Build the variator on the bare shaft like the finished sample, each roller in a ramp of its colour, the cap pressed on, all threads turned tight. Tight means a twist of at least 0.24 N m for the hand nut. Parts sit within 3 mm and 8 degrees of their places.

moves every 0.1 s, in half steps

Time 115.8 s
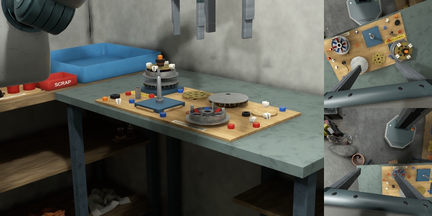C516 R543553576500600500446500584128e512460500 L523572700500600500446500584128e442517724

R496498501 L496498501
R498498500
R501498498501500498500
R507496496501500496500
R513496493503500493500
R520496491504498491500
R530496489507498488500
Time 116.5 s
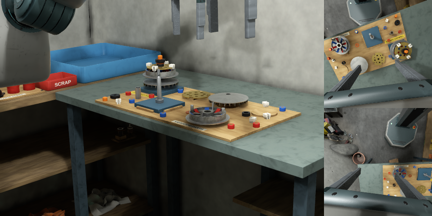C516 R545553575503600501446500584128e511461499 L523572700500600500446500584128e442517724

R538494487509498486500
R545492483510498481500
R553490481511498479500
R558490478512496474500
R562488477514494472500e487522454
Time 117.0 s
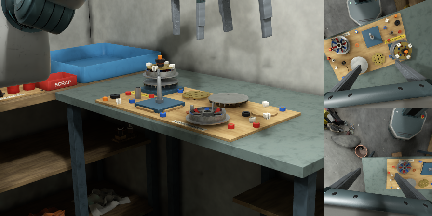C516 R555552572515598509445501583128e510464491 L523572700500600500446500584128e442517724

R566484476515494470500e484524450
R570482473515494468500e484530448
R572478473516492465500e485538444
R574476474516490463500e484546440
R575474476517488461500e484550440
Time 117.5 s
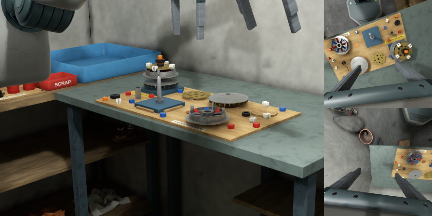C516 R570548567536591521441504580128e506471478 L523572700500600500446500584128e442517724

R573472479517488459500e486558440
R570468481518486457500e486564440
R564466485518484455500e486570440
R559464490518482453500e486578442
R553462498517480451500e489584447
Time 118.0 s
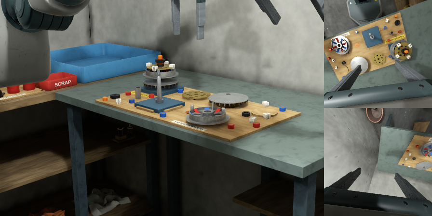C516 R585543563558573538435513575128e502485465 L523572700500600500446500584128e442517724

R545458506517478449500e492592450
R534456514516476447500e493598454 L498498500
R522454525516474447500e499604463
R513452536516472445500e503610470
R501448547517468442500e508616480
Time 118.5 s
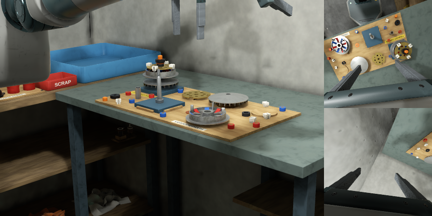C516 R593534566571543556430530565128e501506455 L523572700500600500446500584128e442517724

R493444555516466439500e512620489
R485440559515466435500
R485440559512464431500
R489446556510464428500
R490460552505464427500
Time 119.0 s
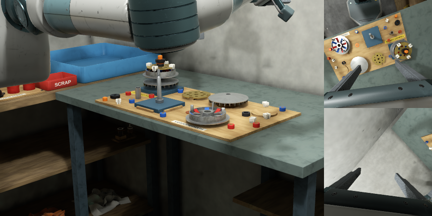C516 R592523578565504576435556552128e503529455 L523572700500600500446500584128e442517724

R489480548501464428500
R483502549496464429500e532590538
R473526558489464429500
R466554574485462428500
R464574591480464427500
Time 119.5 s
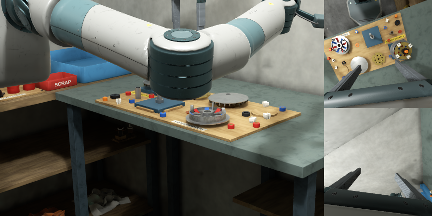C516 R589524589538480590461585535128e510548463 L523572700500600500446500584128e442517724

R466584607480466427500
R465584619481470428500e566570604
R462582632482470432500e568556613
R455578640482470432500e569538619
R446576646482468432500e569528625
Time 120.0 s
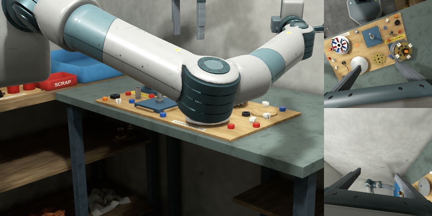C516 R582541614505481598503598518128e523563484 L524572700500600500446500584128e442517724

R439574648481466430500e568512630
R430574646481464428500e564502633
R425572641481462428500e561488636
R421572634481460428500e555478635
R420568624479458429500e551466636
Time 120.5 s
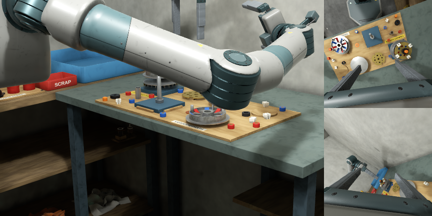C516 R568557644474499596547587514128e536563510 L523572700500600500446500584128e442517724

R424568613479456429500e544456635
R429564599479454429500e538448633
R438562585479454431500e533438632
R447558570479454431500e525434624
R456554558478454433500e518430619
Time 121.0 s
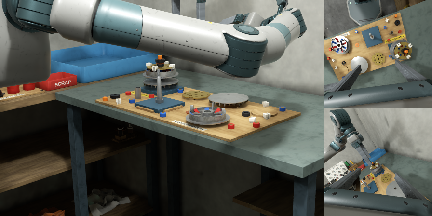C516 R555571665451531582578557525128e543553536 L523572700500600500446500584128e442516724

R467548545477456436500e513426616
R479540534477456440500e506424612
R489532523478458442500e499428601
R499524515477460446500e494428598
R506516507477464448500e492432588
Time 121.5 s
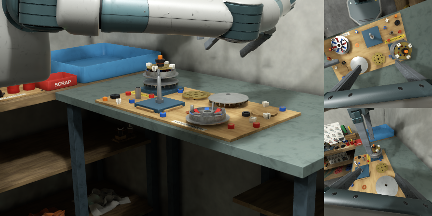C516 R551580672450564558585525546128e545538556 L523572700500600500446500584128e442516724

R515510501476466452500e487430583 Le503502497
R520502497477468454500e483434576
R523496494478470458500e482438572 Le505502495
R527490492479474462500e480446564
R526484490480476466500e479446558 Le503506495
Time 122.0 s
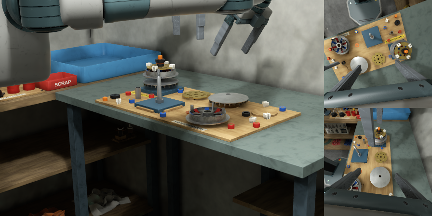C516 R555581672463586536578507562128e542524570 L523572700500600500446500584128e442516724

R526480488482480469500
R524480488483482473500
R522480489486486477500
R518482490487488480500
R516484490490490484500
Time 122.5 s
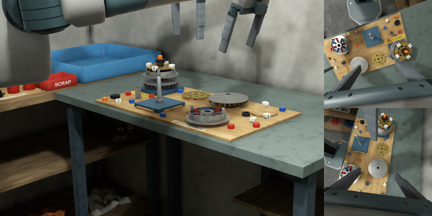C516 R560578670476595522570501571128e539515578 L523572700500600500446500584128e442516724

R510486491491492490500
R505490495494496493500
hold
R500496498
hold
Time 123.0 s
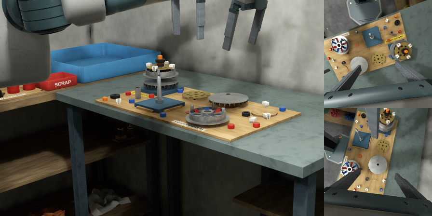C516 R562576669481597517568500573128e538513580 L523572700500600500446500584128e442516724

hold
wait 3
R495498495
R495496495
hold
hold
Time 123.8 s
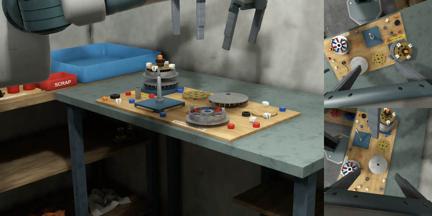C516 R562576669481597517568500573128e538513580 L523572700500600500446500584128e442516724

hold
R498500499
R498506499 L503504495
R497518497 L510510489500504498500
R497546497 L524524478503524495500
R497576497 L538538468504546491500
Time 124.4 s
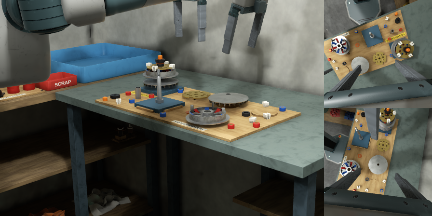C516 R562580669481597517568500573128e538514579 L526574699501600500452500588128e443517723

R498612499 L551556457505574486500
R500638498 L560570451506594480500
R498646499 L564584450503606477500e521560485
R498636499 L564594450500608475500
R496604499 L560602451497608478500
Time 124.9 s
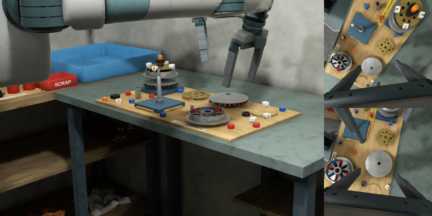C516 R562608669480597517568501573128e539529580 L539591689514599497518501598128e448527720

R498570499 L555606454493604479500
R498540499 L547606462491590481500
R497522497 L534602471492572485500e514572474
L519584483495544489500
L508560490499522494500
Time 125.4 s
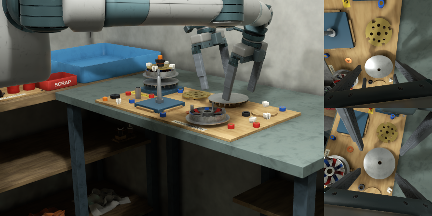C516 R562616669481597517568500573128e538535580 L547612683519597483567500574128e451543716

R498498499 L501534496
L498518499
L498508500
hold
hold
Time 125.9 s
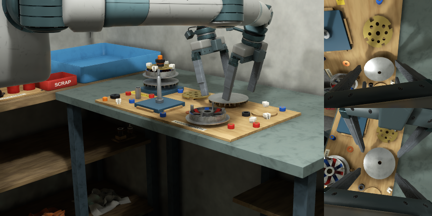C516 R562616669481597517568500573128e538535581 L547615683519597482568500574128e451546715

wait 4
L496496499
hold
L496494499
L496496499
hold
hold
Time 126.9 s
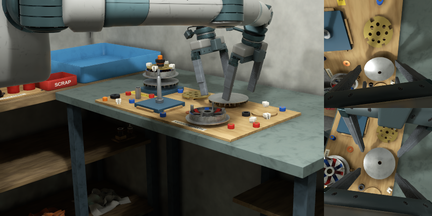C516 R562616669481597517568500573128e538535581 L547615683519597483568500574128e451545715

hold
R498504499 L500504498
R498512500 L500512498
R498522500 L500522498
R498526500 L498528500
R498522499 L498526500
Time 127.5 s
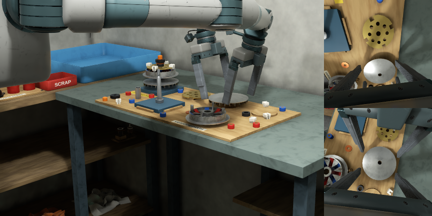C516 R562619669481597517568500573128e538537581 L547619683519597482568500574128e451547715

R498516499 L498518500
hold
hold
hold
R498498499500500500497 L498498499500500500497
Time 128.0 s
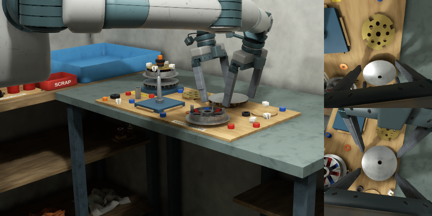C516 R562621669481597517568500573128e537538582 L547621683519597483568500574127e451549714

hold
R498498499500500500497 L498498499500500500497
hold
R498498499500500500497 L498498499500500500497
hold
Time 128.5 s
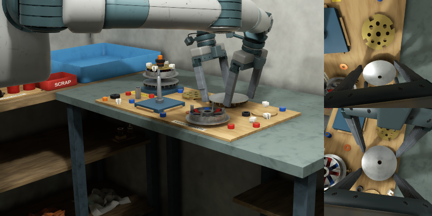C516 R562621669481597517568501573119e537539582 L547621683519597482568500574119e451549714

R498496499500500500497 L498498499500500500497
hold
R498496499501500498497 L497496497500500500497
hold
R496492501502500500497 L499492496500500498497
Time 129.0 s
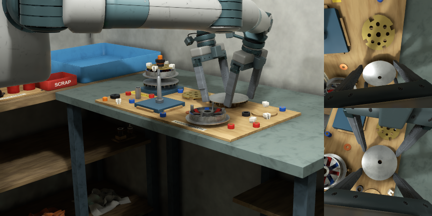C516 R562621669481597517568500574115e538538581 L547621683519597483567500574115e451549714

R496484501500500500497 L499484496
R492464502500500500497e498482509 L497464497500500498497
R486438501500500500497e502466501 L491438496500502498497
R466416502502500501497e508446490 L470416497500502498497
R435404503502500501497 L440404498500502498497
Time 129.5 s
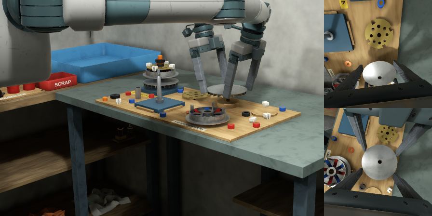C516 R560612669481597517568500574114e539533580 L544612683519597483568500574114e450545717

R407404506502500501497 L411404498500500498497
R386410506500500502497 L393412499498500499497
R376418507500500502497 L383420499498500500497
R372422508500500502497 L379424500498502500497
R368428507500500502497 L377430500498502500497e415468559
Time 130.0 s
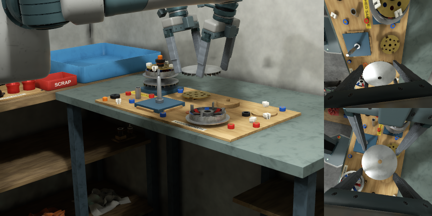C516 R538595669482597517568500573113e541520574 L522595684519597483567499574113e434536731

R366432507500500502497e493454504 L372434499498502500497e411468558
R362440508503498503497e490454509 L370440498498502500497
R362446508503498503497e488458517 L370446498498502500497
R374466505503498503497 L382466497498502499497
R396490504501498504497 L404492496498502500497
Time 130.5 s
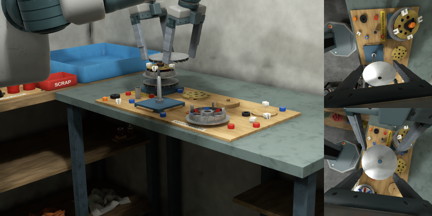C516 R512586670482597517568499573113e539510575 L496585685520597484567499574112e414530741

R427512505501498504497 L437514494498502500497
R460526503501498504497 L468528493498502500497
R480528503503500503497 L490530492498502500497
R490522500503500503497 L498522492498502499497
R492512502502500501497 L500512492498502499497
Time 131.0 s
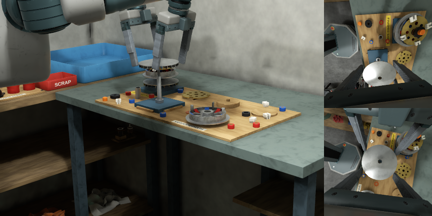C516 R506591670481597517568500573113e539511577 L490591685519597483567500574112e407533744

R492504502502498501497 L500502492498502499497
L500498492500500498497
R494498501502498501497 L503498493500502498497
R494496501502500501497 L504496493500502498497
R494496501502500501497 L504496493500502498497
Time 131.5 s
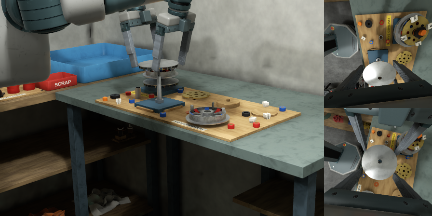C516 R506591670481597517568500573113e539512577 L490591685519597483567500574112e407534744

R494496501502500501497 L503496493500502498497
R494496501502500501497 L503496493498502499497
R494498501502500501497 L503498493498502499497
R495502503502498501497 L504502493498500499497
R495510503502498500497 L504510493
R495520503502498500497 L504520493500500498497
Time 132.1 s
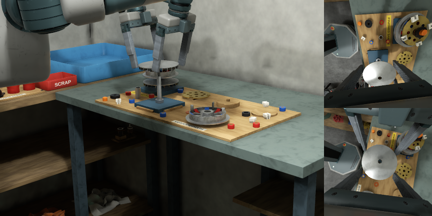C516 R506592670481597516568501573113e539513577 L490592685518597483567500574112e407534744

R494542501502500501497 L503542493500502498497
R492568502502500501497 L502566491500502498497
R492592502502500501497 L502592491498502499497
R494606501502500501497e499564515 L504606491498500499497e497554495
R495596503502500501497 L504598493497500497497e498552492
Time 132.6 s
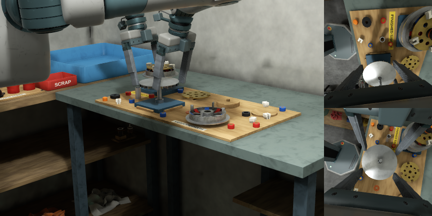C516 R506609670481597516568501573113e539521579 L490609685518597483567500574112e406542743

R495576503502500501497 L504578493499502496497
R494550501504500501497 L504548493499502496497
R494528501 L504528491
R494512501502500501497 L504512491500500498497
R494504501502498500497 L504502491500500498497
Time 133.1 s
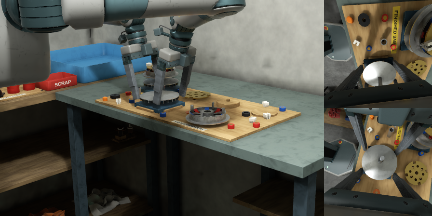C516 R506618670481597517568500573113e539528580 L490618685519597483567500574112e406548742

R495498503502500500497 L504498493500500498497
R495496503502500501497
R492496502502500501497 L504498493498502499497
R492496502502500501497 L504498493498502499497
R494496501502500501497 L504498493498502499497
R495496503502498501497 L504498493498500499497
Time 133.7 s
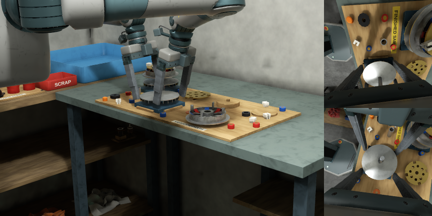C516 R506618670482597517568500573113e539528580 L490618685519597483568500574112e406548742

R495496503502498501497 L504498493500500498497
R495496503502498501497
R492496502502500501497
R492496502502500501497
R492496502502500501497 L504498493498502499497
R494496501502500501497 L504498493498500499497
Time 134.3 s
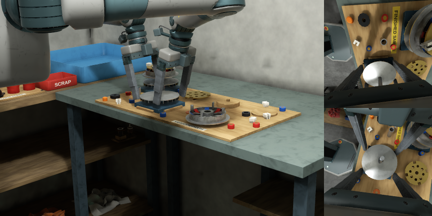C516 R506618670482597517568500573113e539528580 L490618685518597483568500574112e406548742

R495496503502498501497 L504498493498500499497
R495496503502498501497 L504498493500500498497
R492496502502500501497 L504498493500500498497
R492496502502500501497 L504496493500502498497
R492496502502500501497 L504498493500502498497
R492496502502500501497 L504498493500500498497
R495496503502498501497 L504498491497500497497
R495496503502498501497 L504498491497500497497
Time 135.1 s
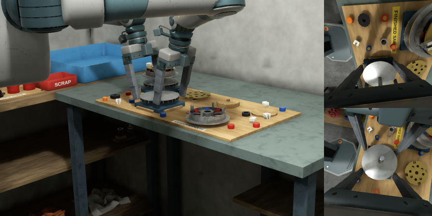C516 R506618670482597517568500573112e539528580 L490618685518597483567500574112e406548742

L504496493498500499497
R492496502502500501497 L504496493500502498497
R492496502502500501497 L504496493500502498497
R492496502502500501497
R492496502502500501516 L504498491500500498497
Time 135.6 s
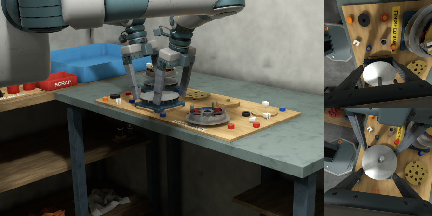C516 R506618670482597517568500573112e539528580 L490618685518597483568500574112e406548742

L504498491500500498497
L504498493498500499497
R500498498 L503498493498502499497
R503494495 L503498493500502498517
R503488495 L503498493500500498500
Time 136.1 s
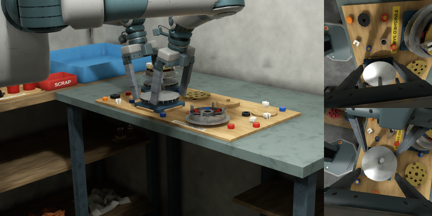C516 R505618671481597517568500573128e539528580 L490618685519597483568500574114e406548742

R509478486500502498500 L503494493
R522468470497508495500 L498488499
R538462444492514492500 L490474511502502501500
R558460414487522489500 L480460527508504508500
R573462392485526487500 L467452553516506515500
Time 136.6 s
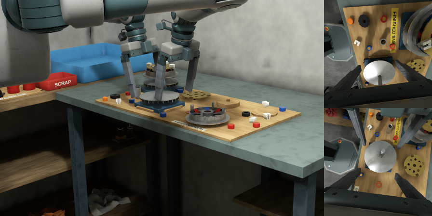C516 R511612664486598515573500569128e541522574 L489615687518597484568500573128e405546743

R582466380483528488500e517448418 L454454583524510523500
R586474377483528488500 L448468593525510527497
R584480379481528488500 L454490583524510523500
R573492392483526488500 L468510557516506517497
R559504412483522490500 L483522531511504510500e506498499
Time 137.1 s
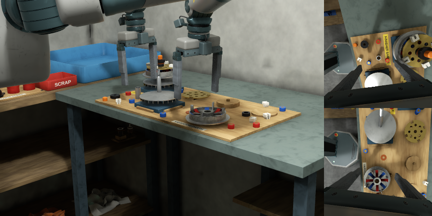C516 R528607639497600505585500553128e544513556 L481610701503600497574500567121e404539744

R540514441488514493500 L487528524508498506497
R520524473 L489532523
R506524492 L495524515501494504497
R501520498
R500510500 L499510506500494502497
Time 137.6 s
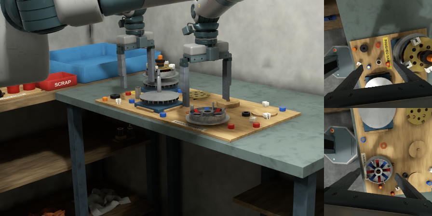C516 R533611632500600500588500547128e545514553 L479613703501600500574499567113e404539744

hold
R498500500500502500500 L499506502500496502497
hold
L500500498499500502497
R498498499 L500500498
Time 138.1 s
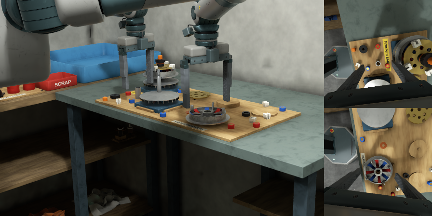C516 R534612632500600500588500547128e545514553 L479614705500600500573500568102e404539744

L499498496500500500497
hold
L499498496500500500497
hold
L500498498500500500497
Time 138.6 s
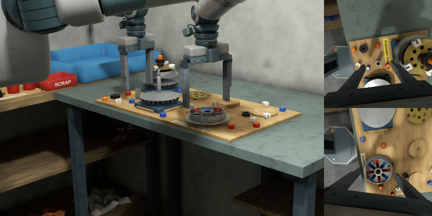C516 R533612632500600500589500547128e545514553 L480614704500600500573500568096e405540744

hold
L500498498500500500497
hold
L500498498500500500497
hold
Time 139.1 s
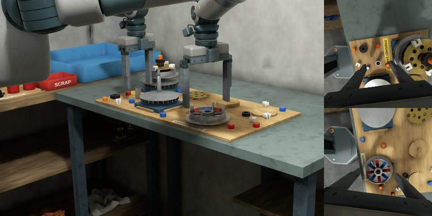C516 R533612632500600500589500547128e545514553 L480614704500600500573500568087e405540744

L498498499500500498497
hold
L498498499500500500497
hold
L500498498500500500497
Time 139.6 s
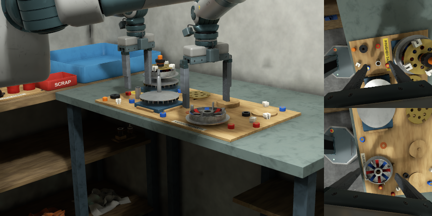C516 R533612632500600500589500547128e545514553 L479614704500600500573500568081e405540744

L500502500500500500460
L496508501500500500460
L495518503500500500489
L495528503
L497530503
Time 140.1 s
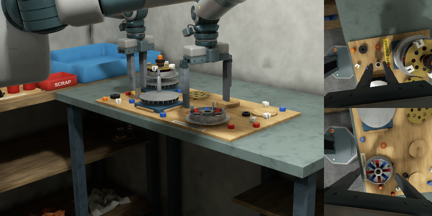C516 R533612632500600500589500547128e545514553 L479617705500600500573500568037e404541744

L499524502
L500514500
hold
L498502499502500500463
hold
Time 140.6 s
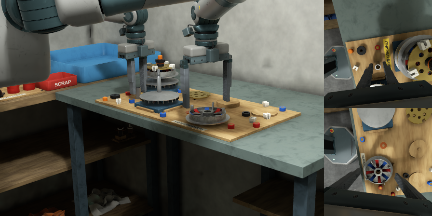C516 R533612632500600500589500547128e545514553 L479620705500600500573500568032e404543744

hold
hold
L500496498
L500488498
L503474493
L510450481
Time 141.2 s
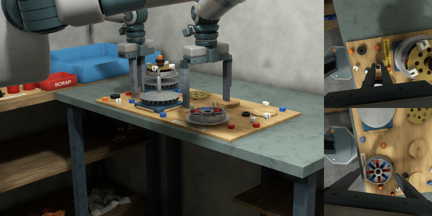C516 R533612632500600500589500547128e545514553 L479619705500600500573500568019e404542744

L520426464
L536402444e558452486
L548390425
L555386413
L558390408
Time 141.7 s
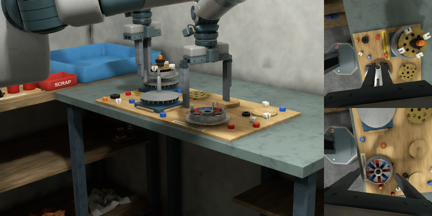C516 R533612632500600500589500547128e545514553 L487601694500600500573499568019e416533741

L558396408
L552412418
L540440435
L528470454
L514500474
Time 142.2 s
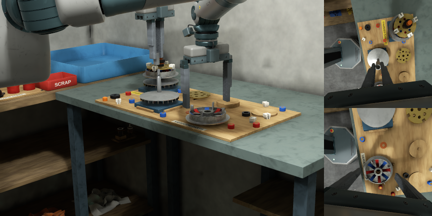C516 R534612632500600500589500547128e545514553 L497585679500600500573500568019e432525732

L505514488
L500518498
L498512500
hold
hold
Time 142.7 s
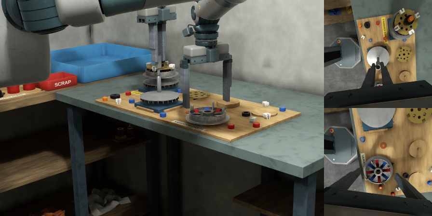C516 R533612632500600500589500547128e545514553 L498588677500600500573500568019e433526732

hold
L498500499e500494500
L498504500e500496500
L498508500e502506500
L498516500e500516502
L498534500e500524500
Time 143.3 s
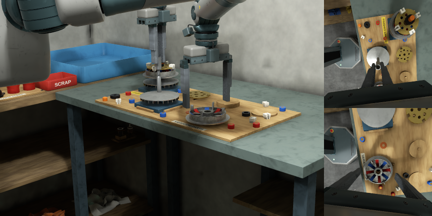C516 R534612632500600500589500547128e545514553 L498589678500600500573500568019e433527732

L498552500
L498568499
L498576499
L498572499
L498560499
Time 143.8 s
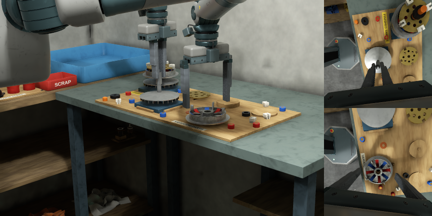C516 R534612632500600500589500547128e545514553 L498603678500600500573500568019e433534732

L498540499
L500524498
hold
hold
hold
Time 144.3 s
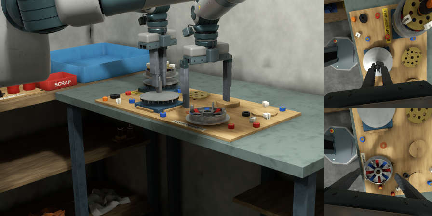C516 R533612632500600500589500547128e545514553 L498608678500600500573500568019e432538732

hold
L498500499500500500510
hold
hold
hold
R498500499 L498494499
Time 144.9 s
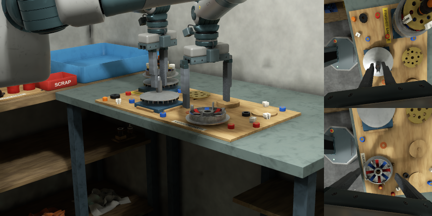C516 R534612632500600500589500547128e545514553 L498608678500600500573500568029e432538732

R500506498 L498486500
R501518498 L495472503500494500500
R501534496 L486452510500486500500
R501542496e502526508 L465442527500468500500
R499542496e500522510 L438442550500446500500e435466538
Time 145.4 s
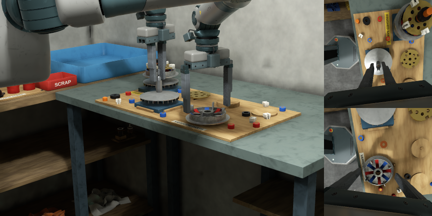C516 R534617632500600500589500547128e545517553 L496602679500600500568500573029e430535733

R500530498 L410452573500430500492e400472555
R498518500 L391464587498422500500e373480561
R498508500 L383478596498420500500e361492556
L381490598498418500500e351496550
R498500499500498500460 L386500593500424502500
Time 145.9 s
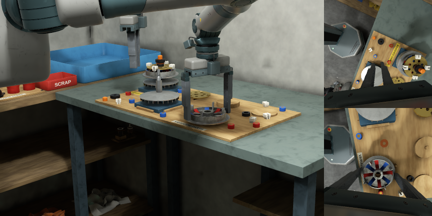C516 R534621632500600500589500547128e545519554 L476595697501600500521500598021e405530745

R498502499500498500460 L396512582500434502500
R500500498500500500460 L417514565500452502500
R500498498500500500490 L441514547500470502500
R500494498500500500490 L464510529
R500486498500500500490 L479506515
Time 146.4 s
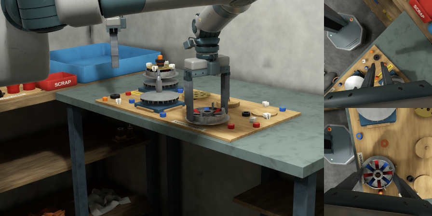C516 R534621632500600500588500547109e545519555 L459598710500600500487500599021e383532749

R493464506 L489502507
R484434518 L494498501
R465408541
R444392569
R427390591 L498498499
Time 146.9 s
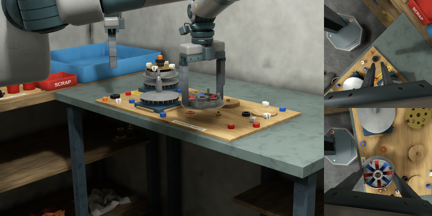C516 R530609637500600500588500547109e544512559 L458598711500600500487500599021e381532749

R416394606e464444607
R409402612e457448613
R408408614e450454617
R406416615e442458619
R406426617
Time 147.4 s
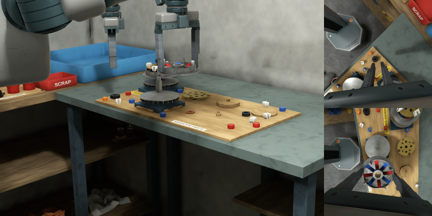C516 R512589661500600499588501547109e535501581 L458598712500600500487500599021e382532749

R414446605
R430474585
R454512556
R476552528
R490570509
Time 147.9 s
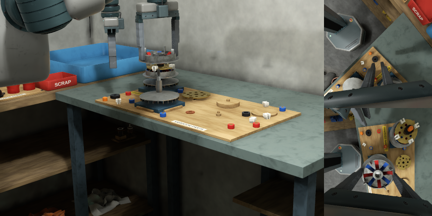C516 R498586678500600499588500547109e525501599 L458598712500600500487500599021e382532749

R498566499
R500546498
R499528496
R497514497
hold
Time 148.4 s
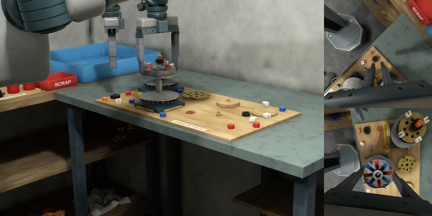C516 R498597678500600500588500547109e526507600 L458598711500600500487500599021e382532749

hold
R500496498
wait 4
R501496496 L499498496
L501498494
hold
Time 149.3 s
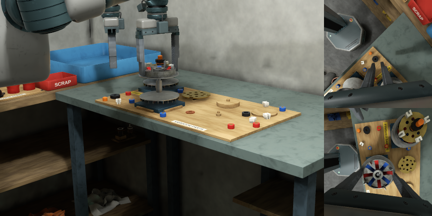C516 R498597678500600500588500547109e526507600 L458599711500600500487500599021e382532749

hold
R499494496
hold
hold
R499498496
R499502496
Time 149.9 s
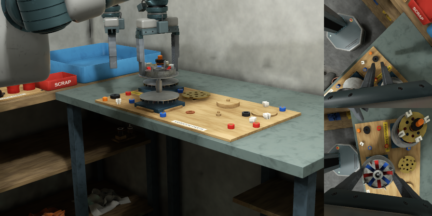C516 R498597678500600500588500547109e526507600 L458599711500600500487500599021e382532749

R499508496
R499514496
R498528499
R498542499
R500546498e498530511
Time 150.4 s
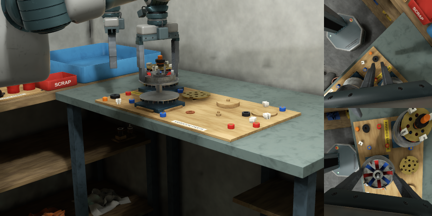C516 R498603678500600500588500547109e526510601 L458599711500600500487500599021e382532749

R499542496e498522509
R499526496e497514507
R499514496
hold
R500500498
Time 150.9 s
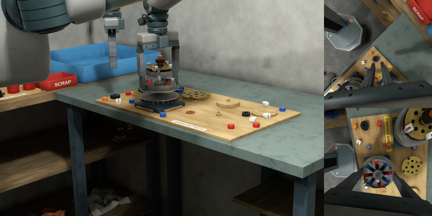C516 R498609678500600500588500547109e526513602 L458599711500600500487500599021e382532749

hold
hold
R499496496
hold
R499498496500498500512
hold
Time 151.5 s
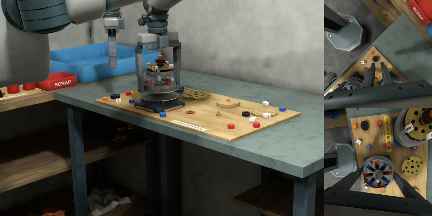C516 R498609678500600500588500547121e526513602 L458598711500600500487500599021e382532749

hold
L500498498
R499494496
R499488496
R499468494502502500500
R500444492
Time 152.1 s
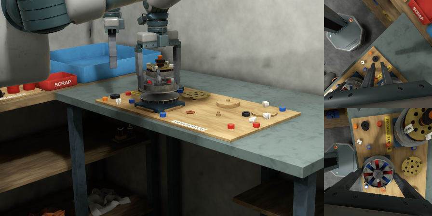C516 R498607678500600500588500548121e526512602 L458599711500600500487500599021e382532749

R501430477500506500500
R503432454500512500500
R506458422500520500460
R511490390500526500460
R513528372500528500460
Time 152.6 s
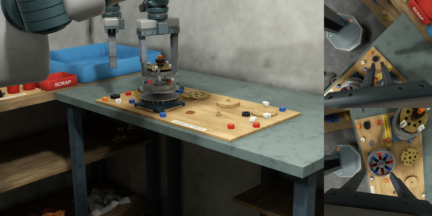C516 R499597667500600500592500539081e530504592 L458599711500600500487500599021e382532749

R512562370498528500460
R507588391499524502470e537538438
R504602423499518502500
R502596454500512500500
R499576478
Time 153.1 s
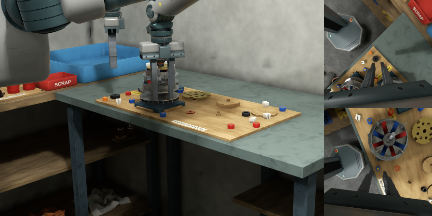C516 R501614647500600500597500524037e538511579 L458598711500600500487500599021e382532749

R500548492
R499528496500500500500
hold
R499506496
hold
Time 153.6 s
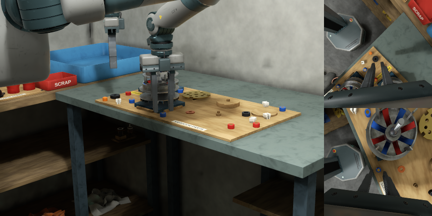C516 R501621646500600500597500523037e538515580 L458598711500600500487500599021e382532749

hold
R500498498
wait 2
R500504498
R500510500
R500518498
R500522498
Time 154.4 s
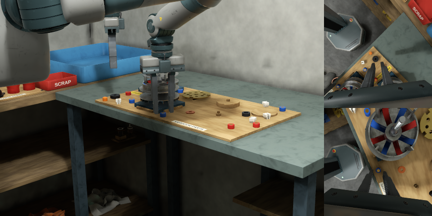C516 R501622647500600500597500523037e538516580 L458598711500600500487500599021e382532749

R500520498
R500514498
hold
R500502498500500500463
hold
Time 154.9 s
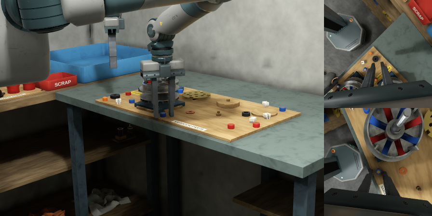C516 R501625647500600500597500523037e538519580 L458598711500600500487500599021e382532749

hold
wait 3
L499496496
R500490498 L502494491
R498478499502500500500 L506490482496498499500
R493450504511498502500e504470481 L516482463481494496500
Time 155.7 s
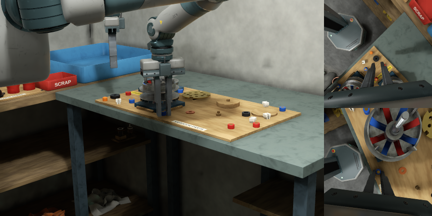C516 R501624647500600500597500523018e538518580 L459598710500600499487501599021e383532749

R482424510522496505500e510456456 L526474445464488494500
R463402527539492509500 L537466421446482490500e492512500
R444390542553488514500 L545464405435478487500e485522499
R429390556562486518500 L551464393428474482500e475530500
R421398564567486521500 L551468393425474479500
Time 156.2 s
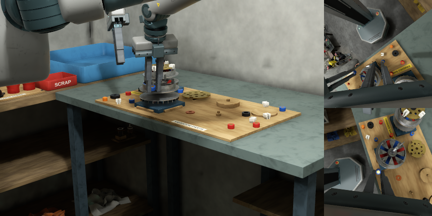C516 R492604655491595531596499529018e541510569 L467592693511591460476541588021e381535749

R416412569568486525500 L548478400431476477500
R416428571568486525500 L543488412440480479500
R427460567557486522500 L531502431459486485500
R444492559543490517500 L521512452477492491500
R464516548525494510500e499576513 L512514471
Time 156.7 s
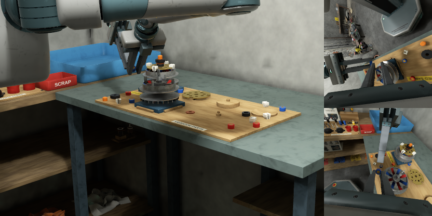C516 R477594669474573563593500538018e545525560 L474591678526571435473570566021e376544748

R478524536 L506512482
R487520522 L502506489
R490516511
hold
R498502500
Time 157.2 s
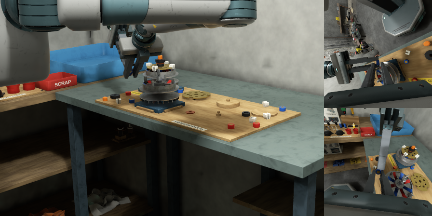C516 R475598673473571565592500538018e544532563 L475592676527571435473571566021e376545748

hold
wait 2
L501504496
L503508493
L502510491
L502508491
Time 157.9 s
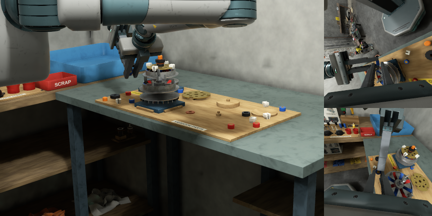C516 R475598673473571565592500538018e544532563 L475594676527571435473571566021e377545747

hold
L501502494500498500479
hold
hold
L500498498500500500500
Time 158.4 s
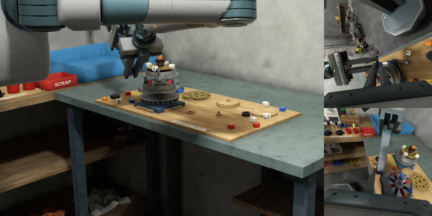C516 R475598673473571565592500538018e544532563 L476594675527571435473571565011e377546747

R500498498502500500510
hold
hold
hold
R499498496
R502492491 L500494502502502500500
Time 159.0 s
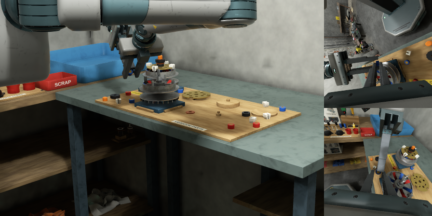C516 R475598673473571565592500539028e544533563 L476594675527571435473571565011e377546747

R506486484498500499500 L504490507504504501500
R521474466493498497500 L515486513518510506500
R539470448488494495500e505420462 L526486512536518512500
R573476425479490491500e504388446 L539490509555530516500e640444491
R602488410470486487509e501384434 L550494504568536519500
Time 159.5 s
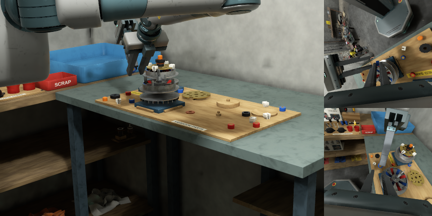C516 R481594666473575560591500541028e545522557 L479593678518581444477558578011e389542747

R621502401465484484500e498410433 L556500501578540516500
R626512398465482484500e498442433 L557508499581540512500
R628522398465482482500e499470443 L549516497574538507500
R628526398467482481500e499482445 L538522495562532502500
R628532400467482481500e500494455 L522528497541520500500
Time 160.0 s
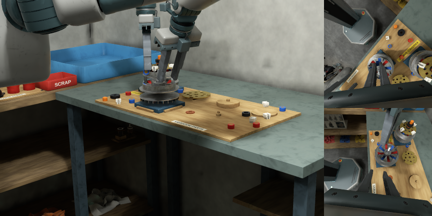C516 R507597646477590538586500551037e545509543 L490595678500600490498509600011e423528737

R629536402469482481500e499498463 L510530498
R629540402468482479500 L502526500
R627544404470484476500 L498520500500502500500
R627550404469484474500
R624556407469484474500e502510500 L498504499
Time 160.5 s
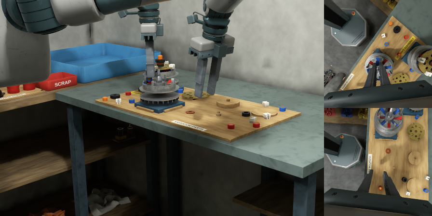C516 R534605626488598516579500562037e545509535 L491600678500600500503500600011e428529735

R608564417472484476500e503512512
R587568434476486479500
R556562458484490485500
R530552479
R508534492
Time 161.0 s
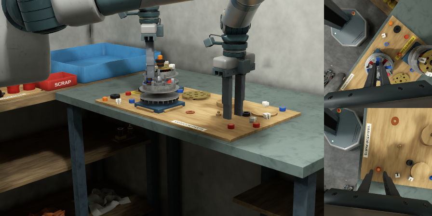C516 R551618613499600501573500568037e545513536 L492601678500600500503500600011e429529735

R500522498
R498510500500500498500
hold
R498500500
hold
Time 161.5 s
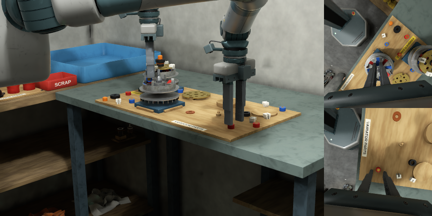C516 R551621613500600500573500568037e545514537 L492600678500600500503500600011e429529735

hold
hold
L498498500
R496498501 L496498501
hold
L496498501
R498498500
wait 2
L498502500
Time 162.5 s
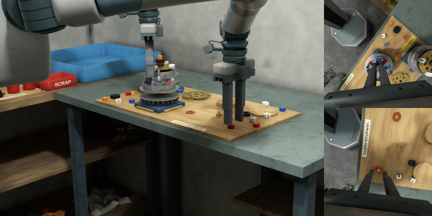C516 R551621614500600500573500568037e545514538 L491600678500600500503500600011e428529735

L499504502
L499512502
L498516500
L498518499
L498514499
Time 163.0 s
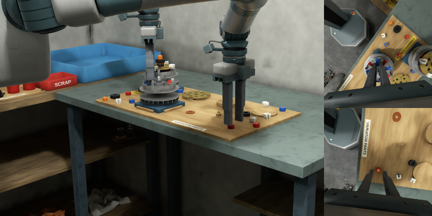C516 R551621614500600500573500568037e545514538 L491603678500600500503500600011e428530735

hold
L498504500
hold
hold
hold
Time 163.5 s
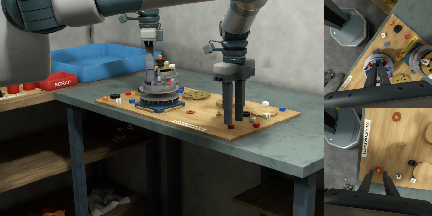C516 R551621614500600500573500568037e545514538 L491604678500600499503501600011e428531735

L498498499502500500510
L498498499502500500505
hold
hold
hold
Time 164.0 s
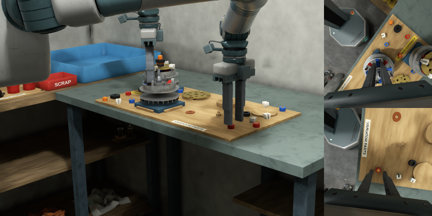C516 R551621614500600500573500568037e545514538 L491604678500600500503500600016e428531735

R498502500
R498508499
R498516499
R496522499
R496520499
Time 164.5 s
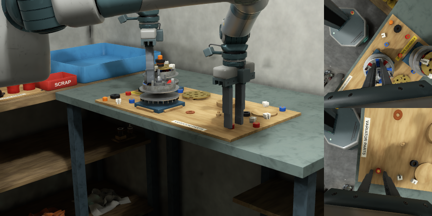C516 R551624614500600500573500568037e546516538 L491604678500600500503500600016e428531735

R498514500
hold
R498500500500500500463
R498498499
hold
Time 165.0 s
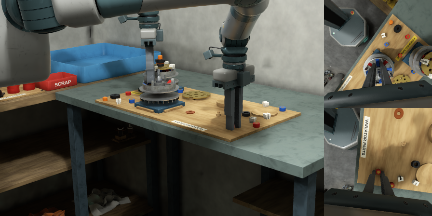C516 R551625614500600500573500568019e546517539 L491604678500600500503500600016e428531735

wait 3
L498496500
R498492500 L498490500
R498480500 L500478498498498499500
R491456504505500503500 L501450494494494499500
R480434511513500509500 L505424486485486499500
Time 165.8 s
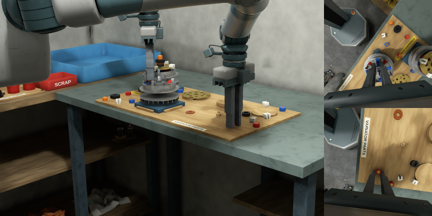C516 R551623614499600500573500568018e546516538 L492601678500600499502501600016e428530735

R459414526524500521500e495480452 L517412467469470497500
R438404541532500531500e494488448 L528414446452454495505
R421402556540502538500 L540434425438440490500
R410406564542502539500 L548452415434434483500
R403416568545502541500 L552474407433432477500
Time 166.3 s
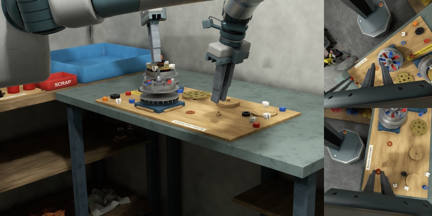C516 R539605622480595522574500568018e544513526 L498586667511594469472533590021e422531738

R399424569545500541500 L554490405435434470500e445576519
R400438571545500541500 L554512409443440468500e453588511
R402454571542500539500 L550528418454448470500
R418482563534500531500 L538534435470466478500
R434508553524500523500 L528532454
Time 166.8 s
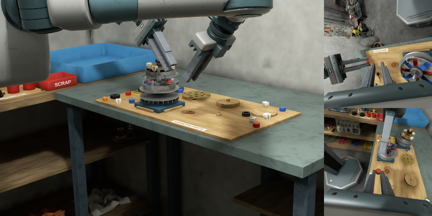C516 R519593637456576548574500568018e544523521 L509589650545573449452568555021e415547739

R456522539 L516524472494494493500
R469524526e506522523 L508516484
R481518517 L503508493500500498500
R488510509
R493504504
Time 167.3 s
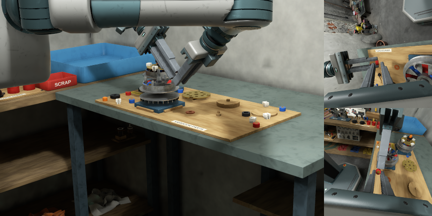C516 R513597642452571552574500568018e545529525 L512592646548571448452571552021e416551738

hold
R498500500502500500500
hold
hold
hold
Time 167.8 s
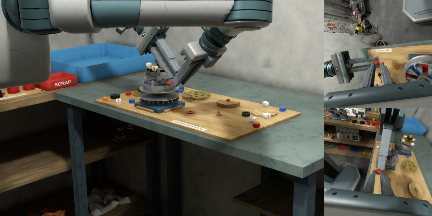C516 R513598643452571552574500568018e545529525 L512592646548571448452571552021e416551738

R498498499 L501504496
L503510493
L504512493
L504508493
hold
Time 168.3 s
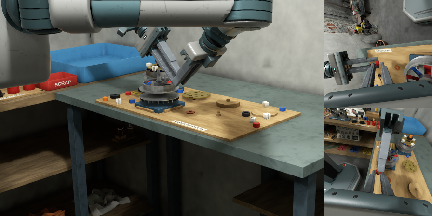C516 R513598643452571552574500568018e545529525 L513594645548571448452571552021e417553737

L500500498500500500479
hold
hold
hold
R498498499500500500510
hold
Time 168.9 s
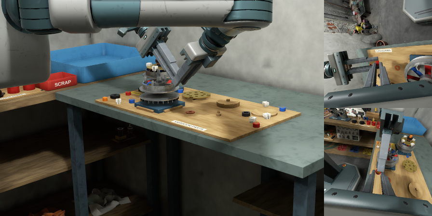C516 R513598643452571552574500568028e545529525 L513594645548571448452571552011e418553737

hold
R498498500
hold
R501492496 L493494504
R508486490498500499500 L487492513505500503500
R525474478495500495500 L474488531515500513500
R545468465489500488500 L462488548526500525500e514432507
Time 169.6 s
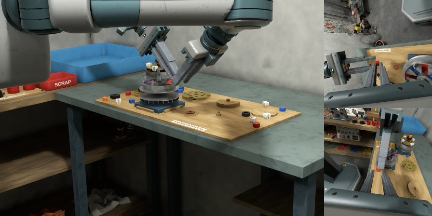C516 R514596641453571552574500568028e545528524 L511594647546573450451569554011e417551738

R577478451476500479500 L449492570542500537500e531408501
R605496440468500471509 L438496585550500548500e542396494
R625518437461500466500 L432502594558498552500e554400483
R635534437458500463500 L432508596558498554500e563408473
R637544437458500463500 L442516584555498551500
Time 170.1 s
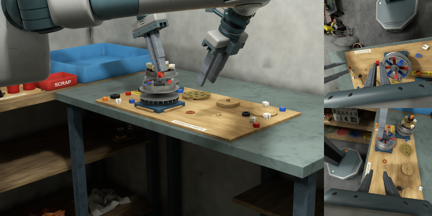C516 R535596630468588535574500568037e545516524 L499593664520595478435530570011e424532737

R637552437458500463500 L452522567547500542500
R636560439460500462500 L467528543532500529500
R628568443460498462500e504490571 L480532521518500516500
R610578451465498465500 L492528508
R586580463470498470500 L497520503
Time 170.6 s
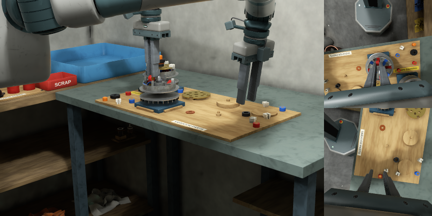C516 R563609618491599509573500568037e545513535 L493599673500600500432500573011e433527732

R552570475481500480500
R524556488
R507536494
R500522498
hold
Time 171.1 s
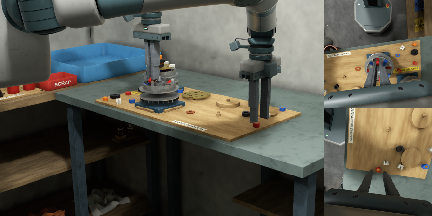C516 R570620615500600500573500568037e546517540 L493601673500600500432500573011e433528732

hold
hold
hold
L497500503
L497504505
L497510505
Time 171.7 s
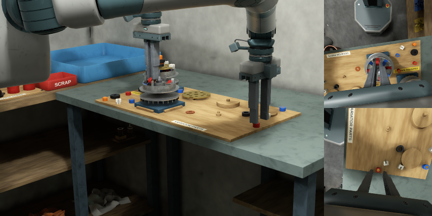C516 R570621615500600500573500568037e546518541 L493601673500600500432500573011e432528732

L499516502
L498516500
L498514499
L498508499
hold
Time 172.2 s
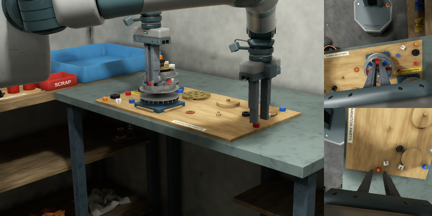C516 R570621615500600500573500568037e546518541 L493604673500600500432500573011e432530732

hold
hold
L498498500500500500510
L498498500500500500505
hold
hold
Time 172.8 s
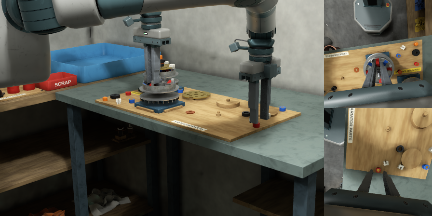C516 R570621615500600500573500568037e546518541 L493604673500600500432500573016e432530732

R498500500
R498504499
R496510499
R496516499
R496522499
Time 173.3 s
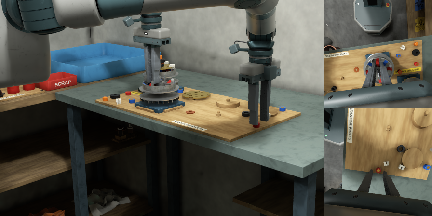C516 R569623615500600500573500568037e546519541 L493604673500600500432500573016e432530732

R498518500
R498514500
hold
R498502499500500500463
hold
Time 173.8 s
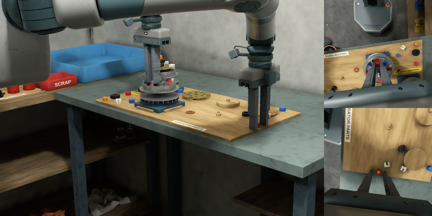C516 R569626615500600500573500568029e546520541 L493604673500600500432500573016e432530732

hold
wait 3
R498496500
R498490500 L498490499
R497478503 L498478499
R488454511505500505500 L500446498497500497500
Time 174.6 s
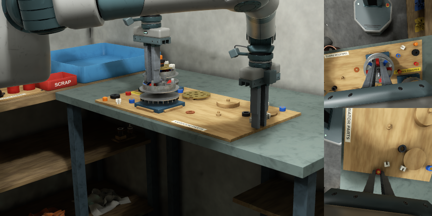C516 R569625615500600500573500568018e546520541 L493603673500600500432500573016e432529732

R479430524513500511500 L506418499494500493505
R458410547524500523500 L523396494484500483500
R438404568532500531500e499492480 L544394487471502472500e458476522
R422406588537500536500e499500488 L571416479456502461500e447508527
R415412600542500537500 L593444476448502453500
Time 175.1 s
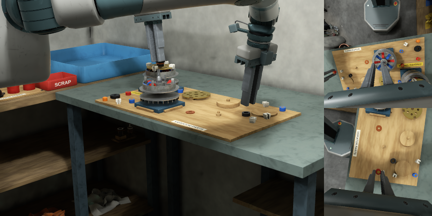C516 R561608625485597516573500568018e546517537 L500585671513598486434519572021e426524736

R410420606542500537500 L610478472443500450500
R408426608542502537500 L616502468442500448500
R407438609542502539500 L607530466448500453500
R408452606542502537500e505560519 L592548464457500459500
R417478594536500532500e504560526 L564550468473498472500
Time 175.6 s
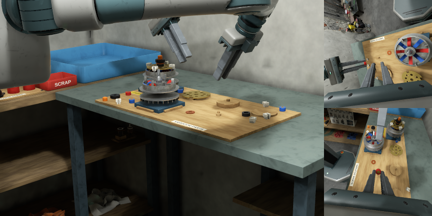C516 R542594648461581543574500567018e546524537 L522586665542577452448564557021e419543738

R432502578528500524500e501558529 L541542472
R451520555e499550531 L522528478
R467524535 L511516485
R480520519 L504508491
R486514510 L499504496500500500500
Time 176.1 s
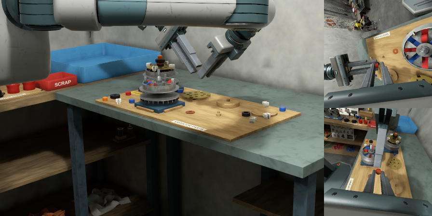C516 R532597659452571552574500568018e546532542 L528592661548571448452571552021e420550736

R491506504500500500500
L498498499
hold
hold
L501504496
L505512495
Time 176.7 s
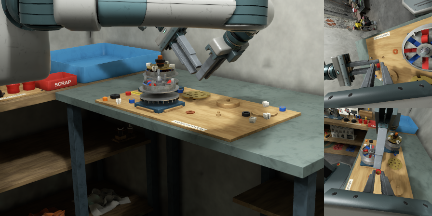C516 R531598660452571552574500568018e546533543 L528592661548571448452571552021e420550736

L506514492
L504510493
hold
L500500498500500500479
hold
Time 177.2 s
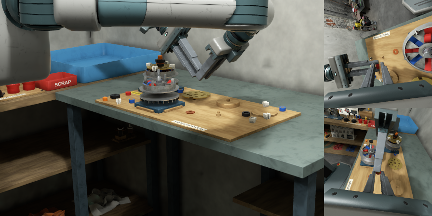C516 R532598660452571552574500568018e546533543 L529594660548571448452571552013e422551735

hold
L498500500
R500496498500500500510
hold
hold
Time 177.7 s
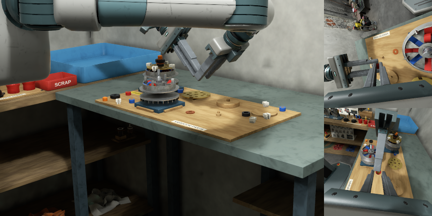C516 R532598660452571552574500567028e546532543 L529595660548571448452571552011e422551735

hold
hold
R501494496 L493494504
R506488492500502500500 L486492510505500503500
R517476484498510499500 L469488526515500513500
R530468479495520495500 L452488538528500524500
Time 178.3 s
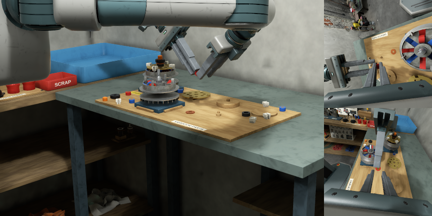C516 R533596659454571553576500565028e546532541 L527594663545574451450567555011e421549736

R550472478490542492500 L430490554542500537500
R572484481483564490509 L415494565550500548500
R587498487477580489500 L408500573558500552500e544400487
R597508491473588490500e491390523 L408506573558500554500e552408477
R601518494471590492500e488392552 L419514565555500549500
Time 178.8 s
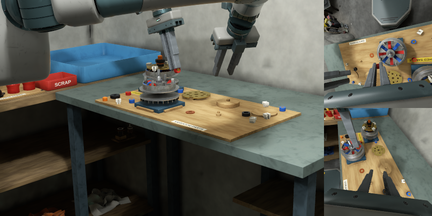C516 R550595656486581556597501523037e546516536 L510594676517597482434524572011e427531736

R608524495472592496500e485404575 L434522553547498542500
R612530494471592501500e488444587 L456528533532498529500
R614534496472594503500e491482593 L477532518
R614540496471594507500e495520600 L489528507506500507500
R611546498472596511500e491534611 L496520501
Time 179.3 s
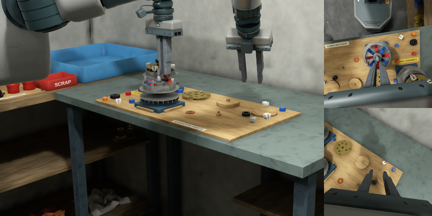C516 R573602655516592537591501458037e543504552 L503600682500600500432500573011e434526731

R606552497473596517500e486548623
R600556497477594518500
R582564497481582517500
R561568498487566515500
R534562498492544510500
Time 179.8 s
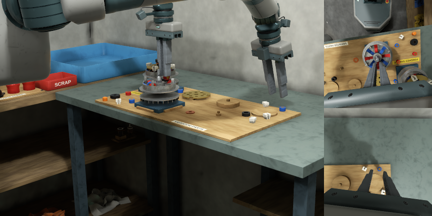C516 R592614655519597512553500415037e540516575 L503601682500600500432500573011e434527731

R516550496
R501534498
R497520497
R498510499
hold
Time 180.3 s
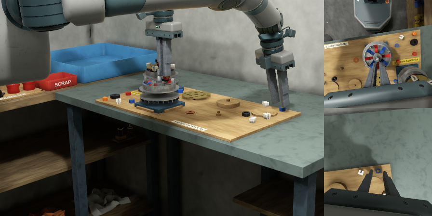C516 R594620655518598510547500412037e539523580 L503601682500600500432500573011e434527731

hold
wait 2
L498500500
L499504502
L499510502
L498516500
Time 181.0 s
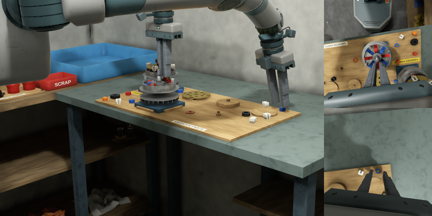C516 R594620655518598510547500412037e539523580 L503602682500600499432500573011e434527731

L498516500
L498514499
hold
hold
hold
hold
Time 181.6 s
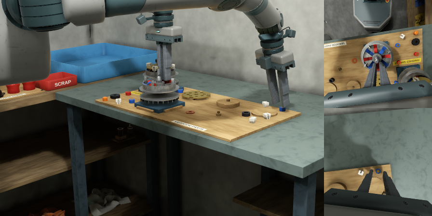C516 R594620655518598510547500412037e539523580 L503604682500600500432500573011e433529731

L498498499500500500510
L498498499500500500505
hold
hold
R495500497
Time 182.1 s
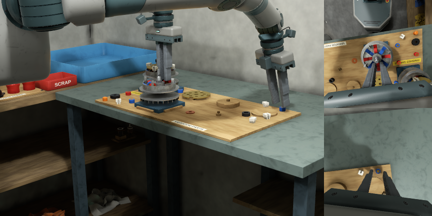C516 R594620655518598510547500412037e539523580 L503604682500600499432500573016e433529731

R495506497
R495512497
R495520497
R495520497
R495516497
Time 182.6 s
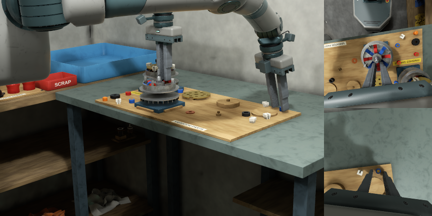C516 R593624654518598510547500412037e539525580 L503604682500600499432500573016e433529731

R496510499
hold
R498500499500500500463
hold
hold
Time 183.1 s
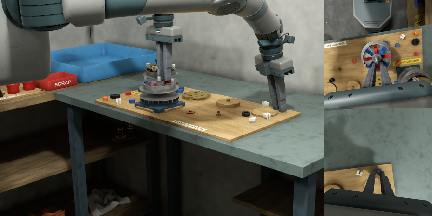C516 R593625654518598510547500412018e539526580 L503604682500600499432500573016e433529731

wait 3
R498492499
R498486499
R491470498501494498500
R481450496504484493500
R464434496509468486500
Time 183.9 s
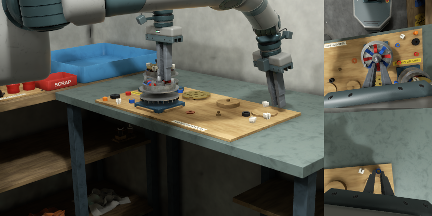C516 R592620655520597512551500414018e539522578 L503604682500600499432500573016e433529731

R445428494516452480500e523434406
R425428495521440476500e523440388
R406430495527430475500 L500498498
R392430497531426476500 L500496500
R382434497534424480500 L500490500
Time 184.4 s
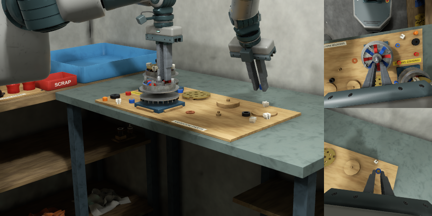C516 R575606654526589538583500445018e544508555 L503604682500600499432500573016e434529731

R378438498537422483500 L501478498500502498500
R378444498538422487500e504508386 L512464491489508488500
R382448497539424491500e500510403 L524454482476514479500
R393458499536432496500e499526420 L539454472464520471500
R404466502533440498500e502560430 L549458466458522469500
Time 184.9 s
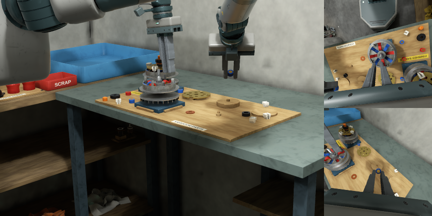C516 R551595653504573568600500495018e544508532 L508597679511598486439518577016e429529734

R415474504531446501500e503604427 L556462460455524467505
R423480506530448503500e504638437 L566464456451526468500
R427484505530448505500 L569466453449526467500
R432494510526452506500 L570472448447526467500
R443508518522462505500 L568480447446526470500
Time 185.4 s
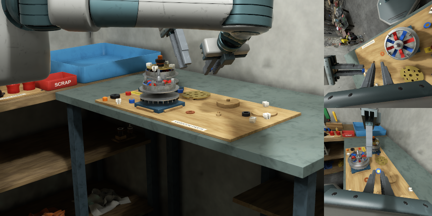C516 R536592655475559577595500530018e544531520 L521590670525583450462556573021e425540735

R456520523515474505500 L556492452455522476500
R471526525 L539506458472514484500
R482522521 L521512468486506493500
R489514515 L509512477
R494506508 L501508487
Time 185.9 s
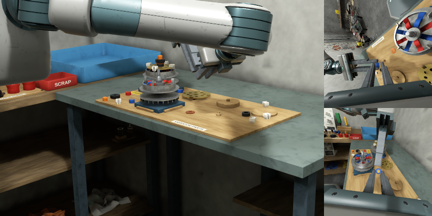C516 R532597659467554578592500538018e544542523 L529592662527571434473571565021e429551731

hold
hold
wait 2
L498504499
L499510496
L499512494
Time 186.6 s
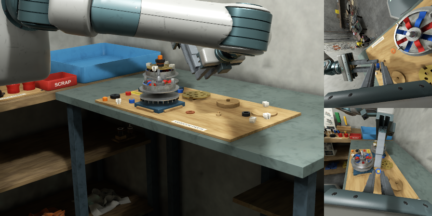C516 R531597659468554578592500538018e544542524 L529593662527571435473571565021e429552731

L501510494
hold
L499500496500500500479
hold
hold
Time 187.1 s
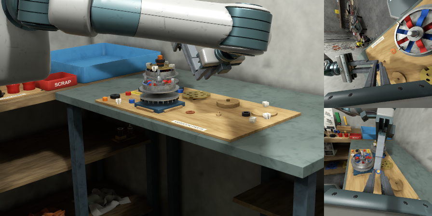C516 R531597659468554577592500538018e544542524 L529594661527571434473571565011e430553730

hold
R498496499500500498510
hold
hold
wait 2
R501494496 L493494504502500500500
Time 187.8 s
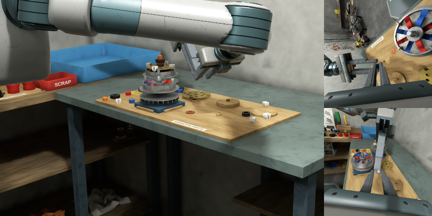C516 R531597659468555577592500538028e544541524 L529594661527571435473571565011e430553730

R502488491500502500500 L486492511506504501500
R503482487494506501500 L471488525520510506500e508458506
R502478489489512505500 L455488535535520510500
R498478499476524510500e510422524 L436490544553530516500
R493478512463536517493e511388555 L421496550566538517500e525438494
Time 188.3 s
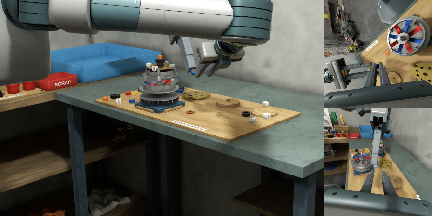C516 R532594658471558576594504532028e545535523 L523593666518582445477558578011e431544732

R488478526452546524500 L414502553576542517500e535404490
R486480534447550529500 L414508553577542513500
R483482541449550535500 L425514547572538510500
R482484545452550538500 L438522535561532506500
R479488550455546544500 L460530522542522502500
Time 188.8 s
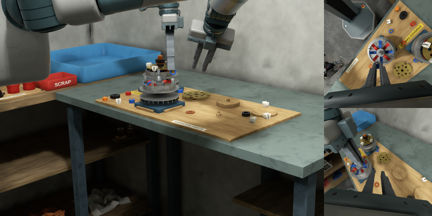C516 R530591665479577560595530494021e545511543 L507595676501599490499510599011e436528730

R478488555460544549500 L480532511523512501500
R475490557465540553500 L491526504
R473490560472538556500 L496520501
R471494558480536556500
R472496556486534555500
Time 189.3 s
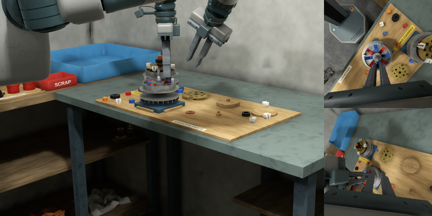C516 R525589677465580548572556459021e543512561 L505601677500600500504500600011e437529729

R473502550493528549500
R477506542497522540500
R477512534502514526500
R481514525
R485514516
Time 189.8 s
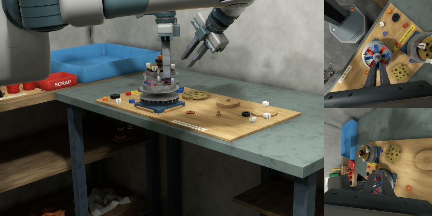C516 R520591685452571552548571448021e543522568 L505601677500600500504500600011e437529729

R490510509
hold
hold
hold
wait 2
L498500500
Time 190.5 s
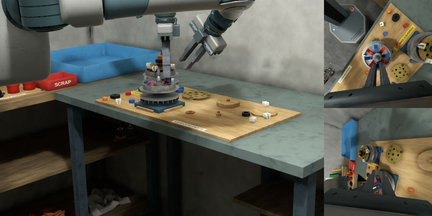C516 R519592687452570552547571448021e542523569 L505601677500600500504500600011e437529729

L498504500
L498510500
L498514500
L500516498
L500514498
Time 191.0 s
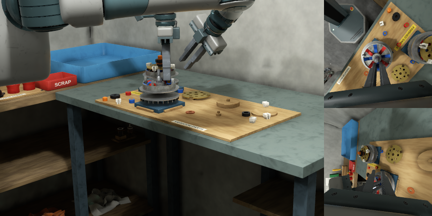C516 R519592687452570552547571448021e542523569 L505603678500600500504500600011e437530729

hold
hold
hold
hold
L498498499500500500510
L498498499500500500505
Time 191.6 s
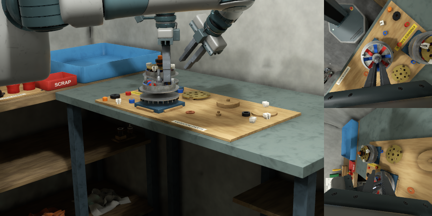C516 R519592687452570552547571448021e542523569 L505604678500600500504500600020e437531729

hold
hold
L498494499
L498486499
L498466500500502500500
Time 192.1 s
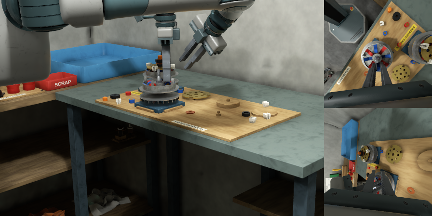C516 R519592687452570552547571448021e542523569 L505603677500600500504500600016e437531729

L496438501500506500500
L487422505500520500500
L472422511500538500500e480454513
L452448522500562500521
L430482535500586500500
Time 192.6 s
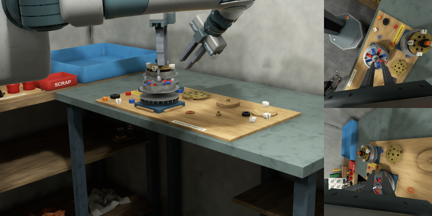C516 R519592686452570553547571448021e542523569 L500590680500600500528500596036e434523731

R498498500 L412522544500600500500
L403554550500606500500
L400578548502606500500e408546545
L404592547502604500500e410548538
L417600540502594500500e421550529
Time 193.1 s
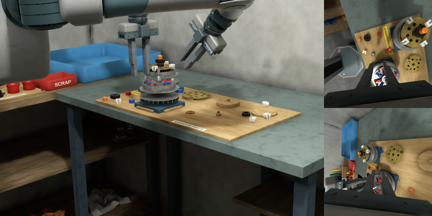C516 R519592687452570552547571448021e542523569 L481603690501600500586499552037e415529741

L433604530500578502500e437550521
L455592519500556502500
L476570510
L490546502
L498526499
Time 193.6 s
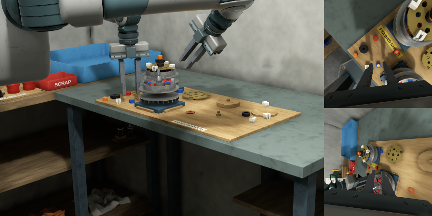C516 R519592687452571552547571448021e542523569 L474620694500600500597500523037e406538744

L500514498
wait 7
L499498496
hold
hold
L500498498
hold
hold
L500502500
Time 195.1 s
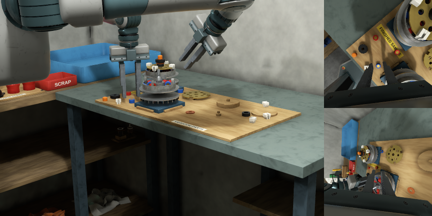C516 R519592687452571552547571448021e542523569 L474621694500600500597500523037e407539743

L498508500
L498516500
L498522500
L498520500
L500514498
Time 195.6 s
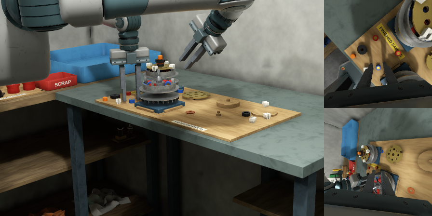C516 R519592687452571552547571448021e542523569 L474624694500600500597500523037e406541743

hold
L499500496500502500463
hold
hold
hold
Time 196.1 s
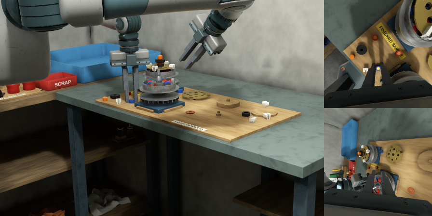C516 R519592687452571552547571448021e542523569 L474625694500600500598500522018e407541743

hold
L500490498
L500478500500498498500
L504452499495496497500
L512426499489492496500
L535404500476484493500
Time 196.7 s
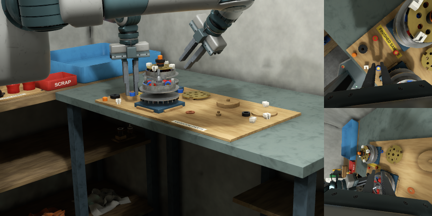C516 R519592687452571552547571448021e542523569 L475617694501600496597499525018e405539744

L562392500462474488500
L586394500451466483500
L601402503445462478500e482498504
L613416502445462474500e484508504
L619430500446460470500
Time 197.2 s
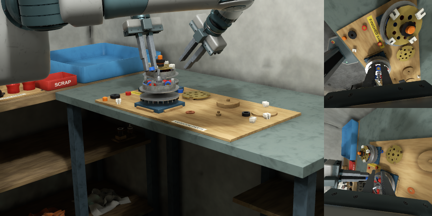C516 R519592687452571552547571448021e542523569 L494598695519592465588500547018e401535745

L620448496449460467500
L616464493452462464500
L598490487462468470500
L575514480474476477500
L550526476485486487500
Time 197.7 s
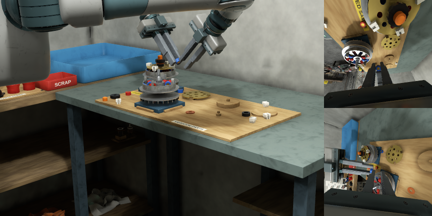C516 R519592687452571552548571448021e542523569 L515594693546572448575500566018e400545745

L531526476
L518520479
L509514486
hold
hold
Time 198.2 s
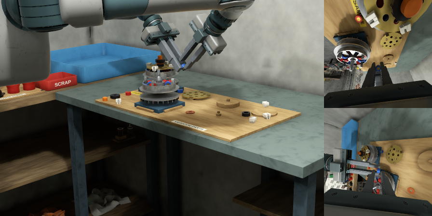C516 R519592687452571552548571448021e542523569 L518598690548571448574500568018e402549743

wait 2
R496504499
R492510502
R490512502
R492508502
R496504501
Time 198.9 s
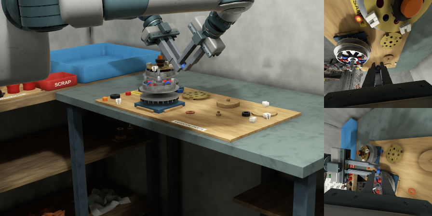C516 R518594688452571552547571448021e542524570 L518598690548571448574500568018e402549743

R498500499500500500479
hold
hold
R500498498
L499496496502500500510
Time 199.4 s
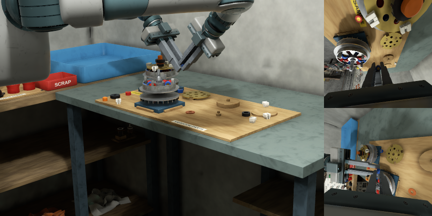C516 R518595688452571552547571448011e542525570 L518598690548571448574500568019e402549743

hold
hold
L498498499
hold
R498494492500498498500 L495494503
R495488489497496497500 L489486507
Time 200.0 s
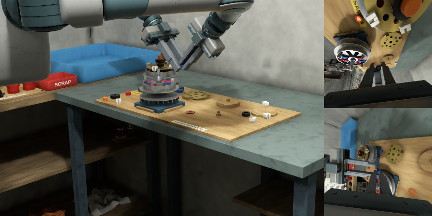C516 R518595688452571552548571448011e542524570 L518597690548571448574500568028e402548743

R490484484489486490500e493466522 L474474519505496505500e482470510
R479484482481474480500 L452464532511488512500
R463488484472456468500 L423470549522478522500
R449492485467444454500 L397486559531470534509
R440498490467438446500 L380506566534464541500
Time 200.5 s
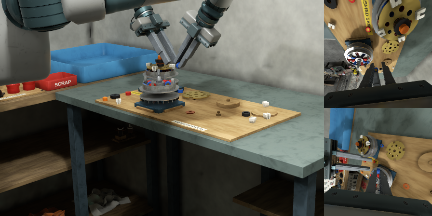C516 R513592685455583532568555452011e538513581 L507593698545580460567500575034e394539746

R438502492469436439500 L372520567535462545500
R439510494475434438500 L370536566532462548500
R442514497479436439500 L372546565530462550500e481470505
R452522497487446446500 L375562563527462551500e492480502
R465526498492458457500 L384574556524464550500e502498500
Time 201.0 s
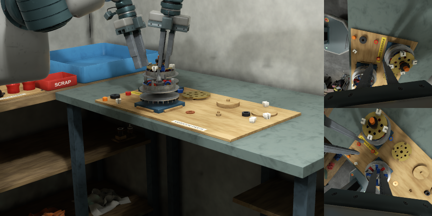C516 R501595684488599502598512484011e521497603 L481600712522597489544500590037e387531748

R479528497498474474500 L406590545518470543500e514518497
R489528496499486488500 L433596530512478534500e521532495
R497522497 L461586516507486521500e519532495
R499516496 L481564507505494511500
L492540500
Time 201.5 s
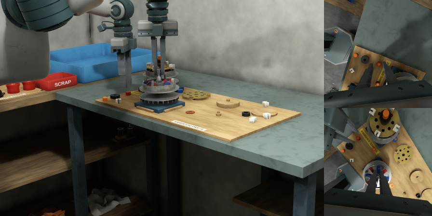C516 R499600684500600500600500496011e516496609 L467618718501600499529500596037e388535748

L498520499
hold
R500498498
hold
hold
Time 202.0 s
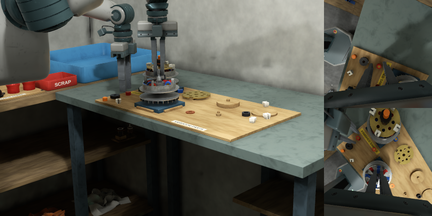C516 R498601684500600500600500496011e516496609 L467621719500600500529500596037e389536748

hold
hold
hold
R499498496
R501498494
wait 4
R500500498
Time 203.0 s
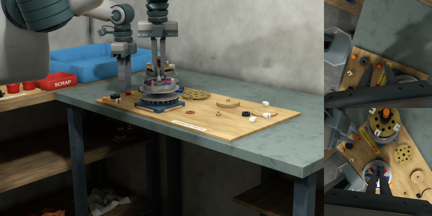C516 R498601684500600500600500496011e516496609 L467621719500600500529500596037e389536748

R500504498
R500510498
R499514496
R499516496
R499514496
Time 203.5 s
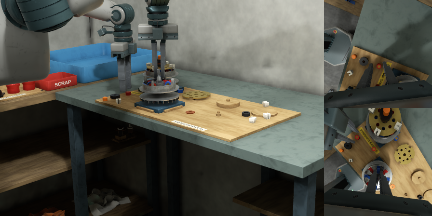C516 R498603684500600500600500496011e516498609 L467621719500600500529500596037e389536748

R500510498
hold
hold
hold
R499498496500500500510
R499498496500500500505
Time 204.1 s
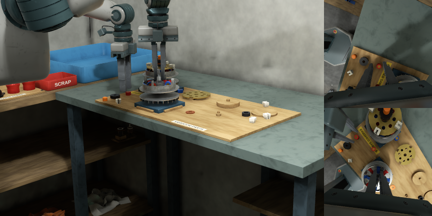C516 R499605684500600500600500496016e516499609 L467621719500600500529500596037e389536748

hold
hold
L500500498
L500504498
L500510500
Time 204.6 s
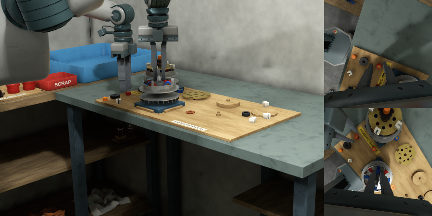C516 R498605684500600500600500496016e516499609 L467621719500600500529500596037e389536748

L500516500
L500520500
L500518500
L500512498
L500506498
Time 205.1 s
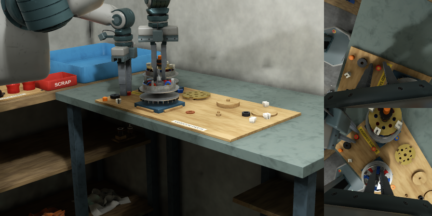C516 R499605684500600500600500496016e516499609 L467625719500600500529500596037e389538747

L500502498500500500463
L500498498
hold
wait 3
R499496496
R499488496 L500490498
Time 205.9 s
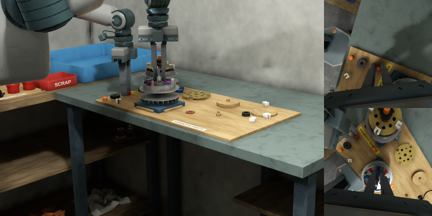C516 R498604684500600500600500496016e516499609 L467625719500600500529500596019e389539747

R500480498500502502500 L501482496500500498500
R499466504501502514500 L505460488497498488500
R499454513501504531500 L512440481492494475500
R498446525504506552500 L527420465488490458500
R497444538506508570505 L538406452484488442500
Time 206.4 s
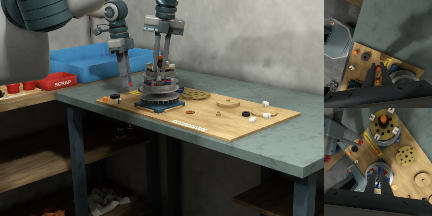C516 R498597687481598501598519494017e520502606 L470615716516599496526500597019e383536748

R493448547507510581500 L549402439484486434500
R490456552510510584500 L553402436484486432500e418498499
R484470547510508576500 L557410435484486432500e430502498
R482484537509508564500 L557420439486488433500e444512497
R476500522506504542500 L552444449489490445500e468526495
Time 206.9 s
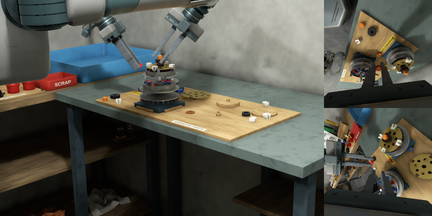C516 R496590697434575508574566490021e523525608 L482597704560580491515499599019e367536748

R474510512 L544470459493494461500
R476514504502502508500 L537494473494496477500
R484512500 L529510485
R491506498 L521514493
L514512497
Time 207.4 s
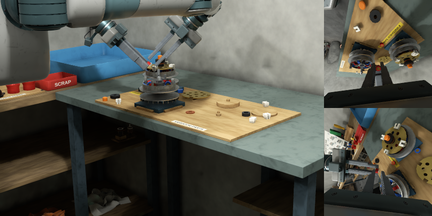C516 R493592698430571509570571490021e522531609 L488597700570570490513501599019e367541748

hold
hold
hold
L499498496
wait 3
R493504496
R486510495
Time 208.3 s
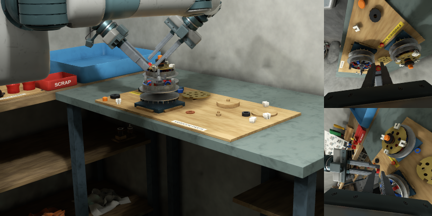C516 R492592698430571509570571490021e522531609 L489598700570570490513501599019e368542748

R486512493
R488508495
hold
R495500497500500500479
hold
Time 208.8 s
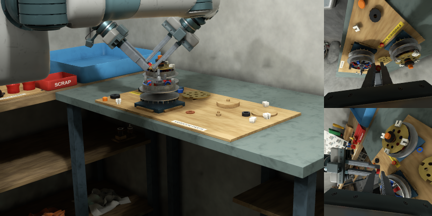C516 R490594698430571509570571490015e522532608 L489598700570570490513501599019e368542748

hold
hold
L499496496502500500510
hold
hold
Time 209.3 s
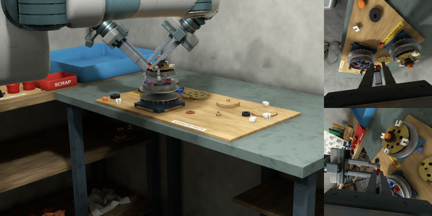C516 R490594698430571509570571490011e522532608 L489598700570570491513500599029e368542748

L500498498
hold
R504494493500498500500 L494494499
R509492487501494496500 L485488499500500502500
R514488480501482485500 L465478506500500510500
R514488472499468471500 L442474514503500520500
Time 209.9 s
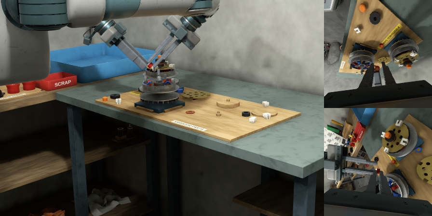C516 R492594696433574506573568494011e522531609 L486596701568572491513500599029e366541748

R510488465500452457500 L408482528504500536500
R507492459503440444500e467414533 L384496540507500546509
R505498453510432438500e477406518 L379508543508500550500
R505502452516428437500 L390514538507502546500
R503506452523428439500 L416516528504502536500
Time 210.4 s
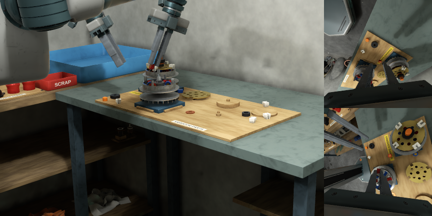C516 R493593688469594489588533534011e518514612 L464596709544589494513500599038e358532747

R502510456528430444500 L445516519504500524500
R498516466528440454500 L468512512
R498522474525452465500 L481508505
R496526484516470480500 L490504500500500502500
R498528490
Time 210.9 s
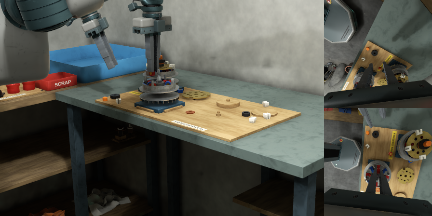C516 R493598683499600500574501567011e519500607 L458598711537593495513500599038e355531747

R499524496
R499516496
R499508496 L500498498
hold
hold
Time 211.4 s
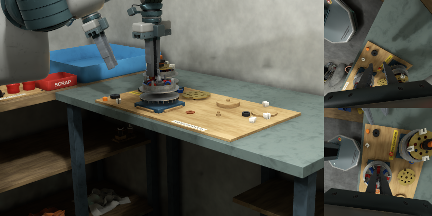C516 R493601683500600500573500568011e520502607 L458598711537593495513500599038e355531747

hold
R500498498
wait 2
R500502498
R500506498
R500514498
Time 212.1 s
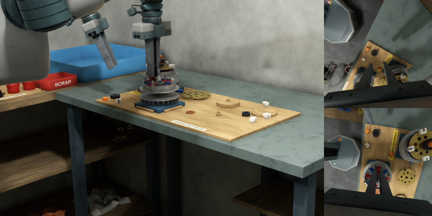C516 R493601683499600500573501568011e520503607 L458598711537593495513500599038e355531747

R500516498
R499516496
R499512496
hold
hold
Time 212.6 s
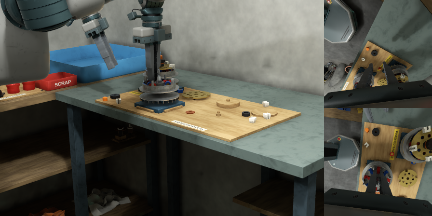C516 R493604683499600500573501568011e520505608 L458598711537593495513500599038e355531747

R500498498
hold
hold
R500498498500500498510
R500498498500500498505
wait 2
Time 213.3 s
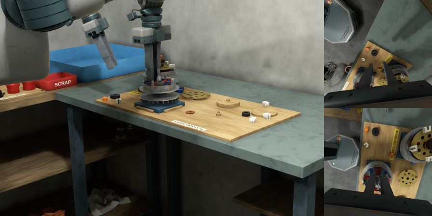C516 R494605683500600499573500568016e519504608 L458598711537593495513500599038e355531747

R499492496 L503498497
R499484496 L509500496
R501464498500504502500 L523506493501492504500
R508438498499514504500 L542516488501480512500
R523420503495534512500 L568528482501464522500e646510510
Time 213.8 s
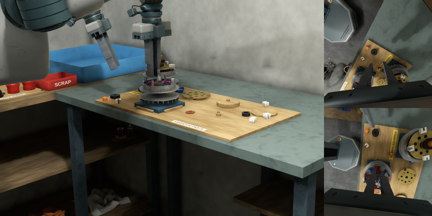C516 R494600683500600499575501566016e519502607 L461599711536593496509500600038e360532748

R548416505488562519500 L591542478499450531500e694512501
R571428512486586528505 L607554477497440538500
R588448516487602534500 L611562476493434541500
R595468519493608539500 L600564478493438539500
R597482520497610540500 L579562479491446531500
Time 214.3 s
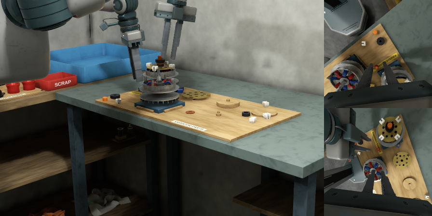C516 R508587686479598497597521514021e523503603 L482611707510599502469501595038e401536745

R587496518502602536500 L552554486492462520500
R570508516505590532500 L527544492496478511500
R544518512507566523500e530536462 L509532496
R519526510505540513500 L501520498e509510496
R501524506 L500510498e502504500
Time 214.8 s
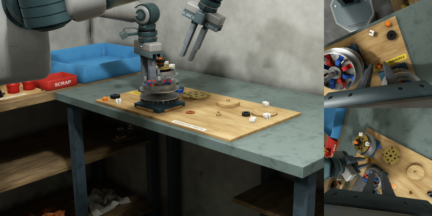C516 R522589690462591518582542460021e530511595 L489620705500600500453500588038e412542741

R493518506502506500500 Le502498500
R494512501
hold
hold
hold
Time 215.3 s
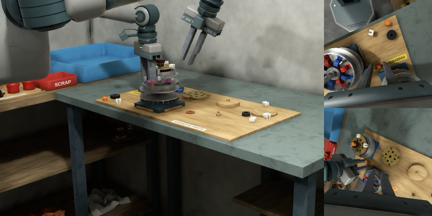C516 R521592691463591519580542458021e530512595 L489621705500600500453500588038e413541741

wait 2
L500504498
L500510500
L500518500
L500520500
L498518500
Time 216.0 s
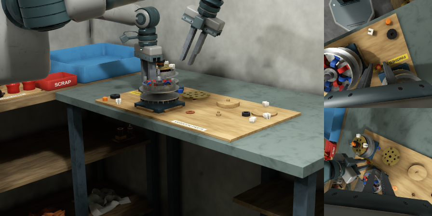C516 R521592691463591519581542458021e530512595 L489623706500600500453500588038e413542741

L498512499
L498506499
L499502496500500500463
hold
hold
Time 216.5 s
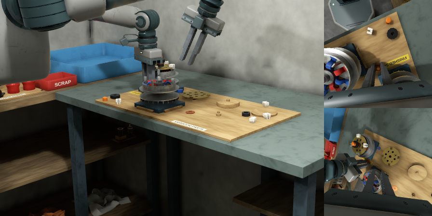C516 R521592691463591519581542458021e530512595 L489625706500600500453500588019e412544741

hold
L500496498
L500490498
L500478498500502498500
L501450496503506493500
L506424492506514484500
L518408488513528468500
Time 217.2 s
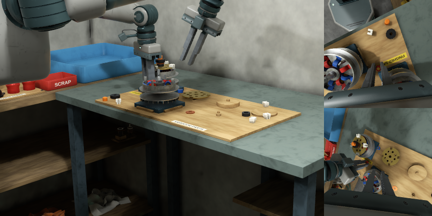C516 R521592691463591519580542458021e530512595 L489619706503600501456501590019e411541742

L528404481519544452500
L538412477518554438500e431478522
L544420471515558433500e417492524
L548432468510560430500e408512520
L551442465504560429500e401524517
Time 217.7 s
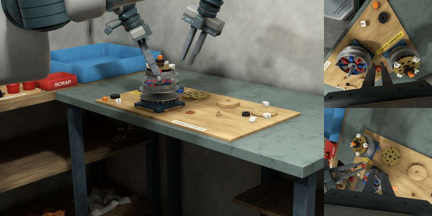C516 R521592691463591519581542458021e530512595 L497602702544590504490501600019e397537746

L553452465497560429500
L554460467492558430500
L552470467486556433500
L550480468481554439500
L548494470482544449500
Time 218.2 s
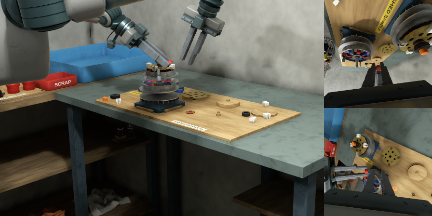C516 R521591691463591519581542458021e530512595 L508595694576560473533501595019e380543748

R499498496 L551504473484532461500e534490498
L549512480490518474500e553484498
L543514484e556492495
L532512486e542506494
L519508485e528510495
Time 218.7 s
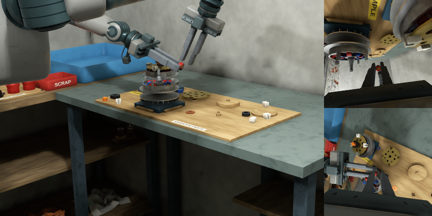C516 R521592691463591519580542458021e530512595 L517597690580542458547500588019e387542747

L510504489e518510496
Le514506497
hold
hold
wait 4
L498498492
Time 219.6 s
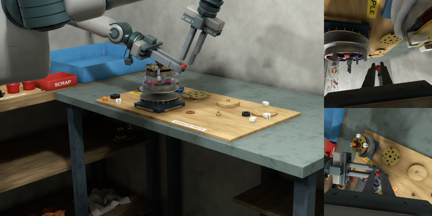C516 R521592691463591519581542458021e530512595 L519598690580542458547500589019e389543747

L498498490
hold
hold
hold
hold
R495506497
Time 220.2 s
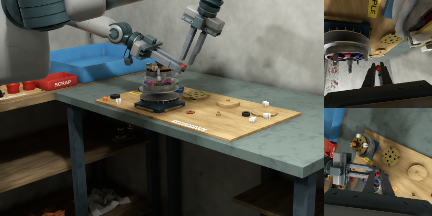C516 R521592691463591519581542458021e530512595 L519598689580542458547500589019e388544747

R493512497
R491514498
R493512497
hold
R497502497500500500479
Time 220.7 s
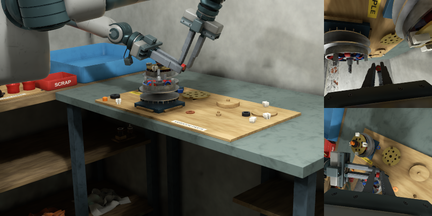C516 R520594691463591519581542458020e530513595 L519598689580542458546500589019e388544747

hold
hold
hold
L499498496500500500510
hold
hold
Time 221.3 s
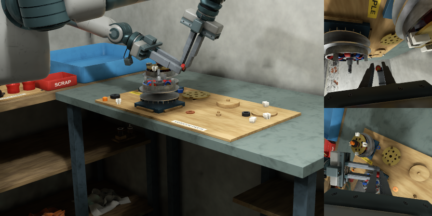C516 R520594691463591519580542458011e530513595 L519598690580542458547500589029e388543747

L499496494
hold
R499492494 L493494496
R497488488500494498500 L484490502
R491482480498478492500 L469478516503494503500
R482482469495456487500 L456462531506486509500
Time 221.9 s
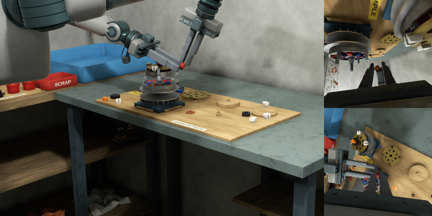C516 R519593689464592516584540463011e530512595 L516596691580543459545500589029e386542747

R468486458494432477500 L445452554509474522500
R455490451495414470500 L438444578512462534509
R450498446498402464500 L439444599514452542500
R448506445501398463500 L441448608513448546500
R446512447506398464500e485456506 L443458614509446547500e495436505
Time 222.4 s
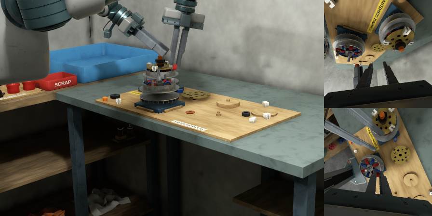C516 R510592680482598497596518522011e527505599 L504585709575565486518501598038e374537748

R449518450511402467500e491460496 L443466614505448548500
R457524459512416472500e496472493 L443480608504452544500
R466528469512434481500e502488491 L448490594501460539500
R479530480508460490500 L461500571500474527500
R489528490 L474504547499486515500
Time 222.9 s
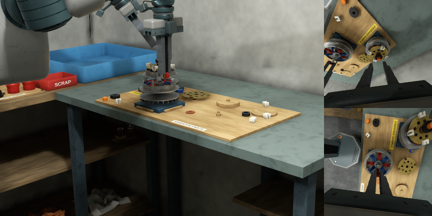C516 R503598673500600500574500567011e526499597 L493583729556583506489501599038e374527749

R497522495 L484504528
R498516499 L489502515
R497508497500500500500
hold
hold
hold
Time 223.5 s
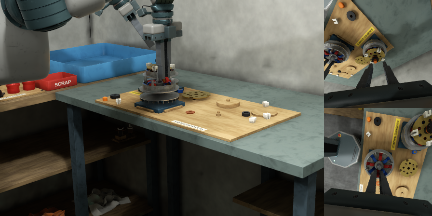C516 R502601673500600500573500568011e526501597 L492583732555584507487500599038e372527749

L500498498
hold
R500498498
R501500498
R501506498
R501512498
R501516496
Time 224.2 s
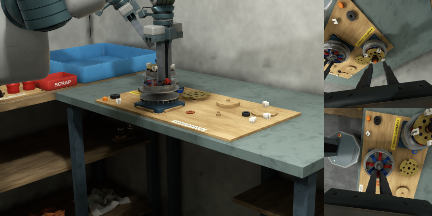C516 R503602673500600500574500568011e526501597 L492583733555584507487500599038e372527749

R499516496
R499512496
hold
hold
hold
R500498498500500500510
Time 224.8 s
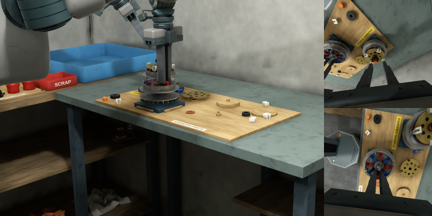C516 R503604673500600500574500568011e527503598 L492583733555584507487500599038e372527749

R500498498500500500505
hold
hold
L499498496
R500490498 L504502493
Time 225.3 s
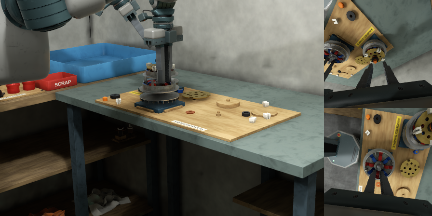C516 R503604673500600500574500568016e526503598 L492583733555584507487500599038e372527749

R501478496 L514506489500498502500
R505454486494510508500 L531508482500492502500
R514436474486524518500 L543506475499484504500
R530428452477544534500 L549492472498460511500
R543430430472560546505 L549474474495436515500
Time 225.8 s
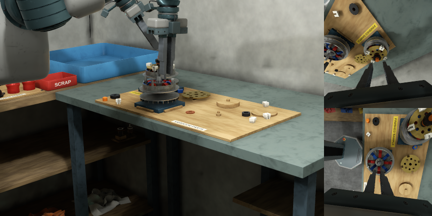C516 R505596670492599494580510559016e528501594 L497585730552585510479501598038e382527749

R553442411472570556500 L544464477492414520500e650464475
R557452404476574563500 L538466479487400524500e660456462
R556468400483574566500 L532476480483394523500
R550478406489572566500e557572369 L530488480480390521500
R535498422495564559500 L528502481476388518500
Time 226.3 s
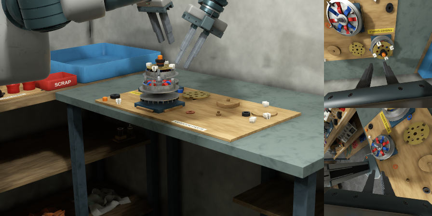C516 R516587651446584495584554510021e540511572 L506580726523593528422501562038e413520742

R515514443499550548500 L530516480474386512500
R494526466501532529500 L532532480471384507500
R480530486499516515500 L533548482470384503500e580538456
R477524497 L531564484470384497500e562544465
R480516501 L531580484471386492500
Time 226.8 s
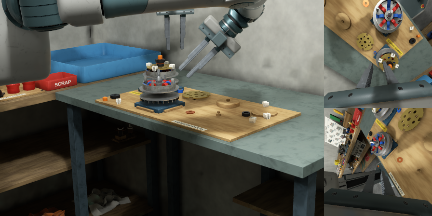C516 R517591644430571510570571491021e545521557 L513587722498599515401500484038e432524733

L527604485475396490500
L523622486479410489500
L516630490487440491500
L509624494494468493500e504574489
L501598498e502550491
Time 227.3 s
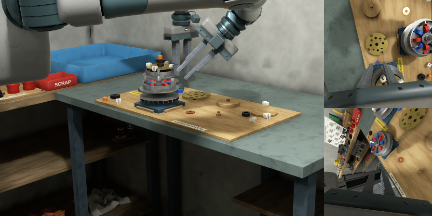C516 R516592644430571509570571490021e545521557 L518611720499600500426499433038e434540730

L500566498
L498536499
L498520499
hold
hold
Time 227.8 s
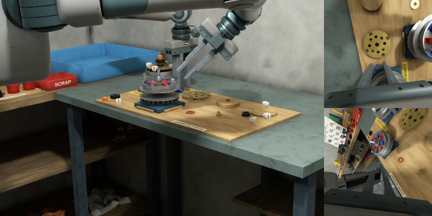C516 R516592644430571509570571490021e545521557 L518621720500600500427500432038e433545730

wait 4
R498500500 L499498502
hold
L499498502
hold
hold
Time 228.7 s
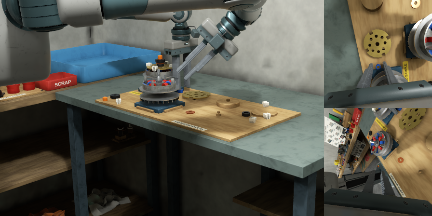C516 R516592644430571509570571490021e545521557 L518621720500600500427500432038e433545730

L498502500
L499508502
L497516503
L499520502
L498518500
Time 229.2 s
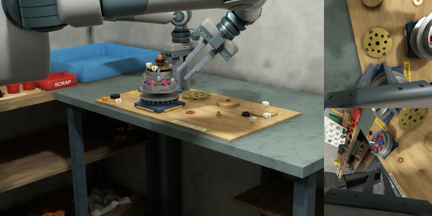C516 R516592644430571509570571490021e545521557 L518624721500600500427500432038e433546730

L498512500
L498506499
L498502499500500500463
hold
hold
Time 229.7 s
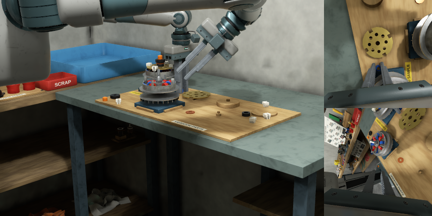C516 R516592644430571509570571490021e545521557 L518625721500600500427500432019e433547729

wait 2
L498490499
L497480497500502500500
L495458489505514503500
L494438475508530506500
L490422451516556508500
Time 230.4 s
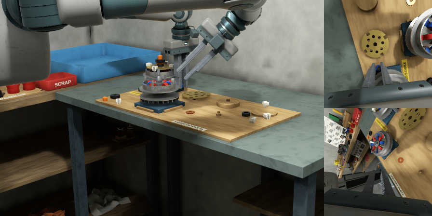C516 R516592645430571509570571490021e545521557 L518619719499600503420500439019e434544730

L485414429521576511500e532440486
R498498499 L479414412528590512500
L475416403529594512500
L474420397530594507500
L473424393530594503500
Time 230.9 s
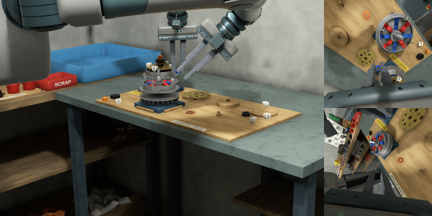C516 R516592644430571509570571490021e545521558 L514602700501597524400501499019e439532727

L472426391530592497500e521444485
L472432390529592493500e521444483
L471434388526590490500e515444486
L469440388524590488500
L469446388523590484500
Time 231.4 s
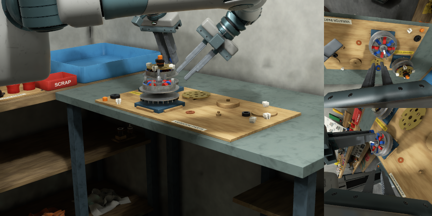C516 R516592644430571509570571490021e545521558 L509588678527590535421501561019e443520724

L470454390520590481500
L472460391517592477500
L473468393512592474500e482488510
L476484397510592473500
L481500402506588472500
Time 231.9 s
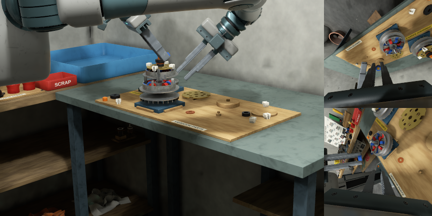C516 R516592644430571509570571490021e545521558 L504582656560579515475500597019e441516725

L492524415504580474500
L506546431501566479500
Re499506506 L525566451499544486500e479572517
L540572468498524492500
L541562482
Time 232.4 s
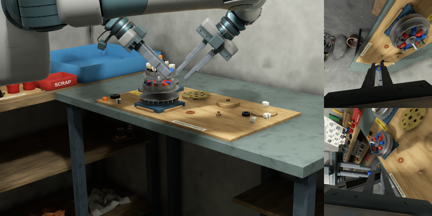C516 R515592645430571509570571490021e545522558 L507593644570571491512500599019e437528729

L533544490
L519524495
L512512497
hold
hold
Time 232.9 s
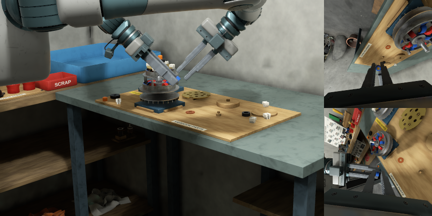C516 R515592644430571509570571490021e545522558 L512597643570571491513500599019e438534728

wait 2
R489504498
R483508498
R483510496
R487508497 L498500499
hold
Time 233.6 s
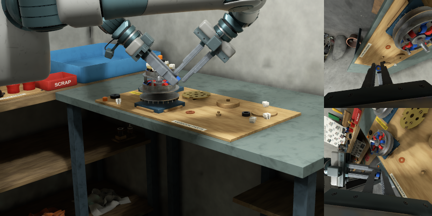C516 R513594644430571509570571491021e545522557 L512597643570571491513500599019e439534728

R496500499500500500479
L498498500
hold
hold
L498500500500500500510
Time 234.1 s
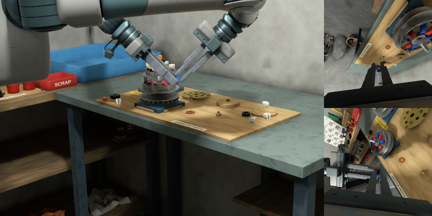C516 R513594644430571509570571490011e545522557 L511597643570571491513500599020e438534728

R496498499
hold
L498498499
hold
L494492499
R500498500 L486486501500502500500
R501494504500500498500 L473474508500510502500
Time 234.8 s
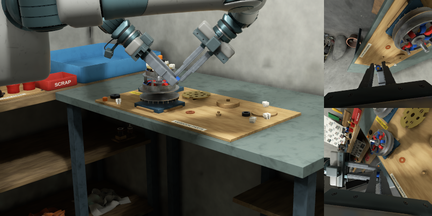C516 R513594644430571509570571491011e545522557 L511597643570571491513500599029e438533728

R502488510501500494500 L458464520501520506500
R496484526497498480500e491458533 L443464544505540511500e398414563
R487482540496496466500 L431472564506556517507e370386568
R472486556495494454500 L429480574506562517500e362376559
R463494562494494448500 L434486575506560515500
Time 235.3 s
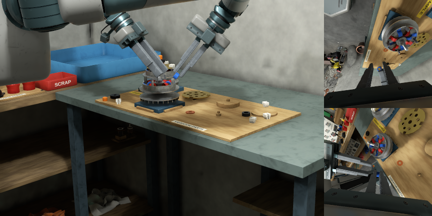C516 R512592650441581507580559491011e543513564 L500592652559577475540499592036e419516739

R459500563495494446500 L443490571505556513500e411376513
R460502559496494450500 L450494567507550513500
R463506554497494453500 L458496564509546510500e449428500
R464508550498494457500 L459498559509542510500e451482510
R464510550498496457500 L457502560511544510500e448536523
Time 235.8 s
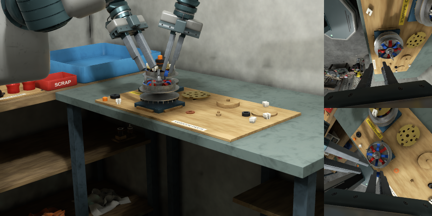C516 R504593662473596502596527493011e533496582 L490591667541583461570499572036e403499741

R462516548498496455500 L445506571513552509500e438568531
R464522546498496455500 L434512584515562511500e443570528
R471528534498496466500 L422516597517572510500e451554520
R484530518 L419520601521576509500e464536513
R495526503 L428524593520570508500e475522508
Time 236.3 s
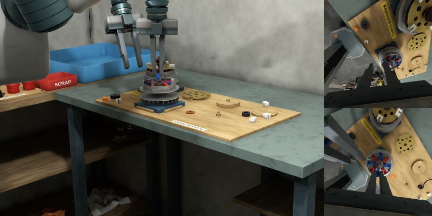C516 R497598671500600499600500496011e519487600 L476593685517589458593499536036e391510746

R501520498 L439526582517560504500e484512504
L453524561513542503500e486510503
L465518543
L475510524
L487506513
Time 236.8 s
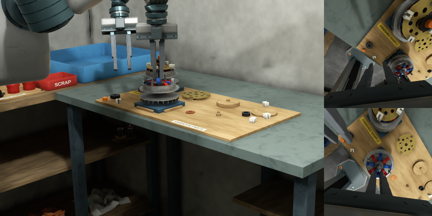C516 R498601671500600500600500496011e519489601 L467598698503592462600500508036e386512747

R499498496 L493502506
hold
hold
hold
hold
hold
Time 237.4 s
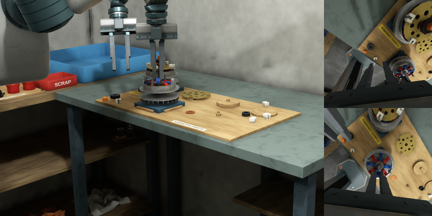C516 R498601671500600500600500496011e519489601 L466599699503593462600500508036e385512747

hold
L501498496
hold
hold
R499498496
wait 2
R501500496
R503504495500498500500
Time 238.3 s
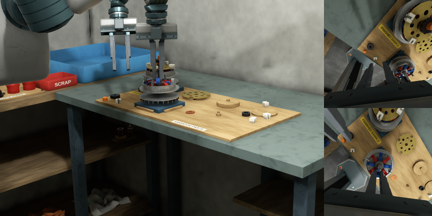C516 R498601671500600500600500496011e519489601 L466599699503593462600500508036e385512747

R503510495
R501516496
R499516496
R499514496
R499508496
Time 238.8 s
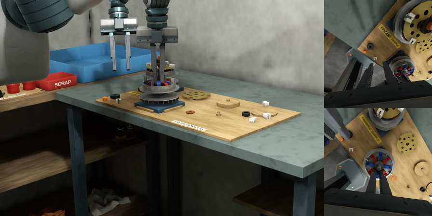C516 R498604671500600500600500497011e519491602 L466599699503593462600500508036e385512747

hold
hold
hold
R500498498500500500510
R500498498500500500505
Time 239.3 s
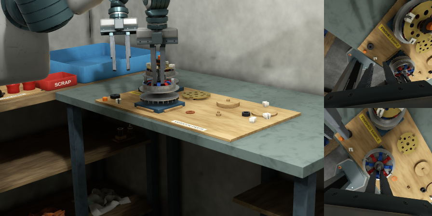C516 R498604671500600500600500497020e519491602 L466599699503593462600500508036e385512747

hold
hold
hold
R499490496
R500478498
R502450500502500500500
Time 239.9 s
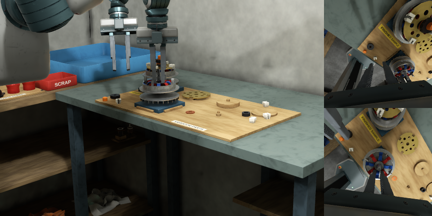C516 R498603671500600500600500497016e519490602 L466599699503593462600500508036e385512747

R507424504504496499500
R521414518506490499500
R535422535510484500540
R562454561515478501540
R584486585519472502540e522556507
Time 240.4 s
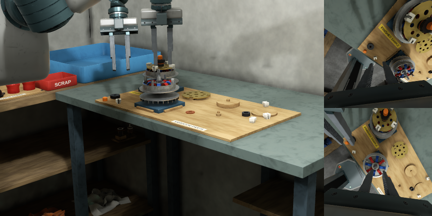C516 R503589676500600505600500504049e520486597 L466599699503593462600500508036e385512747

R598524600521468503540e522588524
R603552603521466503540
R597578598521468503531
R589596590519470502500
R572610569517476502500
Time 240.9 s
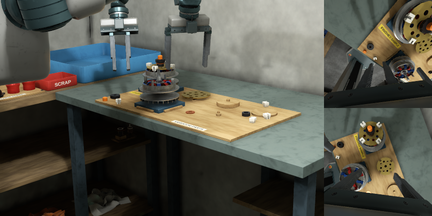C516 R523599697494598517596501527118e524508603 L466599699503593462600500508036e385512747

R551616550513482501500
R529598526510490500500
R511572512
R502542501
R500524498
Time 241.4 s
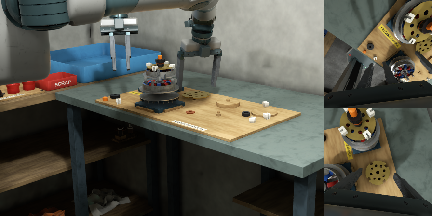C516 R530618704491597522594500535118e522526608 L466599699503593462600500508036e385512747

hold
R497504497500500500500
hold
hold
hold
R499504496 L498500492
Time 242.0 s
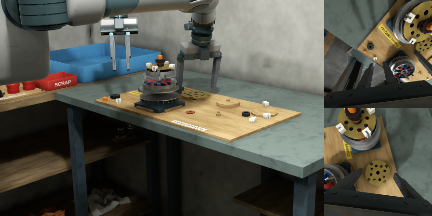C516 R530620704492597523594500535118e522527608 L466599699503593462600500508036e385512747

R500510498 L497506486502500501500
R497518497 L492518475513500501500
R497520497 L487534464525500502500
R497518497 L485554456542500502500
R499512496 L485566456552500504500
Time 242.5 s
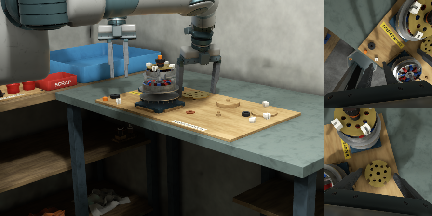C516 R530623704491597523594500535118e522530609 L464605693502597477600500508036e391511747

L489572463550500503500e616482470
R500502498500500500460 L494568475542500502500
R500498498500500500460 L497554486
R498498499500500500460 L496540493513500501500
R498498499500500500490 L498524499
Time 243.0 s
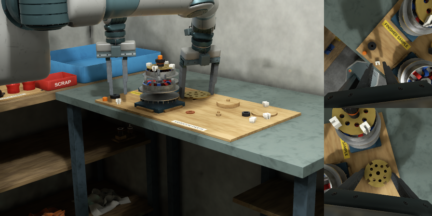C516 R530624704491597522594500535101e522530609 L463618689500600500600500508036e409510742

R498496499500500500490 L498514499
R499490496500500500490 L500506498
R499480496
R497452495
R494424491
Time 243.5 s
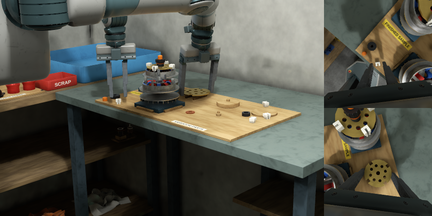C516 R530620704492597522594500535101e522529609 L463619690500600500600500508036e410511742

R481390482
R466372469e518398463
R441370452
R423380434
R405396420
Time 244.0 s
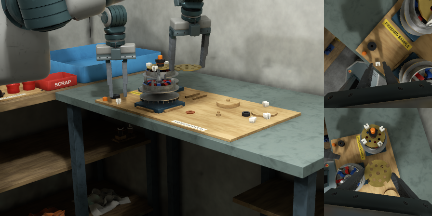C516 R520596696492597523594499535101e526507600 L463619689500600500600500508036e410511742

R397414411
R394436410
R397460413
R418492431e498458474
R443520450
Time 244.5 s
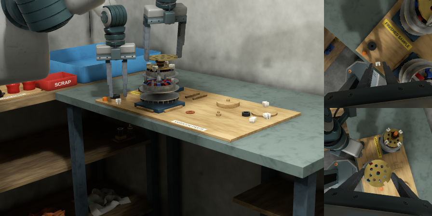C516 R500587680492597523594499535101e527489589 L463619689500600500600500508036e410511742

R469536472
R485536487
R494526493
R497516497
hold
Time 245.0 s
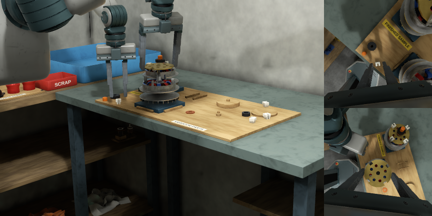C516 R498593678491597522594500535101e527490589 L463619690500600500600500508036e410511742

hold
hold
R499502496500502500500
R501504494500504500500
R501508494
R499514496
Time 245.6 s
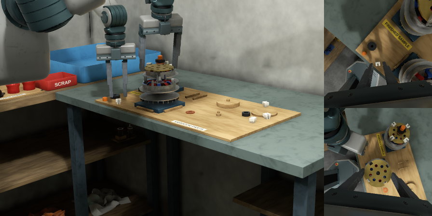C516 R498594678492597522594500534101e527491590 L463619690500600500600500508036e410511742

R499528496
R500540498
R500544498502500500500
R500538498
R499526496
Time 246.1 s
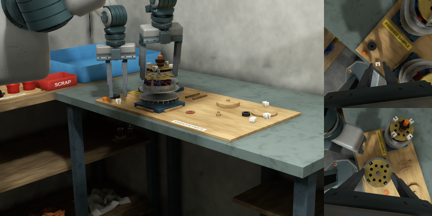C516 R498601678492597523594500533101e528495591 L463619690500600500600500508036e410511742

R499516496
hold
hold
hold
R499500496500500500511
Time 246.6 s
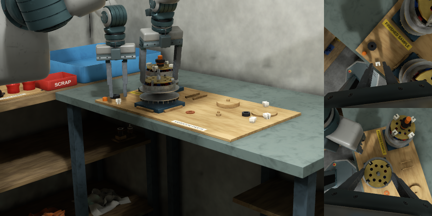C516 R498604678492597523594500533101e528496592 L463619689500600500600500508036e410511742

hold
hold
hold
R500494498 L498500499
R500486498 L498506499500498500500e495516505
R505474495500498500500 L498512499500496500500e497526505
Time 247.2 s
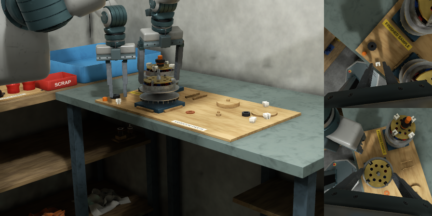C516 R498603678492597523594500533112e528496592 L463620690500600500600500508036e410511742

R513462487498494499500 L498518500e494534508
R538460468495486497500 L498518499500496500500e497532505
R568466447491476496500 L500514498e495526505
R595482426491468496460e538514427
R615496411488464495460 L501502498
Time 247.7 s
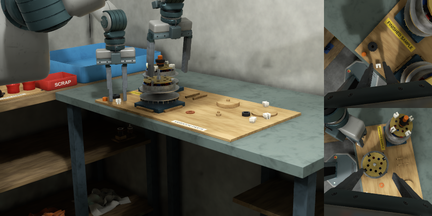C516 R507597671492598518590500544094e532495583 L463623690500600500599500511036e409517743

R625506403488464495460 L500500498500500500465
R627514402488464493463
R627520402490466492500 L498498499
R625524403490466492500e527532432
R627528402492468492500e524532437 L500494498
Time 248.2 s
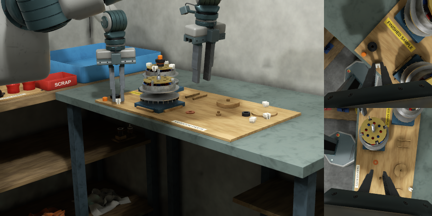C516 R534600652492599509576500565035e540501566 L463623690500600499599500511017e408517743

R625530403492468492500e520530444 L500486498
R623538405491466490500 L504466493502504500500
R621544405491466490500 L511440487502510500500
R610552416493468489500 L532412472502520500500
R589558432494472491500 L555396456500532500500
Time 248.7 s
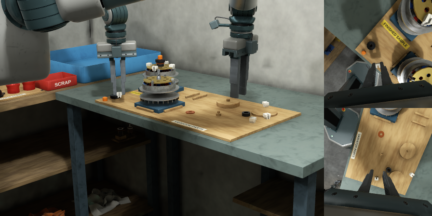C516 R559608633497600502558500581035e544508554 L465615688500600500600500506017e409512742

R559558453496480493500 L580390438500542500500e578430455
R531550474 L595394426500548500500e593432443
R512536489 L600406421500548500500e600442435
R501524496 L600420419500548500500e599460433
R498512500 L588446430500544500500e589482440
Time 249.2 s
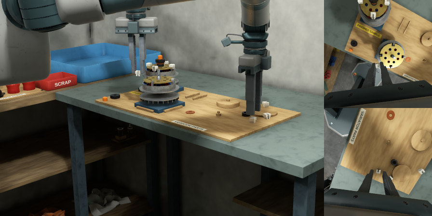C516 R567618627500600500551500586035e545514552 L484595674500600500597500474017e427499731

L567482445500536498500e569502455
L543512465498524499500e547516472
L521530483
L507530494
L500524498
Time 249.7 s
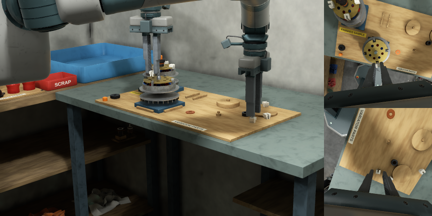C516 R567619627500600500551500586035e545515552 L493595667500600500591500458017e437500725

L498514499
hold
hold
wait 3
L496498501
R496498501 L497498503
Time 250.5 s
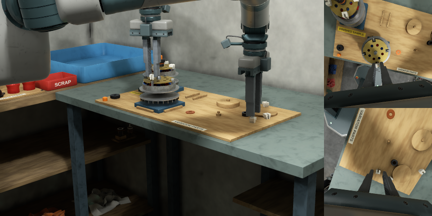C516 R567619627500600500551500586035e545515552 L493597667500600499591500458017e438502725

hold
hold
hold
hold
L500502502502494500500
L503506503502486500500
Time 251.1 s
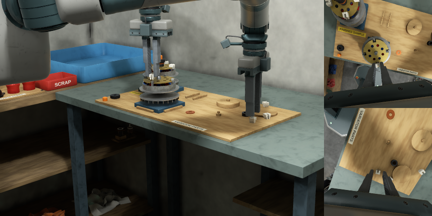C516 R567619627500600500551500586035e545515553 L493597667500600500591500458017e437502725

L503510503
L500510500500492500500
L497510497
L494508493
L494506493
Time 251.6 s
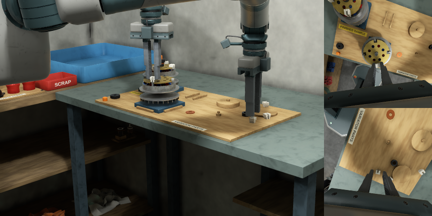C516 R567619627500600500551500586035e545515553 L494600667500600500593500464017e438503725

L495504495
L494504499
L490504502
L488504503
L488502503
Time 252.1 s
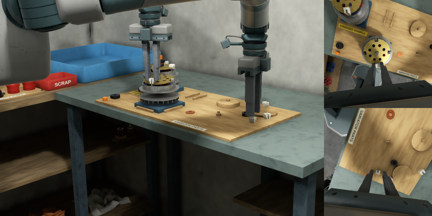C516 R567619627500600500551500586035e545515553 L493601667500600500593500464017e438503725

L492502502
L496504501
L502506500
L504508499
L506506499
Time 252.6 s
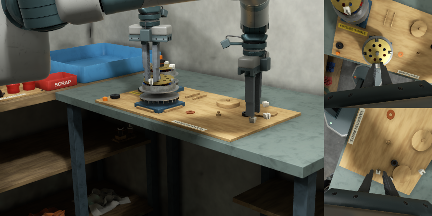C516 R567619627500600500551500586035e545515553 L493602667500600500593500464017e438504725

hold
hold
hold
hold
hold
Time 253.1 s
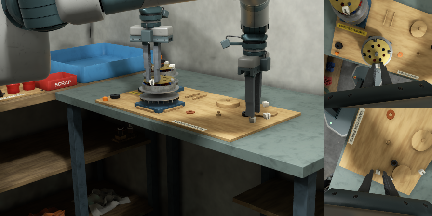C516 R567619627500600500551500586035e545515553 L493602667500600500593500464017e439505725

hold
hold
L498498500500500500510
hold
hold
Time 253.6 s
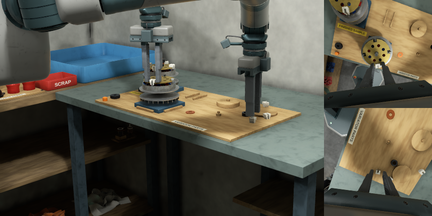C516 R567619627500600500551500586035e545515553 L493602667500600500593500464027e439504725

R498500500 L498494499
R498506499500498500500 L498486499
R500514498 L497468507500488500500
R500520498 L496450519500472500500
R498518499 L496440544500442500500e461462517
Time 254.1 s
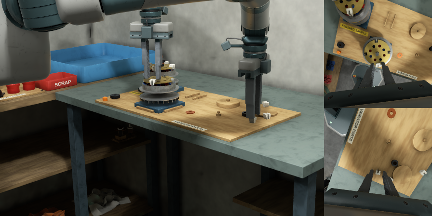C516 R567621627500600500550500586035e545516553 L493598668500600500595500469027e437502726

R498514500 L496440571500416498524e446460525
L496448596500396500500e438468531
R498502500500500500465 L495454610500386500500e436476532
L493462619500384500500e434482532
L495468625500384500500e437486529
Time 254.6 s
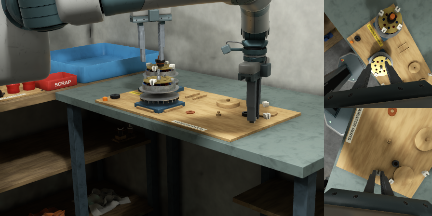C516 R567623627500600500550500587017e545517553 L493588687500600500593500538051e424495732

L495472627500386500500e442490526
L496476629500386500500e449490520
R498492499 L496480629500386500500
R498484499 L493484627500386500500
R493462504 L493490619500394502500
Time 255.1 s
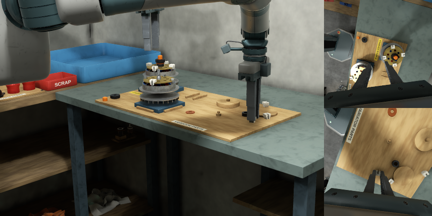C516 R567623627500600500550500587017e545517553 L492583714500600499535501594051e412493737

R484436510500498500500e495462505 L495496610502404501500e483504508
R459416526500496500500 L496500587502430501500e493504504
R429406546500494500500 L497502564502458500500e499506502
R400410565498494500500 L497502540502482500500
R383416577498494500500 L497500523
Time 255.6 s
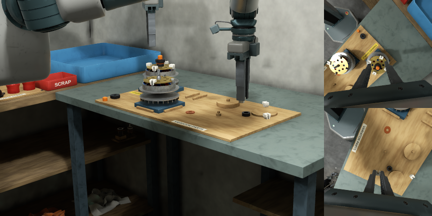C516 R558607634500600500548500588017e543506556 L491583731500600499488501599051e409494738

R376428583498494500500 L499500513
R372436586500492500500e470454581 L499498504
R370444586e465458588
R368448587502494501500e461462594
R367454589500494502500
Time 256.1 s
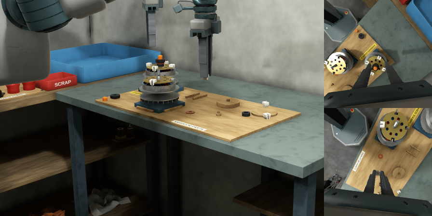C516 R532594652500600500544500590017e537495572 L491583733500600500487500599051e408494738

R365458590500492502500
R365464590500492500500
R365468590500492500500
R367480589e435492608
R368492587502494501500e433500606
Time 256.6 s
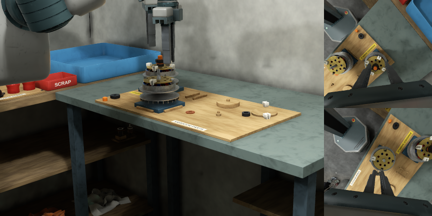C516 R504587671500600499539501592017e525491594 L491583733500600500487500599051e409494738

R390516571502494501500
R416538553
R452550530
R477550514502498500500
R492538502
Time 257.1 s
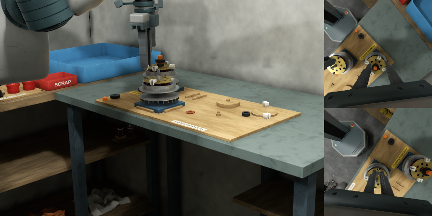C516 R487594682500600500536500593017e516495608 L491583733500600500487500599051e409494738

R498524499
R499512496
hold
hold
hold
hold
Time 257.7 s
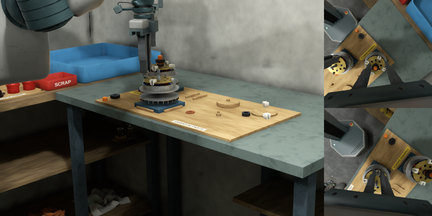C516 R487597682500600500536500593017e516497609 L491583733500600500487500599051e409494738

hold
L499498496
R501498496 L501498494
hold
hold
R501498496
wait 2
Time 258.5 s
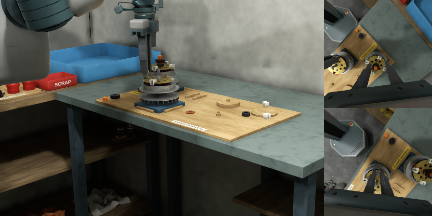C516 R488597682500600500536500593017e517497608 L492583733500600500487500599051e409494738

R501500498500506500500
R505504497500510500500
R505508497500510500500
R501510498
R496510499
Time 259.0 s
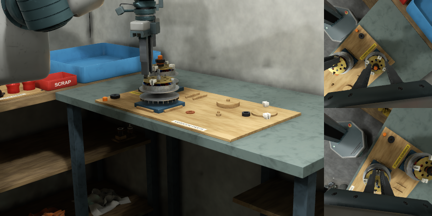C516 R488599682500600500541500591017e517498608 L492583733500600500487500599051e409494738

R489508498
R491506498
R493504497
R498504500
R501504504
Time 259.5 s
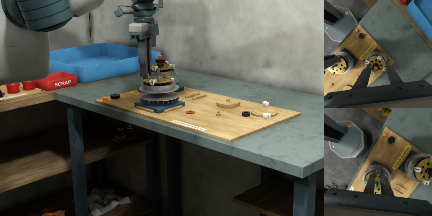C516 R487601682500600500541500591017e516498609 L492583733500600500487500599051e409494738

R502504501
R501504498
R501504494
R500504492
R501502494
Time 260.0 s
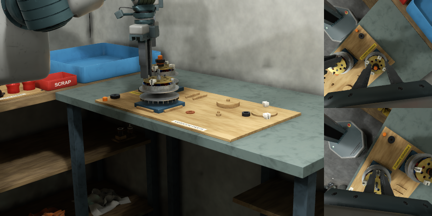C516 R488602682500600500541500591017e517499609 L492583733500600500487500599051e409494738

hold
hold
hold
R501500496500500500510
hold
hold
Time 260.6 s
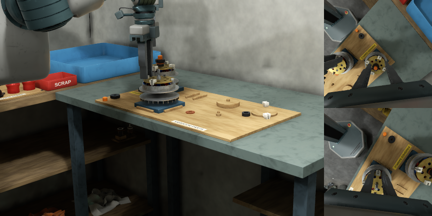C516 R488602682500600500541500591027e517500609 L491583733500600500487500599051e409494738

R500498498
R498492499
R498486499
R503470497
R513450495500496498500
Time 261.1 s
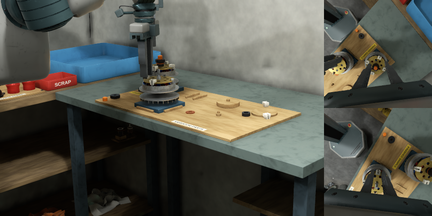C516 R488600682500600500540500591027e517499609 L492583733500600500487500599051e409494738

R539438491499490496500
R573440487499480494500e513472470
R610456480496472493508e524488463
R638474475498468490500
R654490474497468488500
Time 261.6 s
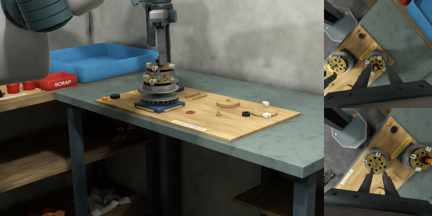C516 R507590679505600499525500597035e520494602 L491583733500600500487500599051e409494738

R660502472497468488500
R660510472497468488500
R660516472499468488500
R660522472499470488500
R660526472501470487500
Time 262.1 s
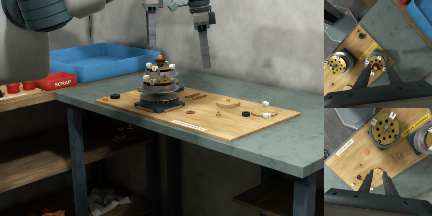C516 R541593675513599500503500600035e529501593 L492583733500600500487500599051e409494738

R658532473501470487500e524548480
R656538473501470487500
R652546474501470487500
R649556477503470487500
R630568477503472487500
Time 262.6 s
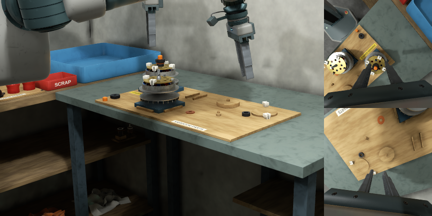C516 R573603670520598504481500598035e534511589 L492583733500600500487500599051e409495738

R603580482504476489500
R567578486502484491500
R534566494
R512546499
R500528500
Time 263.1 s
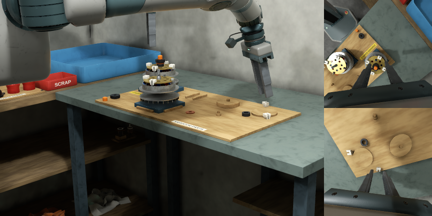C516 R584617668523597506472500596035e535524589 L492583733500600500487500599051e409494738

R498514499
hold
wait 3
R497498497
R497502497500498500500
R497506497500496500500
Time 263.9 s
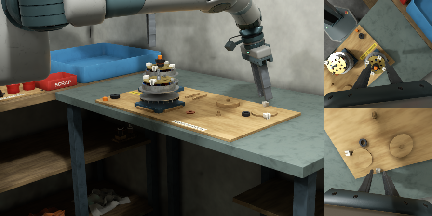C516 R584618668524597507472500596035e535525589 L492583733500600500487500599051e409495738

R497514497
R498520499500496500500
R498522499
R498518499
hold
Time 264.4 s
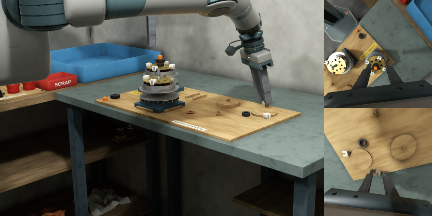C516 R584622668523597507470500595035e534528590 L492583733500600500487500599051e409495738

R499502496
R499498496500500500465
hold
hold
hold
R497494497
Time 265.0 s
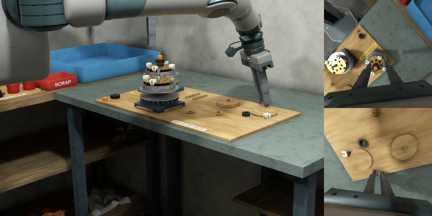C516 R584623668523597507470501595017e534529590 L492583733500600500487500599051e409495738

R497486497
R491470498502496500500
R478450501502490500500
R449434510500480500500
R414424518500468502500e505434485
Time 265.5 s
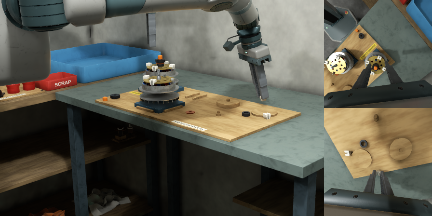C516 R581616669523597509465500594017e536523587 L492583733500600500487500599051e409495738

R383422526500460502500
R363426530500458502500
R355434530498458500500
R352440533499458502500
R350446534499458502500
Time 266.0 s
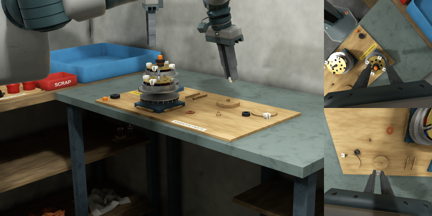C516 R554602676520597515440500580017e535508585 L491583733500600500487500599051e409494738

R350450534500460502500
R348452534500460502500
R346454535500460500500e470462538
R348462534500458500500e467470545
R348470534500456500500e464476550
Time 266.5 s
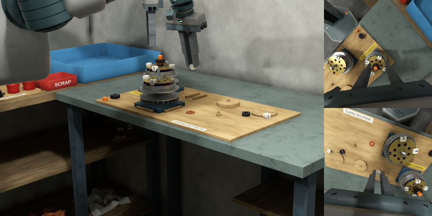C516 R523592683515597520419501559017e530499591 L492583733500600500487500599051e409494738

R367486529500460502500e472496546
R394504523500466502500e479510540
R431522514500476502500e485516532
R464532504e493522522
R485530499e497522515
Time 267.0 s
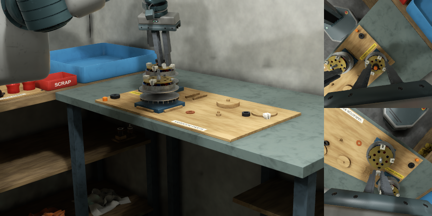C516 R503594688510597522408500540017e525498598 L492583733500600500487500599051e409494738

R495522497e502522508
R498514499
R500506498
hold
hold
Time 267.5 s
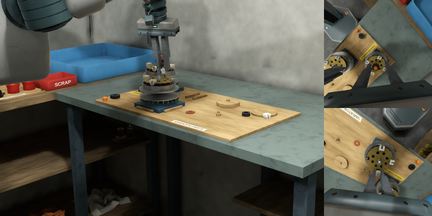C516 R502597688509597522408500539017e525501599 L492583733500600500487500599051e409494738

hold
R499498494500502500500
R500500492500504500500
R500504492
R499508494
R498510500
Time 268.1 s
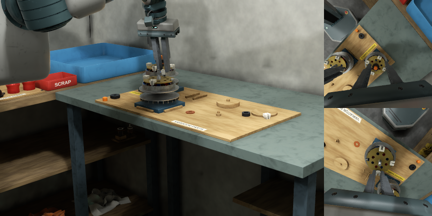C516 R502598688510597522409500541017e525501599 L492583733500600500487500599051e409494738

R499508506
R499506506
R499506502
R501504498
R505504495
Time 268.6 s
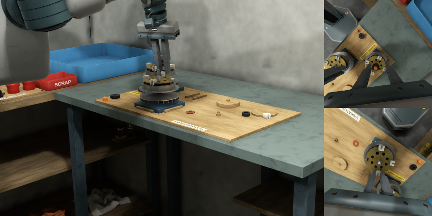C516 R502600689510597522409500541017e525502600 L492583733500600500487500599051e409494738

R505504495
R501504494
R497504495
R497504495
hold
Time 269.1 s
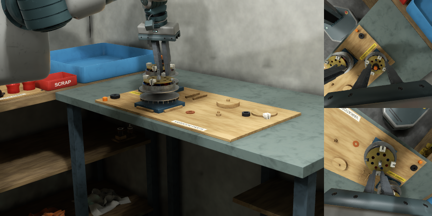C516 R503601688510597522409500541017e525503600 L492583733500600500487500599051e409494738

hold
hold
hold
R500500498500500500510
hold
R500498498
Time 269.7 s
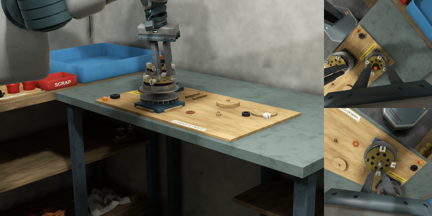C516 R503601688510597522409500541027e525503600 L492583733500600500487500599051e409494738

R497490497
R499480496500502500500
R508468490498514500500
R524460480498530500500
R550464461495556503500
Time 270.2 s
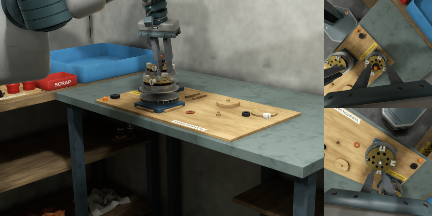C516 R504597687511597521412500547027e525501599 L492583733500600500487500599051e409494738

R577474445493578506508
R600488427494594508500e518484463
R613500420494600508500
R619508414494600510500
R619514412496596509500
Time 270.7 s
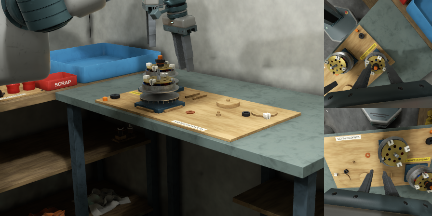C516 R523595674515599508456500590035e529497591 L492583733500600500487500599051e409494738

R621520412496594509500
R621522412498594509500
R623526411500594510500e532528445
R621528412502594510500
R621532412502592510500
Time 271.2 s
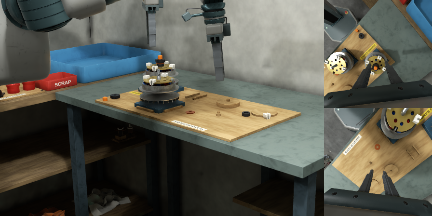C516 R549600656509600498523500597035e536502578 L492583733500600500487500599051e409494738

R619534414504594509500
R617540415506596507500
R612546418506596507500
R596554430507584504500
R575558443505568503500
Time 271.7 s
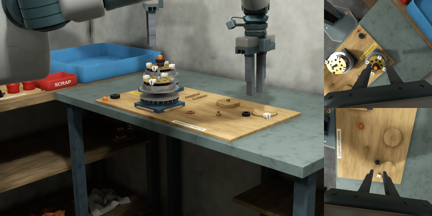C516 R573609640501600498579501562035e542511566 L492583733500600500487500599051e409494738

R547554464504544501500
R523544482e502532508
R507530494
R500518498
hold
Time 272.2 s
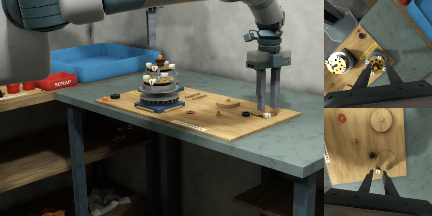C516 R579618636500600500589500545035e543517565 L492583733500600500487500599051e409495738

R498502499
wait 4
R498498499
hold
hold
R496504501
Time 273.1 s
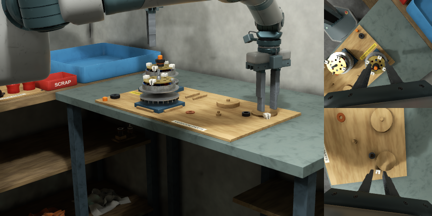C516 R579619636500600500589500545035e543517565 L492583733500600500487500599051e409495738

R496510501500498500500
R496518501
R498522499
R498520499
R498514499
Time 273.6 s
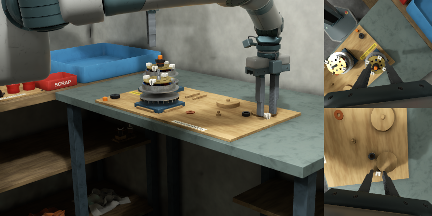C516 R579623636500600500589500546035e543519566 L492583733500600500487500599051e409495738

R498506499
R498500499500500500465
hold
hold
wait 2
R500492498
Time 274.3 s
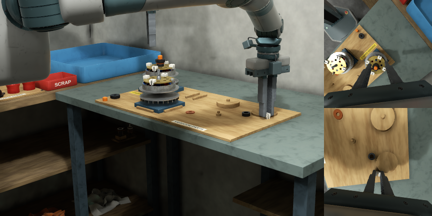C516 R579623636500600500589500546017e543520567 L492583733500600500487500599051e409495738

R498482499500498500500
R488460503500494500500
R472442511500490500500
R441428528500480500500
R412422544500472500500
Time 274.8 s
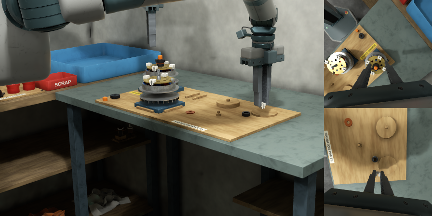C516 R573614639500600500585500553017e543514566 L492583733500600500487500599051e409494738

R388424557500468500500
R377430564500466500500e479444542
R370436566500466502500
R368442566500466502500
R366446567500468502500
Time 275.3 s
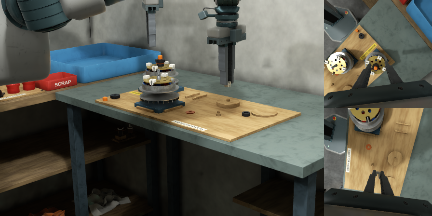C516 R548600653500600500570500572017e538502572 L492583733500600500487500599051e409494738

R366448567500468500500
R366452569500468500500
R366458569500466500500e458472576
R366468569500466502500e455480580
R373478563500466502500
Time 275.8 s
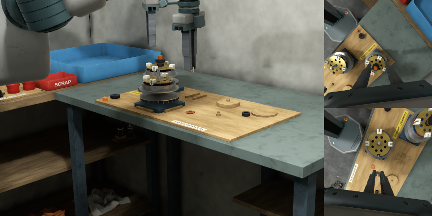C516 R520592667501600500551500586017e531495586 L491583733500600500487500599051e409495738

R397496551500472502500
R426516534500478502500
R459528518
R481532507
R496524501
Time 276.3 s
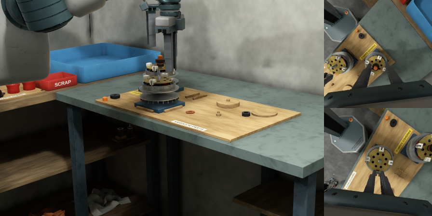C516 R508596673500600500540500592017e526496596 L492583733500600500487500599051e409494738

R500518498
hold
hold
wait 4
R501498496
hold
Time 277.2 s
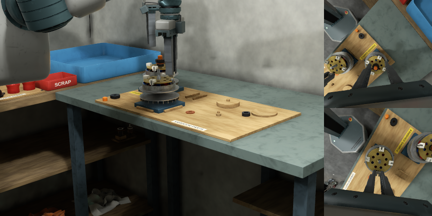C516 R508598674500600500540500592017e526498596 L492583733500600500487500599051e409494738

hold
R499498496
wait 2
R497500497
R495502497500502500500
R495508497
R495510497
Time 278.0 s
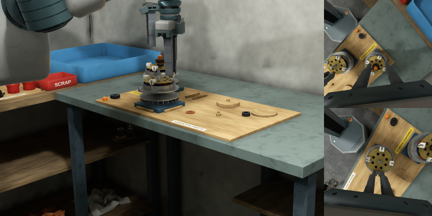C516 R508598673500600500541500591017e526498596 L492583733500600500487500599051e409494738

R501510494
R504508491
R504506491
R503506493
R504504499500502498500
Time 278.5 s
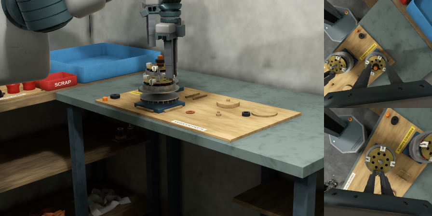C516 R508600673499600500541500591017e527499596 L492583733500600500487500599051e409494738

R505504503
R502504501
R500504498
R497506497
hold
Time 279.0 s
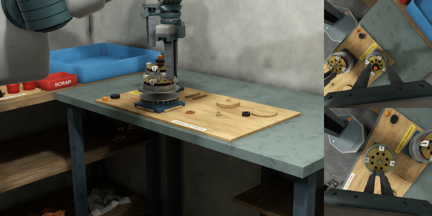C516 R509601673500600500542500591017e526500597 L492583733500600500487500599051e409494738

R497504497
R497500497
hold
hold
hold
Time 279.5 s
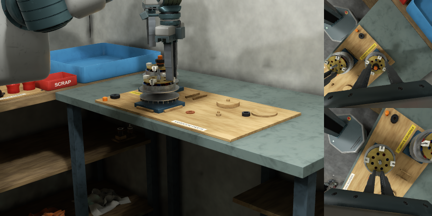C516 R508602673500600500542500591017e526500597 L492583733500600500487500599051e409494738

hold
R499498496500500500510
hold
hold
hold
R500494498
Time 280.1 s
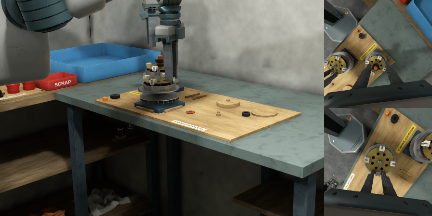C516 R508602673500600499542500591027e526500597 L492583733500600500487500599051e409494738

R500486498
R505474495502498500500
R516462488502494500500
R542462476500488500500
R579474459500482500500e529500450
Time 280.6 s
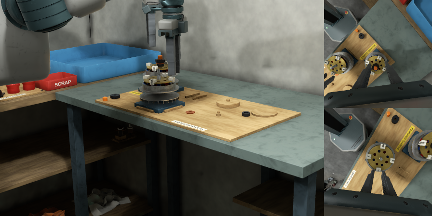C516 R512597671501600500538500592027e527498594 L491583733500600500487500599051e409494738

R612494443500476502516e542516433
R634514431500474502500
R643530425500474500500
R644540425500474498500
R643550425500474498500
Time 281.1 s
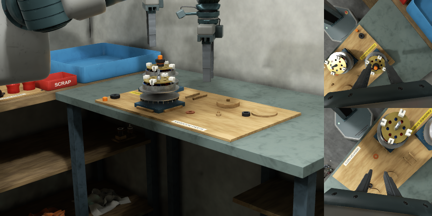C516 R540601658500600500520500598043e537503578 L492583733500600500487500599051e409494738

R641556427500474500500
R630566432500474500500e523562460
R609574441500478498500e516562474
R578574457500482498500
R543564475
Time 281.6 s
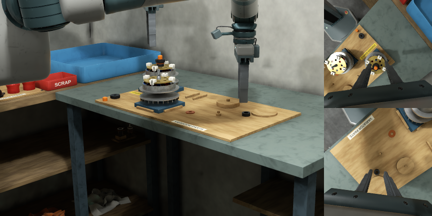C516 R563615646499600500504500600043e542515569 L492583733500600500487500599051e409494738

R518546490
R505528497
R500516498
hold
hold
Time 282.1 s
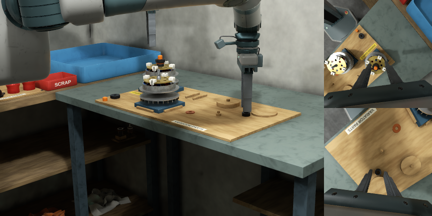C516 R565621645500600500503500600043e542520570 L492583733500600500487500599051e409494738

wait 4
R498498499
hold
hold
R498504499
R500510500
R500518500
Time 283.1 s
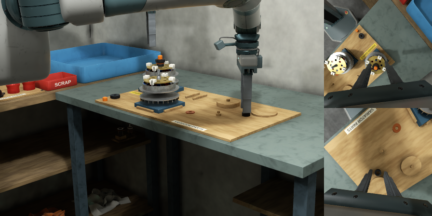C516 R565622646500600500503500600043e542521570 L492583733500600500487500599051e409494738

R500520498
R500518498
R500512498
hold
R498502499502500500460
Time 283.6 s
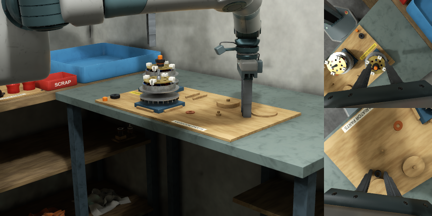C516 R565625646500600500503500600043e542523571 L492583733500600500487500599051e409494738

R498500499502500500460
R498498499500500500466
hold
hold
R500490498
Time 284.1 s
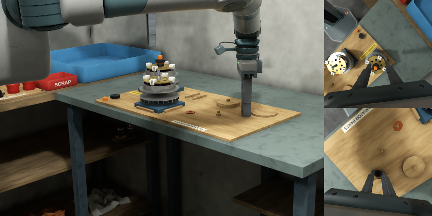C516 R565625646500600500503500600025e542523571 L492583733500600500487500599051e409494738

R496478499
R482452504502502500500
R462430515502506500500
R431410531500510500500
R400406546500512500500e482430535
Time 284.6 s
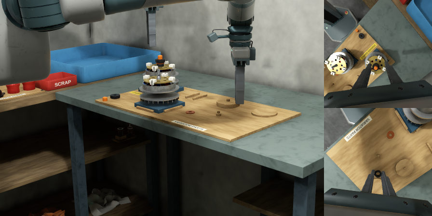C516 R558614649500600500507500600025e542517570 L492583733500600500487500599051e409494738

R378408558498514500500
R367412562500514500500
R363420563500514502500
R361424564500514502500
R357428565500514502500
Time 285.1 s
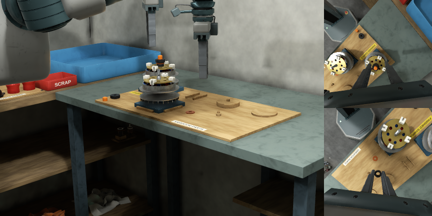C516 R531597662500600500517500599025e536502580 L492583733500600500487500599051e409494738

R357432565500514500500e447450580
R355440565500516500500e442454584
R361452564500516500500e438460585
R381474553500514502500
R409496540500510502500
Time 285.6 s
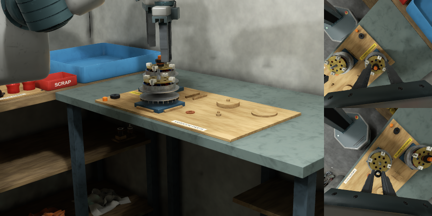C516 R503587676501600500527500596025e524492596 L491583733500600500487500599051e409494738

R446518523
R474530510
R492528502
R497520497
R497510497
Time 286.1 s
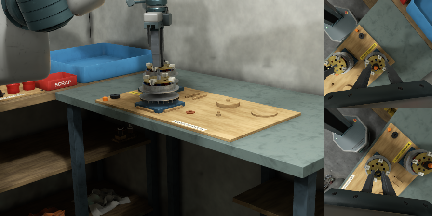C516 R498592678500600500529500596025e521494601 L492583733500600500487500599051e409494738

hold
hold
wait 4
R501498496
hold
hold
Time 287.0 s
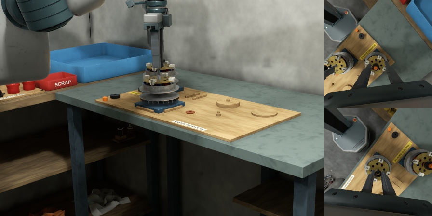C516 R498593678500600500529500596025e521495601 L492583733500600500487500599051e409494738

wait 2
R501500496
R501502496
R501508496
R501514498
R500526498
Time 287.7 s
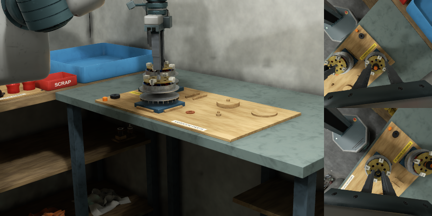C516 R498594678500600500529500596025e522496601 L492583733500600500487500599051e409494738

R500536498
R497540497
R499534496
R499524496
R499514496
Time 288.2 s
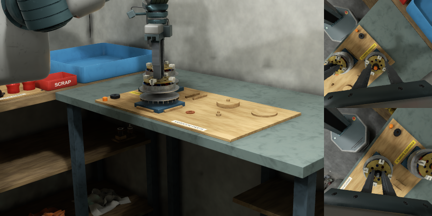C516 R498601678500600500529500596025e522500603 L491583733500600500487500599051e409494738

hold
hold
hold
R501498498500500500510
hold
hold
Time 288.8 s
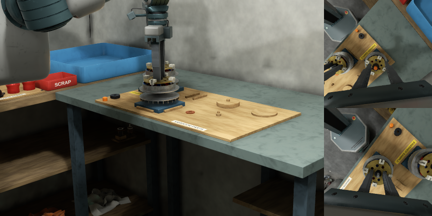C516 R498602678500600500529500596035e522501603 L492583733500600500487500599051e409494738

hold
hold
R497492497
R499484496
R503466493e499482494
R511454487e502472483
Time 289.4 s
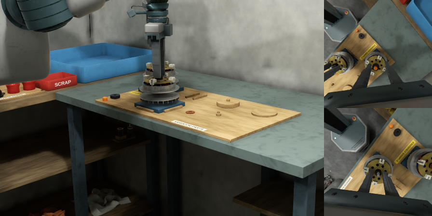C516 R499599677500600500529500596035e522499602 L492583733500600500487500599051e409494738

R532458470
R554476450500500500513
R577508428
R593536416
R593566416
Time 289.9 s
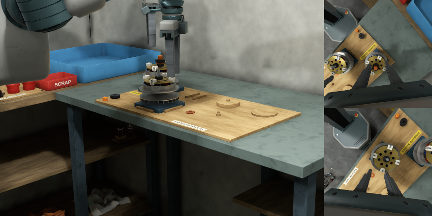C516 R512599666500600500529500596048e529497591 L492583733500600500487500599051e409494738

R583588427e544552442
R559600447
R535598465
R516580482
R506556490
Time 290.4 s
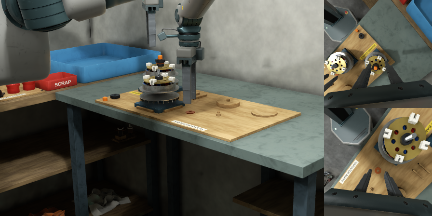C516 R522618657499600500529501596048e535508584 L492583733500600500487500599051e409494738

R501532496
R500518498
R500508498
hold
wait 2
R500504498 L494500493
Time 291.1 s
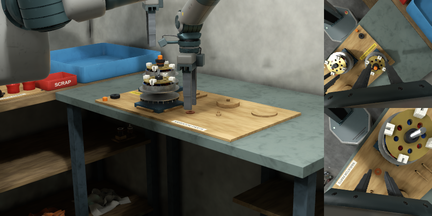C516 R522621657500600500529500596048e536511584 L492583733500600500487500599051e409494738

R500510498 L487504487
R501520498 L469512474500498500500
R500524498 L450522461500496500500
R500520498 L425540442500494500500e452524522
R500514498 L407556428500492500500e446534525
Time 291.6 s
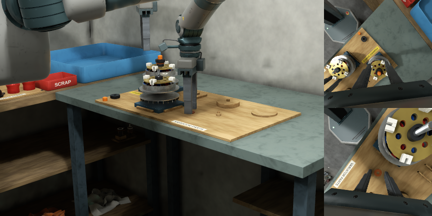C516 R523625657500600499529501596048e536514585 L485587728500600500486500599051e403495740

L399572421500490500500
R500502498502500500460 L399582419500492500500
R500500498502500500460 L403592422498492500500e460564524
R499500496500500500461 L411600429498492500500e470576521
L431598444
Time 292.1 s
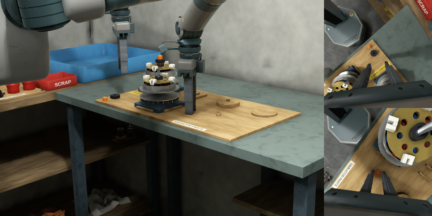C516 R523626657500600500529500596028e536514585 L465605712500600501480500598051e393506745

L451592460498496500500
R500492498 L474570475
R500480498 L489550486
R498450499 L497530495500498500500
R494422501 L498516499
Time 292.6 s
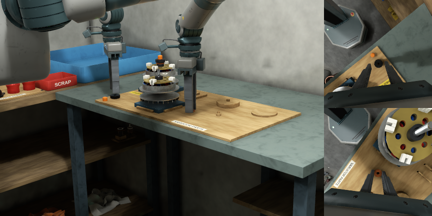C516 R523623658500600500529500596028e536513585 L459619707500600500478500597051e393515747

R482390510e489432496
R467370524e480424509
R445368544500502500500e466422531
R426378559 L500498498
R408400571
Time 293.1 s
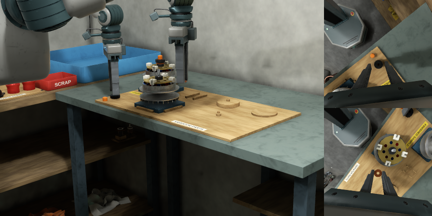C516 R515599664500600500530500596028e531497587 L458620707500600500477500597051e393516747

R403420576
R413452568
R430478554
R458504531
R478520513
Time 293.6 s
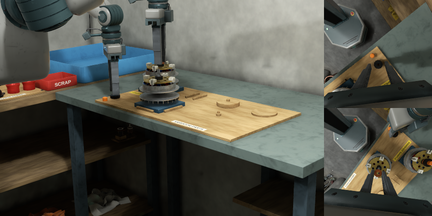C516 R499589677500600499530501595028e522493600 L458620707500600500477500597051e393516747

R494522501e495514514
R500516498
R500508498
hold
hold
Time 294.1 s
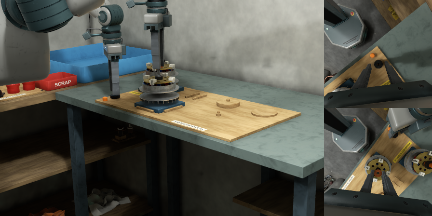C516 R498593678500600500530500595028e521494602 L458620707500600500477500597051e393516747

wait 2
R499500496
R500502498
R500506498
R500508498
R499508496
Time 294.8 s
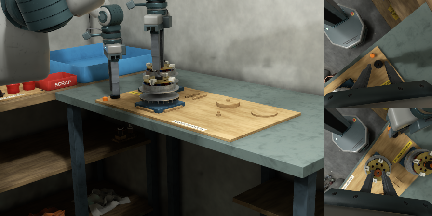C516 R498594678500600500530500595028e521495602 L458620707500600500477500597051e393516747

R499506496
hold
hold
hold
hold
R500504498
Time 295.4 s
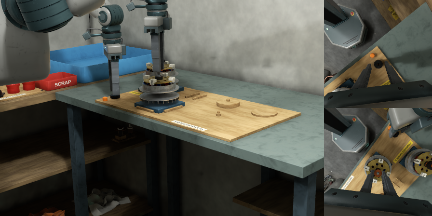C516 R498595678500600500530500595028e521496602 L458620707500600500477500597051e393516747

R500510498
R500520498
R499524496
R499522496
R499514496
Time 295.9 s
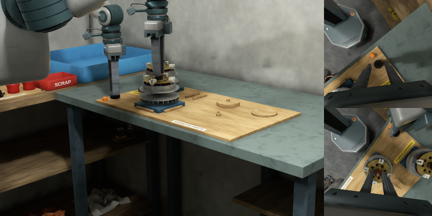C516 R498599678500600500530500595028e522498603 L458620707500600500477500597051e393516747

R500506498
hold
hold
hold
R500498498500500500510
hold
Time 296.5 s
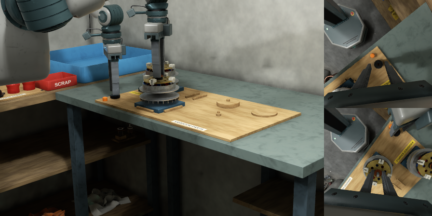C516 R498600678500600500530500595038e522499603 L458620707500600500477500597051e393516747

hold
hold
R499494496 L500502498
R499486496 L500506498
R506466492500498500500 L500514500
R519440485500490500500 L500518500
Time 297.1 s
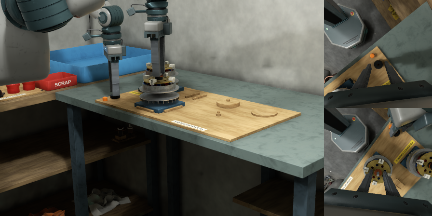C516 R498598678500600500530500596038e522498603 L458622707500600500477500597051e393516747

R544416469500480500500 L500520498
R572404450500470500500 L500516498
R599402433502464500500e542462408
R615408423500460500500e544470399 Le500512500
R622416418500460500500e541478398 L500500498500500500460
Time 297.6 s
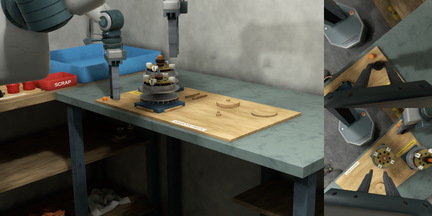C516 R513580669500600500510500600038e528490587 L459625707500600500477500597051e394518747

R628424416498460500500e539490402 L500498498500500500460
R626434417500460500500e534496410 L498500499500500500461
R619444422500462500500
R599462433500470500500 L500494498
R572476450500482498500 L500488498
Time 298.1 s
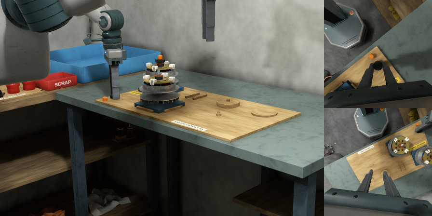C516 R539567653499600501483499598038e535488568 L459625707500600500477500597033e393519747

R546488467498490499500 L503470495500492500500
R526492479 L510446489500478500500
L525422478500454500500
R505496495 L547408462500428500500e546452485
R501498496 L564406448500408500500e569448478
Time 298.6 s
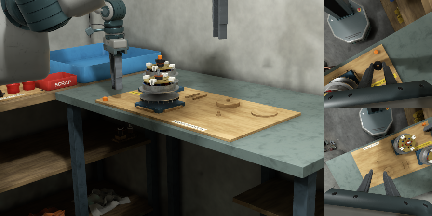C516 R545566649500600500478500598038e537489564 L462614705501600500457501590033e395514746

L576408439500398502500e587442469
L583412433500394500500
L586414430500394500500
L588420428500392500500
L588424428500392500500e594450447
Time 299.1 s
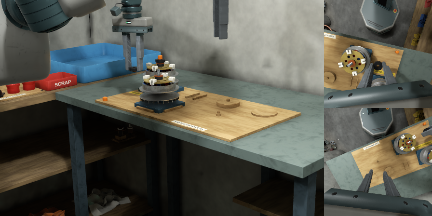C516 R545566649500600499478501598038e537489564 L479596692500600500407500537033e413503739

L586434430500390498500e591450441
L585446433500390498500e585454441
L572466442500402498500
L555492456500422498500
L534514471500448498500
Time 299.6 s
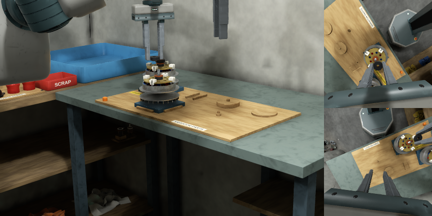C516 R545566648500600500478500598038e537489564 L496586679500600500406500465033e430494727

L517528486500472498500
L505528495
L500522498500496500500
L498512499
hold
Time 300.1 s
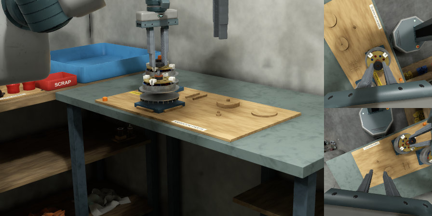C516 R545566649500600500478500598038e537489564 L498592678500600500411500454033e434496726

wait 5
R498498500 L498500500
hold
hold
hold
hold
L496500501
L497502503
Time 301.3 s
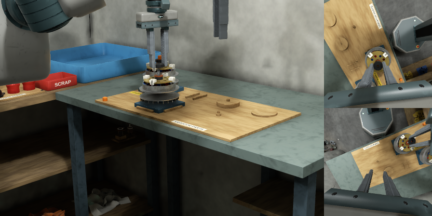C516 R545566649500600500478500598038e537489564 L498592678500600500411500454033e434497726

L497508503
L498512500
L498518499
L498520499
L498518499
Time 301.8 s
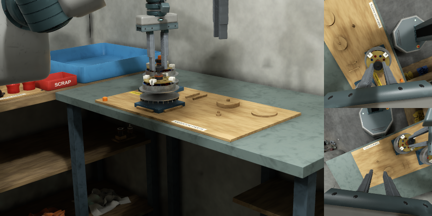C516 R545566649500600500478500598038e537489564 L498595678500600500411500454033e434499727

L498514499
hold
hold
hold
L498498500500546500500e504506499
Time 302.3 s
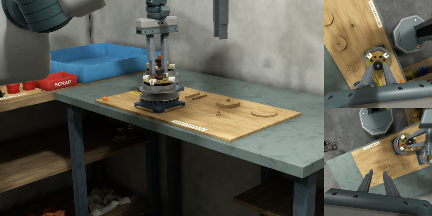C516 R545566649500600500478500598038e537489564 L498597678500600500411500454033e434500727

L498498500500594500500
L498498500500632500500
L498498500500644500500e499520506
L498498500500646500500
R496498499 L498498500500648500500
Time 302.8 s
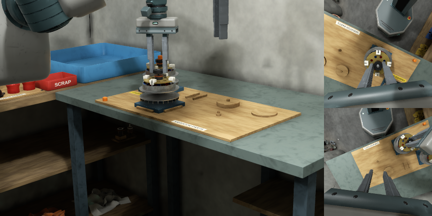C516 R545566649500600500478500598038e537489564 L498597678500600500406500534033e434503728

L496498501500648500500e499520506
L496498501500648498500
L496498501500648498500
L496498501500648500500e499516504
L496498501500648500500
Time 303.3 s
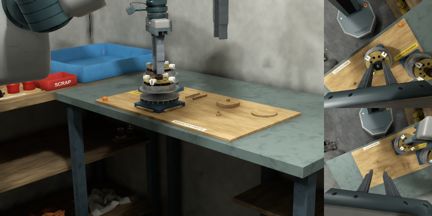C516 R545566648500600500478500598038e537489564 L498597678500600500483500599033e434506729

L496498501500648500500
L496498501500648500500e499516504
L496498501500648500500
L496498501500648500500
L496498501500648500500e502516501
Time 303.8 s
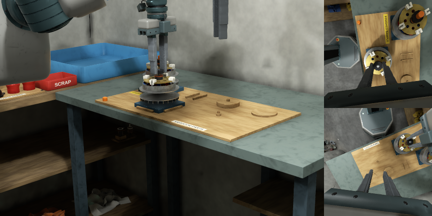C516 R545566649500600500478500598038e537489564 L498597678500600500578500563033e433509730

L497498503500648500500
L497498503500646500500e500510502
L497498503500646500500
L497498503500648498500
L497498503500648498500e499512502
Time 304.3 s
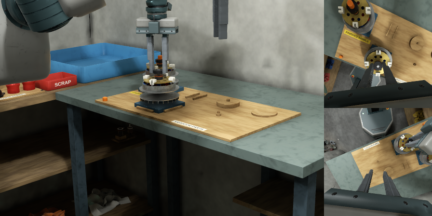C516 R545566649500600500478500598038e537489564 L498597678500600500593500464033e433512730

L499498502500648498500
L499498502500648498500
L499498502500648498500e499510502
L499498502500648498500
L498498500500648498500
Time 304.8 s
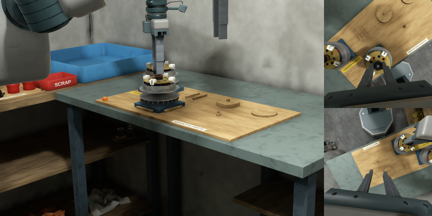C516 R545566649500600500478500598038e537489564 L498597678500600500514500401033e433514731

L498498500500646498500e499512502
L498498500500614498500
L498498500500568500500
hold
hold
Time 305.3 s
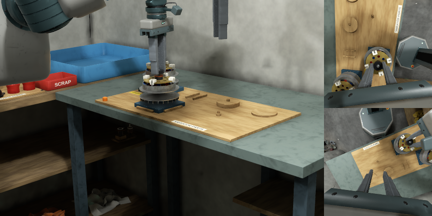C516 R545566649500600500478500598038e536489564 L498597678500600500446500416033e433515731

hold
hold
L498498500500452500511
L498498500500404500500e503494497
L498498500500366500500
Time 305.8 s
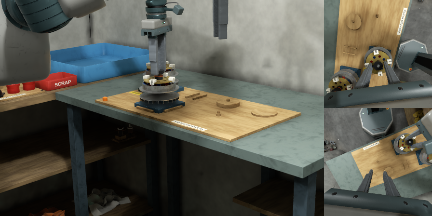C516 R545566649500600500478500598038e536489564 L498597678500600500463500407044e433515731

L498498499500354500500
L499498496500352500500e503494497
L499498496500352500500
L500498498500352500500e505488495
L498498499500350500500
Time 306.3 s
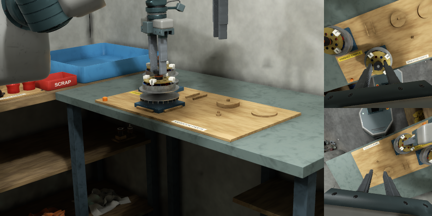C516 R545566649500600500478500598038e537489564 L498597678500600500562500422044e433513731

L498498500500350500500
L498498499500350500500e501490498
L498498499500352500500
L498498499500352500500
L498498499500352500500e505490495
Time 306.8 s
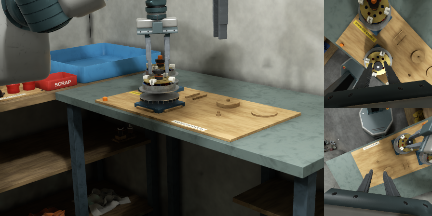C516 R545566649500600500478500598038e536489564 L498597678500600500599500517044e433511730

L498498499500350500500
L498498499500350500500
L500498498498350500500e505490495
L500498498498352500500
L500498500500352500500
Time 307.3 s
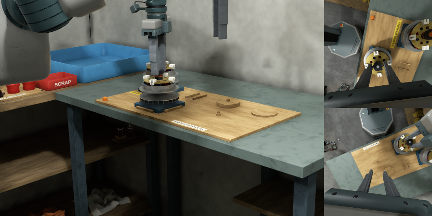C516 R545566649500600500478500598038e537489564 L498597678500600500532500595044e433508730

L498498499500352500500e503486495
L498498499500350500500
L498498499500350500500
L498498499500350500500e506488492
L498498499500356500500
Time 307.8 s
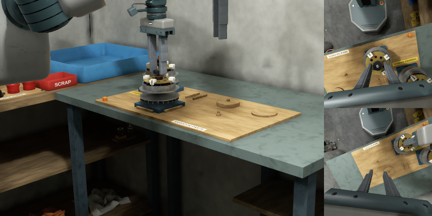C516 R545566649500600500478500598038e537489564 L498597678500600500433500574044e434505729

L498498499500394500500
L498498499498440500460
L500498498500478500460
L496498501500494500490
R498498499 L498498500500500500490
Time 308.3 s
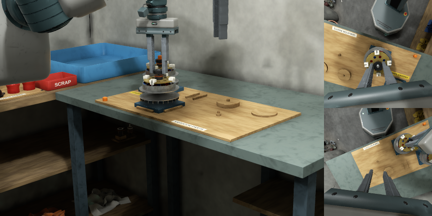C516 R545566649500600500478500598038e537489564 L498597678500600500406500535032e434504728

L498498500500506500490
L498498500500544500500e502504500
L498498500500590500500
L498498500500626500500
L496498501500642500500e501518504
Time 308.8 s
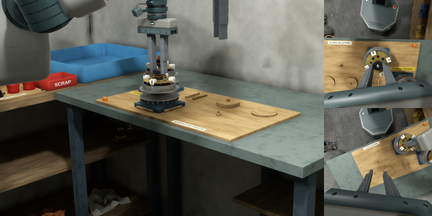C516 R545566649500600500478500598038e537489564 L498597678500600500427500568032e434505728

L496498501500648500500
L496498501500650500500
L496498501500650500500e499516504
L496498501500650500500
L496498501500650498500
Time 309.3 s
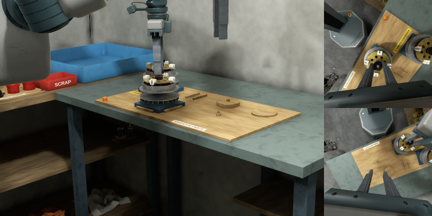C516 R545566648500600500478500598038e537489564 L498597678500600500524500597032e434508729

L496498501500650498500e499516504
L496498501500648500500
L496498501502648500500
L497498503502648500500e500512502
L497498503502650500500
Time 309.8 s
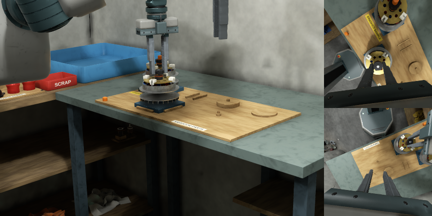C516 R545566649500600500478500598038e537489564 L498598678500600500596500526032e433511730

L497498503502650500500
L497498503502650500500e500512502
L499498502502650500500
L499498502502650500500
L499498502500650498500e499512502
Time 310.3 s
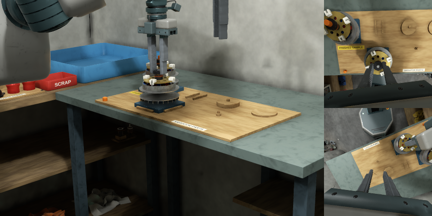C516 R545566649500600500478500598038e537489564 L498598678500600500569500428032e433513731

L498498500500648498500
L498498500500648498500
L498498500500648498500e499510502
L498498500500646498500
L498498500500612498500
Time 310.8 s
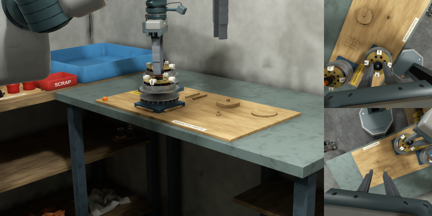C516 R545566649500600500478500598038e537489564 L498598678500600500471500404032e433515731

L498498500500566500500
hold
hold
hold
hold
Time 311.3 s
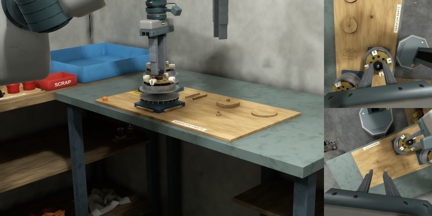C516 R545566649500600500478500598038e537489564 L498598678500600500445500417032e433516731

L498498500500452500511e503496497
L498498500500404500500
L498498500500366500500
L498498499500354500500e503494497
L498498499500352500500
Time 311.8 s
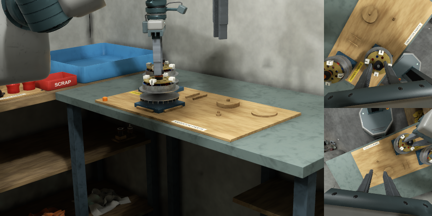C516 R545566649500600500478500598038e537489564 L498598678500600500503500400043e433515731

L497498497500350500500e505488495
L498498499500350500500
L500498498500350500500
L500498498500352500500e507494494
L500498498500352500500
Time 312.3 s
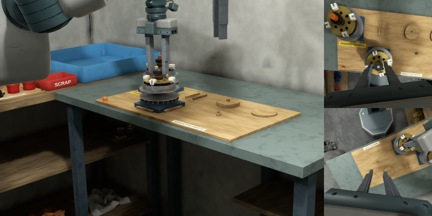C516 R545566649500600500478500598038e537489564 L498598678500600500589500455043e433513731

L498498499500352500500e505488495
L498498499500350500500
L498498499500350500500e505488495
L498498499500350500500
L498498499500352500500e505490495
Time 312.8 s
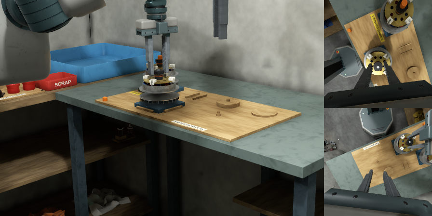C516 R545566649500600500478500598038e537489564 L498598678500600500582500557043e433510730

L498498499498352500500
L498498499498352500500e503488495
L498498500500350500500
L498498500500350500500
L500498498500350500500e505488495
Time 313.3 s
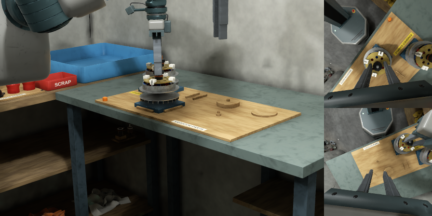C516 R545566649500600500478500598038e537489564 L498598678500600500490500600043e433507729

L500498498500352500500
L500498498500352500500
L498498499500356500500e506488492
L498498499500394500500
L498498499500440500460
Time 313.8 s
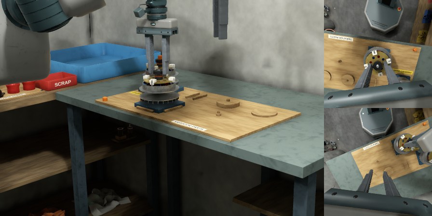C516 R545566649500600500478500598038e537489564 L498598678500600500410500544043e434504728

L498498499500478500460
L498498499500494498462
hold
L498498499500506500500
L498498499500544500500
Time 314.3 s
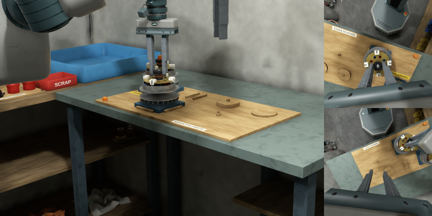C516 R545566649500600500478500598038e537489564 L498598678500600500407500536032e434504728

L496498499500590500500e502514501
L496498501500626500500
L496498501500642500500
L496498501500648500500e501520504
L496498501500650500500
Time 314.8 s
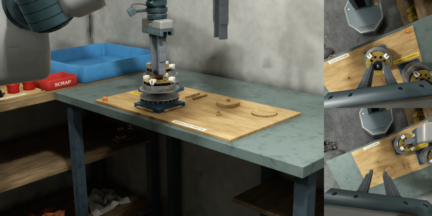C516 R545566648500600500478500598038e537489564 L498598678500600500461500592032e434507729

L496498501500650500500e502516501
L496498501500650500500
L496498501500650500500e500512502
L496498501500650500500
L496498501502650500500
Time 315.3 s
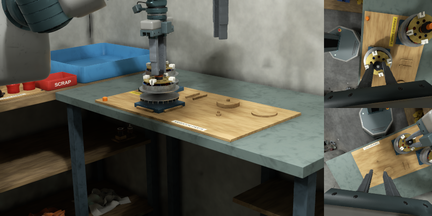C516 R545566649500600500478500598038e537489564 L498598678500600500562500579032e433509730

L496498501502650500500e502516501
L497498503502650500500
L497498503500650500500e500510502
L497498503500650500500
L497498503500650498500
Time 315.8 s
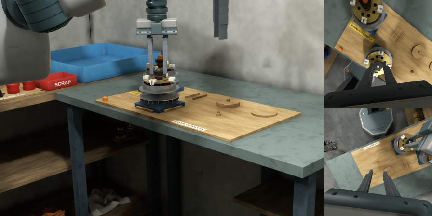C516 R545566649500600500478500598038e537489564 L498598678500600500599500484032e433512730

L499498502500650498500e499510502
L499498502500650498500
L499498502501650498500
L499498502500650498500
L499498502500650498500e502510500
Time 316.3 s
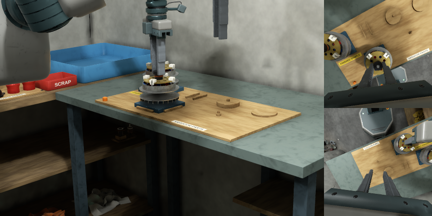C516 R545566649500600500478500598038e537489564 L498598678500600500533500406032e433514731

L498498500500648498500
L498498500500646498500
L498498500500610498500
L498498500500564500500
L498498500500526500500
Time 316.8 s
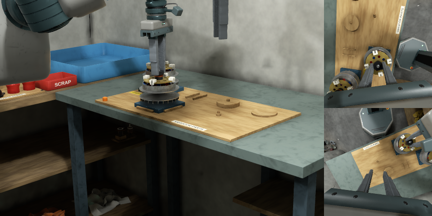C516 R545566649500600500478500598038e537489564 L498598678500600500448500415032e433516731

hold
hold
hold
L498498500500452500511e503494497
L498498500500404500500
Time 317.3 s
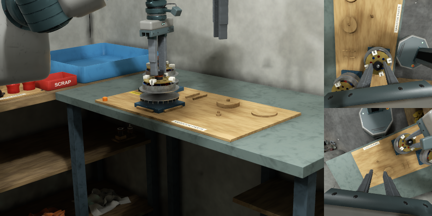C516 R545566649500600500478500598038e537489564 L498598678500600500448500414043e433516731

L498498499500366500500
L497498497500354500500e503496497
L500498498500352500500
L500498498500352500500e505488495
L500498498500350500500
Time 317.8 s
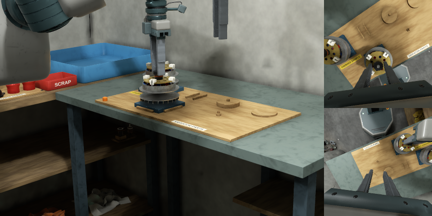C516 R545566649500600500478500598038e537489564 L498598678500600500544500410043e433514731

L498498499500350500500
L498498499500350500500e503494497
L498498499500352500500
L498498499500352500500e505488495
L498498499500352500500
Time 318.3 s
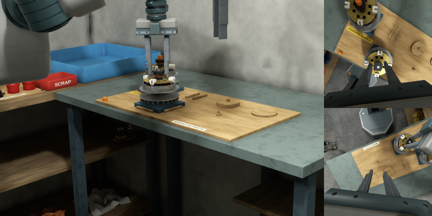C516 R545566649500600500478500598038e537489564 L498598678500600500600500496043e433512730

L498498500500350500500
L498498500500350500500e505490495
L498498499500350500500
L500498498500352500500
L499498496498352500500e505490495
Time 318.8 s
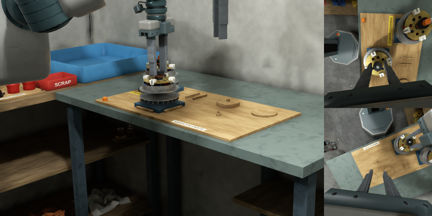C516 R545566649500600500478500598038e537489564 L498598678500600500552500586043e433509730

L498498499498352500500
L498498500500350500500
L498498500500350500500e503488495
L500498498500350500500
L500498498500352500500
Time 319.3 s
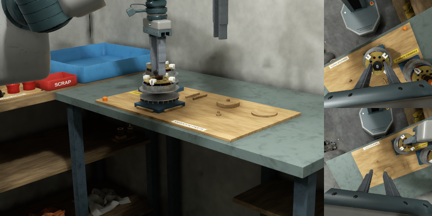C516 R545566649500600500478500598038e537489564 L498598678500600500450500586043e434506729

L498498499500356500500e506486492
L498496499500394500500
L498496499500440500460
L498498499500478500460
L496498499500494500490
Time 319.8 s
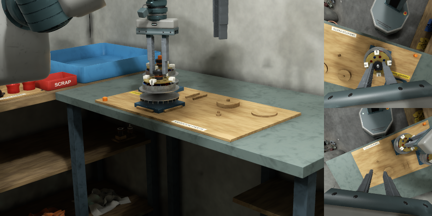C516 R545566649500600500478500598038e537489564 L498598678500600500407500536033e434504728

L496498499500500500490
L496498499500506500490
L496500499500544500500
L498500499500590500500
L496500499500628500500e501518504
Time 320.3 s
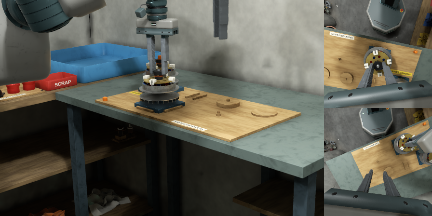C516 R545566649500600500478500598038e537489564 L498598678500600500415500552033e434505728

L496500499500644500500
L496500499500650500500
L496500499500650500500e499518504
L496500501500650500500
L496500501500652500500
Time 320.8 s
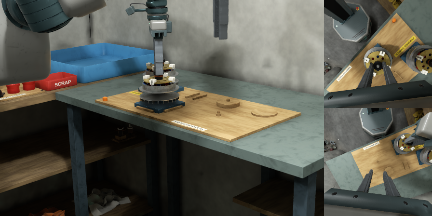C516 R545566649500600500478500598038e537489564 L498598678500600500501500600033e434508729

L496500501500652500500e499516504
L496500501500652500500
L496500501500650500500
L496500501500650500500e499516504
L497500503500652500500
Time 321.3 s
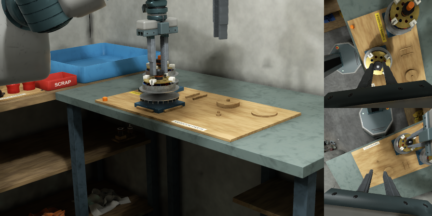C516 R545566649500600500478500598038e537489564 L498598678500600500588500547033e434511730

L497500503500652500500e500514502
L497500503500652500500
L497500503500650500500e499510502
L497500503500650498500
L499500502500650498500
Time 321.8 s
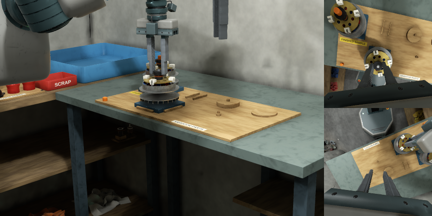C516 R545566649500600500478500598038e537489564 L498598678500600500584500445033e433513730

L499500502500652498500e499510502
L499500502500652498500
L499500502500652498500
L499500502500650498500
L498500500500648498500e499510502
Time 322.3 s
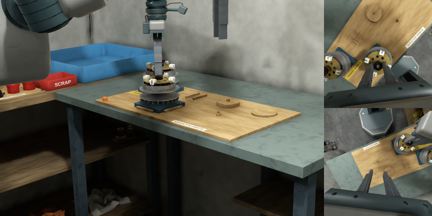C516 R545566649500600500478500598038e537489564 L498598678500600500492500400033e433515731

L498500500500612498500
L498500500500566500500
L498500500500526500500
hold
hold
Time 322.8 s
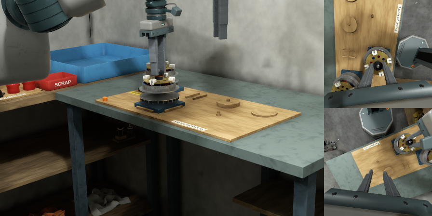C516 R545566649500600500478500598038e537489564 L498598678500600500445500416033e433515731

hold
L498498500500452500511
L498498500500406500500
L500498498500368500500e503496497
L500498498500356500500
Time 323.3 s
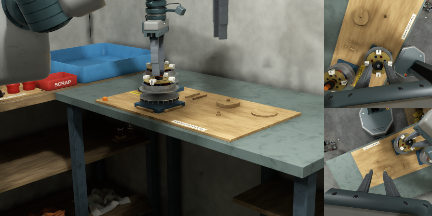C516 R545566649500600500478500598038e537489564 L498598678500600500483500402044e433515731

L499498496500352500500
L498498499500350500500e503494497
L498498499500350500500
L498498499500350500500e501488498
L498498499500352500500
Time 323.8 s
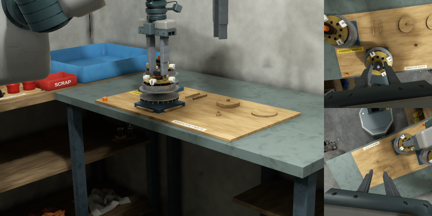C516 R545566649500600500478500598038e537489564 L498598678500600500578500437044e433513731

L498498499500352500500
L500498498500352500500e503494497
L500498498500350500500
L500498498500350500500e505488495
L498498500500350500500
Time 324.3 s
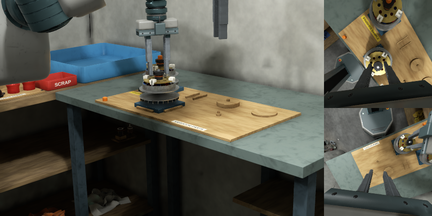C516 R545566649500600500478500598038e537489564 L498598678500600500593500538044e433511730

L498498500500352500500
L498498499500352500500e505490495
L498498499498352500500
L498498499500350500500e505488495
L498498499500350500500
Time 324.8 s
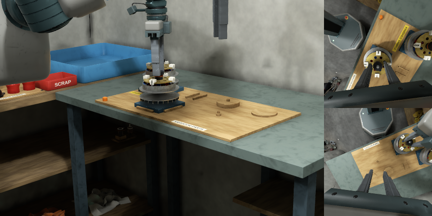C516 R545566649500600500478500598038e537489564 L498598678500600500512500599044e433509730

L498498499500350500500e503486495
L500498498500352500500
L500498498500352500500
L498498499500356500500e503486495
L498498499500394500500
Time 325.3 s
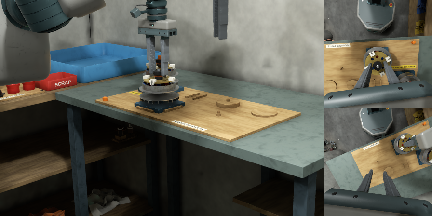C516 R545566649500600500478500598038e537489564 L498598678500600500419500559044e434506729

L498498499500440500460
L498498499500478500460
L500498498500494498460
hold
hold
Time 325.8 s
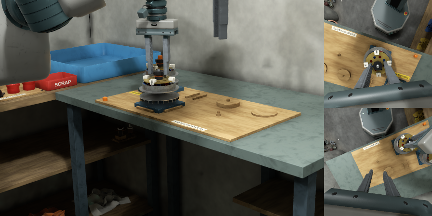C516 R545566649500600500478500598038e537489564 L498598678500600500406500535044e434504728

hold
L496498499500500500490
L496498499500500500490
L496498499500506500490
L496498499500544500500
L498500499500590500500
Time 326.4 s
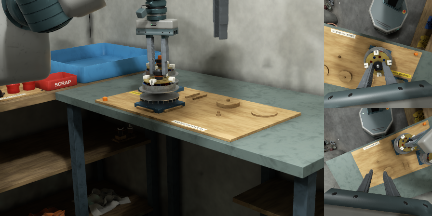C516 R545566649500600500478500598038e537489564 L498598678501600500411501546033e434505729

L498500499500626502500e504516501
L496500499500642502500
L496500499500648500500
L496500499502650500500e502516501
L496500501502650500500
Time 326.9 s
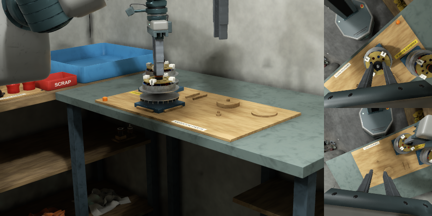C516 R545566649500600500478500598038e537489564 L498598678500600499492501600033e433508730

L496500501502650500500
L496500501502650500500e502516501
L496500501502650500500
L496500501502650500500
L496500501502648500500e502514501
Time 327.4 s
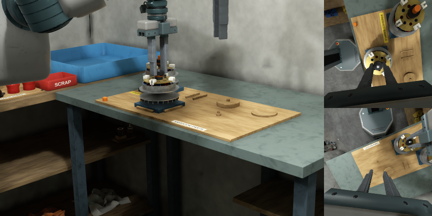C516 R545566649500600500478500598038e537489564 L498598678500600499584501555033e433511730

L497500503501648498500
L497500503501650498500e499506502
L497500503501650498500
L497500503501650498500
L499500502501650498500
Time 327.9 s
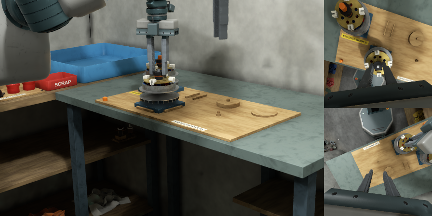C516 R545566648500600500478500598038e537489564 L498598678499600500589501453033e434513730

L499500502500650498500e499510502
L499500502500648498500
L499500502500648498500
L499500502500648498500e495512505
L499500502500650498500
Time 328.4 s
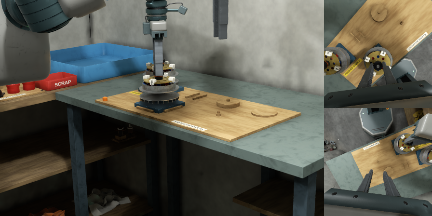C516 R545566649500600500478500598038e537489564 L498598678500600501502501400033e433514731

L498500500498646499500
L498500500498612500500
hold
L498498500500526500500
hold
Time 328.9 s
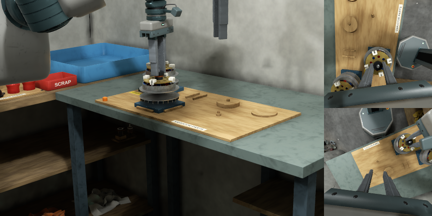C516 R545566649500600500478500598038e537489564 L498598678500600500446500416033e433516731

hold
hold
L498498500498456500511e503496497
L498498500498410500500
L500498500500372500500
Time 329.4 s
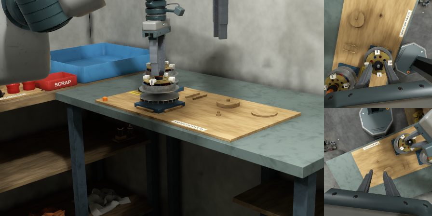C516 R545566649500600500478500598038e537489564 L498598678500600500472500404044e433515731

L500500498500360500500e507494494
L499500496500356500500
L498498499500356500500
L498496499500356500500e503494497
L498496499500356500500
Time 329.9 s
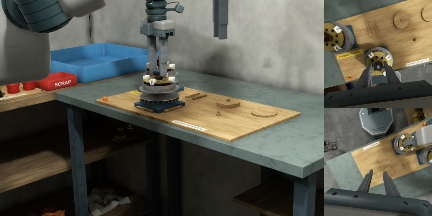C516 R545566649500600500478500598038e537489564 L498599678500600500568500426044e433514731

L498498499500384500500
L498500499500428500460
L498500499500468500460
L500498498500490500460
hold
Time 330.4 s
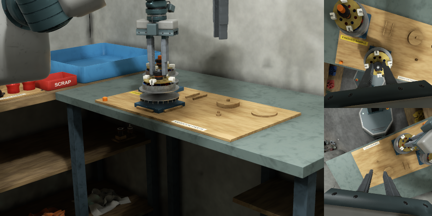C516 R545566649500600500478500598038e537489564 L498599678500600500592500460032e433513731

L498498499500500500500
L498498499500528500500e503498497
L498498500500574500500
L498498500500616500500
L496498501500638500500e502508500
L496498499500646500500
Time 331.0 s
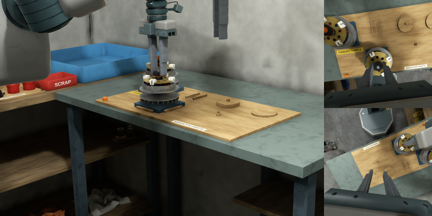C516 R545566649500600500478500598038e537489564 L498599678500600500562500421034e433514731

L496498499502650500500
L496498499502632500500
L496498501500590500500e502506500
L498498500500546500500
hold
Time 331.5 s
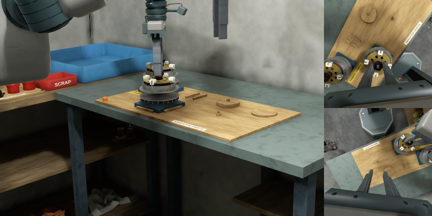C516 R545566649500600500478500598038e537489564 L498598678500600500489500401033e433515731

hold
hold
L498500500500504500510
hold
hold
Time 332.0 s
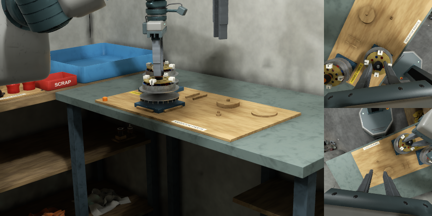C516 R545566649500600500478500598038e537489564 L498599678500600500487500401043e433515731

L498498499
hold
L498490499
L498482499
L496464501500488500500
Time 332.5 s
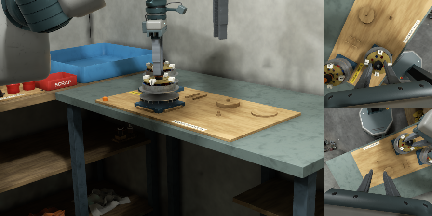C516 R545566649500600500478500598038e537489564 L498597678500600500486500401043e433514731

L492450502500472500500
L483448506500442500500
L473456508500410500492e479468507
L464472515500386500500e468470514
L461484517500372500500
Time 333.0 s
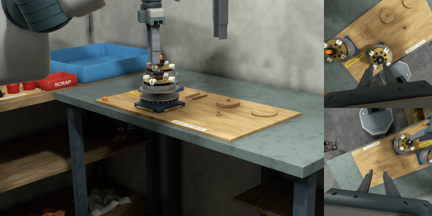C516 R545566649500600500478500598038e537489564 L494589680501600500538499408035e429508733

L455496519500368500500
L451504520500366500500
L449510520500366500500e460496520
L448512523500366502500e458496520
L448516523500366502500e458498520
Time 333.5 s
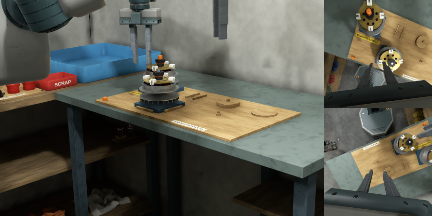C516 R545566649500600500478500598038e537489564 L484590685501600500598499478035e420506737

L446518523499368502500e454502521
L446524523498368500500e452506522
L446524523500366500500e455508519
L444526524500366500500e453512519
L446528523500366500500e451514520
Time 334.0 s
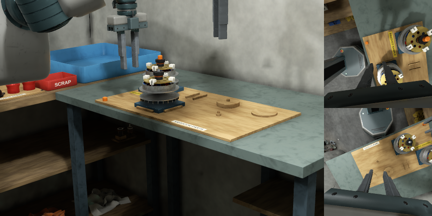C516 R545566649500600500478500598038e537489564 L473595690501600500574499567035e409507741

L446530523500366500500e449518520
L444532524499366502500e451520518
L444534524499368502500e454522515
L445536521499368502500
L447536521500368500500
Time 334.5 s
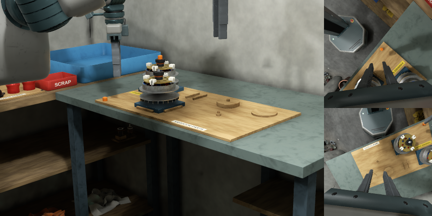C516 R545566649500600500478500598038e537489564 L462603695500600499488501599035e398511745

L449538520500366500500
L451540520500366500500e455530511
L453544519500368500500
L461548516500380500500
L466552512500398500500
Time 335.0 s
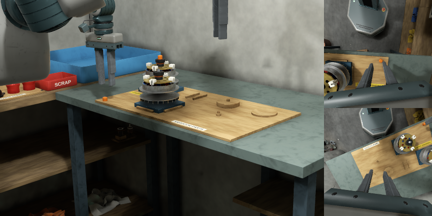C516 R545566649500600500478500598038e537489564 L452612699501600500414501551035e388517748

L477550507500430500500
L487544505500462500500
L496534501
L500522498
L500512498
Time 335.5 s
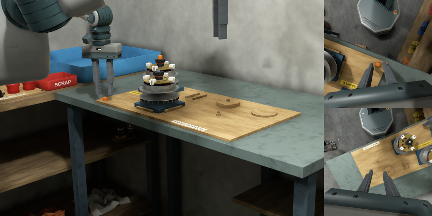C516 R545566649500600499478500598038e537489564 L450620701500600500404501529035e386524748

L499504496
hold
hold
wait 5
L501502498e508494500
L500508500
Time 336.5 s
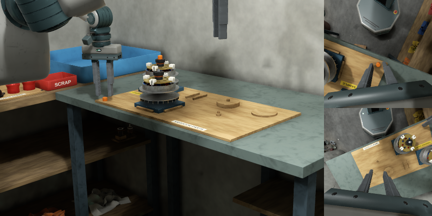C516 R545566649500600499478501598038e537489564 L450621700501600500404501529035e386524748

L500516500
L500522500
L500518500
L500512498
hold
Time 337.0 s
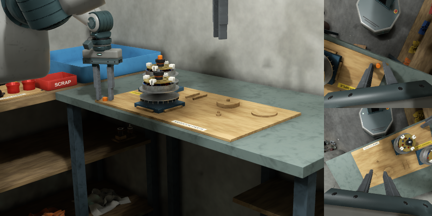C516 R545566649500600499478501598038e537488564 L450625701500600500404500529035e387525748

L500500498500500500465
L500498498
hold
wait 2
L500490498
L501478496
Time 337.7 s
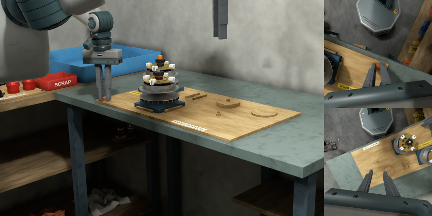C516 R545566649500600499478500598038e537488564 L450624701500600500404500529016e387525748

L512452491500506500500
L527426483500512500500
L557406470500522500500
L584394455500530500500e591432476
L606394444500534502500e614430469
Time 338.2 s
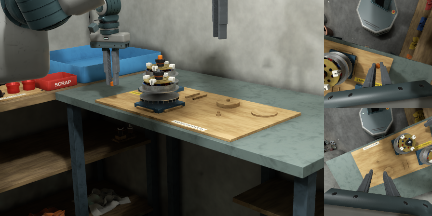C516 R545566649500600499478501598038e537488564 L460608696501600499409501541016e394518747

L617396439502536501500e626434458
L621402436500536500500e624442450
L624410436500536500500
L624422434500538498500
L621436436500536498500
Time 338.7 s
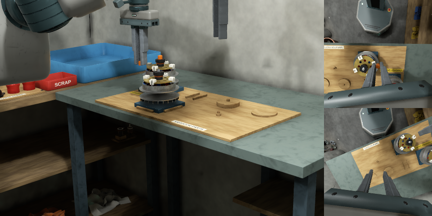C516 R545566649500600500478500598038e537489564 L486590684499600500423500564016e419505737

L599464448500532498500
L573492462500524498500
L540518478
L518530490501508498500
L503528497
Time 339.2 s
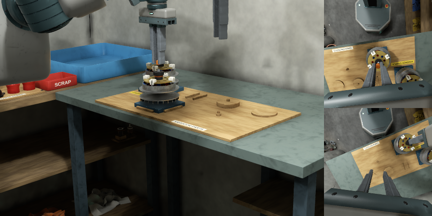C516 R545566649500600500478500598038e537489564 L498590677500600500432500574016e433505729

L500518498
L498508499
hold
L498500499
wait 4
L498500500
hold
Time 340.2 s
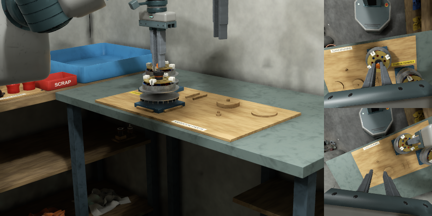C516 R545566649500600500478500598038e537489564 L498592677500600500433500574016e433507729

hold
L496500501
L494502501
L494508501
L496510501e502504500
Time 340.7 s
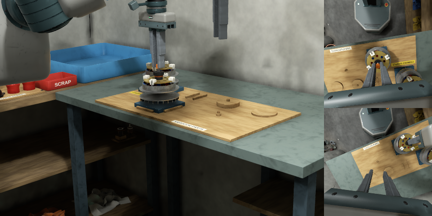C516 R545566649500600500478500598038e537489564 L498593678500600500433500574016e433507730

L498512500
L498510500
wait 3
L498502500
L498504500
L498512500
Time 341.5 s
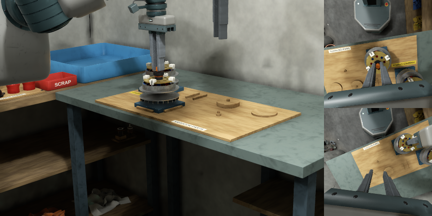C516 R545566649500600500478500598038e537489564 L498595678500600500433500574016e433508730

L498518500
L498522500
L498526500
hold
L498526500
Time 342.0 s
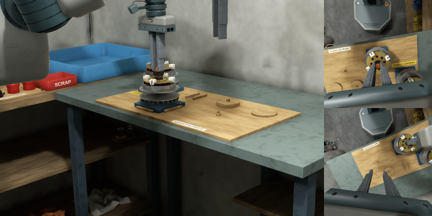C516 R545566648500600500478500598038e537489564 L498595678501600500433500574016e433508730

hold
hold
L498514500
L498506500
L498500500
L498496500
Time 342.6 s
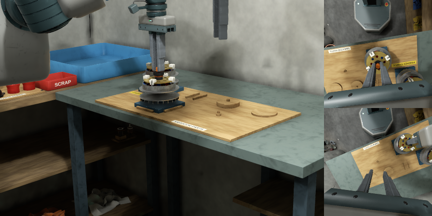C516 R545566649500600500478500598038e537489564 L498595678500600500433500574016e433509730

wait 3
L498496500
hold
hold
L498496500500498500510
hold
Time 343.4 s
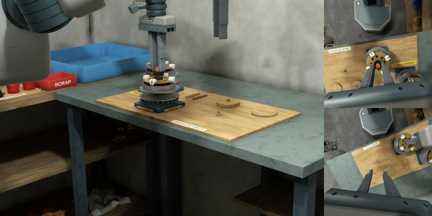C516 R545566649500600500478500598038e536489564 L498595678500600500432500574026e433508730

hold
hold
L498494499
L498486499
L501462504
L505428511e489462498
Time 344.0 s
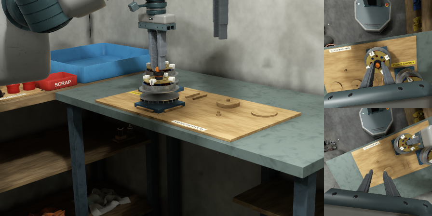C516 R545566649500600500478500598038e537489564 L498593678500600500432500573026e432507730

L510400526500500500540e483448498
L516382541500502500540
L517394547500500500532
L516422543
L514454532
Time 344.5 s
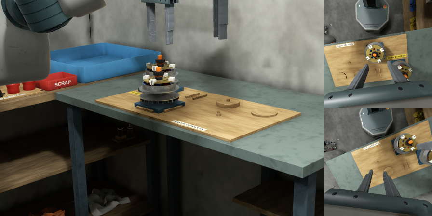C516 R545566649500600500478500598038e537489564 L501573686500600500432501574070e428497730

L509478522
L505488513
hold
hold
hold
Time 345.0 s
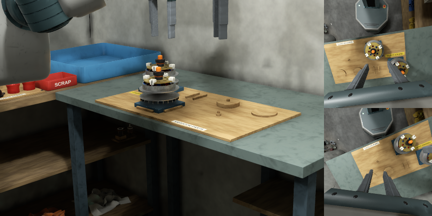C516 R545566649500600500478500598038e537489564 L502570689500600500432500573070e427496730

hold
hold
hold
hold
hold
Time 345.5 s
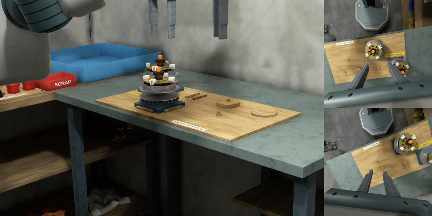C516 R545566649500600500478500598038e537489564 L502570689500600500432500573070e427496730

hold
hold
hold
hold
hold
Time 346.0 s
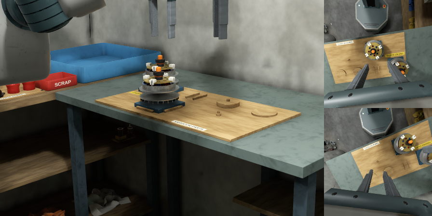C516 R545566649500600500478500598038e537489564 L502570689500600500432500573070e427496730

done
